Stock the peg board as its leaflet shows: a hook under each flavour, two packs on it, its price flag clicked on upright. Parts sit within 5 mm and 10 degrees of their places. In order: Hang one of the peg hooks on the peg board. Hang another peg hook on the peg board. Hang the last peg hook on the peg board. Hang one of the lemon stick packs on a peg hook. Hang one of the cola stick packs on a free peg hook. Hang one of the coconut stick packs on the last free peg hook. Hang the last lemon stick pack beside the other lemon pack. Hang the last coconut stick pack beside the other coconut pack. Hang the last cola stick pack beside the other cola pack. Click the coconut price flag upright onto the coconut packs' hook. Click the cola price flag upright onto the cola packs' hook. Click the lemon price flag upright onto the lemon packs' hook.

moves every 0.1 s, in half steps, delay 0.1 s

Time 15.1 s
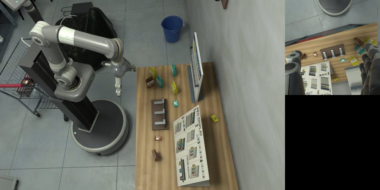C560 R445764425500600500531500595152t500408676i530590678m500590678r470590678e351692456

hold
Ri500503499r500503499
Ri500513494r500513494
Ri500520490r500520490
Ri500528483r500528483
Ri500521485r500521485
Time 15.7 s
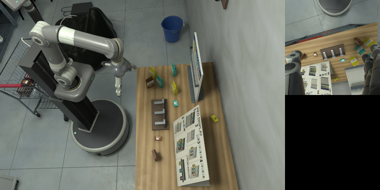C560 R445764425500600500531500595152t500408676i530606671m500590678r470606671e351692456

Ri500511491r500511491
Ri500505496r500505496
Ri500509492r500509492
Rt500501500i500507494m500499500r500507494
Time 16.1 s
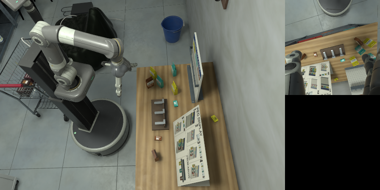C560 R445764425500600500531500595152t500407676i530619662m500590678r470619662e351692456

R501502499500504500500t500509500m500491500
R504508496500508497500t500512500m500488500
R507516493500516497500t500511499m500489499
R510524491500526497500t500509499m500490499
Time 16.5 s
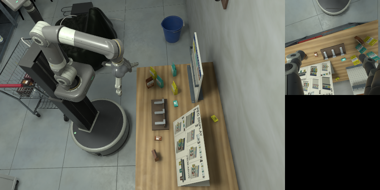C560 R445765424501600500535500594139t500417677i530625657m500580679r470625657e351692456

R516530488500532494500t500507500m500489500
R518534487502534493500t500507500m500488500
R516532488502534493500t500507500m500488500
R515532487502534493500t500507500m500488500
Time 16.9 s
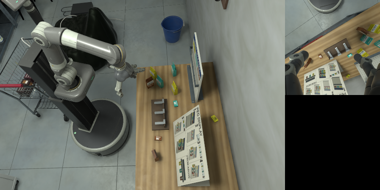C560 R449772421505600500557497582117t500426676i530625657m500566678r470625657e353692456

R518534487502534493500t500508500m500488500
R518534487503534492500t500508499m500488500
R516534485503534492500t500509500m500488500
R516532485503534492500t500509500m500488500
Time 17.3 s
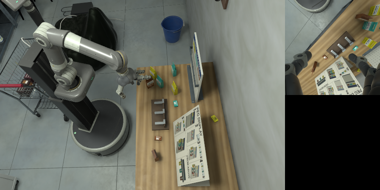C560 R453780418510600500577492563094t500434676i530625657m500552678r470625657e356693455

R516532488505534493500t500510500m500488500
R516534488505534493500t500510500m500488500
R516532485505534493500t500510500m500488500
R516532485505534493500t500509500m500488500
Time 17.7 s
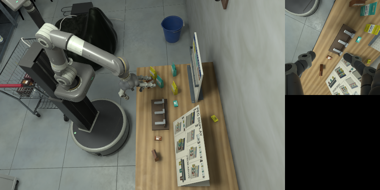C560 R457787416514599500591487540069t500445676i530625657m500537678r470625657e359694453

R518534487505534493500t500511500m500495500
R518534487506534492500t500512500m500495500
R516532488506534492500t500512500
R515532487507534493500t500512500
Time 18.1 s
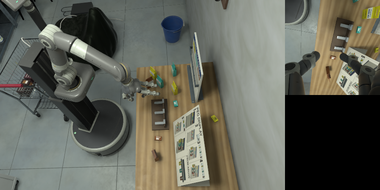C560 R461795412519598500597481513048t500457676i530625657m500529678r470625657e363695452

R518534487507534493500t500513500
R518534487507534493500t500504499i500499500m500493498r500499500
R516532488507534493500t500513496i500497503m500478493r500497503
R516532488507534493500t500504499i500500499m500496499r500500499
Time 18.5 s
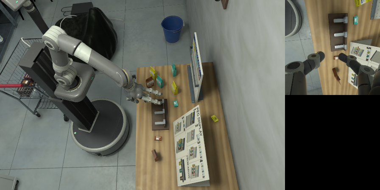C560 R465802410523597500597477489035t500468676i530624658m500526678r470624658e367696451

R516534488509532492500t500513497i500496503m500489496r500496503
R516534485509532492500t500499502i500502498m500513504r500502498
R516532485510534493500
R518532487510534493500t500495502
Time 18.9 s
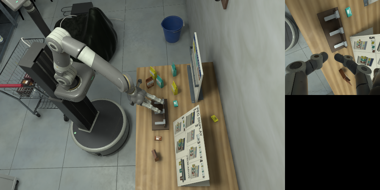C560 R469810406529596500588474459020t500475675i530622659m500518676r470622659e372698449

R518534487510532493500
R516534488510532493500
R515532487512532492500
R516532488512532492500
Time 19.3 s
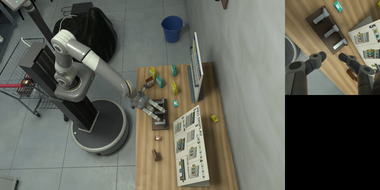C560 R473818403533594500573475436031t500472676i530624657m500526678r470624657e378700447

R518534487512534492500
R518534487512534492500
R516534488513532494500
R516532488513532494500
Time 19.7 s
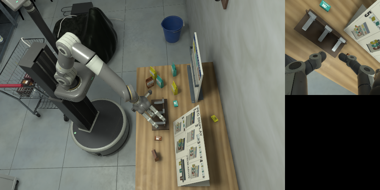C560 R477825400538593500552479417031t500472676i530624657m500526678r470624657e383703445

R518534487513532494500
R518534487513532494500
R518534487515530492500
R518532487515530492500
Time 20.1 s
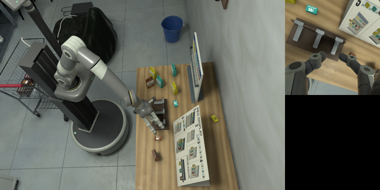C560 R481833397542591500529487405031t500472676i530624657m500526678r470624657e389707442

R515532487515530492500
R515530489513528494500
R512524489512524495500
R507516493507516496500
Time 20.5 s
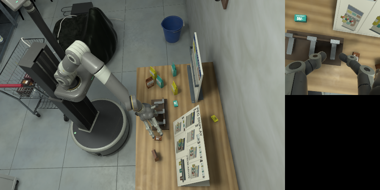C560 R484839395546589500509496400031t500472676i530624657m500526678r470624657e393712437

R504508496503508497500
hold
hold
R499500501500500500500
hold
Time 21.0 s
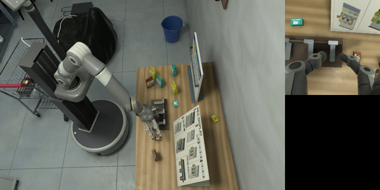C560 R486842394547588500501500400031t500472676i530624657m500526678r470624657e394713436

R500508500
R500518497
R500534497
R499548496
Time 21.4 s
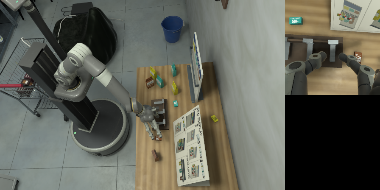C560 R486845394547588500501500400031t500472676i530624657m500526678r470624657e395714435

R500550497
R500540497
R500528500e511516485
R500518500e508510490
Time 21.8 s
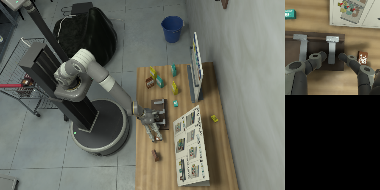C560 R486855393547588500500500400031t500472676i530624657m500526678r470624657e398719429

R501510501e503506494
Re500502497
hold
hold
Rt500505500m500495500
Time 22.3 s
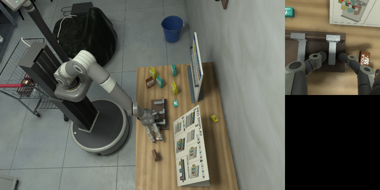C560 R486856393547588500500500400031t500472676i530624657m500526678r470624657e399720428

Rt500512500m500488500
Rt500512500m500488500
Rt500508498i500498502m500488496r500498502
Rt500518492i500494505m500473487r500494505
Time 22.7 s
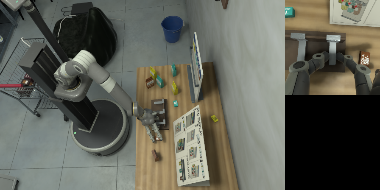C560 R486856393547588500500500400015t500480676i530624657m500518679r470624657e399720428

Rt500527485i500493506m500459475r500493506
Rt500528485i500492506m500459475r500492506
Rt500529485i500492506m500457474r500492506
Rt500528486i500492506r500492506
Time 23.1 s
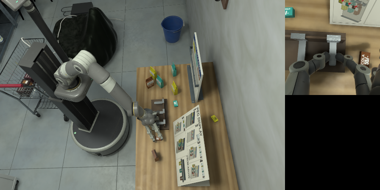C560 R486857393547588500500500400011t500482675i530616663m500516677r470616664e399720428

Ri500492505r500492505
R499498499501500499500i500492505r500492505
R499498499502500496500i500492505r500492505
R499496499500500494500i500492505r500492505
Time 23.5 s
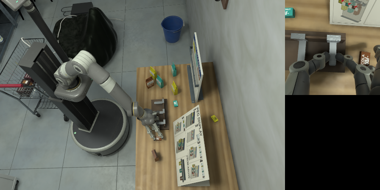C560 R486856393548588500500500400011t500482675i530607670m500516677r470607670e399720427

R499494499499500493500i500492504r500492504
R500492500500500492500
R500490500i500495502r500495502
R500488500500500494500i500496502r500496502
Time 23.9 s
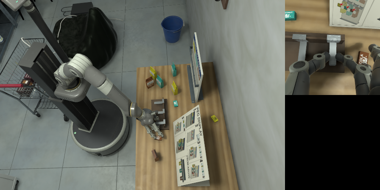C560 R486855393553585500500500400011t500482675i530598675m500516677r470598675e395719422

R499486501
R497486500502500496500
R500486500
R500486500
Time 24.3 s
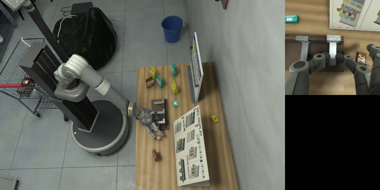C560 R485852393555583500500500400011t500482675i530594676m500516677r470595676e392718420

hold
hold
hold
R501492501
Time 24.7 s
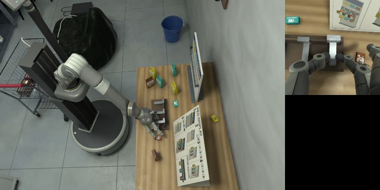C560 R486851393555583500500500400011t500482675i530594676m500516677r470595676e391717421

R503482503
R504468513
R509458527
R517454552499500501500
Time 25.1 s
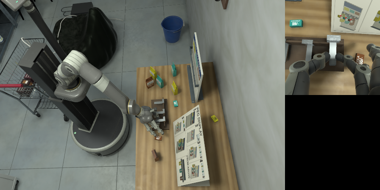C560 R487845395555583501500501400011t500482675i530594676m500516677r470595676e391715424

R523454571
R527454581499502501500
R527454583500502503500
R527456586
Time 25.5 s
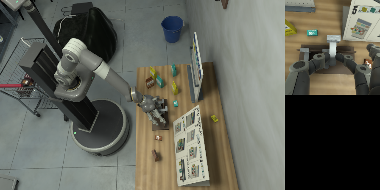C560 R492835411555584500499500400011t500482675i530594676m500516677r470595676e390709439

R528456588499500501500
R528456588499502501500
R528456588499502501500
R528458588
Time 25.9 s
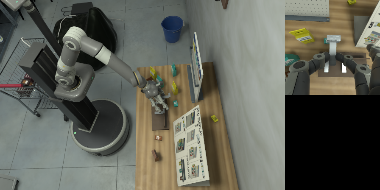C560 R498825430554584499498500400011t500482675i530594677m500516677r470595676e389705456

R531460588500500503500
R532460587498500504500
R532464589
R535466590499500501500
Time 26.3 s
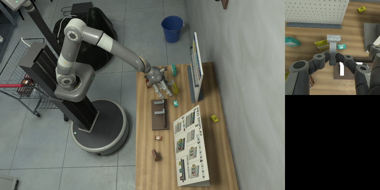C560 R505816450552585498498499400011t500482675i530594677m500516677r470595676e388705471

R537466585
R540466586499500501500
R542468589
R544470587499500501500
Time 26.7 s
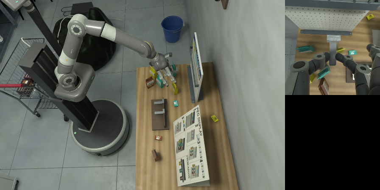C560 R512809467551586497498498400011t500482675i530594677m500516677r470595676e389708484

R545470583
R547470584
R548472583497500500500e527544548
R547476579e530548543
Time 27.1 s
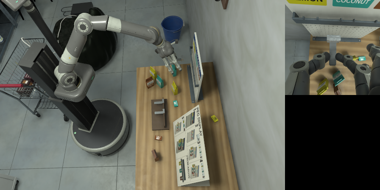C560 R524802489550587496498497400011t500482675i530594677m500516677r470595676e393715494

R544480573e531544528
R534482550e526534517
R521488529e517520509
R509494516
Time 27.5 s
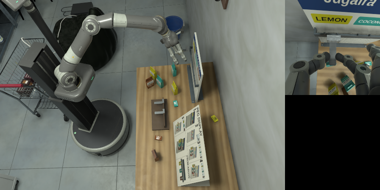C560 R532798502550587495498496400011t500482675i530594677m500516677r470595676e400725502

hold
hold
hold
R513506496501500510500
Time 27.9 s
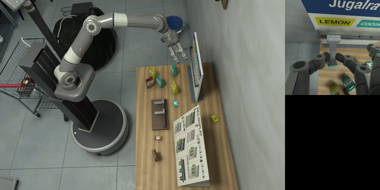C560 R533797504550586495498496400011t500482675i530594677m500516677r470595676e401727502

R527512494500500518500
R532522493499500520500
R524526497500498518500
R513524499501498510500
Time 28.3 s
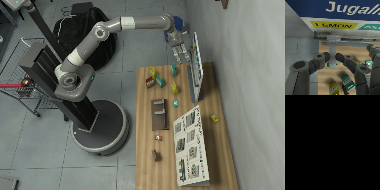C560 R538801503539592495498495400011t500482675i530594677m500516677r470595676e411736499

R506522497501500504500
R500514500
R500508500
R500508500
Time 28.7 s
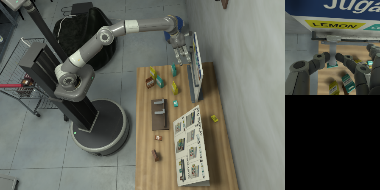C560 R539805503535593496499496400011t500482675i530594677m500516677r470595676e417743496

R500506500
R500506500499500499500
R500506500500500497500
R500508500500500494500
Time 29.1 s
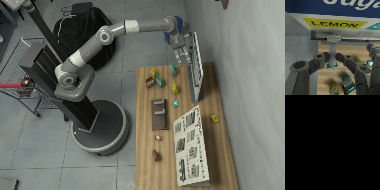C560 R539807503536593495499496400011t500482675i530594677m500516677r470595676e416743497

R500508500499500493500
R499508499499500493500
R499512499500500492500
R499510499500500492500
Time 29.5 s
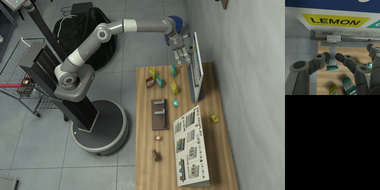C560 R539809503541591495498496400011t500482675i530594677m500516677r470595676e413740499

R497508500500500494500
hold
hold
hold
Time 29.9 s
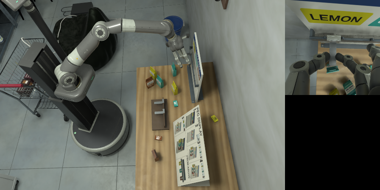C560 R539810503544590496498496400011t500482675i530594677m500516677r470595676e411737500

Rt500521490m500466482
Rt500507497m500487495
Rt500499500m500501500
Rt500498500m500502500
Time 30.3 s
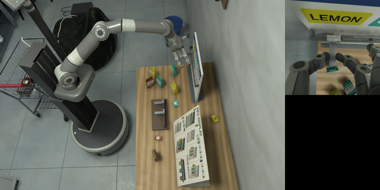C560 R539810503544590496498496400011t500482675i530594677m500517677r470595676e411737500

Rt500497500m500503500
Rt500496500m500503500
Rt500491500i500515492m500508500r500515492
Ri500520489r500520489
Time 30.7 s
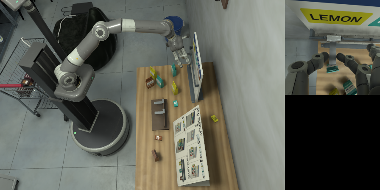C560 R539810503544590496498496400020t500478675i530595676m500521678r470595676e411737500

Rt500494501i500523485r500523485
Ri500516489r500515489
Ri500511492r500510492
Ri500506495r500506495
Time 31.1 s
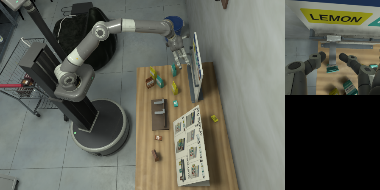C560 R539810503544590496498496400033t500471676i530620661m500527678r470619661e411737500

Rr500504497
Ri500503498
Ri500504496r500501499
Ri500502498
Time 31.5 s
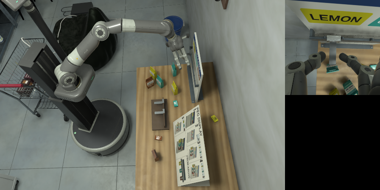C560 R539810503544590496498496400034t500470676i530623659m500528678r470625657e411737500

Ri500501499
Rr500503497
R496492498
R490484498t500501500m500499500r500503497
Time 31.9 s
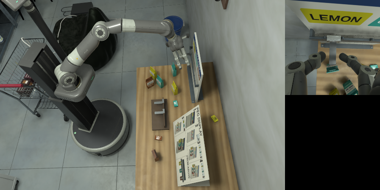C560 R539810503544590496498496400034t500470676i530625657m500528678r470622660e411737500

R479470495r500504496
R470462487
R459460470501500499500
R450468451
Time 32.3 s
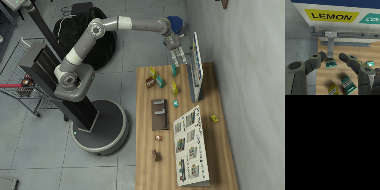C560 R535804502544590496498496400032t500471676i530624657m500527678r470622660e406731500

R448486434
R449506425503498500500
R452524420
R455534417
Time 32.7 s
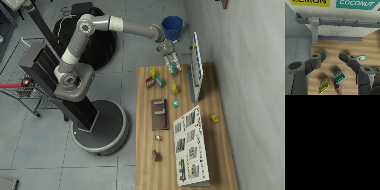C560 R522802486546589498499498400032t500471676i530624657m500527678r470622660e396718494

R457540420500500500500
R459544421
R459546419
R460548420501500499500
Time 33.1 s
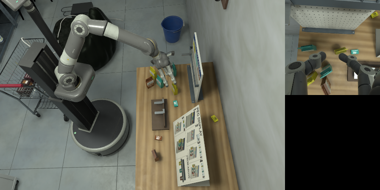C560 R513811468546589498500498400032t500471676i530624657m500527678r470622660e392711486

R461546422
R460546420
R460546420
R460546420
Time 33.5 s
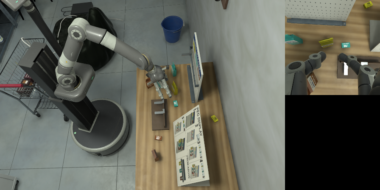C560 R504822450547588499500499400032t500471676i530624657m500527678r470622660e391708475

R460544420501500499500
R460544420e504500442
R459544419e506502441
R460542420e505504437
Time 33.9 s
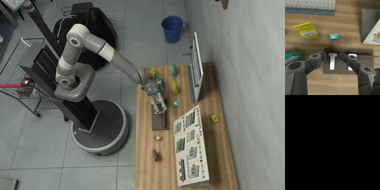C560 R495832432547588499500499400032t500471676i530624657m500527678r470622660e392707463

R461538422e500504435
R463534429501500499500e499506439
R472524448
R483514467
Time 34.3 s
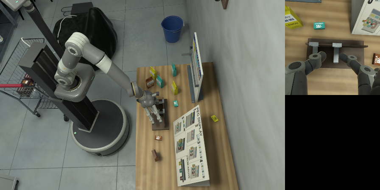C560 R486840416548588500500500400032t500471676i530625657m500527678r470622660e392708449

R492506485
R497502497
hold
hold
R500512500
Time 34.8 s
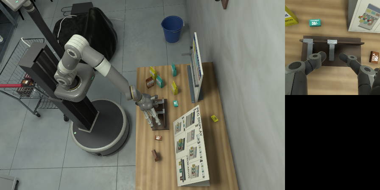C560 R485841413548588500500500400032t500471676i530625657m500527678r470622660e392709445

R503526500
R504542499
R503550500500498500500
R503548500
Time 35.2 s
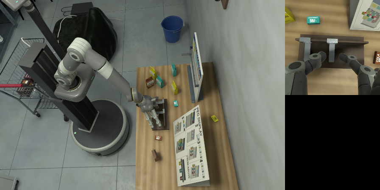C560 R485849413547588500500500400032t500471676i530624657m500527678r470622660e395711442

R503536500
R501524501
R500514500
hold
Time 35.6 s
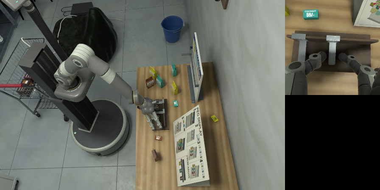C560 R486856413547588500501500400032t500471676i530624657m500527678r470622660e398716435

R500502500
hold
R500500500
hold
Rt500509500m500492500r500503497
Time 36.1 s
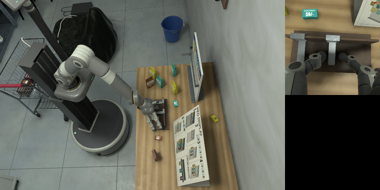C560 R486857413548588500501500400032t500471676i530625657m500527678r470622660e398716434

Rt500512500m500488500
Rt500512500m500488500
Rt500508497i500498502m500489496r500502498
Rt500516493i500493506m500475488r500499500
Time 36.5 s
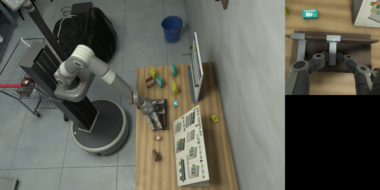C560 R486857413548588500501500400014t500480677i530624657m500518679r470621661e398716434

Rt500526486i500493506m500461477r500496503
Rt500528485i500492506m500459475r500494504
Rt500529485i500492506m500458475r500495503
Ri500492506r500497502
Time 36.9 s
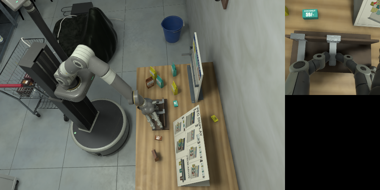C560 R486857413548588500501500400011t500482675i530616664m500516677r470611668e398716434

Rt500528486i500492505
R500498500501500499500i500492505r500502499
R500498500502500496500i500492505
R500496500499500493500i500492505
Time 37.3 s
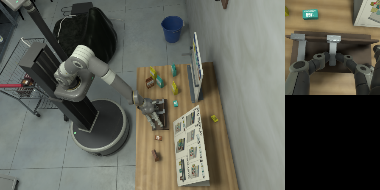C560 R486856413548588500501500400011t500482675i530606670m500516677r470606671e398716434

R499494499499500493500
R497492500502500493500
R499490501502500493500
R500486500500500494500
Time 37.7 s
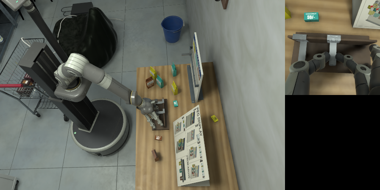C560 R486855413553585500500500400011t500482675i530600675m500516677r470608670e392717422

R501482499
R501484501500500497500
R501484501
R499490496501500499500
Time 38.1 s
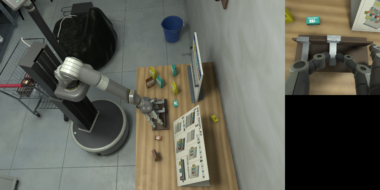C560 R486852414555584500500499400011t500482675i530600675m500517677r470608670e387717416

hold
R499500501
hold
hold
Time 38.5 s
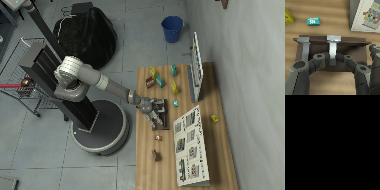C560 R486851413555583500500500400011t500482675i530600675m500516677r470608670e386716417

hold
R500492500
R501482501
R509470510e512474567
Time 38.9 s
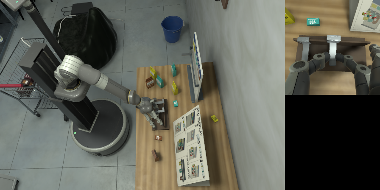C560 R486850413555583500500500400011t500482675i530600675m500517677r470608670e386715419

R513464518499500501500e512474576
R518460526e510476577
R527458535499500501500e510482577
R532456544498500504500e510486577
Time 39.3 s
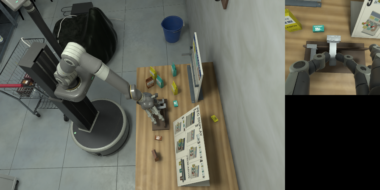C560 R489841418555584500500500400011t500482675i530600675m500517677r470608670e389710434

R537454553e507488577
R541448560498502504500e505490574
R543446566497502506500e502494568
R546444569e504496567
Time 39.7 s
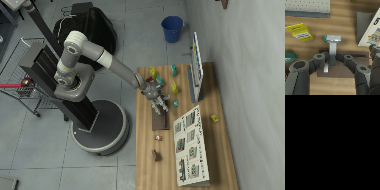C560 R498830430552585499500499400011t500482675i530600675m500516677r470608670e390707450

R547442570498502504500e505500568
R549442572497502506500
R550448573497500506500
R553450573498500504500
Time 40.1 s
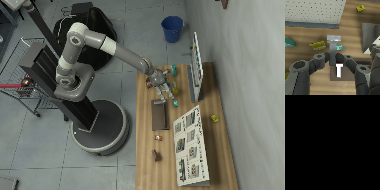C560 R509818446549587497499497400011t500482675i530600675m500516677r470608670e391707465

R554450572498500504500
R556454571500500506500
R562458568500500506500
R566464564498500504500
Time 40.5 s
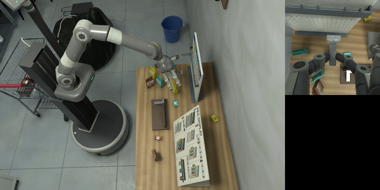C560 R521807462545589497499497400011t500482675i530600675m500516677r470608670e396712475

R564470558500500503500
R558478550500500503500
R545484535
R529492520
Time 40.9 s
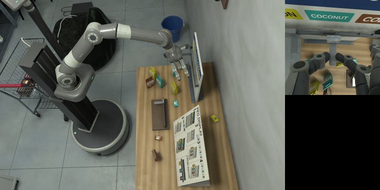C560 R535801474542591496499496400011t500482675i530600675m500516677r470608670e407723481

R514494509
hold
hold
R500502500500500500500
R506506500500500506500
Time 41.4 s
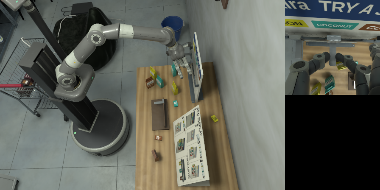C560 R538800476542591496499496400011t500482675i530600675m500516677r470608670e410726482

R510514499499500511500i500499500m500457474r500499500
R509520498501500510500
R506520497501500507500
R501516499i500497501r500495502
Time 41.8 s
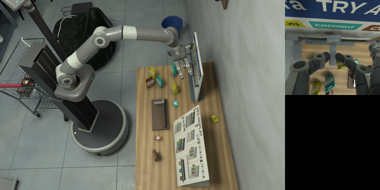C560 R539803476537593496499496400011t500482675i530598675m500516677r470607671e415732481

R501514499r500493504
R503510500
R501506499i500498501r500494503
R501506499500500497500
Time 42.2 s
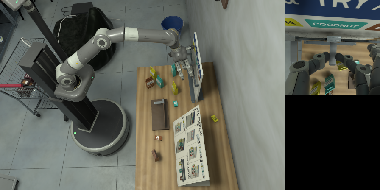C560 R540806476535593496499496400011t500482675i530596676m500516677r470601674e417734481

R500506500
R500506500499500496500r500497501
R500508500500500494500
R497510500500500492500
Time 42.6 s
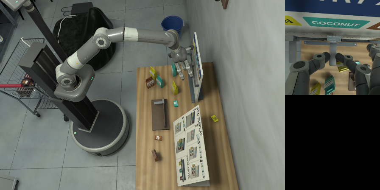C560 R540807476537593496499496400011t500482675i530594676m500516677r470596676e416733481

R497512500500500492500
R499512501500500492500
R499508499
R499502499500502497500
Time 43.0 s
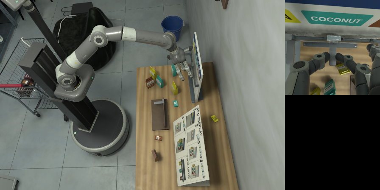C560 R539810476543590496499496400011t500482675i530594677m500516677r470595676e412729482

hold
hold
R500500500
Rt500521490m500466482
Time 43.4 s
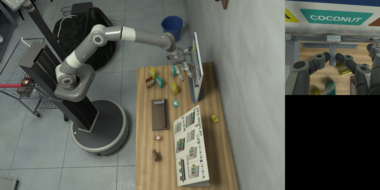C560 R539810476544590496498496400011t500482675i530594677m500516677r470595676e412729482

Rt500507497m500488495
Rt500499500m500501500
Rt500498500m500502500
Rt500497500m500502500
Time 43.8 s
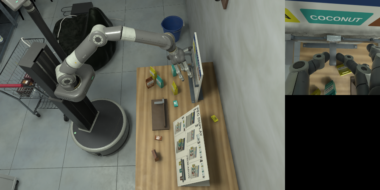C560 R539810476544590496498496400014t500481675i530594677m500519678r470595676e412729482

Rt500496500m500503500
Rt500491500i500515492m500508500r500515492
Ri500519489r500517491
Ri500523485r500517490
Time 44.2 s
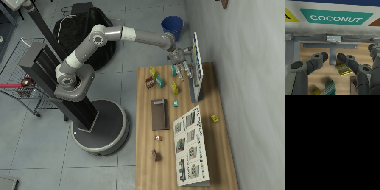C560 R539810476544590496498496400026t500475675i530602673m500524678r470602673e412729482

Rt500497501i500516489r500516489
Ri500511492r500513490
Ri500506495r500509492
hold
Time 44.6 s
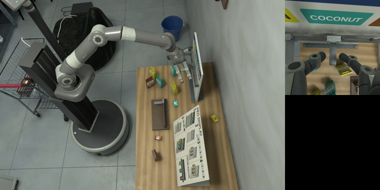C560 R539810476544590496498496400034t500471676i530623659m500528678r470621660e412729483

Rr500505496
Ri500503497r500505496
hold
Ri500504496r500503497
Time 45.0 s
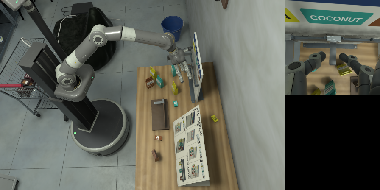C560 R539810476544590496498496400034t500470676i530622660m500528678r470623659e412729482

R497498500
R494492500i500504496
R489484499t500501500i500503497
R477474499t500504499i500502498m500495499r500498501
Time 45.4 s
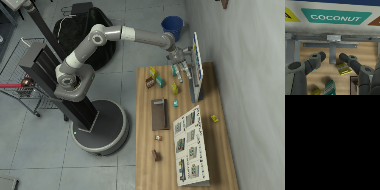C560 R539809476544590496498496400034t500470676i530622660m500528678r470625657e411728483

R463466495500498500500t500501500i500503497m500500501r500501500
R445472487501498499500m500500501
R433486477i500503497
R428510465503498500500
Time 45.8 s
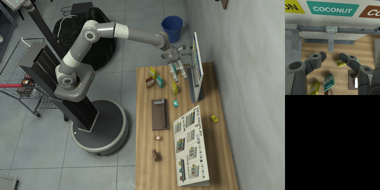C560 R529803474545589497499497400031t500472676i530620661m500527678r470625656e403719482

R429530454
R433546444503500500500i500503497
R438554443
R442558442i500503497
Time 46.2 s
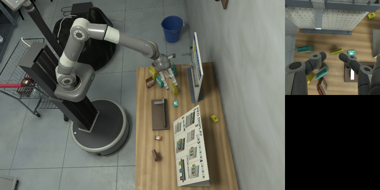C560 R513811463546589499500499400032t500472676i530619662m500527678r470625656e393709476

R445560442500498500500i500503497
R446560441501498499500i500503497
R445560439
R448560439
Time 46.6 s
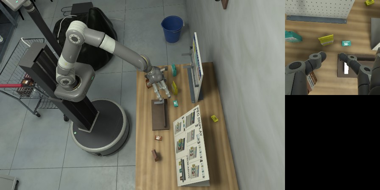C560 R502823452547588500501499400032t500472676i530616664m500527679r470625656e390706467

R448558442
R448556442501500499500i500506495
R452548447
R462534461
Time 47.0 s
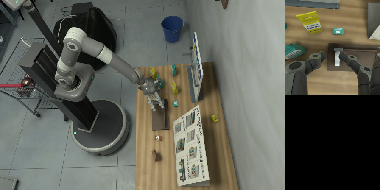C560 R489837437548588500500500400032t500472676i530617664m500527679r470625656e389706455

R477522478i500505496
R489512491i500505496
Ri500505496
R500498500i500504496
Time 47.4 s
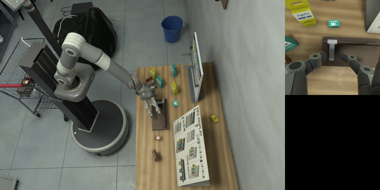C560 R485842433548588500501500400032t500472676i530622660m500527679r470625656e389706446

R500498500
R500502500i500503497
R501512499
R503524500i500503497
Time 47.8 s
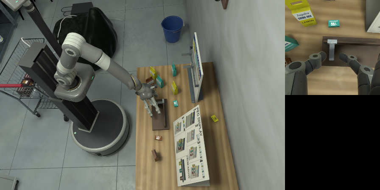C560 R485842433548588500501500400032t500472676i530621660m500527679r470625656e389706446

R503540500i500504496
R503550500
R504546499i500503497
R503536500
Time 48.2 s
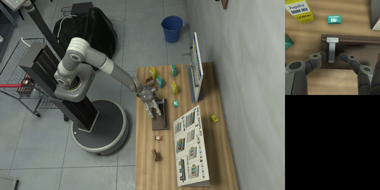C560 R486851433547588500501500400032t500472676i530621660m500527679r470625656e393711442

R500524500500498500500
R500514500i500503497
R500506500
Ri500503497
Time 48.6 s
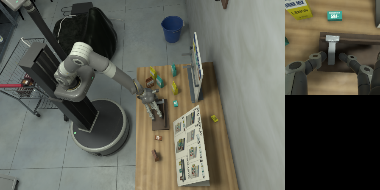C560 R486856433547588501501500400032t500472676i530620661m500527679r470625656e397714437

Ri500503497
Rt500504500i500506495m500495500
Rt500512500m500487500
Rt500506500m500494499
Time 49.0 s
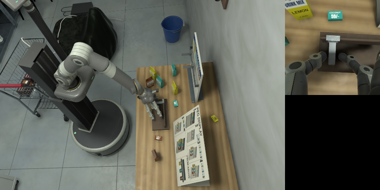C560 R486856433547588501501500400030t500472676i530619662m500526679r470625656e397714437

Rt500509497i500501499m500487495r500497503
Rt500519492i500497503m500472487r500494505
Rt500528486i500493506m500459477r500493506
Rt500529486i500491507m500458476r500492506
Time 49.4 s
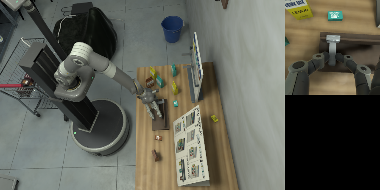C560 R486856433547588501501500400012t500481675i530621660m500516677r470621660e397714437

Ri500491507m500459476r500492506
Ri500493505r500492506
Ri500493505r500492505
Rr500492505
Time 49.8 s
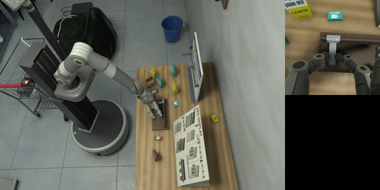C560 R486856433547588501501500400011t500481675i530611668m500515677r470612667e397714437

R499500499500500497500i500496503r500492505
R499498499499500493500i500499501r500492505
R499494499500500492500t500528486r500492505
R500492500502500493500r500492504
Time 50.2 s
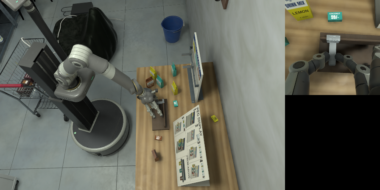C560 R486856433550587500501499400011t500481675i530607671m500516677r470602673e396715434

R500490500500500494500
R500488500500500494500
R500486500500500494500
R500484500
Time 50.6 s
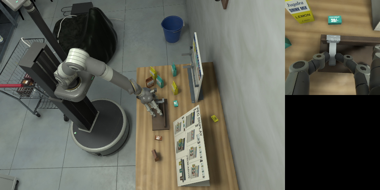C560 R486854433554584500501500400011t500481675i530607671m500516677r470596676e393715428

R500486500
R500488500
R500492500
hold
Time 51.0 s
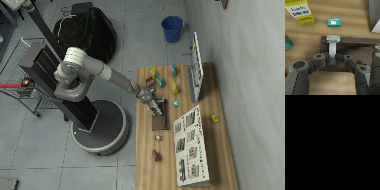C560 R486851433555584500501500400011t500481675i530607671m500516677r470596676e390713429

hold
R500492500
R503480500
R513466502
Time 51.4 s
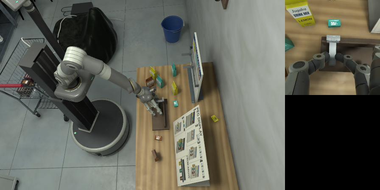C560 R486849433555584501501500400011t500481675i530607671m500516677r470596676e390712429

R524454505
R535448509
R543446512e504486570
R550444514500502503500e507492567
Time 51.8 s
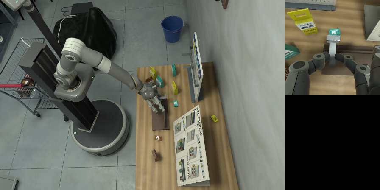C560 R492839434555584501501500400011t500481675i530607671m500516677r470596676e389708439

R557434518498502504500e508494563
R563426522497502506500e510498559
R564422526498502507500e511504554
R565426527e517510546
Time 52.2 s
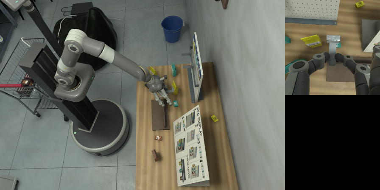C560 R505824439552586500500500400011t500481675i530607671m500516677r470596676e391707453

R569428526500500506500e526516538
R574434525498500507500e537526529
R578440524498500507500
R577450522498500507500
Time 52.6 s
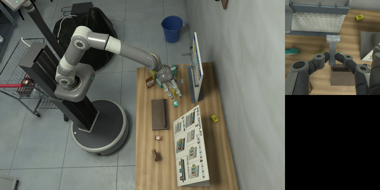C560 R519810444548588499500499400011t500481675i530607671m500516677r470596676e396710461

R573460518498500504500
R560470513500500503500t500529485m500460477r500499500
R541480506
R523490501500500500500
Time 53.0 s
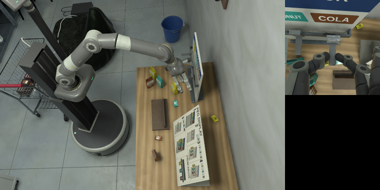C560 R535800448543590498500499400011t500482675i530607671m500516677r470595676e408721464

R508496500
hold
R500500500
hold
R503502500499500501500
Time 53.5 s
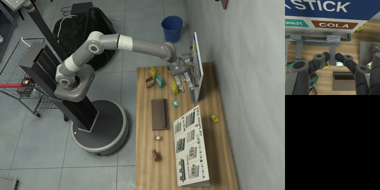C560 R537800448543590498499498400011t500482675i530607671m500516677r470595676e411724464

R507508499498500507500
R511516501498502510500
R510522499498502507500
R504520502500500503500
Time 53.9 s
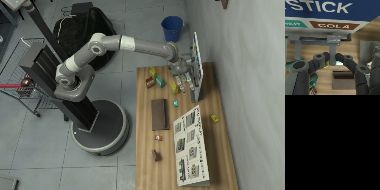C560 R539801448539592497499497400011t500482675i530607671m500516677r470595676e414728464

R500512500
R501510499
R501510499
R501508499
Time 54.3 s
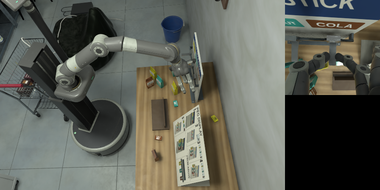C560 R539805448538593497499497400011t500482675i530607671m500516677r470595676e416731464

R500504500
R501506501500500497500
R501508501500500494500
R499508501499500493500
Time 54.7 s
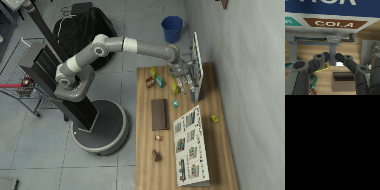C560 R540807448538592497499497400011t500482674i530607671m500516677r470595676e416730464

R497512500499500493500
R500512500500500492500
R500510500500500492500
R497506500
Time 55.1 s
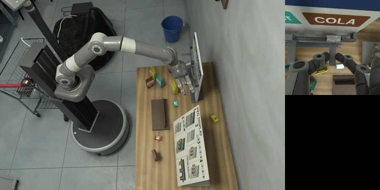C560 R539809448544590497499497400011t500482674i530607671m500516677r470595676e413727464

hold
hold
hold
Rt500524488m500464481
Rt500510496m500484494
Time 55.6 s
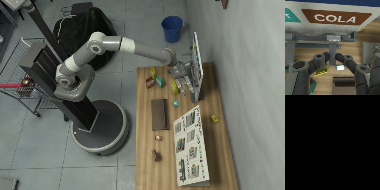C560 R539810448546589497499497400011t500482674i530607671m500516677r470595676e413726465

Rt500499500m500500501
Rt500498500m500501500
Rt500497500m500502499
Rt500497500m500503499
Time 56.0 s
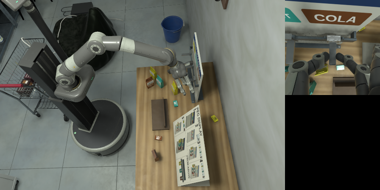C560 R539810448546589497499497400014t500480675i530607671m500518678r470595676e413726465

Rt500492500i500507495m500508499r500512494
Rt500492501i500508494m500508501r500517491
Ri500508494m500506501r500517490
Ri500509493r500516489
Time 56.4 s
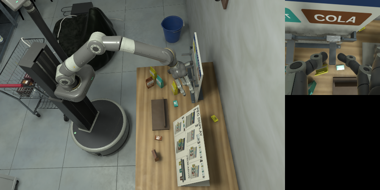C560 R539810448545589497499497400025t500475675i530610669m500523677r470601673e413726465

Ri500510492r500513490
Rr500510492
Ri500504496r500506495
Ri500502498
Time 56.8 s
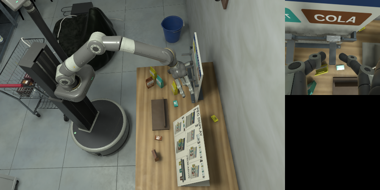C560 R539810448545589497499497400033t500471676i530622660m500527678r470620661e413726465

Ri500502498
Ri500504496
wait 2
R497496500i500503497
R494492500
R492480500
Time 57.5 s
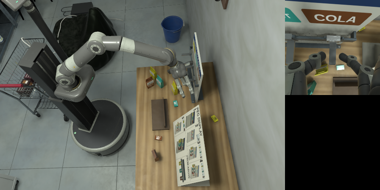C560 R539810448545589497499497400033t500471676i530621660m500527678r470624657e412726465

R489468499i500503497
R487460501
R489458499
R494464500i500503497
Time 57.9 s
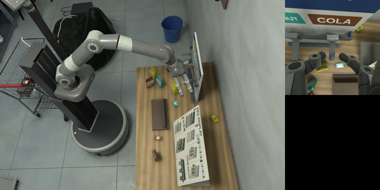C560 R537804448546589497498497400033t500471676i530620661m500527678r470624657e409722465

R497472500
R500486500i500503497
Ri500503497
Ri500503497
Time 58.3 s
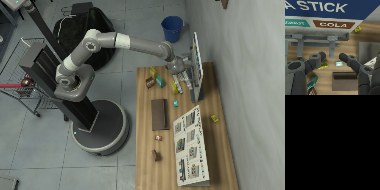C560 R536797448546589497499497400033t500471676i530619662m500527678r470624657e408721465

Ri500503497
Ri500509492
Rt500493502i500507494m500507502
Rt500475507i500496503m500525506
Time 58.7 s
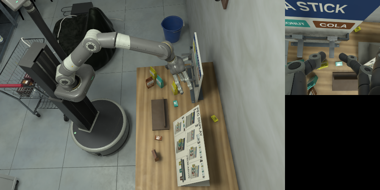C560 R536797448546589497499497400033t500471676i530619662m500527678r470624657e408721465

Rt500456505i500480513m500544504
Rt500446498i500478514m500547499
Rt500458494i500480510m500539494
Rm500523494
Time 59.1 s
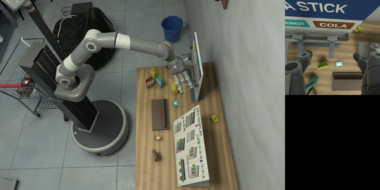C560 R536797448545589497499497400125t500425681i530597677m500574682r470624657e408721465

Rt500488496i500496500m500511497
hold
Rt500499499i500498499m500498500
R496498501499496501500t500509500i500489500m500488500
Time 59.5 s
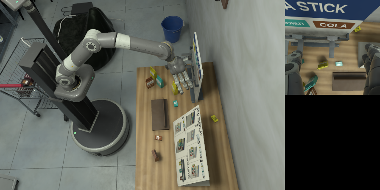C560 R536797448545589497499497400152t500409676i530590678m500590678r470624657e408721465

R491498505497492503500t500512500i500488500m500488500
R482496510494484505500t500511500i500489500m500489500
R478494514492476510500t500508499i500490499m500489499
R475490517489470512500t500507499i500489499m500489499
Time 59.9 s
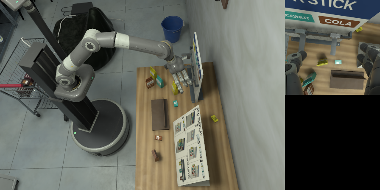C560 R533797450543590498508494401131t500421677i530576679m500576678r470624657e407720465

R472492517489468512500t500506500i500489500m500489500
R471496518491468511500t500507500i500488500m500488500
R472496517491468511500t500508499i500487500m500487500
R475496517492466512500t500509500i500488500m500488500
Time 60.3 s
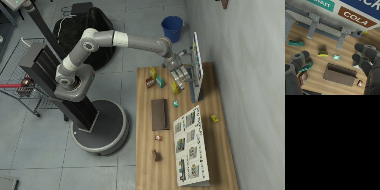C560 R527795454535594500533488407109t500428676i530562678m500561678r470624657e405718464

R475496517492466512500t500509500i500488500m500488500
R474498518491466511500t500509500i500495500m500495500
R474498518491468511500t500510500i500495500m500495500
R475500520494468511500t500511500i500495500m500496500
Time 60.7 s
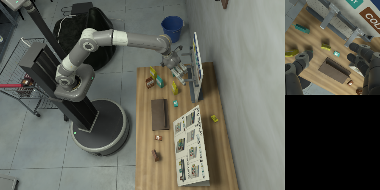C560 R521795458527596502558485420088t500438676i530550678m500549678r470624657e404717463

R476502519494466511500t500511500
R477502516492466510500t500504500i500499500m500499500
R476502519494466508500t500505500i500494500m500494500r500499501
R476502519495466510500t500501500i500499500m500499500r500501500
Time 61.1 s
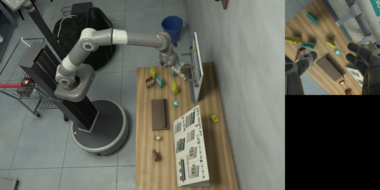C560 R515795462520598503578486439075t500447676i530546678m500546678r470624657e404717463

R478504517495466510500t500503500i500497500m500498500
R479504519495466510500t500504500i500502500m500502500
R476504519495466510500
R478506517495466510500
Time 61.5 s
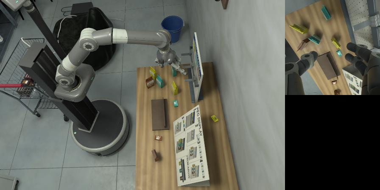C560 R510796467512599503592490462070t500451676i530544678m500544678r470625657e404717463

R481506517495466510500
R481506517497466508500
R479508519497466508500
R481506517497466508500
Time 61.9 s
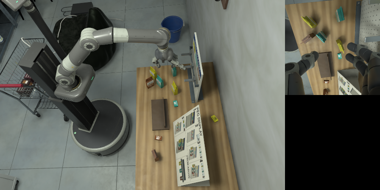C560 R505797471505600502599495489069t500452676i530545678m500545678r470625657e404717464

R482508519497464508500
R482510519497464508500
R482508519497466508500
R484508518497466508500
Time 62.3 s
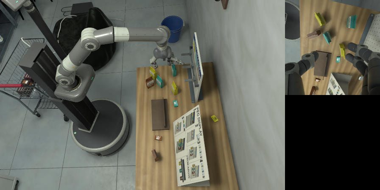C560 R501799475498600500599502517069t500452676i530545678m500545678r470625657e405718465

R484510518497466508500
R485510519498466510500
R485510519498466510500
R485512516498466510500
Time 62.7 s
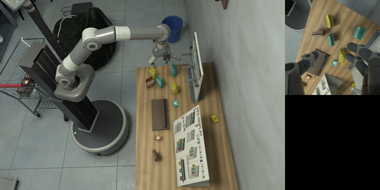C560 R498801479492600497590508543069t500452676i530545678m500545678r470625657e406719466

R485514519498466510500
R486512518498466510500
R488512516498466510500
R489514518498466510500
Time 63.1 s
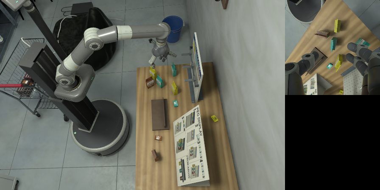C560 R495804483487599493577514563069t500452676i530545678m500545678r470625657e408721468

R488516519498466510500
R488514519499466511500
R488514516499466511500
R491516517499466511500
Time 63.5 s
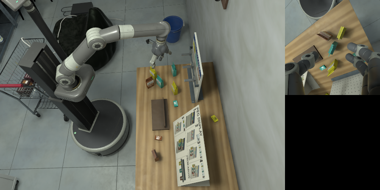C560 R491807487481597487553521582069t500452676i530545678m500545678r470625657e410724471

R492516518499468511500
R492518518498468513500
R493518517498466513500
R493518517499466514500
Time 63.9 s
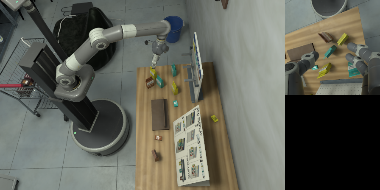C560 R490811491476595481527525593069t500452676i530545678m500545678r470625657e413728474

R492518518499468514500
R495518518499468514500
R496518517499468514500
R498520515498468515500
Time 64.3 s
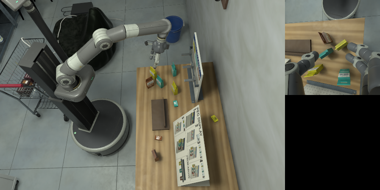C560 R488815495472592474500527596069t500452676i530545678m500545678r470625657e416733478

R498522515498468515500
R496522517499468517500
R498522515499468517500
R499522517499470517500
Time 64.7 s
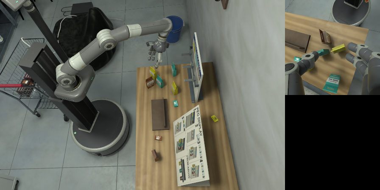C560 R488819498468589467475526593069t500452676i530545678m500545678r470625657e419741484

R501522516498470518500
R501522516498472518500
R501522516499474517500
R502518511499478514500
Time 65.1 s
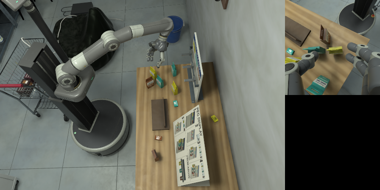C560 R488825502465583458449521583069t500452676i530545678m500545678r470625657e422751491

R501512507498486510500
R500506503498494504500
hold
hold
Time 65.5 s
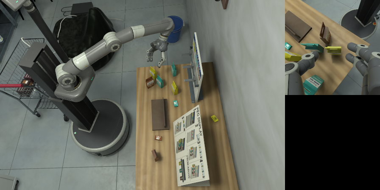C560 R488827503464581454440518578069t500452676i530545678m500545678r470625657e424758495

R497512497
R496528496
R492546491
R491558487500500500500
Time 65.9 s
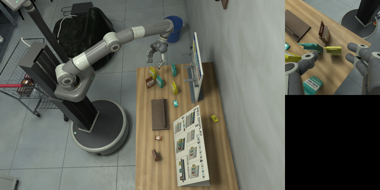C560 R487831502464581454440518578069t500452676i530545678m500545678r470625657e424758495

R489564488
R491562490
R492552491
R493540493
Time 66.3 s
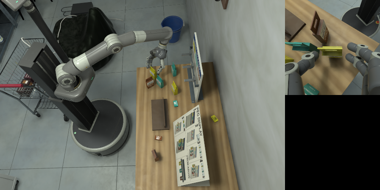C560 R485845500463580453440518578069t500452676i530545678m500545678r470625657e425759492

R496526493
R497514497
R499506499
hold
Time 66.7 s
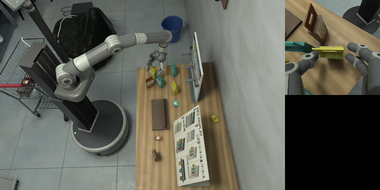C560 R484850499464581454440518578069t500452676i530545678m500545678r470625657e426760491

hold
hold
Rt500509500i500492500m500492500
Rt500512500i500488500m500488500
Rt500501500i500499500m500499500
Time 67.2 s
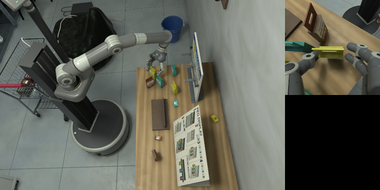C560 R484850499464581454440518578062t500456676i530542678m500542678r470625657e426760491

Rt500509498i500493499m500493499r500497502
Rt500520494i500485496m500484496r500494505
Rt500533489i500475493m500474493r500493506
Rt500530490i500479494m500474493r500492506
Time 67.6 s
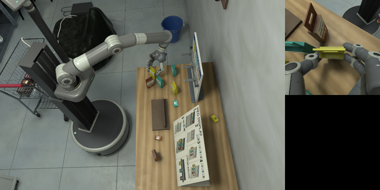C560 R484850499464581454440518578050t500464675i530533677m500537678r470621660e426760491

Rt500530490i500478494m500472492r500492506
Rt500528491i500479495r500492506
Rt500527492i500480495m500473493r500492505
R500494500t500525492i500481495m500474493r500492505
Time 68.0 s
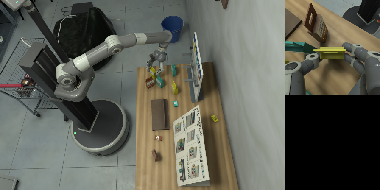C560 R484850499464581454440518578048t500465675i530532677m500537678r470611667e426760491

R500486500t500524493i500482496m500475494r500492505
R500472500t500523493i500483496m500477494r500492505
R500458500t500522494i500484496r500492504
R499458501t500521494i500485496m500478495r500495502
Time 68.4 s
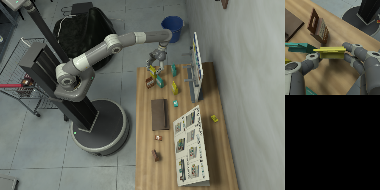C560 R484846499464581454440518578049t500465675i530532677m500537678r470602673e425758491

R499468501m500479495r500497501
R500480500t500520494i500486496r500497501
Rt500520495m500480495
Rt500519495
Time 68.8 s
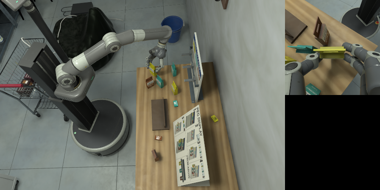C560 R484840499464581454440518578049t500464675i530532677m500537678r470596675e424754491

hold
hold
R499500501500504497500
R498500504499510493500
R497498506501516486500i500487497
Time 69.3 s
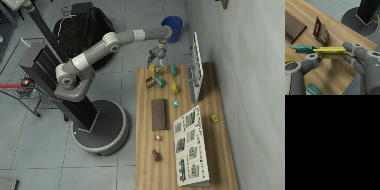C560 R484840499464581454442519579049t500464675i530532677m500537678r470595676e424754491

R498496507501522480500e494466476
R498492507501526477500
R498492507501526477500
R497490508502528479500
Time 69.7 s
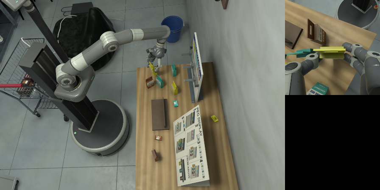C560 R484839501469586460460526588049t500464675i530532677m500537678r470595676e422748487

R497488506502530479500
R501486501502530479500
R500486503504530480500
R500484503502530482500
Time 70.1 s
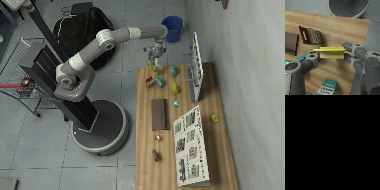C560 R484837502476591468486530594049t500464675i530532677m500537678r470595676e419739483

R500482500502530482500
R501480499502532482500
R501478499504532483500
R502478496505532482500
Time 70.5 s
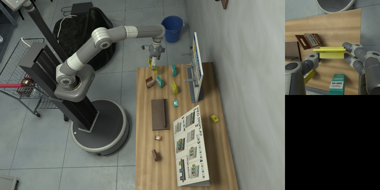C560 R484833502482595474514529595049t500464675i530532677m500537678r470595676e415732480

R502478496505532485500
R502476496505532485500
R504478496505532485500
R504476496506532486500
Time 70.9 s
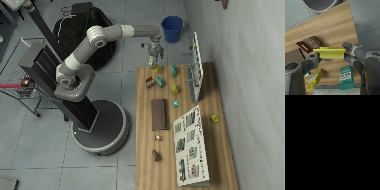C560 R485828502489598481541522589049t500464675i530532677m500537678r470595676e410725476

R505474493506532486500
R505474493505532488500
R505474493505532488500
R506476495508534488500
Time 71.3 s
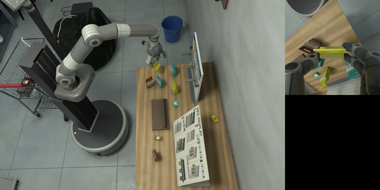C560 R486823501495599488564513576049t500464675i530532677m500537678r470595676e406719473

R506476492508534488500
R508474490506534489500
R507474493506534489500
R507474493509532489500t500518495
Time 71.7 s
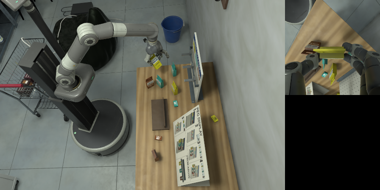C560 R488817499502600493583503556049t500464675i530532677m500537678r470595676e401715471

R509476492509532489500
R509476492508534490500
R509476495509534492500
R510478493509532492500
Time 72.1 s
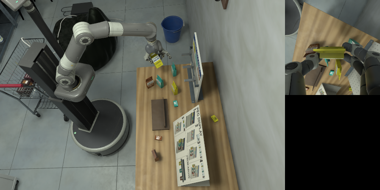C560 R490812498509600498594493533049t500464675i530532677m500537678r470595676e396711470

R510480491509534492500
R512480492510534491500
R512480495510532491500
R513480494509534492500
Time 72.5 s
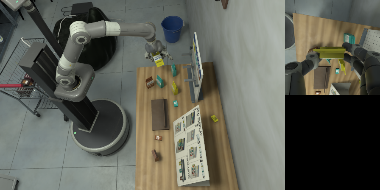C560 R493808496515599503599485506049t500464675i530532677m500537678r470595676e393708469

R513482494510534493500
R514486495512532492500
R514486495512534492500
R514488495512534492500
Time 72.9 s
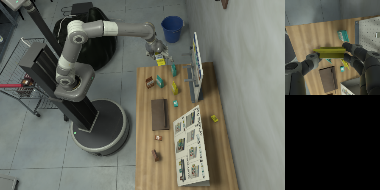C560 R496804495522597506596480479049t500464675i530532677m500537678r470595676e390706469

R516490497513532494500
R517492495513532494500
R519492497513534494500
R518496500513534494500
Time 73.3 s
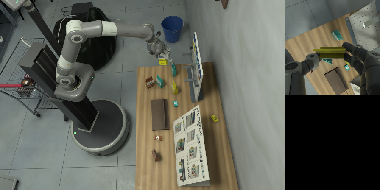C560 R500802494529595509585479452049t500464675i530532677m500537678r470595676e388705469

R518498500513532494500
R520502501516532494500
R520504501516532494500
R520506501513532494500
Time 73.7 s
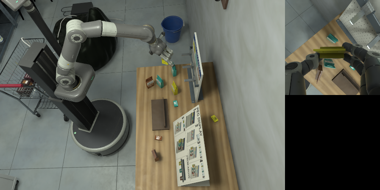C560 R505802495535593511569482430049t500464675i530532677m500537678r470595676e388705469

R522510504514532495500
R522514507516532494500
R524516505516532494500
R524518508516532494500
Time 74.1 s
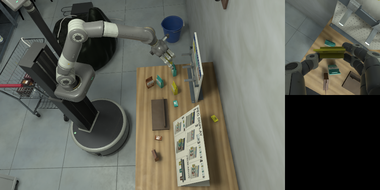C560 R510804496542590512548489413049t500464675i530532677m500537678r470595676e390707471

R525522510517530492500
R526528511519530494500
R529530511519530494500
R529534514517530495500
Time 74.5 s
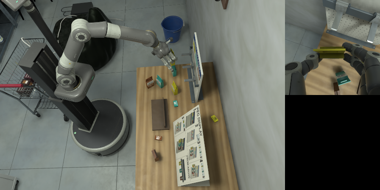C560 R516810498548587513525500403049t500464675i530532677m500537678r470595676e393709474

R529538517517530495500
R529542517516528494500
R526540514513524494500
R518530514510516496500
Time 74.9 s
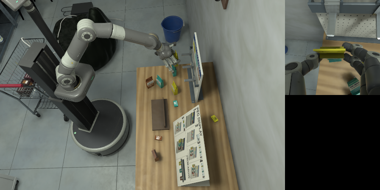C560 R522817501553584512506511401049t500464675i530532677m500537678r470595676e398714479

R511518509506508497500
R506508503503504497500
hold
hold
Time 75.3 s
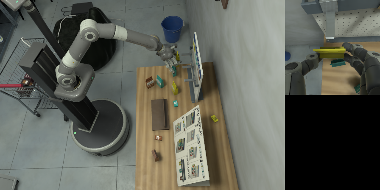C560 R525822503556582512497517401049t500464675i530532677m500537678r470595676e401717482

hold
R504500499
R510500499
R518498500499500499500
R524496500
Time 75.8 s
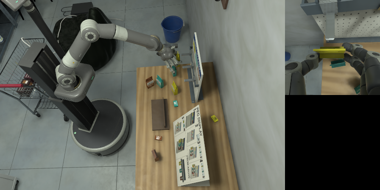C560 R526822503556582512497517401049t500464675i530532677m500537678r470595676e402718482

R523498501
R523500501
R524500500
R524500500
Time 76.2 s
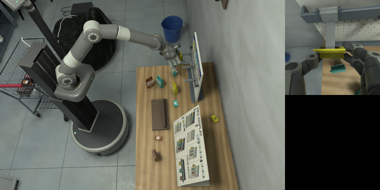C560 R532822503557581512497516401049t500464675i530532677m500537678r470595676e405721482

R530498500
R533498500
R533500500
R530502500
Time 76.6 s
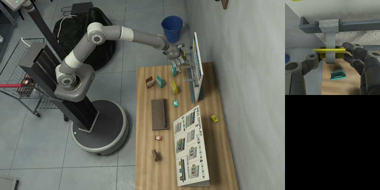C560 R538822503557581512497516401049t500464675i530532677m500537678r470595676e409726483

R520500498t500518496i500486496
R510502499
hold
hold
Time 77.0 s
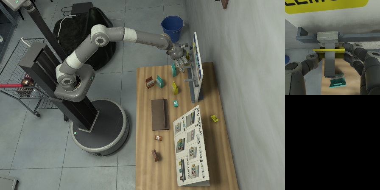C560 R543822503557581512497516401049t500464675i530532677m500536678r470595676e413730483

Rt500518496i500487497
hold
Rt500513497i500491497m500486496
Rt500505499i500497499m500495499
Rt500499500i500501500m500501500
Rt500498500i500502500m500502500
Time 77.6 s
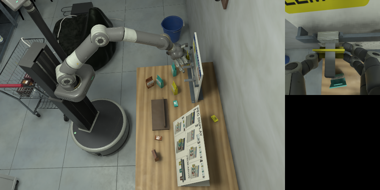C560 R543823503557581512497516401050t500463676i530532677m500536678r470595676e413730483

Rt500497500i500503500m500503500
Rt500497500i500504500m500504500
Rt500491500i500511501m500509500r500514493
Rt500492500m500506500r500520489
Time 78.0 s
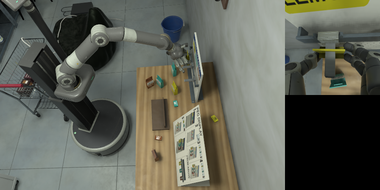C560 R543822503557581512497516401057t500460676i530536677m500540678r470595676e413730483

Rt500494500r500520488
Rr500515489
Rt500499500r500510492
Rr500507494
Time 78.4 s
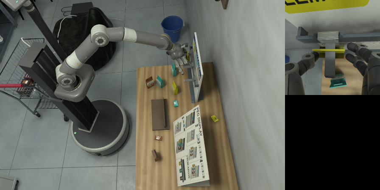C560 R543822503557581512497516401069t500453676i530545678m500545678r470617663e413730483

hold
Rr500502498
hold
Rr500501499
hold
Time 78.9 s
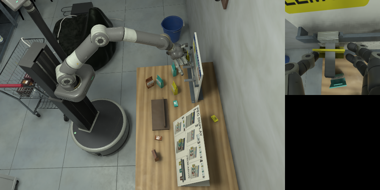C560 R543822503557581512497516401070t500453676i530545678m500545678r470624657e413730483

hold
R492498500
R482498500
R467494500
R455494498
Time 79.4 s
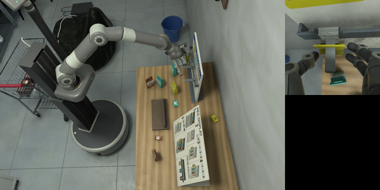C560 R540822503557581512498516401070t500453676i530545678m500545678r470624657e411728483

R446492497497504500500
R444492497497508500500
R441492497493516498500
R439494493492524497500e442474561
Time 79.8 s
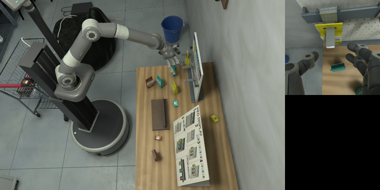C560 R528821503558581508493515401070t500452676i530545678m500546678r470624657e403720485

R444494494490526495500e441484566
R449494492490526495500e444494578
R451496493490526495500e443504584
R449496495490526495500
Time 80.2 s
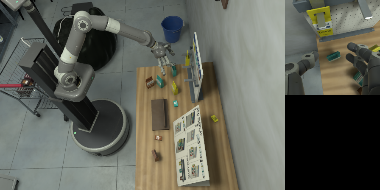C560 R517820501561579494477510403070t500452676i530545678m500546678r470624657e390715499

R446498494490526495500
R442500493489528494500
R437500493486530494500
R432504491486532494500
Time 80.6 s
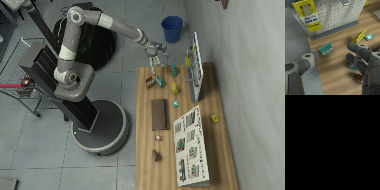C560 R503819499561575475457505410070t500452676i530545678m500546678r470624657e377718516

R430506488488534492500
R430510485486534491500
R431516484486534491500
R434520481488534492500
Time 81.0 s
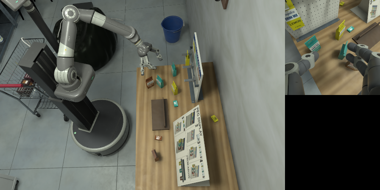C560 R487821495557569454436501423070t500452676i530545678m500546678r470624657e361729534

R436522477488534492500
R440526473486532494500
R449528473488530492500e480568537
R462526475492524494500e487558528
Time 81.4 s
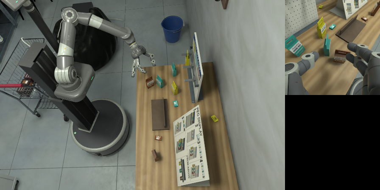C560 R473826490547561436420500441070t500452676i530545678m500546678r470624657e351744546

R474518483494516497500e492548521
R486510491496510498500
hold
hold
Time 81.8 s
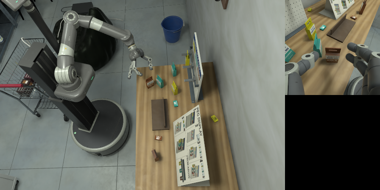C560 R468830487542557429414500450070t500452676i530545678m500546678r470624657e348754551

hold
R502510496
R503526492
R507542483e514542512
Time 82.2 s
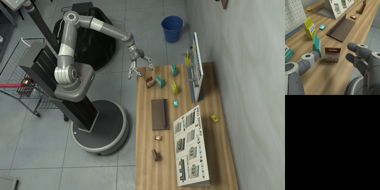C560 R468831486541557429414500450070t500452676i530545678m500546678r470624657e349755551

R508554479e518552514
R508560479e522548510
R508558479e515552511
R508548482e517544507
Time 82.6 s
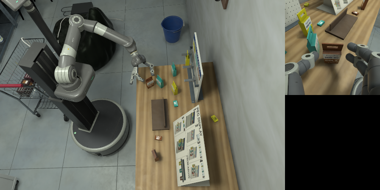C560 R470844481541557429413500450070t500452676i530545678m500546678r470624657e353765554

R506536486e515524502
R505524490e511512501
R502514496
hold
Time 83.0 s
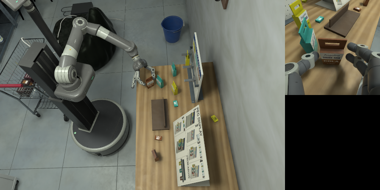C560 R471851479541557429413500450070t500452676i530545678m500546678r470624657e356772555

R500500500
Rt500504500i500496500m500496500
Rt500512500i500488500m500488500
Rt500512500m500488500
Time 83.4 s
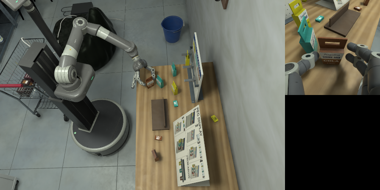C560 R471851479541557429414500450066t500454676i530544678m500544678r470624657e356773555

Rt500508499i500494499m500494499r500498502
Rt500501500i500499500m500499500r500501500
Rt500512497i500490498m500491498r500497503
Rt500524493i500481495m500481495r500494505
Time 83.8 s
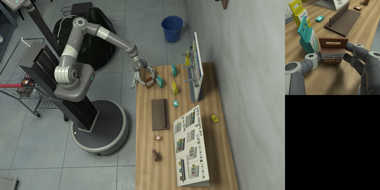C560 R471851479541557429414500450052t500461676i530536678m500537678r470625657e356773555

Rt500532489i500474493m500474493r500491508
Rt500530490i500477493m500476493r500491507
Rt500528491m500476494r500493505
R500498500t500525492i500480494m500479494r500494504
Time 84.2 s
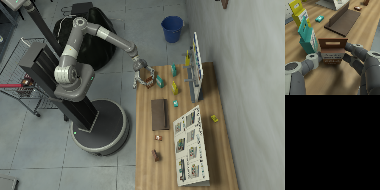C560 R471851479541557429414500450047t500464675i530533678m500535677r470614666e356773555

R500490500t500523493i500481495m500480495r500494504
R500480500t500522494i500483496m500481496r500494504
R499466499t500521494m500482496r500494503
R499456499i500484496r500496502
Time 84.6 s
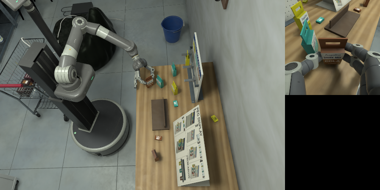C560 R472848479541557429414500450048t500464675i530534678m500535678r470606671e356771555

R499462499t500520495m500483496r500497502
R500474497t500519495i500484496r500495502
R501488499i500485496r500496502
hold
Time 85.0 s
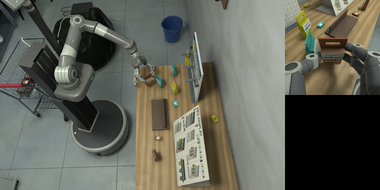C560 R471841479541558429414500450048t500464675i530534678m500535678r470600674e354766554

Rt500519495m500484496r500497501
R500500500
R499498499r500497501
R498492491500496500500r500498501
R497482479500490500500
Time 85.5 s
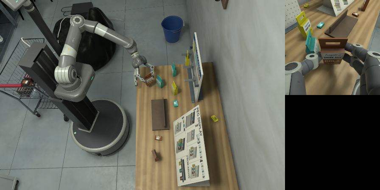C560 R471841479541557429414500450048t500464675i530534678m500535678r470596676e354766554

R502466463500482500500
R510452451501474499500
R522442447501470499500
R535436449501468499500
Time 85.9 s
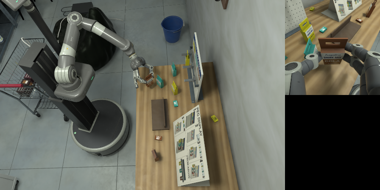C560 R473834471550557436421500439048t500464675i530534678m500535678r470595676e354755551

R550436454501468499500
R561438461501468499500
R571444465501468499500
R577452471501470499500
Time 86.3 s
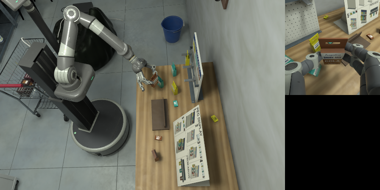C560 R482822462563558448436501423048t500464675i530534678m500535678r470595676e363731535

R576464477500472497500
R573472480499472499500e555448402
R567482482500474500500e552458402
R560494483503476500500e549468408
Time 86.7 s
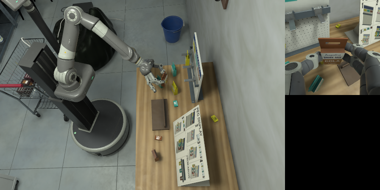C560 R500812456574557465457501410048t500464675i530534678m500535678r470595676e375716514

R555502486503476500500
R552508488501478499500
R547516487501478499500
R545526487501478501500
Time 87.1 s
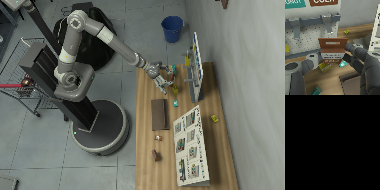C560 R513811452579557479473501404048t500464675i530534678m500535678r470595676e386711495

R540532485501478501500
R536542486501478501500
R527544489503482500500
R517534492503488500500
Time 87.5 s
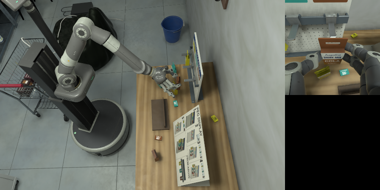C560 R523818450581557492489501401048t500464675i530534678m500535678r470595676e396713480

R507520496501492501500e518512484
hold
hold
hold
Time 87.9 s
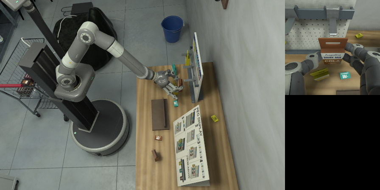C560 R525823448582558498496502400048t500464675i530534678m500535678r470595676e401716475

R507500499
R513500499
R518500500
R521500500
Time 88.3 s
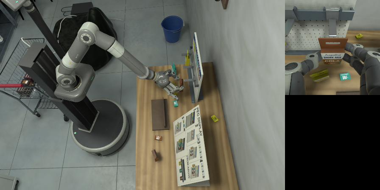C560 R526823448582558498496502400048t500464675i530534678m500535678r470595676e402716474

R523500498
R521500500501500499500
R523498501
R524500500
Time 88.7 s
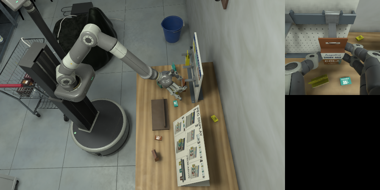C560 R531823448582558498496503400048t500464675i530534678m500535678r470595676e404718473

R530500500
R533498500
R531498502
R527502500
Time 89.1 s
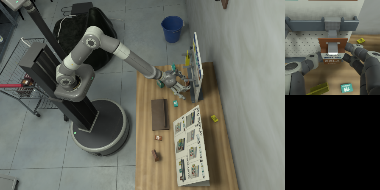C560 R538823448582558498496503400048t500464675i530534678m500535678r470595676e407721470

R520502501
R511500501
hold
R500500500
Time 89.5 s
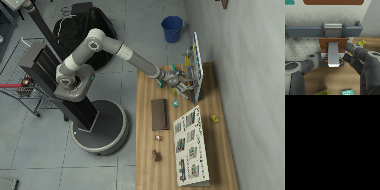C560 R543823449582558498496503400048t500464675i530534678m500535678r470595676e410723468

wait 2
Rt500514497i500489498m500487497
Rt500505499i500496499m500496499
Rt500499500i500501500m500501500
Rt500498500i500502500m500502500
Rt500497500i500503500m500503500
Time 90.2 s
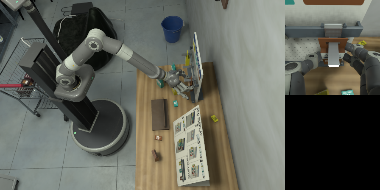C560 R543823449582557498496503400050t500463676i530534678m500536678r470595676e410723468

Rt500497500i500504500m500504500
Rt500491500i500510500m500509500r500514492
Rt500492500i500508500m500507500r500517491
Rt500494500r500520488
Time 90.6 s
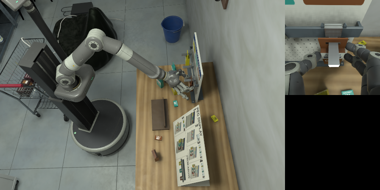C560 R543823449582557498496503400063t500456676i530542678m500543678r470602673e410723468

Rr500516489
Rr500512490
Rr500508493
hold
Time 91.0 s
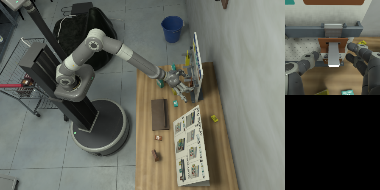C560 R543823449582557498496503400069t500453676i530545678m500545678r470621660e410723468

hold
R492498500
R482498500e491492517
R467496500
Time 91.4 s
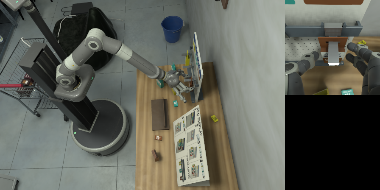C560 R541823448582557498496503400069t500452676i530545678m500545678r470624657e410723469

R458496498
R448496496499496501500
R439498496498490504500
R429500496498482507500e463464468
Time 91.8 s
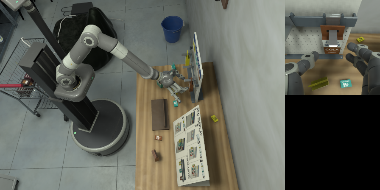C560 R531823448582558500498502400069t500452676i530545678m500545678r470624657e405718471

R422502500498476507500
R420502516498470510500
R419500527497468511500
R419500538497468511500
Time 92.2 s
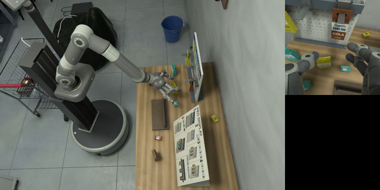C560 R514823450577562513517500401070t500452676i530545678m500545678r470624657e396710464

R421502547498466510500e461474487
R425506549498466510500e469480496
R429510550497466511500
R437514546497468508500
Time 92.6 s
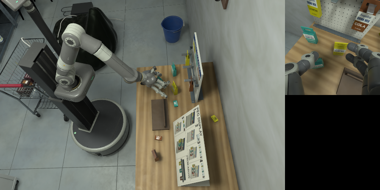C560 R496823461567568529540499408070t500452676i530545678m500545678r470624657e387704461

R447516537497472508500
R463514525498478507500
R477512516498486504500
R488508508
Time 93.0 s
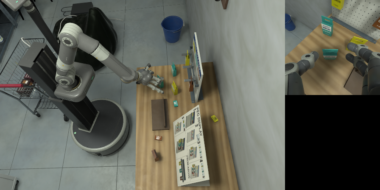C560 R487826468559571538555500417070t500452676i530545678m500545678r470624657e384702460

hold
hold
hold
R504510502
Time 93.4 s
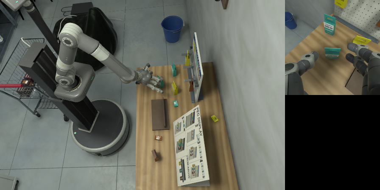C560 R485827469557572540557500418070t500452676i530545678m500545678r470624657e384702460

R507526505
R511544506
R514558506
R515564508500500500500
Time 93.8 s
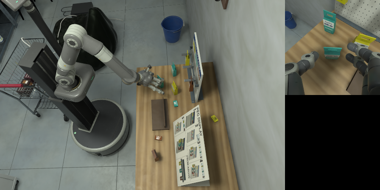C560 R487834470557572540558500418070t500452676i530545678m500545678r470624657e389705460

R514562509e552538507
R512550508500500500500e542532508
R508538506e531526504
R506524503e520518504
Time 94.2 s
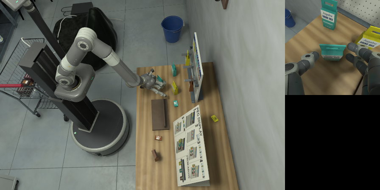C560 R490847472556572540558500419070t500452676i530545678m500545678r470624657e400713461

R503514503
R501506501
hold
hold
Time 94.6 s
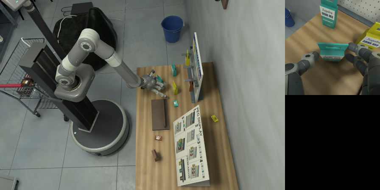C560 R491850473556572540558500418070t500452676i530545678m500545678r470624657e403716462

Rt500504500i500496500m500496500
Rt500512500i500488500m500488500
Rm500488500
Rt500508499i500494499m500494499r500498502
Rt500499500i500497500m500500501r500501499
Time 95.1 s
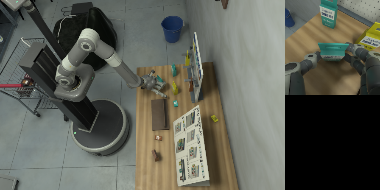C560 R491850473557572540558500418052t500461676i530536678m500536678r470624657e403716462

Rt500511498i500491498m500491498r500498502
Rt500523494i500482496m500481496r500493506
Rt500533489i500476493m500474492
Rt500530490m500476493r500492506
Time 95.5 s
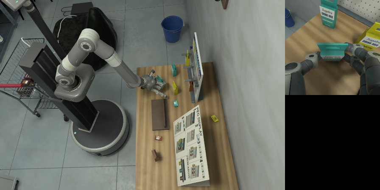C560 R491850473556572540558500418049t500462676i530534678m500535678r470622659e403716462

Rt500528491i500478494r500492506
R500498500t500524493i500480495m500478494r500492506
R500490500t500522494i500482496m500480495r500492505
R500480500t500521494i500483496m500481495r500492505
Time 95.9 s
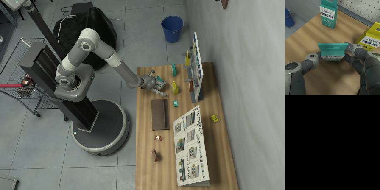C560 R491850473556572540558500418047t500464675i530533678m500535678r470611668e403716462

R500466500t500520495i500484496m500482496r500493504
R500456500t500519495i500485496m500483496r500493504
R500462500t500518495m500484496r500494503
R499476499i500486496
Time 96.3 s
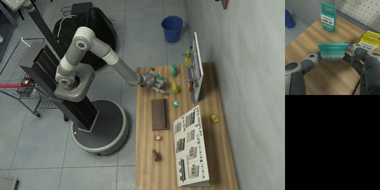C560 R491842473557572540558500418048t500463675i530533678m500535678r470602673e398712461

R500488500r500496502
Rt500517496i500486497r500496501
Rr500497501
Rt500518495r500497501
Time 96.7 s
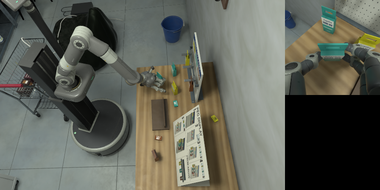C560 R491840473557572540558500418048t500463675i530533678m500535678r470596676e396710461

R501498501
R505490506500504497500
R512480513500510494500
R521466524499518490500
R530454530499526487500
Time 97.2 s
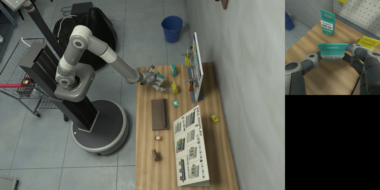C560 R492837474559571538555499416048t500463675i530533678m500535678r470595676e394709462

R537444529501532489500
R543440523502534490500e468484548
R549442515503534492500
R554448506504534496500t500517496i500487497m500485497
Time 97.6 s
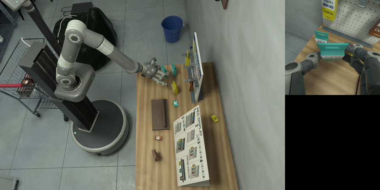C560 R501825480572565523534496406048t500463675i530533678m500535678r470594676e387705470

R563462495504534502500
R567480488505534509500
R569502484504530513500
R563516481502522514500
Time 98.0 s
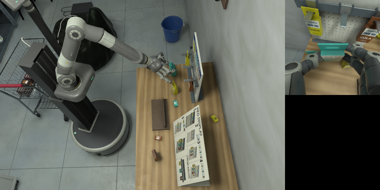C560 R514817479575566507509500400048t500463676i530534678m500535678r470594676e388706475

R546520485502514511500
R529514490503510506500
R513506496500504503500
R503500500500500500500
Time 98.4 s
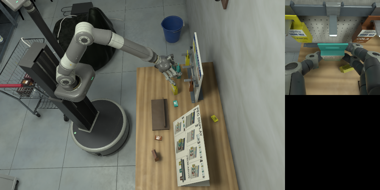C560 R525821475569573499496502400048t500463676i530534678m500535678r470594676e398712471

hold
hold
R506500500
R511500501t500516496
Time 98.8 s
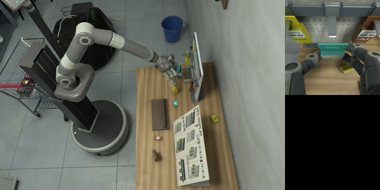C560 R525822476569573499496502400048t500463676i530534678m500535678r470594676e398713470

R518500500
R523498498
R523498501
R521500500
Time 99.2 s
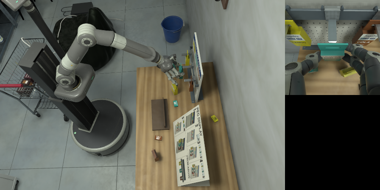C560 R528822475569573499496502400048t500463676i530534678m500535678r470594676e401715469

R521500500
R525498501
R530498500
R533500500
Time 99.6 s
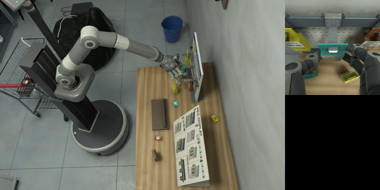C560 R534821476569573499496502400048t500463676i530534678m500535678r470594676e404717468

R531500502
R527502500
R518500500
R510502499
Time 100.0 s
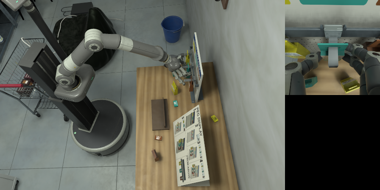C560 R541822476568573499496502400048t500463676i530534678m500535678r470594676e409722466

R504500502500500497500
hold
hold
hold
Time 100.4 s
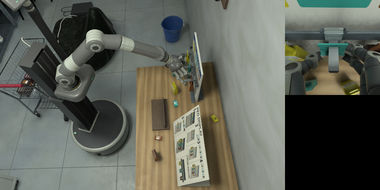C560 R542822476569572499496502400048t500463676i530534678m500535678r470594676e410723466

Rt500512497i500491498m500489497
Rt500504499i500497499m500496499
Rt500499500i500501500m500501500
Rt500498500i500502500m500502500
Rt500497500i500503500m500503500
Rt500496500i500504500m500504500
Rt500490500i500510500m500509500r500514492
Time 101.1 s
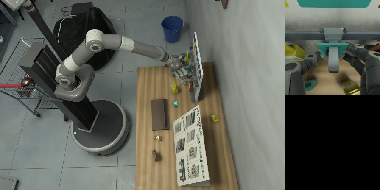C560 R542822476569572499496502400055t500460676i530537678m500538678r470594676e410723466

Rt500493500i500508500m500507500r500520489
Rr500520488
Rr500517488
Rr500511491
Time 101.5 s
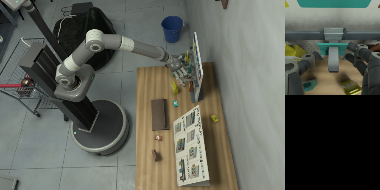C560 R542822476569572499496502400069t500453676i530545678m500545678r470614665e410723466

Rr500508494
Rr500504497
hold
hold
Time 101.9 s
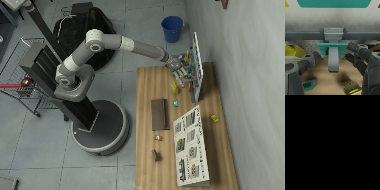C560 R542822476569572499496502400069t500453676i530545678m500545678r470625657e410723466

R493498498r500502498
R483498499
R470496500r500503497
R459494499
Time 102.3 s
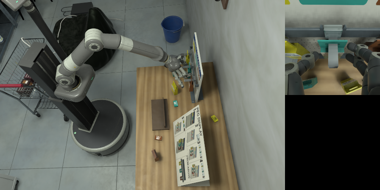C560 R540822476569572499496502400069t500453676i530545678m500545678r470623659e408721467

R446496494499498499500
R440498487499494496500
R435504475500486492500
R433508461499480487500e463468483
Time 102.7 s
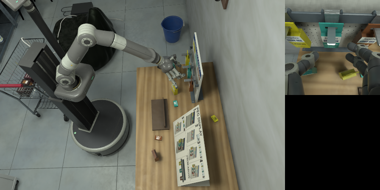C560 R528821474571570501500502400069t500453676i530545678m500545678r470622659e401714469

R433514447501476486500e470476473
R436522444501474486500e484486452
R448528439502474487500e499498442
R462530443502476490500
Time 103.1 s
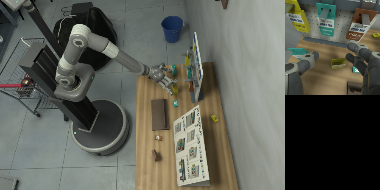C560 R513824463577562514518500402069t500453676i530545678m500545678r470622659e394709463

R477530459502480493500
R490522474502486496500
R496510487
hold
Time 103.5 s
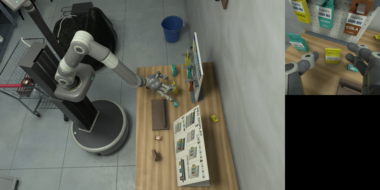C560 R509830455578558525531500405069t500453676i530545678m500545678r470622659e397711454

hold
hold
hold
hold
R503512500
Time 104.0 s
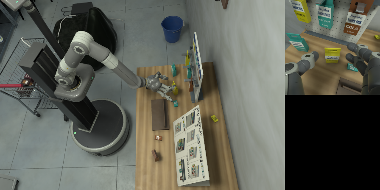C560 R509830455578558525531500405069t500453676i530545678m500545678r470622659e397711453

R508526500
R515542502
R520554504
R520560504499500499500
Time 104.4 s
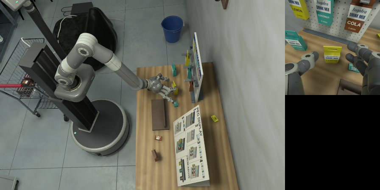C560 R511837455577558525531500405069t500453676i530545678m500545678r470622659e401715453

R520558504e545544508
R515548505e538538509
R512536505e527530506
R507524502
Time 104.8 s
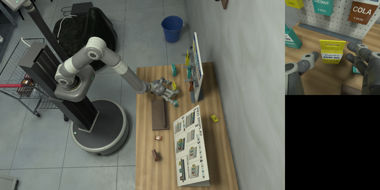C560 R515849457578558525531500405069t500453676i530545678m500545678r470622659e411724453

R503514500
R501506501
hold
hold
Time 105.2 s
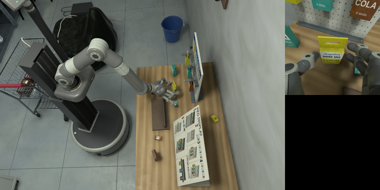C560 R516851457578558525531499405069t500453676i530545678m500545678r470622659e413727454

Rt500504500i500496500m500496500r500503497
Rt500512500i500488500m500488500
Rt500501500i500499500m500499500
Rt500509499i500494499m500494499r500501499
Rt500503500i500496500m500496500r500503497
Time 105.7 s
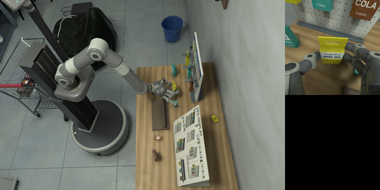C560 R516851457578558525531499405056t500459676i530538678m500538678r470622660e413727454

Rt500505500
Rt500501500i500499500m500499500
Rt500513497i500491498m500491498r500502498
Rt500524493i500482495m500481495r500498501
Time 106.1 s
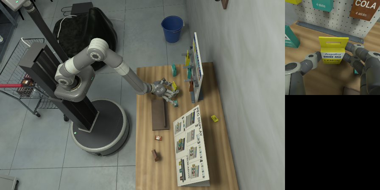C560 R516851457578558525531499405052t500461676i530536678m500537678r470621661e413727454

Rt500531489i500476493m500476493r500495504
Rt500529490m500476493r500494505
Rt500529491i500477494m500475493r500495503
R500498500t500527491i500478494m500476493r500496502
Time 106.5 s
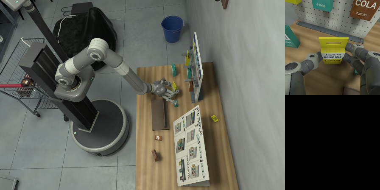C560 R516851457578558525531499405047t500465675i530534677m500535678r470613667e413727454

R500490500t500526492i500479494m500477494r500497502
R500478500t500524493i500480495m500478494r500492505
R499464499i500481495m500479494r500492505
R499458499t500523493r500495503
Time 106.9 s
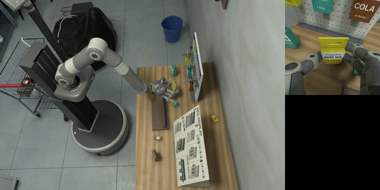C560 R516849457578557525531499405047t500465675i530534677m500535678r470608670e412726454

R500462500m500480495r500497501
R500474500t500523494i500482496r500498501
R501486501
Rr500496502
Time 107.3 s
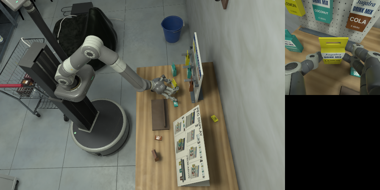C560 R516842457578558525531499405047t500464675i530534677m500535678r470601674e407720453

Rt500522493r500497501
R500500500t500521494i500483496m500481496
R499498501t500520495i500484496m500482496r500498501
R498490510501504499500r500497501
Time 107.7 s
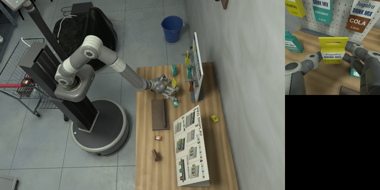C560 R516841457578558525531499405048t500464675i530534678m500535678r470598675e407720453

R496478522501508499500t500519495i500485496m500483496
R492460539500512497500e474472545
R490446555502516496500t500519495m500484496e460464560
R491434565503516497500t500518495i500486497e452460563
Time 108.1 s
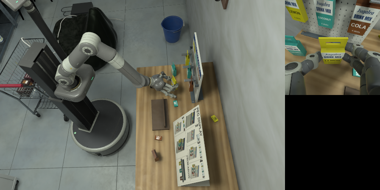C560 R515836462580556521526500403048t500464675i530534678m500535678r470595676e404717458

R494430568501516499500
R498430569500516500500
R502436574500516500500
R510450577500516500500e464490568
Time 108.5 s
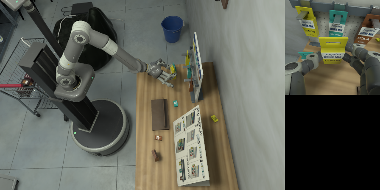C560 R514821476583555512514501401048t500464675i530534678m500535678r470595676e392708472

R519468580500516500500e479504570
R526496576500514503500e497524583
R530520570500512503500
R531532558499510501500
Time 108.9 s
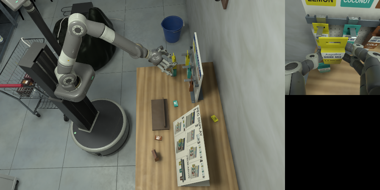C560 R518814493583556503502502400048t500464675i530534678m500535678r470595676e388709487

R529540541499508501500
R520534522500506500500
R511522509
R504508504
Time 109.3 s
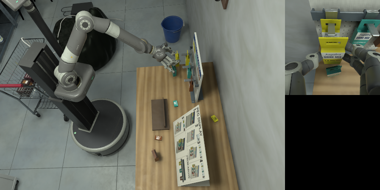C560 R524822503582557498496502400048t500464675i530534678m500535678r470595676e391719503

hold
hold
hold
hold
R507500499
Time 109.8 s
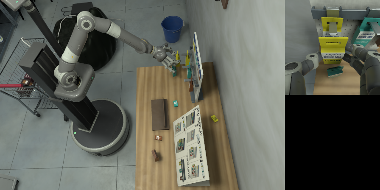C560 R525823503582557498496502400048t500464675i530534678m500535678r470595676e392720504

R516502497
R521502497499502501500
R524500497
R521498500
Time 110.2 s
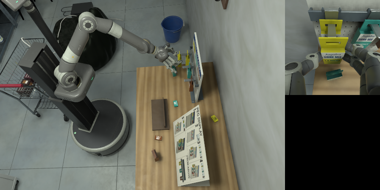C560 R528823503582558497495501400048t500464675i530534678m500535678r470595676e394722504

R520500495
R520498498
R518498500
R514500501
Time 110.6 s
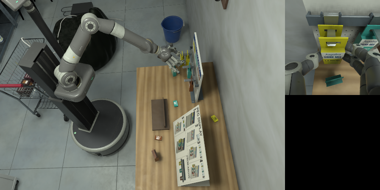C560 R533823502582557497495501400048t500464675i530534678m500535678r470595676e397724504

R510502502
R506502503
hold
hold
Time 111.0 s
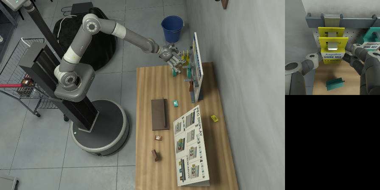C560 R535824503582558497495501400048t500464675i530534678m500535678r470595676e398726504

hold
R500500500t500509498i500493498m500492498
Rt500499500i500499500m500499500
Rt500499500i500501500m500501500
Rt500498500i500503500m500503500
Rt500497500i500504500m500504500
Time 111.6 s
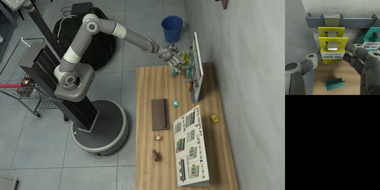C560 R535824503582557497495501400052t500461676i530536678m500537678r470595676e398726504

Rt500493500i500508500m500508500r500509496
Rt500491500i500508500m500507500r500519490
Rt500493500r500520489
Rr500515490
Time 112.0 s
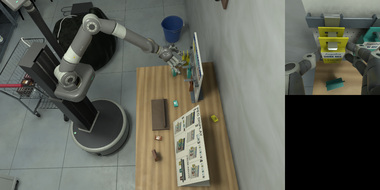C560 R535824503582557497495501400066t500455676i530544678m500544678r470608670e398726504

Rr500509493
Rr500509492
hold
Rr500505496
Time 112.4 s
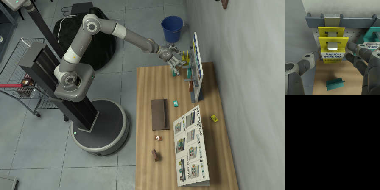C560 R535824503582557497495501400069t500453676i530545678m500545678r470618663e398726504

Rr500505496
Rr500505496
Rr500502498
hold
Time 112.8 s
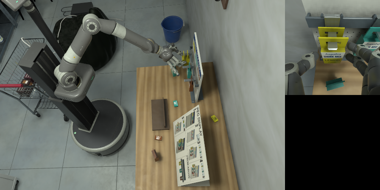C560 R535824503582557497495501400069t500452676i530545678m500545678r470624658e398726504

R496500498r500501499
R489498499
R476496500
R462496499
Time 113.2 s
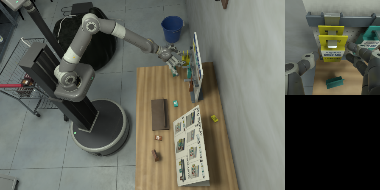C560 R533823503582557497495501400069t500452676i530545678m500545678r470625657e398725504

R453498496500498500500
R449502492500492500500
R448510487500486500500e491462446
R450518480499478501500e502464425
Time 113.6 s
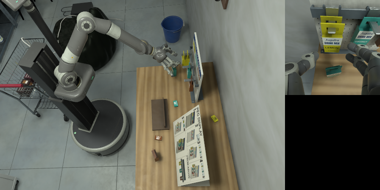C560 R523824502582557500499501400069t500452676i530545678m500545678r470625657e393719501

R451522479499472501500
R456524478500472500500
R464520484500476500500
R475514490501482501500
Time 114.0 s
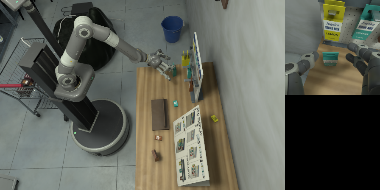C560 R512829497581557514518500402070t500452676i530545678m500545678r470625657e394712484

R486508494501488501500
hold
hold
hold
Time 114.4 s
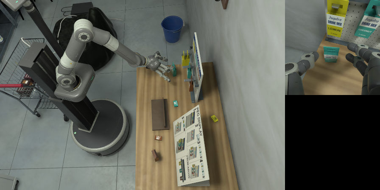C560 R510830497579557520525500403070t500452676i530545678m500545678r470625657e396711476

hold
R504510502
R508524503
R517542507500502500500
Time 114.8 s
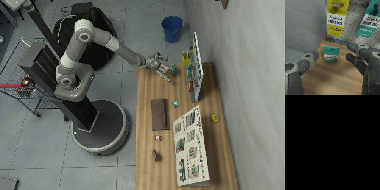C560 R510832497579557520525500403070t500452676i530545678m500545678r470625657e396712476

R522556507500506500500
R522560507
R521558508500504500500
R518548505
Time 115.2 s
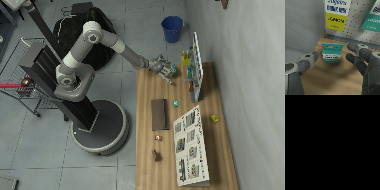C560 R515844498580558518522500402070t500452676i530545678m500545678r470625657e405720480

R512536505e522530521
R507522502e512520516
R504514502e508512506
Re504506502
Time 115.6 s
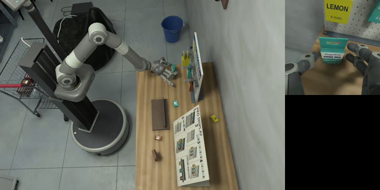C560 R518851499580558517521500402070t500452676i530545678m500545678r470625657e410727484

hold
hold
Rt500504500i500496500m500496500
Rt500512500i500488500m500488500
Ri500488500m500488500
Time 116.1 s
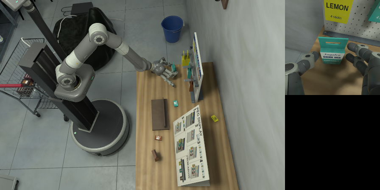C560 R518851499580558517521500402069t500453676i530545678m500545678r470625657e411728484

Rt500508499i500495499m500494499r500498502
Rt500518496i500487497m500487497r500494505
Rt500529491i500479494m500478494r500493506
Rt500530490i500476494m500475493r500493506
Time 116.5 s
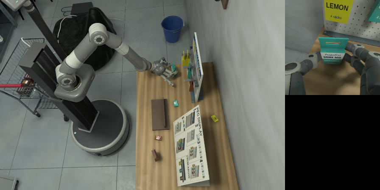C560 R518851499580558517521500402050t500462675i530536678m500536678r470623659e411728484

Rt500530489i500475493m500474492r500492506
Rt500528491i500477494m500475493r500492506
R500490500t500526492i500479495m500477494r500492506
R500480500t500524493i500481495m500479494r500492505
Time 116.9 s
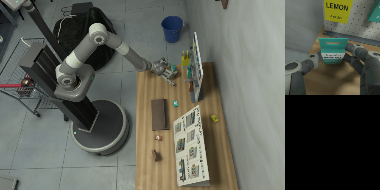C560 R518851499580558517521500402047t500464675i530534677m500535678r470613666e411728484

R500464500t500523494m500480495
R500456500t500522494i500482495r500497502
R499462499t500521494i500483496m500481495r500496502
R499474499
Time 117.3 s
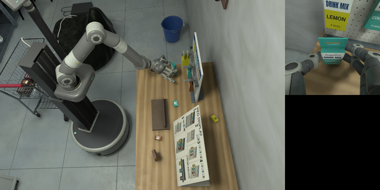C560 R518844499580558517521500402048t500464675i530534678m500535678r470606671e407723482

R500488500t500520494i500484496m500482496r500497501
R500496500r500497501
Rr500496502
R500500500t500520495r500495502
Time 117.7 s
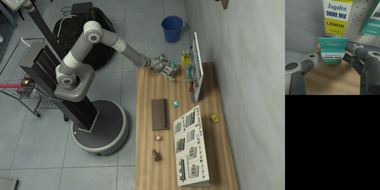C560 R518841499580558517521500402048t500464675i530534678m500535678r470601674e405721481

R499500499r500495502
R499492490500504500500
R500484479499508499500
R501470462499512499500t500519495i500485497m500483496
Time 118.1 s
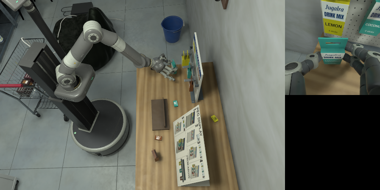C560 R518840498580558516519500402048t500464675i530534678m500535678r470595676e405720482

R504460448500516500500
R509452438503518500500
R515450436503520500500m500484496
R524454440503518500500
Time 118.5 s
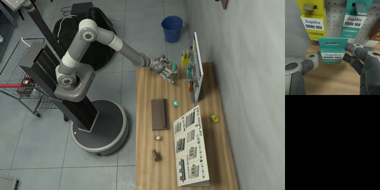C560 R519831485582557506507501400048t500464675i530534678m500535678r470595676e400716480

R528462453503514500500
R523474466
R516482482500504500500
R507492493
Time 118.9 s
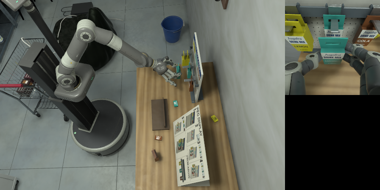C560 R524823476582557500498503400048t500464675i530534678m500535678r470595676e398714478

Rt500518495i500486496
hold
R500498500
hold
R508498500
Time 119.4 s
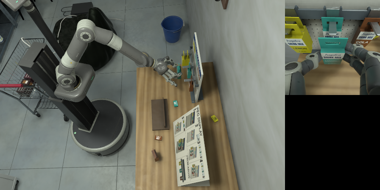C560 R525823476582557499497503400048t500464675i530534678m500535678r470595676e398714478

R517500498501500499500
R521500497
R523500495
R523498495
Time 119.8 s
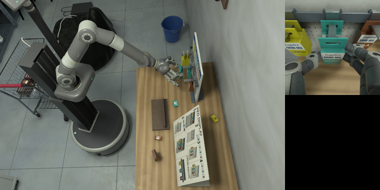C560 R528823475582557500498503400048t500464675i530534678m500535678r470595676e400715477

R519500497
R518500500
R518500500
R514500501
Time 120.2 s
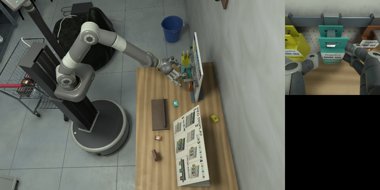C560 R533823475582557500497503400048t500464675i530534678m500535678r470595676e403717476

R508500503
R504500502
R501502501
hold
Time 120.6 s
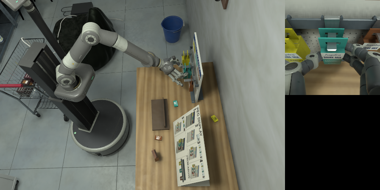C560 R535823475582557500497503400048t500464675i530534678m500535678r470595676e404719476

hold
R499500499
hold
hold
hold
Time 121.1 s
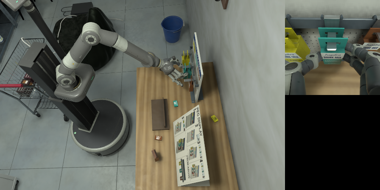C560 R535823475582557500497503400048t500464675i530534678m500535678r470595676e404719476

R500500500t500510498i500492499m500492499
Rt500501500i500499500m500499500
Rt500498500i500501500m500501500
Rt500497500i500502500m500502500
Rt500497500i500503500m500503500
Rt500493500i500508500m500508500r500508496
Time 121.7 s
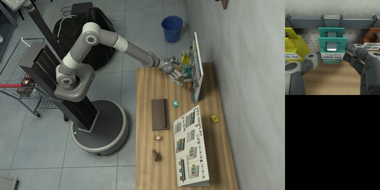C560 R535823475582557500497503400053t500461676i530536678m500537678r470595676e404719476

Rt500491500i500509500m500509500r500516491
Rt500493500m500506500r500517490
Rr500516490
Rt500499500r500512491
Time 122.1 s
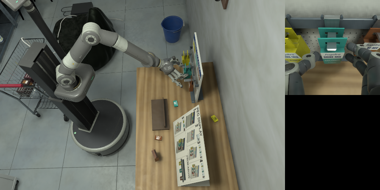C560 R535823475582557500497503400068t500453676i530544678m500545678r470608669e404719476

Rr500510492
Rr500507494
Rr500505496
hold
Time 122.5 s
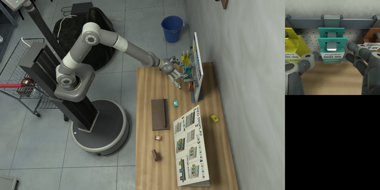C560 R535823475582557500497503400069t500453676i530545678m500545678r470622659e404719476

hold
R492500500
R480498499e488490505
R465494500e478482506
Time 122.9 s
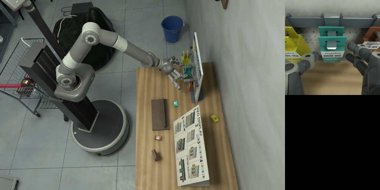C560 R534824475582557500497503400069t500453676i530545678m500545678r470625657e404718476

R453494496e472476501
R449498482499498499500e472474490
R449500465
R453504442499498499500
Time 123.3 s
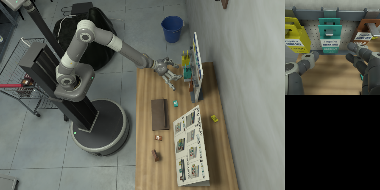C560 R523823472583556500498502400069t500453676i530545678m500545678r470625657e398713476

R457506423497496500500
R458506411497496500500
R459506407499496499500
R459502407499494499500e485490436
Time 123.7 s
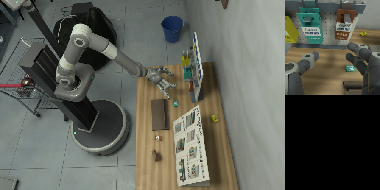C560 R514824455583555501500500400069t500453676i530545678m500545678r470625657e395709465

R461500406497494500500e482490441
R461498406499494501500e480492440
R461498406500496500500
R462496405499496499500
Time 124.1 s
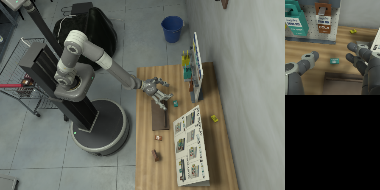C560 R505824434583555503505499400070t500453676i530546678m500545678r470625657e390707451

R464494406499494499500
R462494405500494500500
R464494403499494501500e482502457
R465492405499494501500e486504461
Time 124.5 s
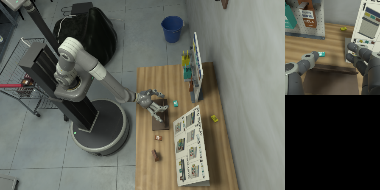C560 R496822413584555506508498400070t500453676i530546678m500545678r470625657e386706439

R464494406500494500500e488506457
R464494403500494500500
R465496405500494500500
R467496403500492500500
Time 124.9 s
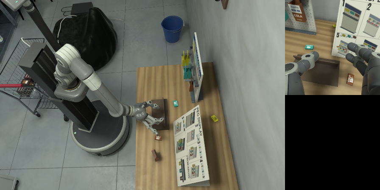C560 R488821392583555509513497401070t500453676i530546678m500545678r470625657e383708429

R467496403500492500500
R467498403500492500500
R467500403499492501500
R469504404500492503500
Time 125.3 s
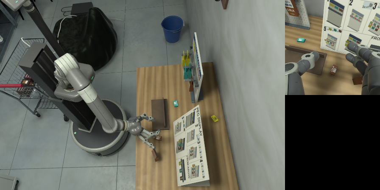C560 R480820370582555515520497402070t500453676i530546678m500545678r470625657e381712418

R471508402501492501500
R471514402501490501500
R474520405501488501500
R478528412501488501500
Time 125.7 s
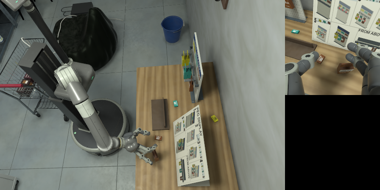C560 R473823349579557521527498404070t500453676i530546678m500545678r470625657e382721405

R481532423503490500500
R487528444503492500500
R493520466500494500500
R498510486
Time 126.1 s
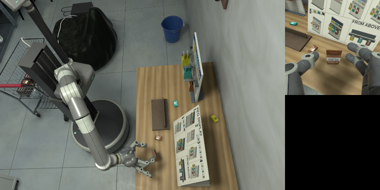C560 R469829334577557529535500406070t500453676i530546678m500545678r470625657e382736391

hold
hold
hold
hold
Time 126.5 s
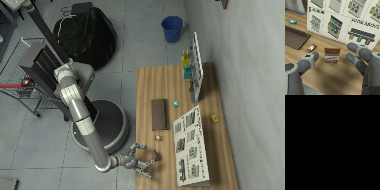C560 R469830333577557529536500407070t500453676i530546678m500545678r470625657e382739389

R504510502
R508524503
R515542505
R518554505
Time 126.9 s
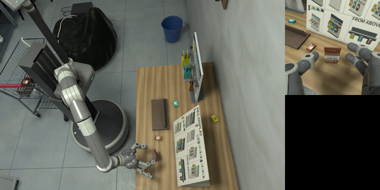C560 R470834333577557529536500407070t500453676i530546678m500545678r470625657e383740389

R519560507
R521558505500500500500
R517548504
R512536505
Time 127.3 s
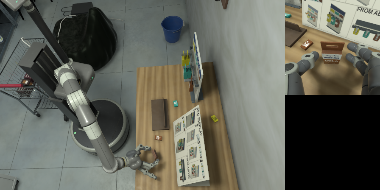C560 R475847334577557530536500407070t500453676i530546678m500545678r470625657e386748386

R508522506
R504514504
hold
hold
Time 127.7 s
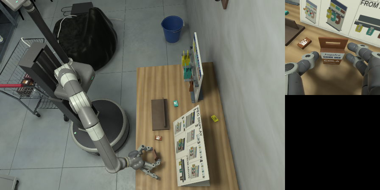C560 R476851335577557529536500407070t500453676i530546678m500545678r470625657e388752385

hold
R500500500t500508500i500492500m500491500
Rt500512500i500488500m500488500
Rt500501500i500499500m500499500
Rt500509499i500493499m500494499r500497503
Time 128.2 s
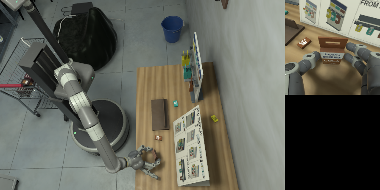C560 R476852335577557529536500407058t500458676i530540678m500539678r470625657e388752385

Rt500520495i500485496m500485496r500494505
Rt500532490i500474493m500474493r500493506
Rt500531489i500476493m500475493r500492506
Rt500530490i500476494m500474493r500492506
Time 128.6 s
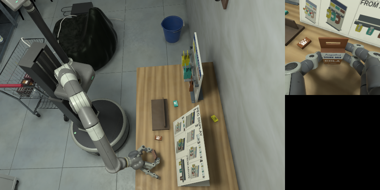C560 R476852335577557529536500407048t500464675i530534677m500535678r470620661e388752385

Rt500528491i500478494m500476493r500492506
Rt500527492i500479495m500477494r500492505
R500494500t500525492i500480495m500478494r500492505
R500484500t500524493i500481495m500479495r500492505
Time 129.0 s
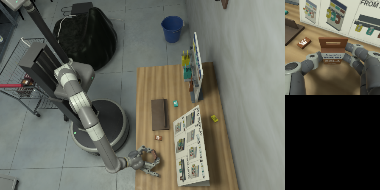C560 R476852335577557529536500407047t500464675i530534677m500535678r470610668e388752385

R500472500r500492505
R500460500t500523493i500482495m500480495r500492504
R500458500i500482496
R500468500t500522494i500483496m500481495r500496502
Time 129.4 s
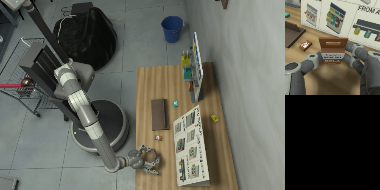C560 R476846335577557529536500407047t500464675i530534678m500535678r470600674e387749387

R500482500r500496501
R500492500
hold
hold
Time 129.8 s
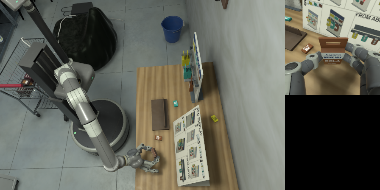C560 R477841335577557529536500407048t500464675i530534678m500535678r470594676e387746388

R506496513t500521494
R513490529500502500500
R522480551500506500500
R529474568500508500500
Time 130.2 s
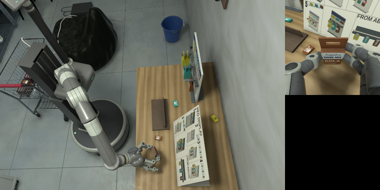C560 R478840338577557529535500406048t500464675i530534678m500535678r470594676e388743390

R533472581503508500500
R535470587503508500500
R535470590500508500500
R534472591500508500500
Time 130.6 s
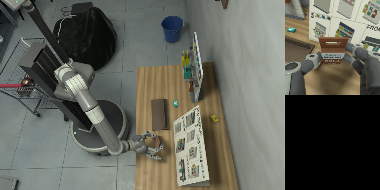C560 R485834355579556524529501404048t500464675i530534678m500535678r470594676e389731401

R532474592501510501500
R531476591501510501500
R531478591501510499500e502462562
R531482594501510499500
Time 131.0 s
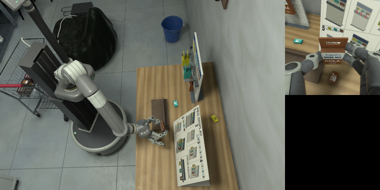C560 R493828375580557518521501402048t500464675i530534678m500535678r470594676e390720415

R532486595501510501500
R532486592501510501500
R532490592500510500500
R535492592500510500500
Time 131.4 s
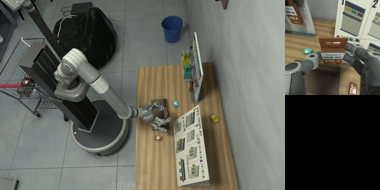C560 R500825396582556512513502401048t500464675i530534678m500535678r470594676e390713428

R539494594500510500500
R539496591500510500500e515492559
R539496591500508500500
R542496591499508501500
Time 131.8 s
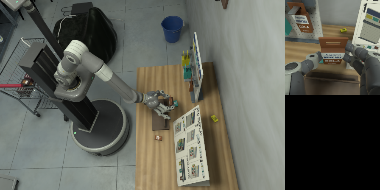C560 R508823416582556506505503400048t500464675i530534678m500535678r470594676e392710439

R544498587499508501500
R545500586500506500500
R543498580500506500500
R536498567500506500500e519512569
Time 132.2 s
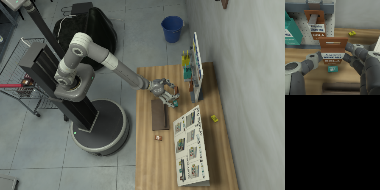C560 R518823436582557502500503400048t500464675i530534678m500535678r470594676e397711452

R526498549499504499500e516510556
R518498532
R508498512
hold
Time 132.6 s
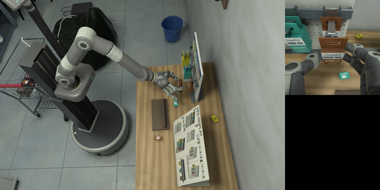C560 R525823448582557499497502400048t500464675i530534678m500535678r470594676e400713462

hold
R500500500
R501500499
R509500498500502500500
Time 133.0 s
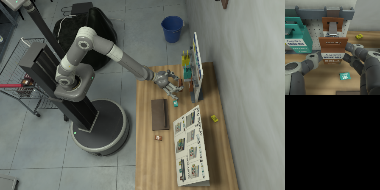C560 R525823448582557499497502400048t500464675i530534678m500535678r470594676e400713463

R516502499
R523502498
R524502497
R521500497
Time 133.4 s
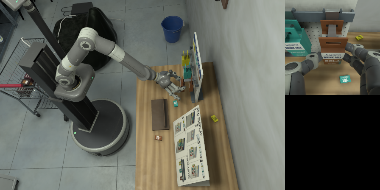C560 R529823448582557498496502400048t500464675i530534678m500535678r470594676e402715463

R519498497
R519498497
R518500500
R515500502
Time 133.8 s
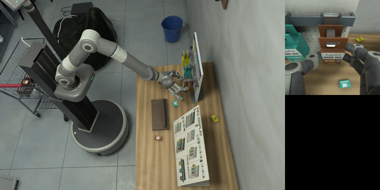C560 R534823447582557498496502400048t500464675i530534678m500535678r470594676e404717461

R508500503
R504502502
hold
R500502500
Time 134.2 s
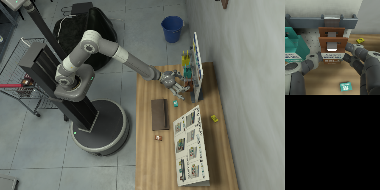C560 R536824448582557498496502400048t500464675i530534678m500535678r470594676e406718461

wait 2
Rt500511498i500491498m500490498
Rt500499500i500499500m500499500
Rt500499500i500501500m500501500
Rt500498500i500503500m500503500
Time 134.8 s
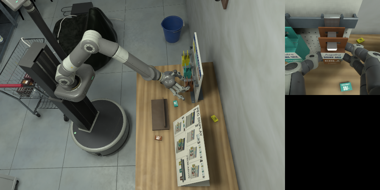C560 R536824448582557498496502400049t500463675i530534678m500535678r470594676e406719461

Rt500498500i500504500m500504500
Rt500493500i500508500m500508500r500509496
Rt500491500i500508500m500508500r500519490
Rt500493500m500505500
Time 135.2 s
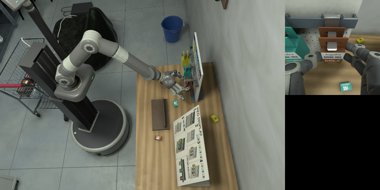C560 R536824448582557498496502400058t500459675i530539678m500540678r470596675e406719461

Rr500519488
Rr500513491
Rr500510492
hold
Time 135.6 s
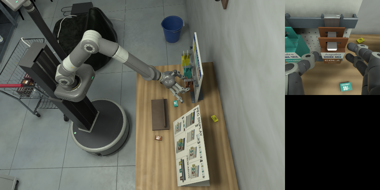C560 R536824448582557498496502400069t500453675i530545678m500545678r470620661e406719461

hold
Rr500503497
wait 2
R494500500r500504496
R486498499
R473496500
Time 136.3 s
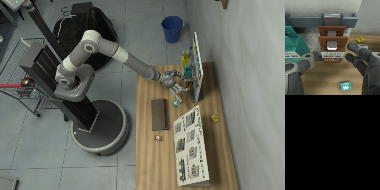C560 R535824448582557498496502400069t500453675i530545678m500545678r470622659e406718461

R463494501
R455496501
R448496499
R445496499e468476513
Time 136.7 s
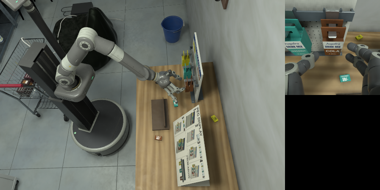C560 R526823448582557498496502400069t500453675i530545678m500545678r470622659e401714462

R449498503
R460500504
R473500500
R486500499
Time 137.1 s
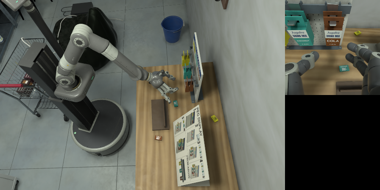C560 R515822448582557498496502400069t500453675i530545678m500545678r470622659e395710464

hold
hold
hold
Rm500501500
Rt500493503i500507502m500507502r500499501
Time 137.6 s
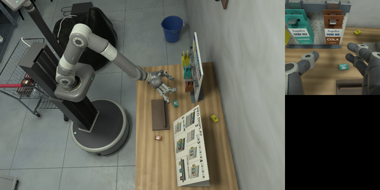C560 R514823448582557498496502400069t500453675i530545678m500545678r470622659e394709464

Rt500478505i500520504m500520504r500491507
Rt500464503i500535502m500535502r500478515
Rt500462498i500535498m500535498r500472516
Rt500475496i500521497m500521497r500478511
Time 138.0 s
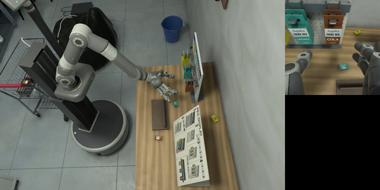C560 R514823448582557498496502400122t500427680i530572682m500572682r470608670e394709464

Rt500487496i500513497m500513497
hold
Ri500504499m500504499
Rt500502499i500496500m500496500r500495501
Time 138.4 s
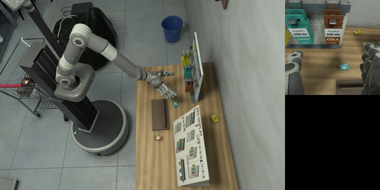C560 R514823448582557498496502400152t500409677i530590678m500591678r470591678e394709464

R501502499497498503500t500511500i500488500m500488500r500487501
R502504496494494505500t500511500i500488500m500489500r500488500
R505506493490490509500t500510499i500489499m500490499r500490499
R506508492487488512500t500507499i500489499m500490499r500490499
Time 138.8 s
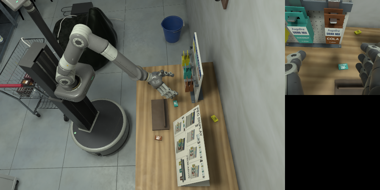C560 R515823448581559499499499400136t500419677i530578678m500579679r470578679e394709464

R506510492487486515500t500506500i500489500m500489500r500489500
R505510490485484516500t500506500i500488500m500488500r500488500
R505508488485484516500t500507500i500487500m500488500r500488500
R502508490488484516500t500508499i500488500m500488500r500488500
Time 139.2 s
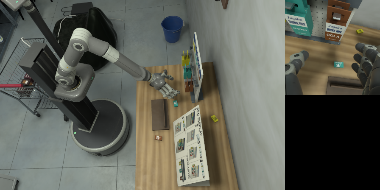C560 R516826446573568500511488401115t500426676i530564678m500565678r470565678e395710457

R502506490489486515500t500508499i500488500m500488500r500488500
R502504487489488512500t500509499i500488500m500488500r500488500
R500504492489488512500t500510500i500488500m500488500r500488500
R500506492491486514500t500511500i500488500m500488500r500488500
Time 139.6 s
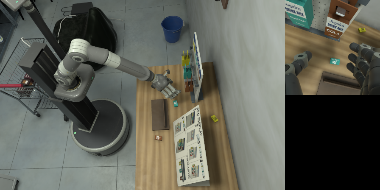C560 R516827443566576500523480405092t500436676i530549678m500550678r470550678e395712441

R501508489491484517500t500511500i500489500m500488500r500488500
R501508486489482518500t500511500i500495500m500495500r500495500
R499508487488482519500t500512500i500496500m500495500r500495500
R499508487489482518500t500512500
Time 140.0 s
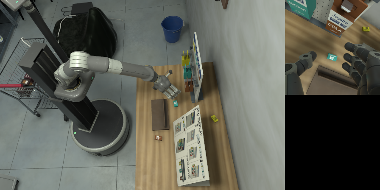C560 R516829441557582501535477409070t500446676i530539678m500539678r470539678e395718427

R498510489489482518500t500512500
R499510487489480518500t500505499i500496499m500496499r500496499
R501510489491480519500t500501500i500499500m500499500r500499500
R499512487492480518500t500504500i500498500m500498500r500498500
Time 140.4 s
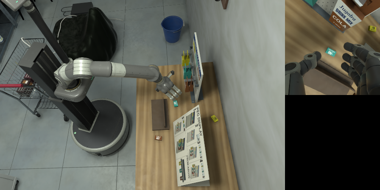C560 R515831438543590501554475419054t500459675i530535678m500536678r470536678e399724421

R499512487492480518500t500514497i500494499m500494499r500494499
R501514489492480518500t500501500i500501500m500500501r500501500
R502516490492480518500t500499500m500502500
R505518490492480518500t500495502
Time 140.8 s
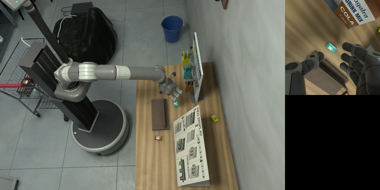C560 R515834435531595501567479429043t500466674i530532677m500533678r470533677e404730419

R506518489493480517500t500498501m500502500
R508520490495478515500
R509522492495478515500
R512526495495478515500
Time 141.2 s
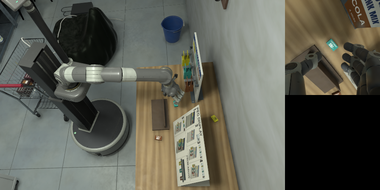C560 R516839433517599501582486444052t500461676i530536678m500536678r470536678e411738420

R514528495496476514500
R517528495498478513500
R516526497498480510500
R513520499498486507500
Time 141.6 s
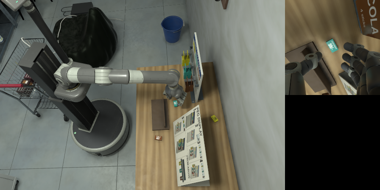C560 R519845432506600501591495459052t500461676i530536678m500536678r470536678e419749424

R508512500498492504500
R504508499500494503500
R501502499
hold
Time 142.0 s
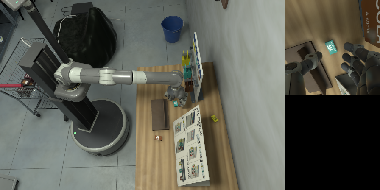C560 R521848432502600501594498466052t500461676i530536678m500536678r470536678e423755427

hold
R499510499
R500524497
R499538496
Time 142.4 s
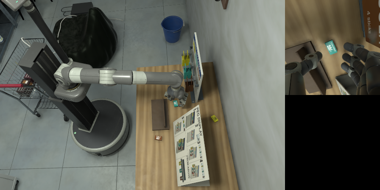C560 R521849432503600501594498466052t500461676i530536678m500536678r470536678e423756427

R497546497
R499542499499502499500
R499534499e502518490
R500522500
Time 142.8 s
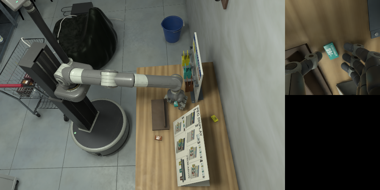C560 R520858431503600500594498465052t500461676i530536678m500536678r470536678e424760426

R499512499
R500504500
hold
Rt500508500i500492500m500492500r500492500
Rt500512500i500489500m500488500r500489500
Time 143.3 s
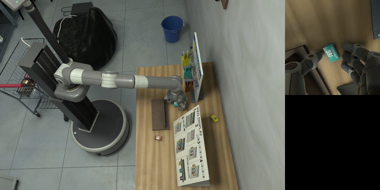C560 R520861431503600500594497465051t500461676i530536678m500536678r470536678e424762425

Rt500512500i500489500m500488500r500489500
Rt500503500i500499500m500499500r500499500
Rt500512496i500494498m500494498r500494498
Rt500523491i500488496m500488496r500488496
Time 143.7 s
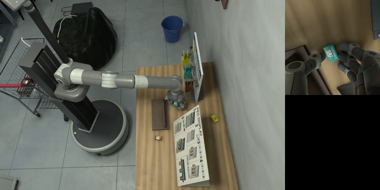C560 R520861431503600500594498465031t500471676i530526678m500525678r470526678e424762425

Rt500530487i500483495m500483495r500483495
Rt500524490m500483495
R502502496500498500500t500520492i500490497m500479493r500493498
R502508490500496500500t500512496i500494499m500485496r500498500
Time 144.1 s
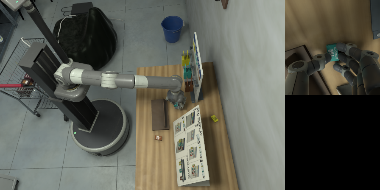C560 R520860431503600500594497465016t500485671i530517675m500524678r470513674e424761425

R504508480500492500500t500507498i500497500m500489497r500502502
R506510471501488501500t500502500i500500501m500494499r500505503
R510510464501484501500t500497501i500503502m500498500r500507503
R512510460499482501500t500495502i500505502m500500501r500507502
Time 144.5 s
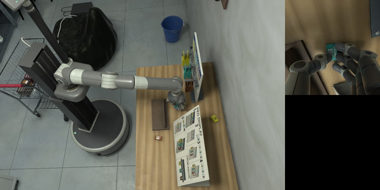C560 R521860428503600501596497470007t500487671i530514675m500518676r470512675e425763424

R509512459499482501500t500493503i500505502m500501501r500506502
R510512461500484500500t500493503i500504501m500503501
R509512465500486500500t500493503i500503501m500503501r500503501
R506514473500490500500t500493503i500503501
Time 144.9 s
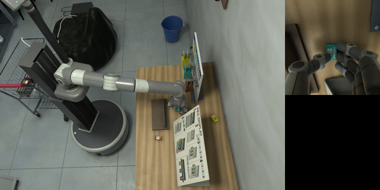C560 R524859420503600501599497483011t500484672i530519677m500518677r470519677e426769424

R504514483t500491504m500503501r500502501
R500514492497498500500t500491505
Rt500490505
Rt500489504r500501500
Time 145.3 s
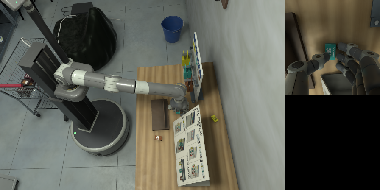C560 R525859416503600501599498488017t500481673i530521678m500521678r470521678e427771425

R501502499t500489504
Rt500488504
hold
hold
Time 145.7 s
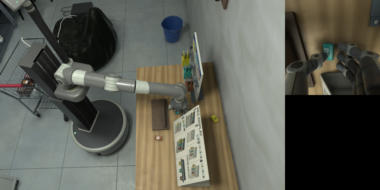C560 R525859416502600501599498488024t500474676i530521678m500522678r470522678e427771425

hold
Rt500498501
Rt500499501
R501502501t500490500i500510500m500509500r500509500
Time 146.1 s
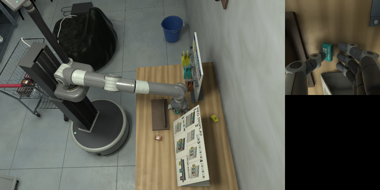C560 R525858416502600501599498488028t500471677i530521678m500522678r470522678e427770425

R501494501t500482499i500516500m500516500r500515500
R501482501t500481498r500514500
R500466500t500493498
R500458500t500502499
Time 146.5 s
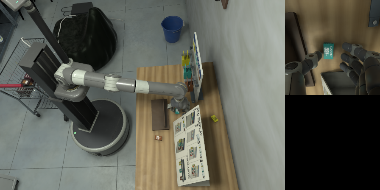C560 R525857416503600501599498488054t500457677i530534678m500534678r470534678e426769425

R500458500t500505500
R500466500t500504500
R500474500t500503500
R499484501
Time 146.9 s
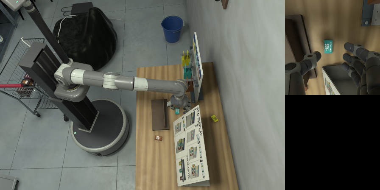C560 R525848416503600501599497488056t500459676i530537678m500538678r470538678e426765426

hold
hold
hold
R493492501
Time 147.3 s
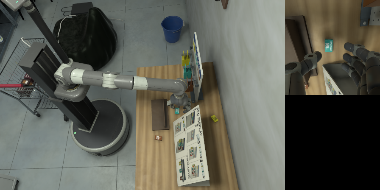C560 R525846416503600501599497488054t500460676i530537678m500538678r470538678e425764426

R481484503
R471474504
R466470507
R470474508
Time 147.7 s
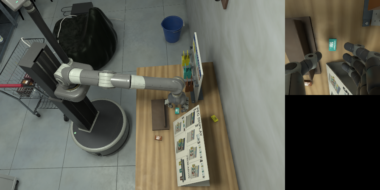C560 R520842417503600500599497488054t500460676i530537678m500538678r470538678e422757423

R478480506
R489490502
hold
hold
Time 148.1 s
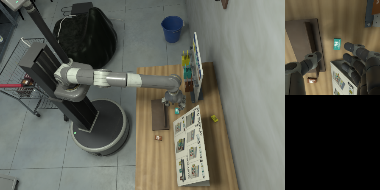C560 R516838418503600501599497488054t500460676i530537678m500538678r470538678e417749421

hold
Ri500501500r500501500
Rt500492503i500512502m500508503r500512502
Rt500475505i500537502m500525504r500537502
Rt500459503i500562493m500537503r500562493
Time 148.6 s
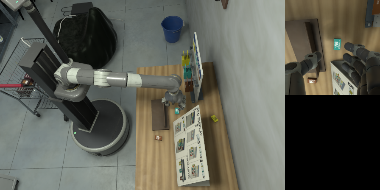C560 R516838418503600501599497488057t500459677i530540679m500539679r470540679e418750421

Rt500456497i500570479m500539498r500569479
Rt500469495i500543483m500530495r500543483
Ri500522487m500517496r500521488
Rt500492497i500510493r500510493
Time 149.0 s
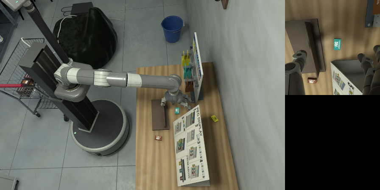C560 R516838418503600501599497488144t500415678i530613666m500583680r470613666e418750421

Ri500508494r500509493
Rt500502499i500505496m500495500
Rt500511500m500488500
R500502503t500512500m500488500
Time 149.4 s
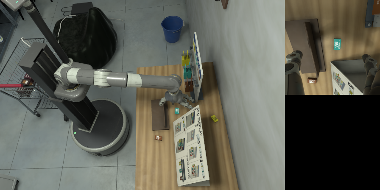C560 R516838418503600501599497488152t500409676i530623658m500589678r470624657e418750421

R500506506t500511500i500501499m500489500
R500508508499500499500t500508500m500489500
R500510506t500507500m500489500
R501512501t500506500m500489500
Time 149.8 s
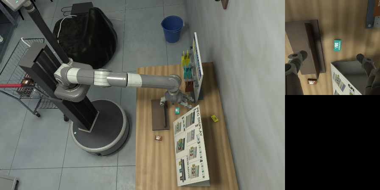C560 R516839419503600501599497488130t500422676i530624657m500575678r470625657e418749421

R504514499t500506499m500489500
R509514498500498500500t500507499m500489500
R510514496t500508500m500489500
R509514495t500509500m500489500
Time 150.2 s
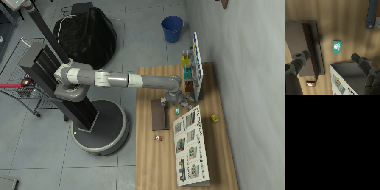C560 R517843419503600500599497489106t500430676i530625657m500559678r470625657e419751421

R507514496t500509500m500488497
R509512498t500509500m500488492
R509512498t500509500m500488486
R509512498499498501500t500509500m500488485
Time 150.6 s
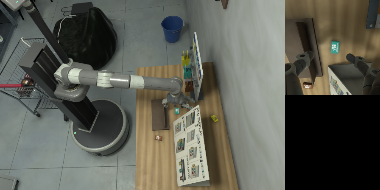C560 R519846418503600500599497489081t500440676i530625657m500544675r470625657e421755422

R509512498t500509500m500491490
R510512496500500500500t500511493m500497495
R506510497t500511489m500498499
R504506499t500512485
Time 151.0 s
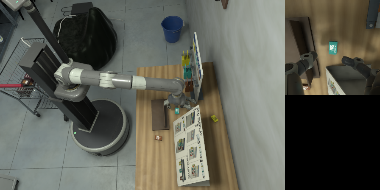C560 R521848418502600500599498490058t500450675i530625657m500532660r470625657e423759423

Rt500512487
Rt500509497i500498502m500492497r500498501
Rt500496503i500501500m500499500r500499500
Rt500498499
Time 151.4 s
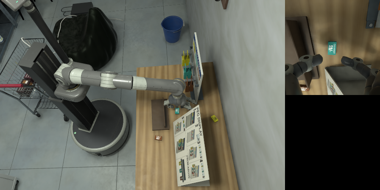C560 R522849418502600500599498489040t500466660i530624657m500530660r470624657e424761424

R500502500t500500496r500502499
R500512500t500503496e500510492
R500528500t500501499i500499500m500498499
R500546500t500507498i500497502m500487494r500494505
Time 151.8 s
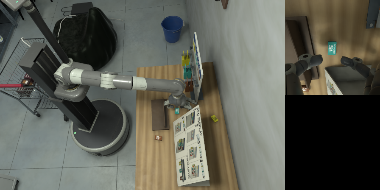C560 R522850418503600500599497490041t500465658i530624657m500530660r470625656e424761423

R500558500t500502500i500502498m500501500r500499500
R500554500r500501499
R501542499i500505496
R500528500t500499500i500505496
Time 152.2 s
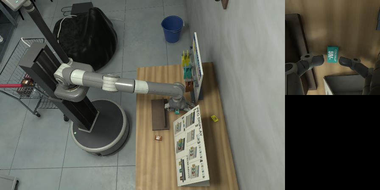C560 R522862418502600500599498489036t500468658i530621660m500527659r470623658e425767423

R500516500i500503497
R500506500
R499506501
Ri500503497
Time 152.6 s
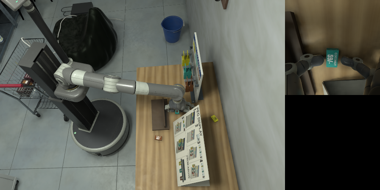C560 R522865418502600500599498489039t500468658i530623658m500530660r470625657e426770423

Rt500505500i500502498m500496500
Rt500512500m500488500
hold
Rt500501500m500497499r500499501
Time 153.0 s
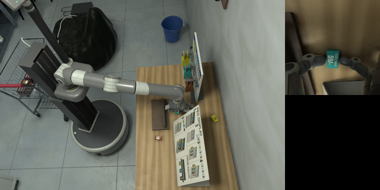C560 R522866418502600500599498489026t500474657i530621660m500524660r470625657e426770423

Rt500505497i500500499m500488493r500494505
Rt500512493i500497503m500477486r500493506
Rt500516491i500494505m500474484r500493506
Ri500493505r500492506
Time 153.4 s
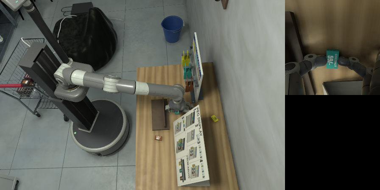C560 R522866418502600500599498489022t500476657i530618663m500521658r470619661e425770423

Rt500518492i500492506m500473485r500492506
Ri500493505r500492506
Ri500492505r500492505
R499498499t500517491i500494504m500472484r500492505
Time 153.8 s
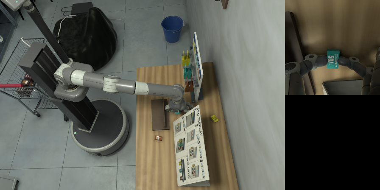C560 R522866418504600500599496489021t500477657i530614666m500522659r470614666e425769422

R497490500i500493505r500492505
R497480500i500492505r500492505
R500470500i500495503r500492505
R500466500i500499500r500493504
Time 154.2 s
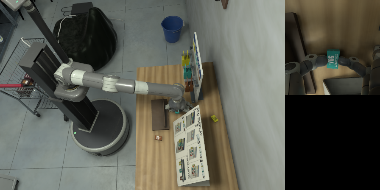C560 R522862418503600500599497489021t500478657i530605672m500522659r470605672e425767422

R500468500i500498501
R500474500
R500482500i500496502r500498501
hold
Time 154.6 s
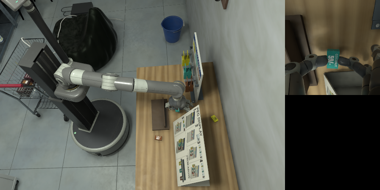C560 R522856418503600500599497489021t500478657i530603673m500522659r470599675e424764423

hold
Ri500497501r500498500
hold
R499496499i500497501r500498501
R494484500500498494500i500496501r500498501
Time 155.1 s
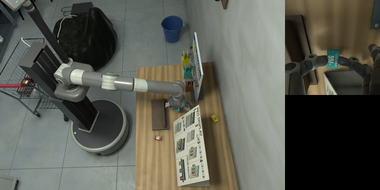C560 R522856418503600500599497489021t500478657i530598675m500522659r470596675e424764423

R489468499501496489500
R480448499504494483500e444430450
R473434500505492476500e427416440
R470424503506492471500e415410442
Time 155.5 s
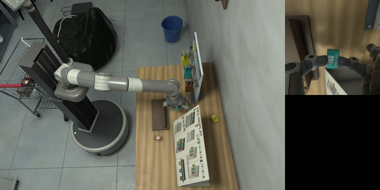C560 R519847418513599501599487493021t500478657i530594676m500522659r470595676e417754417

R468420507507492466500
R470424511507492466500
R472432514507494466500
R478438520509494465500
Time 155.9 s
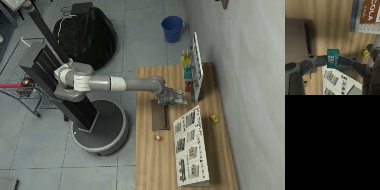C560 R513830420538592506593462498021t500478657i530594676m500522659r470595676e397734406

R480446523507494466500
R483454526506496465500
R487460530506498465500
R491468535505498466500
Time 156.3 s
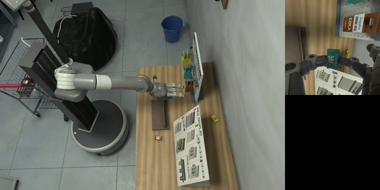C560 R509818425561578511579439499021t500478657i530594676m500522659r470595676e381723403

R497478535504500469500
R499486538504500472500
R501488537503498476500
R501488531502500479500
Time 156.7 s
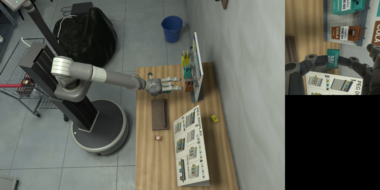C560 R509814433576564513565424497021t500478657i530594676m500522659r470595676e377712415

R503490527502502479500
R508492536501502475500
R512494549501502472500
R516498556499504469500
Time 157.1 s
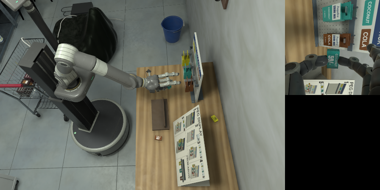C560 R510811442587547514548412495021t500478657i530594676m500522659r470595676e381707430

R521504565497506467500
R526508574498508464500
R533510581496508463500
R537514583495510464500
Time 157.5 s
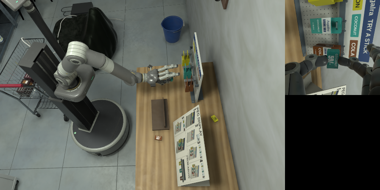C560 R516811456597523509524403495021t500478657i530594676m500522659r470595676e393711437

R540514583495510467500
R536514575493508471500
R526510555494506478500
R517506533498504486500
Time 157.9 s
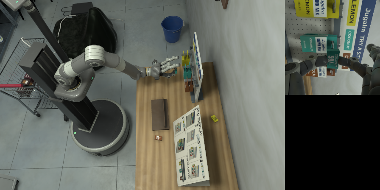C560 R524813473600502503502400499021t500478657i530594676m500522659r470595676e410726442

hold
hold
R500498500
hold
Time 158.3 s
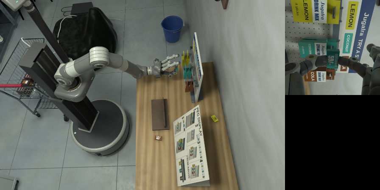C560 R526813475600497501497400500021t500478657i530594676m500522659r470595676e415731444

R503500500
R508498500
R517498501
R527500500
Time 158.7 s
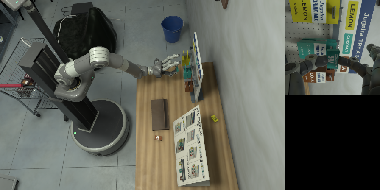C560 R527813476600497501497400500021t500478657i530594676m500522659r470595676e415731444

R530500500500500497500
R527500500
R521498500
R514498501
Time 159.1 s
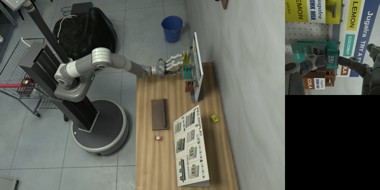C560 R533813475600496501496400500021t500478657i530594676m500522659r470595676e417734445

R511500501
R511500501
R510500502
R506500500
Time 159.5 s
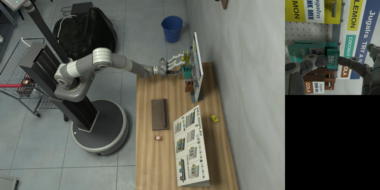C560 R536813476600496501496400500021t500478656i530594676m500522659r470595676e418735445

hold
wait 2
R501498501
R499498501
R496500501
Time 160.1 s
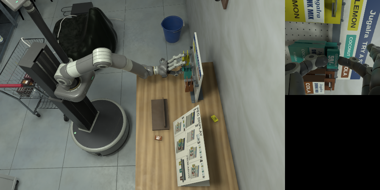C560 R536813475600496501496400500021t500478656i530594676m500522659r470595676e418735445

R494500500
R494500500
R494500500
hold
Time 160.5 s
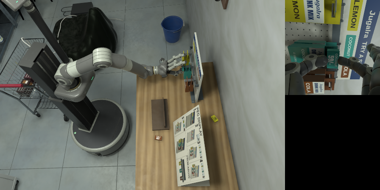C560 R536813476600496501496400500021t500478657i530594676m500522659r470595676e418735445

hold
R500498500
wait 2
R499500499
Rt500512494m500479490
Rt500504499m500493498
Rt500499500m500501500
Rt500498500m500502500
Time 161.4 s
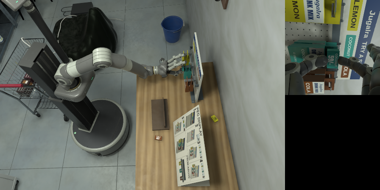C560 R536813476600496501496400500022t500477657i530594676m500522660r470595676e418735445

Rt500497499m500502499
Rt500495500i500502499m500503499r500502499
Rt500490502i500516492m500508500r500515492
Rt500491501i500520489m500507500r500517491
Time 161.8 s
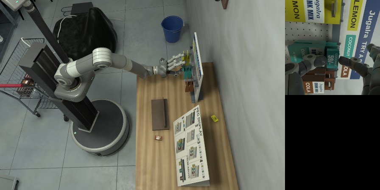C560 R536813476600496501496400500028t500474657i530594676m500525660r470595676e418735445

Rt500495500m500504500r500516490
Ri500516489r500516489
Rr500513490
Ri500508493r500509493
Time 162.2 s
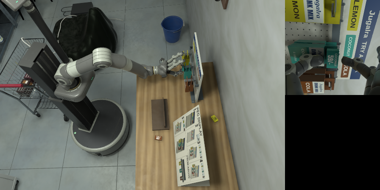C560 R536813476600496501496400500042t500466657i530616664m500531660r470615665e418735445

Rt500500501i500503497r500503497
Ri500502498r500504497
Ri500503497
Rr500502498
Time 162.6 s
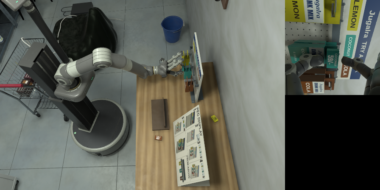C560 R536813476600496501496400500042t500466658i530621661m500531660r470622659e418735445

Ri500505496
R497500500i500503497
R487500501i500504496
R475502496t500499500m500501500
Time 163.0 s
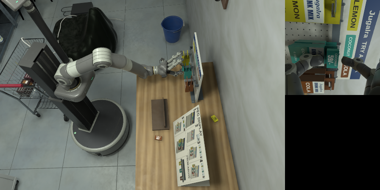C560 R536813476600496501496400500042t500466658i530623659m500531660r470625657e418735445

R464504487497498503500
R457508474493494504500
R457516450487488506500
R461524430481482509500
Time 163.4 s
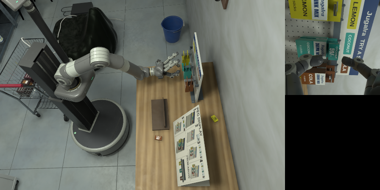C560 R528814473600497503497400503043t500466658i530625657m500532660r470625657e415731443

R467524419477478510500
R467526416474478513500
R470524419471478513500
R471522423473478511500
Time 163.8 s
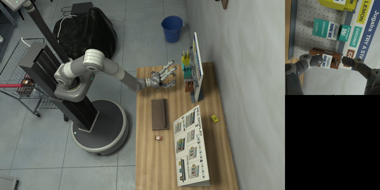C560 R521819459599505516503402517043t500465658i530625657m500532660r470625657e408726435

R473522425473480511500
R474522426470480511500
R475520431470482511500
R475520434471482513500
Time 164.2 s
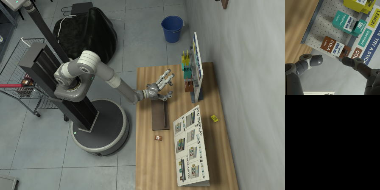C560 R513825440593520529506410542043t500465658i530625657m500532660r470625657e404723430

R475520434471482513500
R476518435470482511500
R478518439471482513500
R479516441471482513500e503498506
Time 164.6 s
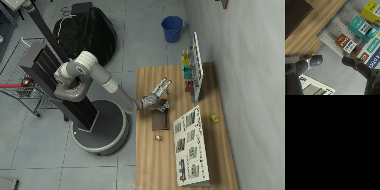C560 R507830425586536535506423563043t500465658i530625657m500532660r470625657e401722428

R479516441471482513500
R480518442472484514500
R480518442471484516500
R480516445471482516500
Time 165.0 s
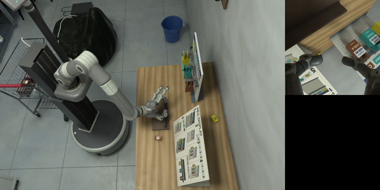C560 R502834412577552537503439579043t500465658i530625657m500532660r470625657e402722428

R480516445472484517500
R480516445474484518500
R480516448474484518500
R480516448474484518500
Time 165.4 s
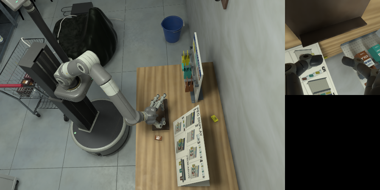C560 R497838399565568534498458591043t500465658i530625657m500532660r470625657e404724429

R481516447475484520500
R483516448475484523500
R481518449476484524500
R483516451477484526500
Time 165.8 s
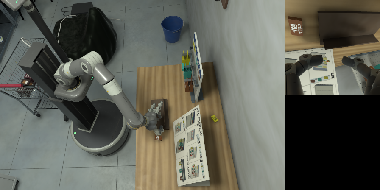C560 R493842389552581527491473596043t500465658i530625657m500532660r470625657e408727431

R483516451477484526500
R484516452479486524500
R485516454482488525500
R487514458485488525500
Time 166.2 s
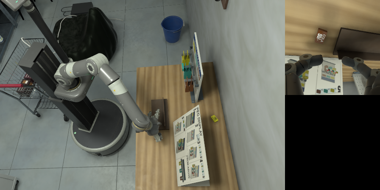C560 R488846376530594516482489598043t500465658i530625657m500532660r470625657e414734433

R489512470488492519500
R495508483492496512500
R496504493495498507500
hold
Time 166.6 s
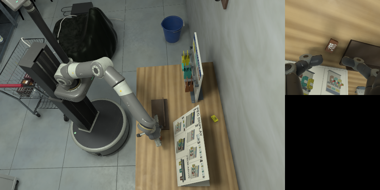C560 R485849369514598510476494597043t500465658i530625657m500532660r470625657e418741432

hold
hold
R501512501500502500500
R503528503500506500500
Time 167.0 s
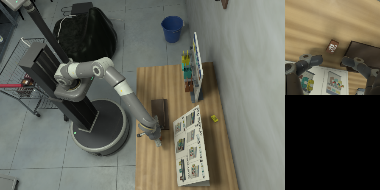C560 R485849368514599509476495597043t500465658i530625657m500532660r470625657e419741433

R504548504501508499500
R504558504501510499500
R504554502499508499500
R506542503499504499500
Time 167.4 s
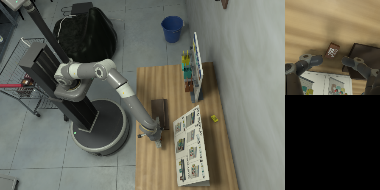C560 R486859369514599509482494598043t500465658i530625657m500532660r470625657e421746432

R501528504500502500500
R500516500
R500508500
hold
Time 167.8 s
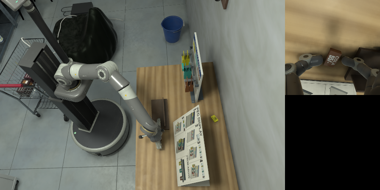C560 R486865369515599508484495599043t500466657i530625657m500532660r470625657e423750432

hold
Rt500505501m500496500
Rt500512501m500488500
hold
Rt500510500m500489500
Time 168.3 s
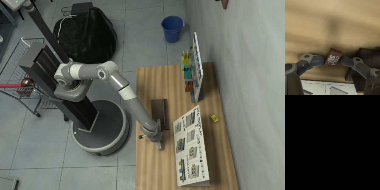C560 R486865369515599507484495599035t500470658i530625656m500528660r470625657e423750432

Rt500496500m500500499
Rt500502497i500496504m500489494r500496503
Rt500509494i500493506m500478487r500493506
R500502500t500515491i500493506m500472483r500493506
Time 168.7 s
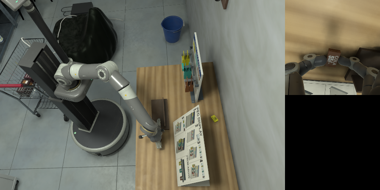C560 R486866369515599507484495599025t500474657i530625657m500522659r470624658e423750432

Ri500493506m500475486r500492506
Rt500519491i500492506m500473485r500492506
Rr500492506
Ri500492506m500472484r500492506
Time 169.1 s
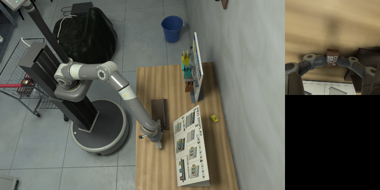C560 R486866370515599509483494598022t500474657i530620661m500520658r470618663e423750432

Ri500492506r500492506
R500498497
R500490497t500518490i500492505r500492506
R500480497i500492505r500492505
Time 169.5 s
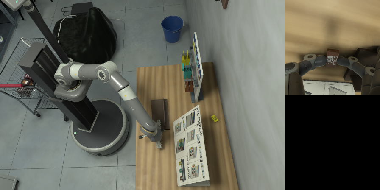C560 R486865370515598509483493598022t500475657i530614666m500520659r470615665e422750432

R501470499i500492505r500492505
R503464500i500492505r500493504
R500466500i500492504r500493504
R499476501
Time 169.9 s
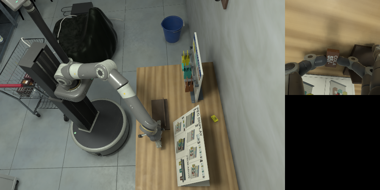C560 R486859369515599508484495599022t500475657i530604672m500520659r470605671e421746433

R500484500i500496502r500495502
R500492500i500496502
Rr500497501
Rr500496502
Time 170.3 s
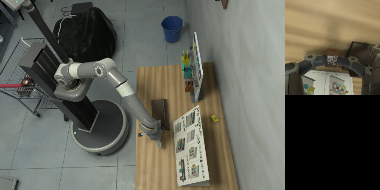C560 R486855369515599508484495599022t500475657i530598675m500520659r470598675e421744434

hold
hold
R496498501503502497500
R490494504507506493500
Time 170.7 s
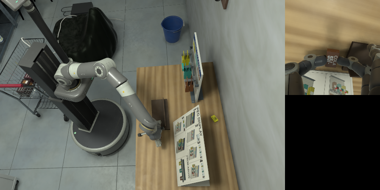C560 R486855370515599508484494599022t500475657i530595676m500520659r470595676e421744434

R483488508512512489500
R480484513516516485500
R483480520519518483500
R489478526521520481500
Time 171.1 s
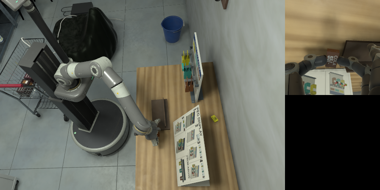C560 R483853372525595516493486599022t500475657i530595676m500520659r470594677e417739432

R494476532522520480500
R499474538522520480500
R505472541522520480500
R510472547524518481500
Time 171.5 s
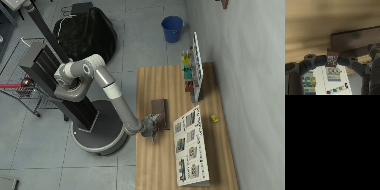C560 R482847380543587525505470595022t500475657i530595676m500520659r470594677e409730429

R516472550522520483500
R520470552521520481500
R524470556522520480500
R527470557522520480500
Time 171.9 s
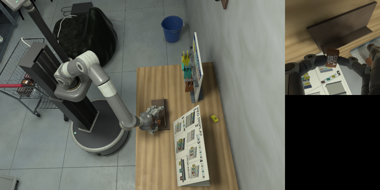C560 R487840392559575530514453587022t500475657i530595676m500520659r470594677e403723429

R531470558522520480500
R531470561521518481500
R534470561521520481500
R535470560522520480500
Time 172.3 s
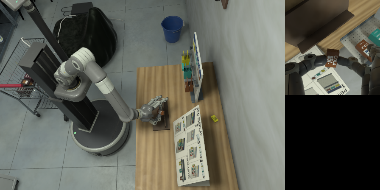C560 R494833405574560531519437576022t500475657i530595676m500520659r470594677e398718431

R537470561522520480500
R537472561521520481500
R538474560521520481500
R538474557522520480500
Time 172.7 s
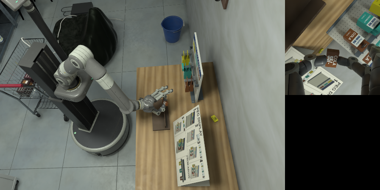C560 R503826419586543526520423561022t500475657i530595676m500520659r470594677e397716433

R537474556521520478500
R537476556519522480500e517508522
R535478554521522481500e520512525
R536480551521520481500
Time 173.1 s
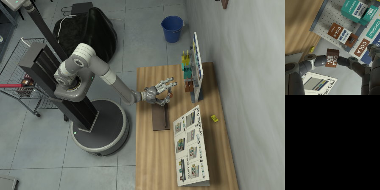C560 R512820431595526517516412544022t500475657i530595676m500520659r470594677e399716436

R533480546519522480500
R532482544519522480500
R529484541521522481500
R528486537522522480500
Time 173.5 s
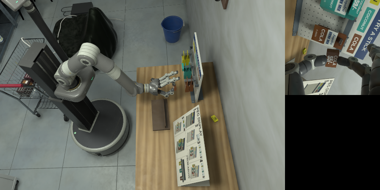C560 R519816441599511504509404527022t500475657i530595676m500520659r470594677e404720440

R524488530519520480500
R520490525516518482500
R515492519513514488500
R508496512509510492500
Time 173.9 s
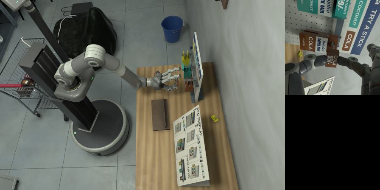C560 R525813447600498491499401512022t500475657i530595676m500520659r470594677e410726443

R504498504503506494500
hold
hold
hold
R506500500
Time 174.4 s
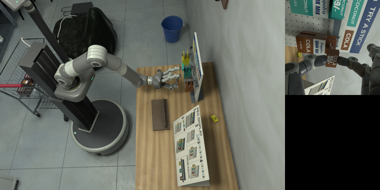C560 R525812448599495487497401510022t500475657i530595676m500520659r470594677e412728444

R514500501
R524500503500502500500
R530500503503502500500
R528498501
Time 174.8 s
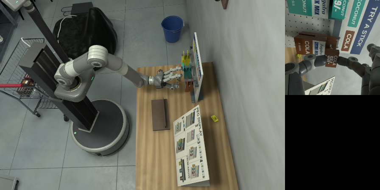C560 R528812448599495486497401510022t500475657i530595676m500520659r470594677e414730444

R523500501500502500500
R517500501
R513498499
R510498499
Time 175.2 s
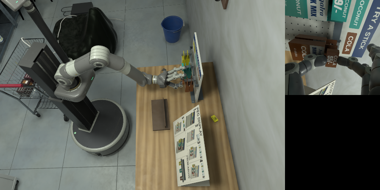C560 R534812448599495485497400509022t500475657i530595676m500520659r470594677e415732445

R508498500
R507500502
R506500500
hold
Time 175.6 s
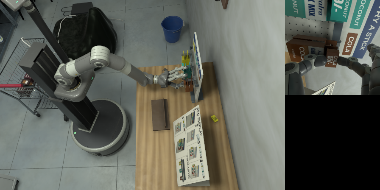C560 R536812448599495485497400509022t500475657i530595676m500520659r470594677e416732445

hold
R501500501
R500500500
R497500500
R494500500
R494500500
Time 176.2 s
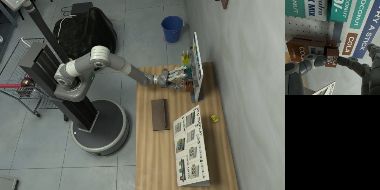C560 R536812448599495485497400509022t500475657i530595676m500520659r470594677e416732445

R494500500
hold
hold
R500498500
hold
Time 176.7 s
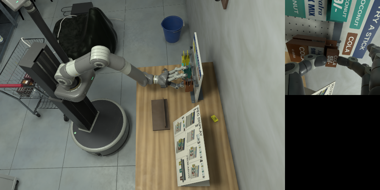C560 R535812448599495485497400509021t500475657i530595676m500520660r470594677e416732445

hold
hold
Rt500517491i500499500m500475486
Rt500508496m500488494
Rt500499500i500501500m500499500
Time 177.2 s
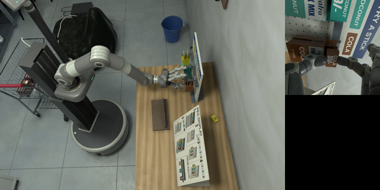C560 R535812448599495485497400509021t500475657i530595676m500520660r470594677e416732445

Rt500498500i500501500m500501500
Rt500497500m500502500
Rt500497500m500503500
Rt500491501i500511494m500511500r500511494
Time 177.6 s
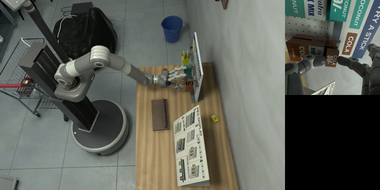C560 R535812448599495485497400509027t500472658i530596676m500522660r470594677e416732445

Rt500490501i500517490m500510500r500517491
Rt500493500i500520487m500507500r500517490
Rt500499500i500516489r500516489
Ri500513490r500514489
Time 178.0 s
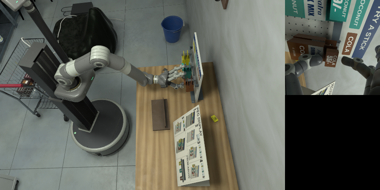C560 R535812448599495485497400509044t500464658i530611668m500531660r470609669e416732445

Rt500502500r500511491
Ri500505496
hold
Rt500501500i500501499r500502499
hold
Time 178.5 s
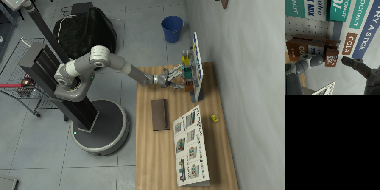C560 R535812448599495485497400509043t500465658i530625657m500532660r470624657e416732445

hold
R489502499
R476502500
R466492501
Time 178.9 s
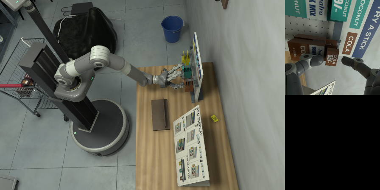C560 R534812448599495485497400509042t500466658i530624657m500532660r470625657e415732445

R460482501
R455464501
R453444502
R453428502
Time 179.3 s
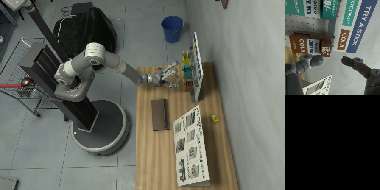C560 R524806448599495485497400509042t500466658i530624657m500532660r470625657e410725445

R456418502
R456416502
R453416502
R455414501
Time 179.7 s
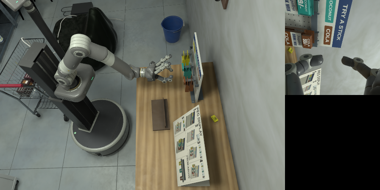C560 R514788449599495485497400509042t500466658i530624657m500532660r470625657e395711448

R456414502
R457416504
R456416505
R457422504
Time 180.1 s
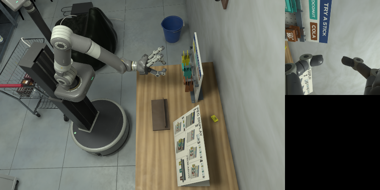C560 R504769450599495485497400509042t500466658i530624657m500532660r470625657e374699453

R462430502
R473448500
R484466501
R494484500
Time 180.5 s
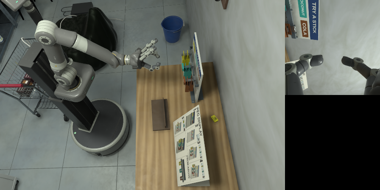C560 R496756450599495485497400509042t500466658i530624657m500532660r470625657e356693458

hold
R500500500
hold
hold
B500500506
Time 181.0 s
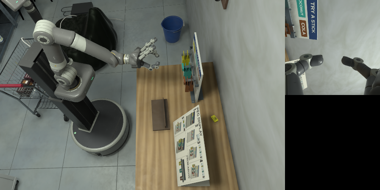C560 R496754450599495485497400509042t500466658i530624657m500532660r470625657e353692459

B500500516
B500500527
R500500503 B500500538
B500500548
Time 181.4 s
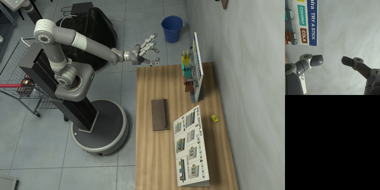C560 R497755461599495491496400509042t500466658i530624657m500532660r470625657e354692460

B500500556
R499498501 B500500562
B500500568
R499500501500498500500 B500500573
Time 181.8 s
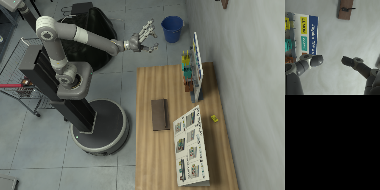C560 R494754492599495509495400508042t500466658i530624657m500532660r470625657e354692466

B500500575
R500500500 B500500576
B500500575
B500500573
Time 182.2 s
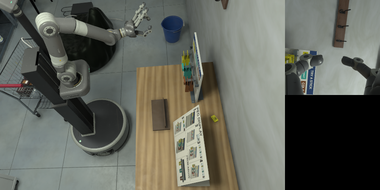C560 R483755532594495533493400506042t500466658i530624657m500532660r470625657e353692473

B500500569
B500500563
B500500555
B500500547
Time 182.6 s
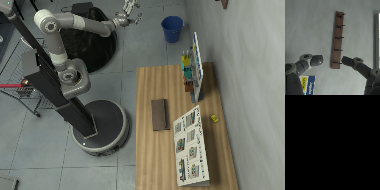C560 R466754563586495551492400505042t500466658i530624657m500532660r470625657e351692479

R501500499 B500500538
R503500497 B500500528
B500500517
R502500496500502500500 B501500505
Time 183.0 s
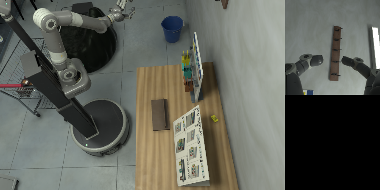C560 R455754578580495560491400504042t500466658i530624657m500532660r470625657e349692482

B509500492
B523500478
B537499466
R510504502 B547498456
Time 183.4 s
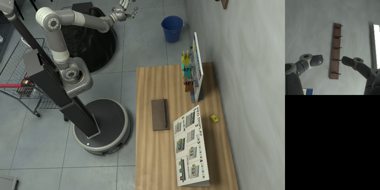C560 R465754575582495556491400504042t500466658i530624657m500532660r470625657e354692484

B553497451
R503500497 B556497450
B554498453
R500500500 B547498459
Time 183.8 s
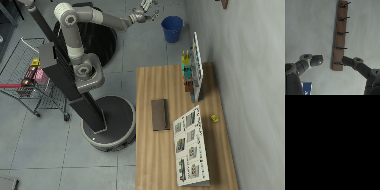C560 R503755562590495543492400506042t500466658i530624657m500532660r470625657e377692488

B536499467
B523499480
B509500490
R494498503 B501500489
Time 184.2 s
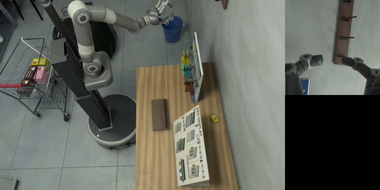C560 R524755552593495536493400506042t500466658i530624657m500532660r470625657e394692490

B499500475
R501500499 B500500458
R504502496 B500500446
R502500496 B500500438
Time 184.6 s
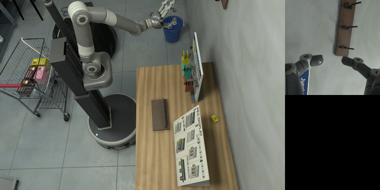C560 R529755537596495526493400507042t500466658i530624657m500532660r470625657e395692488

R497498497 B500500435
B500500437
B500500445
B500500456
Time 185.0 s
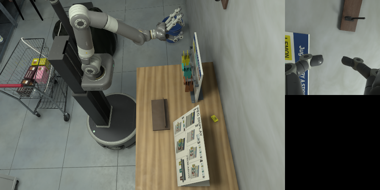C560 R537755504600495507495400508042t500466658i530624657m500532660r470625657e396692482

B500500470
R500500503 B500500487
R500500506
R500498506500500500500
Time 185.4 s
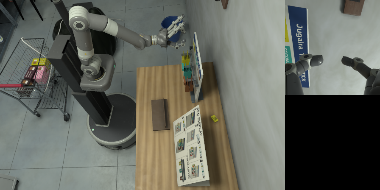C560 R538755491600495500495400508042t500466658i530624657m500532660r470625657e396692479

R500500500
R500500497
hold
hold
Rt500503502i500497503m500499502r500496503
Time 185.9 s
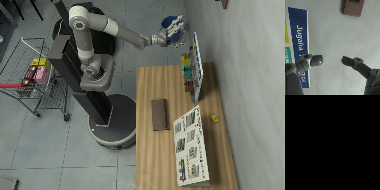C560 R538754492600495500495400508042t500466658i530624657m500532660r470625657e396692479

Rt500520510i500477517m500499511r500477517
Rt500543513i500433533m500493523r500434532
Rt500562505i500409529m500482524r500410529
Rt500567489i500417516m500481516r500417516
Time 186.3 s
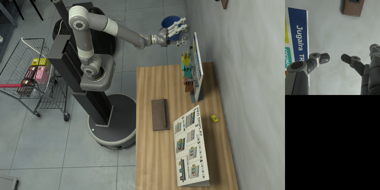C560 R538754492600495500495400508019t500489672i530586682m500531679r470586682e396692479

Rt500550482
Rt500533482m500487500
Rt500521485i500485498m500482499r500485498
Rt500517487m500481499
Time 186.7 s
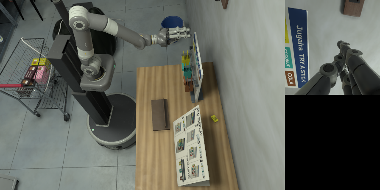C560 R538754492600495500495400508000t500525673i530521691m500541692r470521691e396692479

R503498500503500500500t500514488m500480500
R507496499507500502500t500515487m500481500
R514490495514500504500t500517485
R523484493522500504500t500517484m500485500
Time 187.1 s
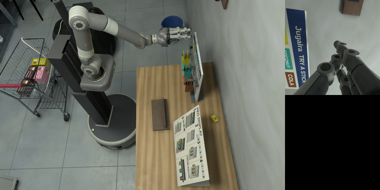C560 R539754492600496500496400504000t500523674i530511689m500541692r470511689e396692479

R530478492531498504500m500487500
R533476489535498506500t500519483
R535476488535500506500t500522479m500489500
R533476486534500507500t500519482
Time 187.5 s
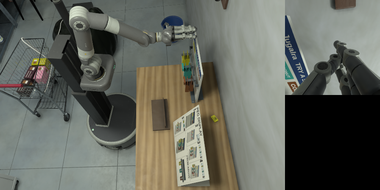C560 R546749489600500500500402480000t500522673i530511689m500540692r470511689e397693478

R535478485534500507500m500490500
R533480483534502507500
R534480480535504509500t500518484
R532480479535504509500t500518484m500490500
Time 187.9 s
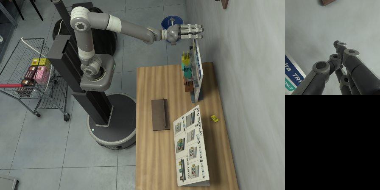C560 R554744486600505500505411455000t500523672i530511689m500541692r470511689e399693477

R532482479534504507500t500517485
R532482476534504507500
R531484475535504509500t500518485m500490499
R530486473532506509500t500517486
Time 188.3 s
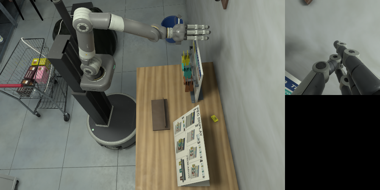C560 R562741481599512499508427432000t500523672i530511689m500541692r470511689e402694476

R528488469532508509500m500489499
R530490468533508510500t500518486m500487498
R529492466532508509500t500518487
R526494463532510509500t500517487m500490498
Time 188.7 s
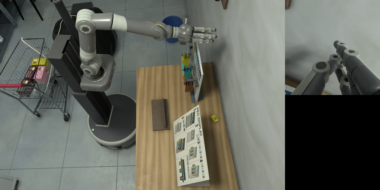C560 R568738474598519497508447415000t500524671i530511689m500540692r470511689e406695474

R526494460532512509500t500515487m500486498
R526496460532512509500t500513489m500484498
R525500459531512510500t500510490m500481498
R524502454531514510500t500512489m500484499
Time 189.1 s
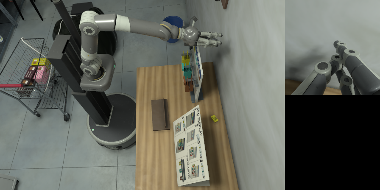C560 R574738465596528495503471404000t500528669i530511689m500541690r470511689e411696472

R522504456531516510500t500510490
R519504453529516509500t500511490m500485500
R518506451529518509500t500515486
R517510447529518509500t500511490m500483500
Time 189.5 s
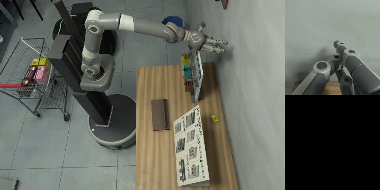C560 R579739454593536491493495400000t500527668i530511689m500541690r470511689e417699475

R515512451526518508500t500511489m500484500
R514514447526520508500t500512488m500485500
R513514448528522507500t500516485
R511518447526522508500t500512490m500486499
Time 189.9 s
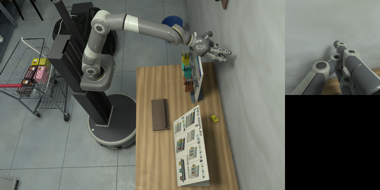C560 R582742443588545487478516404000t500526669i530511689m500541691r470511689e425702478

R509520444526522508500t500512490m500486499
R509520444526524508500t500514489
R506522444524524508500t500517486m500486498
R504526445524524508500t500512491m500485498
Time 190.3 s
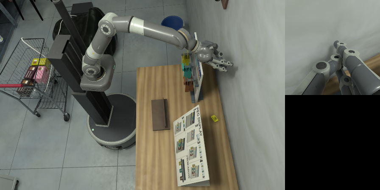C560 R584746430582554482460533415000t500527668i530511689m500541691r470511689e434707478

R503526444522526507500t500513489
R500528443522526507500t500512490m500482498
R499530445522526507500t500510491m500485499
R497530443522526507500t500512489m500482499
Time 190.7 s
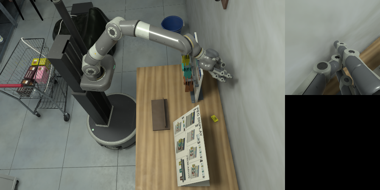C560 R584752419576561478444543429000t500528668i530511689m500541690r470511689e442713477

R496532445521526505500t500514487
R496538447520526504500t500510491
R497544455517524504500t500510490m500484500
R500556465511516503500t500511489m500482500
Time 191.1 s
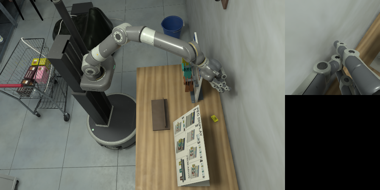C560 R583761406567569474429551452000t500528668i530511689m500541690r470511689e450721473

R505568476506510500500t500510490m500485501
R509574486503504497500m500484500
R509568495t500514488m500485500
R506548497t500515487m500485499
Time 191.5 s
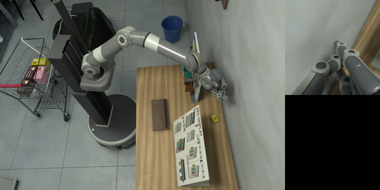C560 R584776401565571473426553459000t500526668i530511689m500542691r470511689e454725471

R503528497t500514488
Rt500514489
Rt500511491m500486499
Rt500512490m500486498
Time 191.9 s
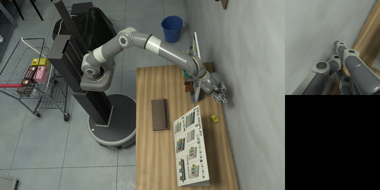C560 R585782400566570473426553459000t500527668i530511689m500542691r470511689e455727470

Rt500513490
R501506501t500515487m500484498
R503522500500500497500t500511491m500483498
R506544497t500509492m500484499
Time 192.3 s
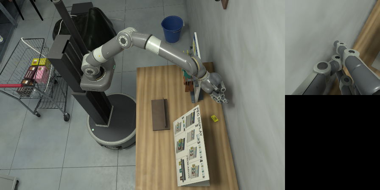C560 R585783400566570473426554459000t500529667i530511689m500542690r470511689e455727470

R509566495m500481499
R512580492500498497500t500511489m500484500
R513586494499498496500t500510491m500481499
R510586493499500496500t500511490m500484500
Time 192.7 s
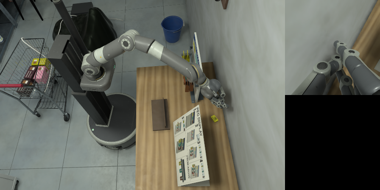C560 R587798399567569473427555459000t500528667i530511689m500542690r470511689e458730469

R512586495502500496500m500483499
R510584496t500512490m500485499
R509578495500500497500m500483499
R506570497m500484499
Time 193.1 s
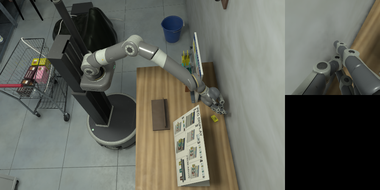C560 R590817398569568473428557459000t500528667i530511689m500542690r470511689e462737464

R503566497t500511491m500483498
R503562497m500484498
R503562497t500512491m500482498
R503560497t500511491m500484499
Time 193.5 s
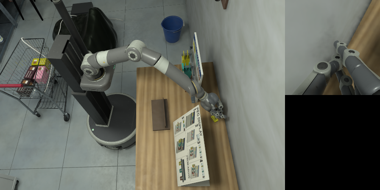C560 R591832397569567473429557459000t500529667i530511689m500541690r470511689e465743460

R506558497
R509556498t500511490m500484500
R510550496t500510491m500483500
R510542496
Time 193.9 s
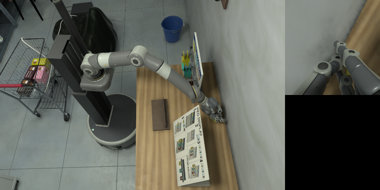C560 R593845397569567473429557459000t500530667i530511689m500543690r470511689e467751456

R509536498m500483499
R507526496m500482499
R506516497t500512489m500483499
R500508500t500510492m500482498
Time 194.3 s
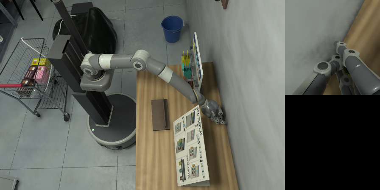C560 R595852396569567473429557459000t500529667i530511689m500542690r470511689e469758454

R494502503t500511491m500484498
R487500506t500509493m500482498
R480500510t500509492m500484499
R473500511t500508493
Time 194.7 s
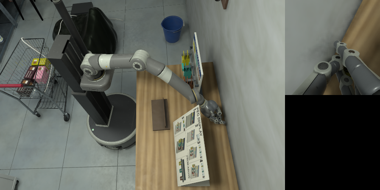C560 R593853397569567473429557459000t500530667i530511689m500542690r470511689e469757453

R470498514t500508492m500484500
R468500515
R468500515m500481499
R468500518m500483499
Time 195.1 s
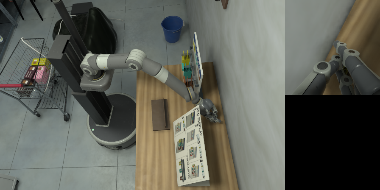C560 R586853400569567473429557459000t500529667i530511689m500542690r470511689e464749448

R468500518m500483499r500502500
R468500515m500485499
R468500515t500510491m500484499r500501500
R468502515t500512490m500483498
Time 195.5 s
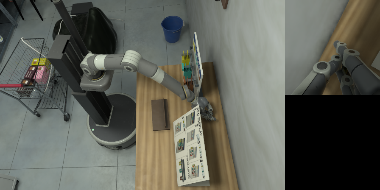C560 R579853404569567473429557459000t500528667i530511689m500541690r470511689e459743442

R468502515t500510493m500485499
R469500517t500512491m500484498
R469500517m500484499
R468500515t500510491
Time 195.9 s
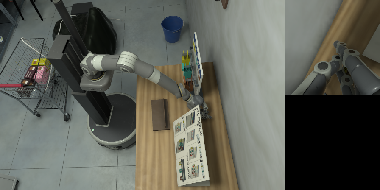C560 R572853408569567473429557459000t500530667i530511689m500542690r470511689e454739438

R470502514t500511490m500484500
R475502511t500512487
R485500508t500509491m500480499
R491500505499498499500m500482499r500502500
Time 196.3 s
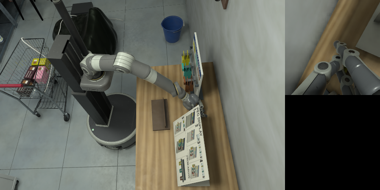C560 R566853410569567473429557459000t500530666i530511689m500544690r470510689e450736434

R497498503494496497500t500513489
R501496501493494495500t500510492m500482498r500501500
R503492506489492494500t500509493m500484499
R501490504486492491500t500510492m500483499
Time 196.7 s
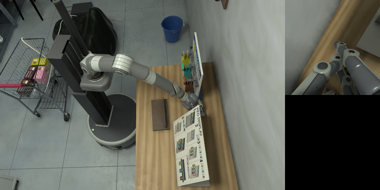C560 R565852411572564473432557454000t500529667i530511689m500542690r470512689e448736432

R501488504486492491500t500508493m500484499
R490486504490492495500t500510491
R470480506497492506500t500511491
R449472506502494514500t500510492m500481498
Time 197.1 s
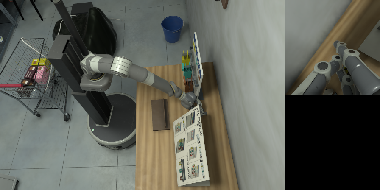C560 R564849412576559472437555445000t500530667i530511689m500542690r470512689e446736428

R433468504505496523500m500483498
R428470503509496527500t500510491m500483499
R427468506509496527500t500512490
R426466505509496527500t500509492
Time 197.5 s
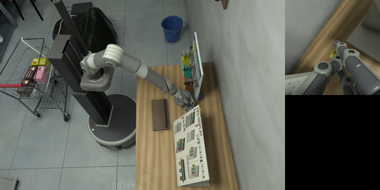C560 R549843414566571478431546445000t500530666i530511689m500543689r470512689e438722437

R427464506510496529500m500483500
R427466506510496529500t500509492m500483499e488458600
R429464505510496529500e483466577
R432470499509498527500m500481498
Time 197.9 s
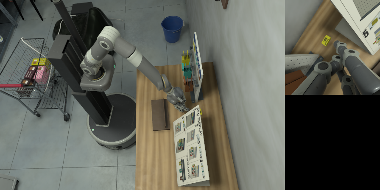C560 R532836416551585485425536445000t500530667i530511689m500543690r470512689e433710456

R448476502506500522500m500483499
R467486503505500514500t500510492m500483499
R487494501
hold
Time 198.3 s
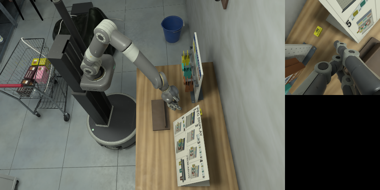C560 R522831416540591489421529446000t500530667i530511689m500543690r470512689e430706464

Rm500483499
hold
Rt500502497i500505501m500482500r500505501
Rt500476512i500524502m500500501r500527503
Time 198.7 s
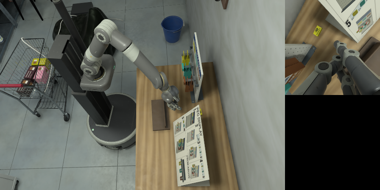C560 R522831416540591490421528446000t500530667i530511689m500543690r470512689e430706464

Rt500435522i500574492m500527498r500573493
Rt500397514i500594477m500550489r500593477
Rt500397498i500582470m500549487r500579470
Rt500430488
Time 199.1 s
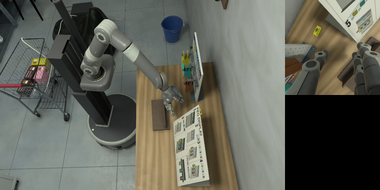C560 R522831416540591490421528446093t500459689i530589680m500576686r470590680e430706464

Rt500462488m500511495
Rt500482493i500509492r500510492
Rt500493496i500507494m500499500r500507494
R500502500501498504500t500506500m500491500
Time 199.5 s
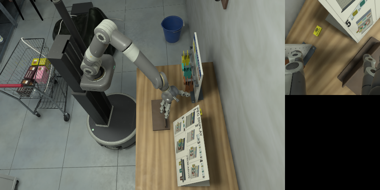C560 R522831416540591490421528446152t500406676i530620661m500594678r470621660e430706464

R500506503505498514500t500512500m500487500r500502498
R501510501506498522500m500489499
R503512503504496526500t500508499m500492499
R504510504503496524500t500507499m500491499
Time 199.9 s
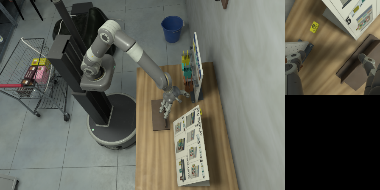C560 R522833417529596493419521445139t500418677i530625657m500580679r470622659e434708465

R508512506502498520500t500507500m500490500
R511514509500498518500t500507500m500489500
R515518511500498518500t500507500m500488500
R518520514501498516500t500507500m500489500
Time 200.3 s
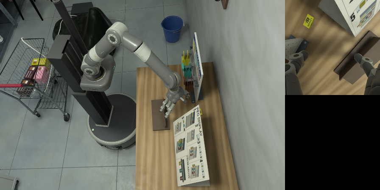C560 R523836418513599495418508444118t500426676i530625657m500567678r470622659e443714467

R519522515502498514500t500507500m500489500
R518524514505498514500t500508499m500488500
R518526511506498516500t500508499m500488500
R517528509508500517500t500509499m500488495
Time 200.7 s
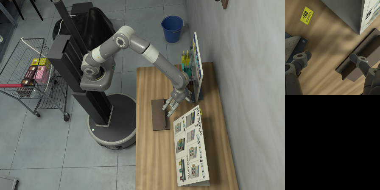C560 R527841421501600498418500442096t500434676i530625657m500553678r470622659e451723468

R517528509510500518500t500509500m500488489
R514528506510502518500t500510500m500487483
R510526499509506516500t500510500m500490487
R509524495506510513500t500510499m500497493
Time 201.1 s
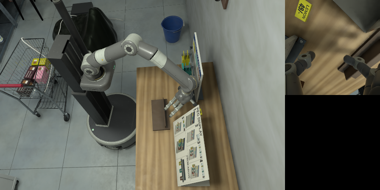C560 R530847423487599505418492443068t500444676i530625657m500536664r470622659e460735465

R509522492504514510500t500512491m500498498
R508520488501516510500t500512487
R509516486498518507500t500512484
R512514486496518504500t500509494m500496499r500502498
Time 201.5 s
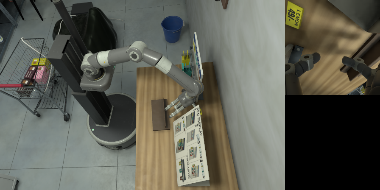C560 R532852421480598509413486453050t500459666i530625657m500533660r470622659e466746461

R516510488496518501500t500507502i500497503m500487495r500499500
R519508488493520498500t500496504i500500499m500501500r500503497
R522506488490520498500t500499496i500500499
R525502491492518497500t500499495i500502498r500505496
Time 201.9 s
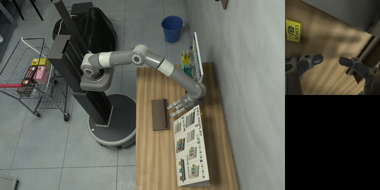C560 R536854418480598507407483467040t500464664i530623659m500527659r470620662e469752459

R525502489490518495500r500505496
R523504487490518495500t500501498m500501500r500504496
R523502487492518497500r500502498
R523502487493518495500r500502498
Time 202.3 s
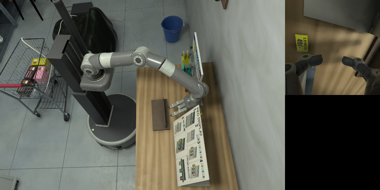C560 R541855416483599503403484482044t500465658i530625657m500533660r470623659e470757460

R525500486495518494500r500504497
R526496487495518494500
R527494489496518496500r500502498
R530492492496516496500
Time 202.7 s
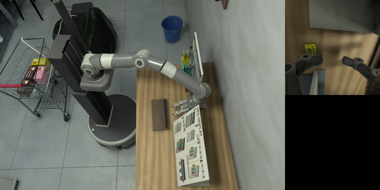C560 R547854413487599501401487497044t500465658i530625657m500533660r470625657e472762458

R530492492497516494500
R529490493500516494500
R529488496502516493500
R527490500500516492500
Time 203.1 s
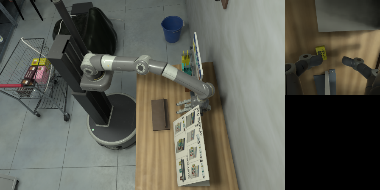C560 R553852411490599501401490509044t500465658i530625657m500533660r470625656e473769454

R524490503500516492500
R521490508499514493500
R519490512497512494500
R515490513496508496500
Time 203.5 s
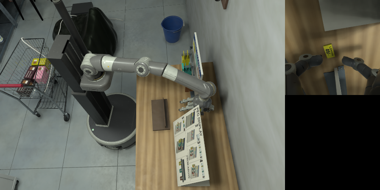C560 R559850412496600502403496522044t500465658i530625657m500533660r470625656e473771452

R508496506
hold
hold
hold
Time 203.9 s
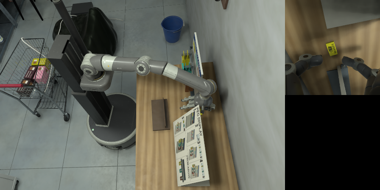C560 R561849413497600500403497524044t500465658i530625657m500533660r470625656e473771454

R499512501
R500528500
R500546500
R499556501
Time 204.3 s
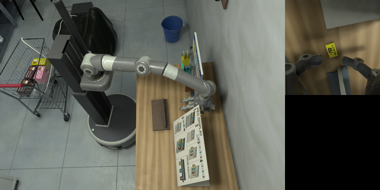C560 R561854413497600500403497524044t500465658i530625657m500533660r470625656e473772454

R499554501
R500544500
R500528500
R500516500
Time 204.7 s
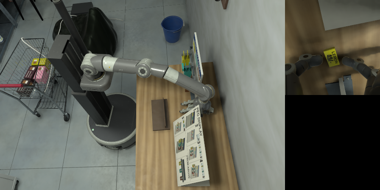C560 R560865414497600500403497524044t500465658i530625657m500533660r470625656e474777454

R500504500
hold
hold
hold
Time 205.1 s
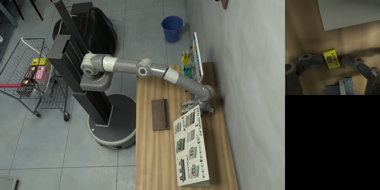C560 R560866414498600500403497524044t500466657i530625657m500533660r470625656e474778454

Rt500509500m500492500
Rt500513500m500488500
Rt500512500m500488500
Rt500502500m500497500
Rt500502497i500496503m500490494r500496503
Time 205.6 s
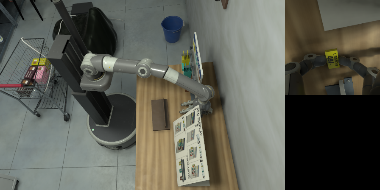C560 R560866414498600500403497524025t500475658i530625657m500524661r470625656e474778454

R500502500t500509494i500493506m500479488r500493506
Rt500515491i500493506m500473483r500493506
Ri500492506m500476486r500492506
Rt500518491i500492506m500472485r500492506
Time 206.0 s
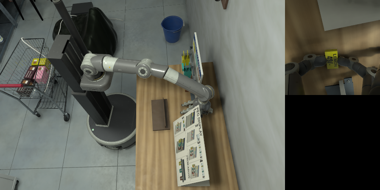C560 R560866414497600500403497524022t500475656i530618662m500520658r470619662e474778454

Rt500518491i500492506r500492506
Ri500492505r500492505
Ri500492505m500473484r500492505
R501500499i500492505r500492505
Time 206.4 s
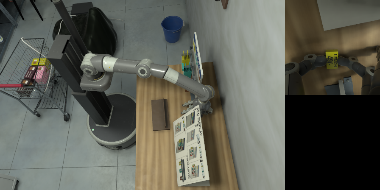C560 R560865414497600500403497524022t500475657i530611667m500520659r470612667e474778453

R501496499i500492505r500492505
R504486499i500492505r500492505
R504474499i500492505r500492505
R501468499i500492504r500492504
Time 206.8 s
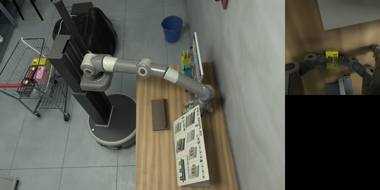C560 R560864414497600501403497524022t500475657i530605671m500520659r470605671e474778453

R500466500
R500470500
R500478500t500518490i500497501r500496502
R499488501
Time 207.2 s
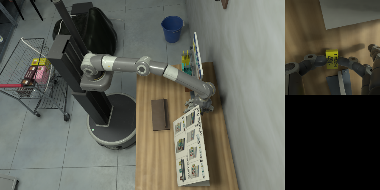C560 R560856413498600500403498524022t500475657i530597675m500520659r470597675e473773454

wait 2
R500500500
hold
R497498497501498501500
R490494492501494501500
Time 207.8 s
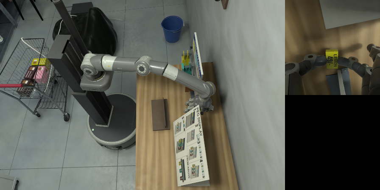C560 R560855414497600500403497524022t500476657i530595676m500520659r470594677e473772454

R481492488501488504500
R469488490502480509500
R459496494504474510500
R452504503504470510500
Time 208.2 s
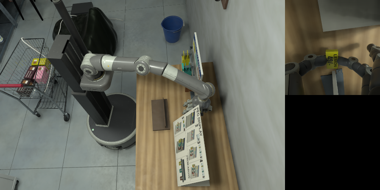C560 R556854412494600501401493515022t500476657i530595676m500520659r470594677e473770454

R450508516507470510500
R449510524508470509500
R451508523510470508500
R452502522512470508500
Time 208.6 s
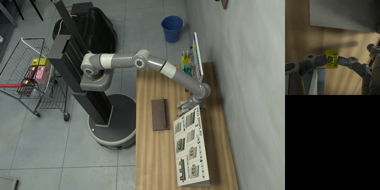C560 R545855414487599504401487491022t500476657i530595676m500520659r470594677e471760458

R456496520514468506500
R464492517512468505500
R468484515510466502500
R474476516506466497500
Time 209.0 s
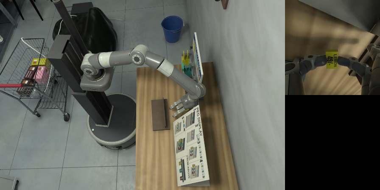C560 R535855419481598509407485465022t500476657i530595676m500520659r470594677e469752459

R478468514500470492500
R482460510494476484500
R481454503490484477500
R476452497487492474500
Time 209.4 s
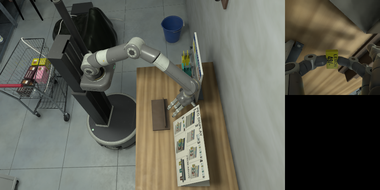C560 R530848422487599505417492445022t500476657i530595676m500520659r470594677e462738464

R475452487487498471500
R478452479489498470500
R484452474489492473500
R493452474486484475500
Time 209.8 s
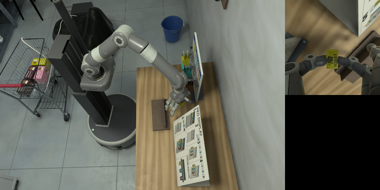C560 R526838419509599495420505441021t500476657i530595676m500520659r470594677e448719468

R500452479484480477500
R502452485483478478500
R503450489481476479500
R505448493483476481500
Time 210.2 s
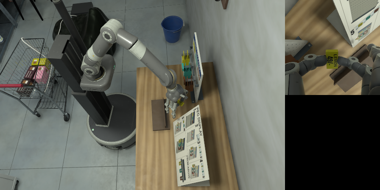C560 R526827414529595487431511429021t500476657i530595676m500520659r470594677e435709468

R506448497481476482500
R504448502478476482500
R505448509478478482500
R505448512477478483500
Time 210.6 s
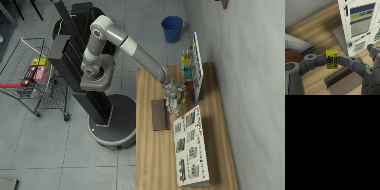C560 R527815413545587480447508415021t500476657i530595676m500520659r470594677e424702469

R506450513477478483500
R508450517477476486500
R506450522475476487500
R507450526474478486500
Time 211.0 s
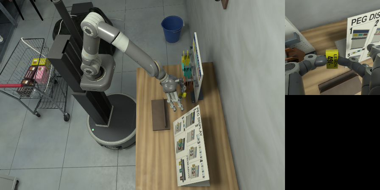C560 R529803416559576474464496407021t500476657i530595676m500520659r470594677e413697470

R506452530474478486500
R507454534474478489500
R507458534474480489500
R507462537475480490500
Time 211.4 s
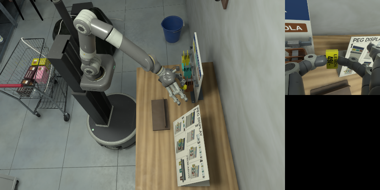C560 R531792422571564471480479404021t500476657i530595676m500520659r470594677e404694474

R505464538475480490500
R505464541474480489500
R505468547472482490500
R505470550469482490500
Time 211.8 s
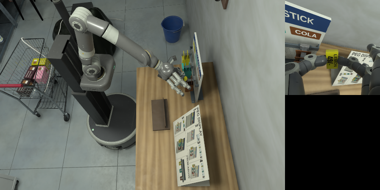C560 R532783431580552471492461408021t500476657i530595676m500520659r470594677e398693477

R504474553469480490500
R503478554472480490500
R503484557472482490500
R501490561469482490500
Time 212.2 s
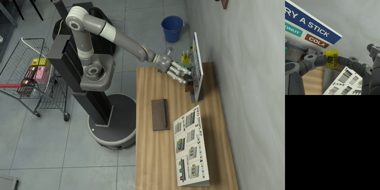C560 R533777443588539473502441419021t500476657i530595676m500520659r470594677e394692478

R501496564469482490500
R498502566469482490500
R497510568469482490500
R496518571471482489500
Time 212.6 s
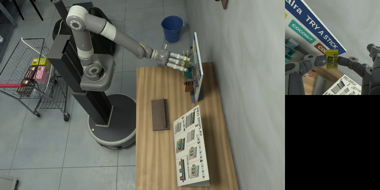C560 R533776457594527478507423437021t500476657i530595676m500520659r470594677e395692479

R495528572471484489500
R492538575470484487500
R489548577470484487500
R488560576471486489500
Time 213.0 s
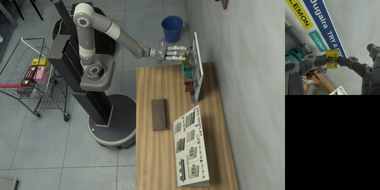C560 R532781474598514485507410458021t500476657i530595676m500520659r470594677e403694486

R486570574472486487500
R485578570475488487500
R484580566476490489500
R483580559479490489500
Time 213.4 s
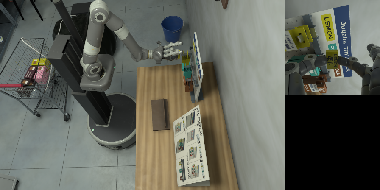C560 R529796491600503494502402479021t500476657i530595676m500520659r470594677e422703500

R486572547483492491500
R491554532489494494500e547560552
R493532517493496495500
R495512507
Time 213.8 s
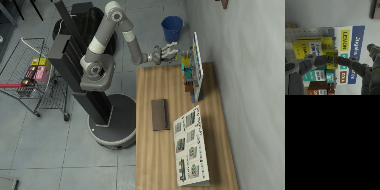C560 R526811502600496500496400492021t500476657i530595676m500520659r470594677e436718514

hold
hold
R506500500
R514500501
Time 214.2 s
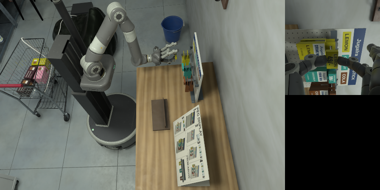C560 R526813503600495501495400493021t500476657i530595676m500520659r470594677e438720516

R525500501501502501500
R531498502
R527498503
R521498502
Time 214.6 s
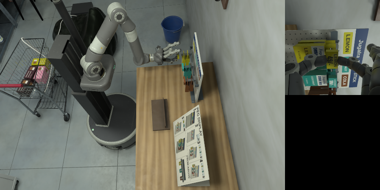C560 R531812503600496500496400493021t500476657i530595676m500520659r470594677e439720515

R516500499
R513500499
R510500499
R508500500
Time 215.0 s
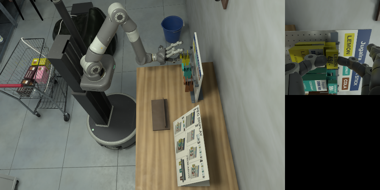C560 R535812503600496500496400493021t500476657i530595676m500520659r470594677e439721515

R507500499
R506498500
hold
hold
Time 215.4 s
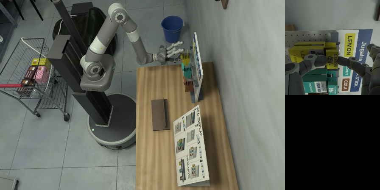C560 R536812503600496500496400493021t500476657i530595676m500521659r470594677e440721515

R503500500
R500500500
R497500500
R496500501
R494500500
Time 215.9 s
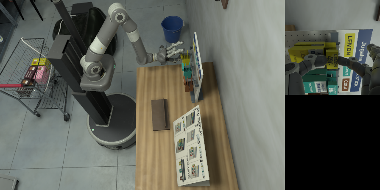C560 R536812503600496500496400493021t500476657i530595676m500521659r470594677e440721515

R494500500
hold
hold
R500500500
hold
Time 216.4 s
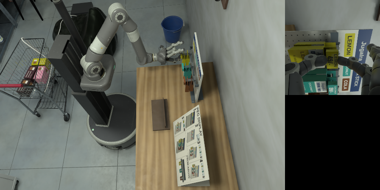C560 R536812503600496500496400493021t500476657i530595676m500521660r470594677e440721515

hold
hold
Rt500511494m500482491
Rt500502499m500496499
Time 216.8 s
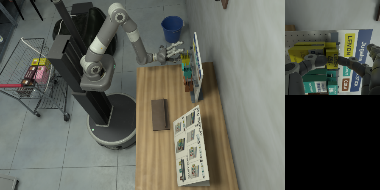C560 R536812503600496500496400493021t500476657i530595676m500521659r470594677e440721515

Rt500499500m500501500
Rt500497500m500502500
Rt500497500m500503500
Rt500494500i500505497m500506500r500506497
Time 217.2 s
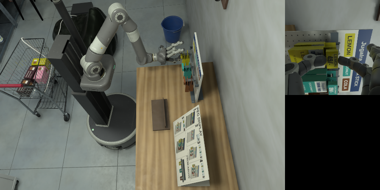C560 R536812503600496500496400493026t500473657i530595676m500523660r470594677e440721515

R499498499t500491501i500516492m500509500r500517491
Rt500494501i500517491m500507500r500517491
Ri500519488r500516490
Ri500514489m500501500r500513491
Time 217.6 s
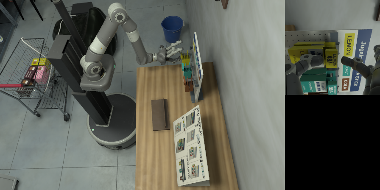C560 R535812503600496500496400493041t500466658i530610668m500531660r470610669e439721515

Ri500511491r500510492
R500500500i500507494r500509493
hold
Rr500503497
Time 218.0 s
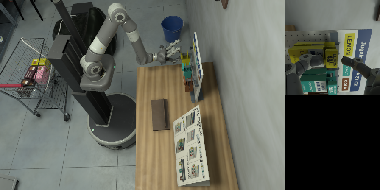C560 R535812503600496500496400493042t500466658i530623658m500532660r470622660e439721515

hold
Rr500503497
hold
R497500500
R489500499
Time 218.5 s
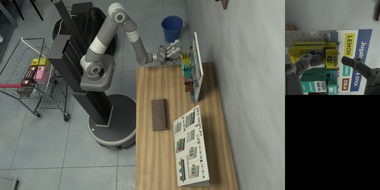C560 R535812503600496500496400493042t500466658i530624657m500532660r470622660e439721515

R477500502r500504496
R466500501
R459500505500502500500
R453498513500506500500
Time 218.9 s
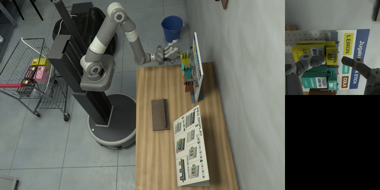C560 R531812504600496500496400493042t500466658i530624657m500532660r470622659e438720515

R448494526500510500500t500496502m500506504
R446490535500514500500t500492510m500510514
R446488541499516499500t500487516
R450488543499516499500m500508510
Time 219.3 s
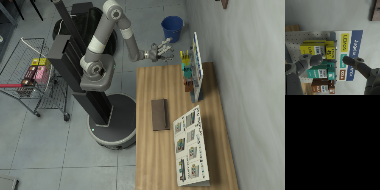C560 R519811509600497493496400493051t500463661i530624657m500537666r470622660e431717519

R457490539500514500500m500504505
R469492528500510500500t500498503
R481496517500506500500
R493498507
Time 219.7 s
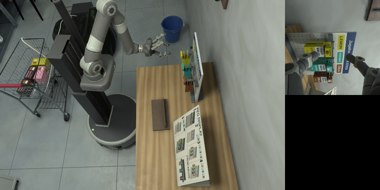C560 R510809516599496484495400494071t500451676i530624657m500546677r470622660e423714524

Rt500501499
hold
hold
hold
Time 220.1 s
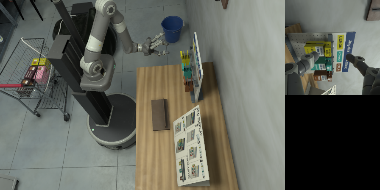C560 R509809517598497483495400494070t500452675i530624657m500545677r470622660e422714524

hold
hold
hold
hold
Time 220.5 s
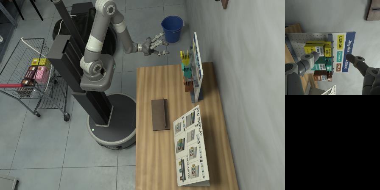C560 R509809517598496483495400494070t500452675i530624657m500545677r470622660e423714524

hold
hold
hold
hold
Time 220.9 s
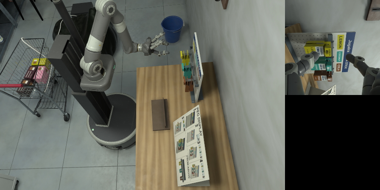C560 R509809517598496483495400494070t500452675i530624657m500545677r470622660e423714524

done
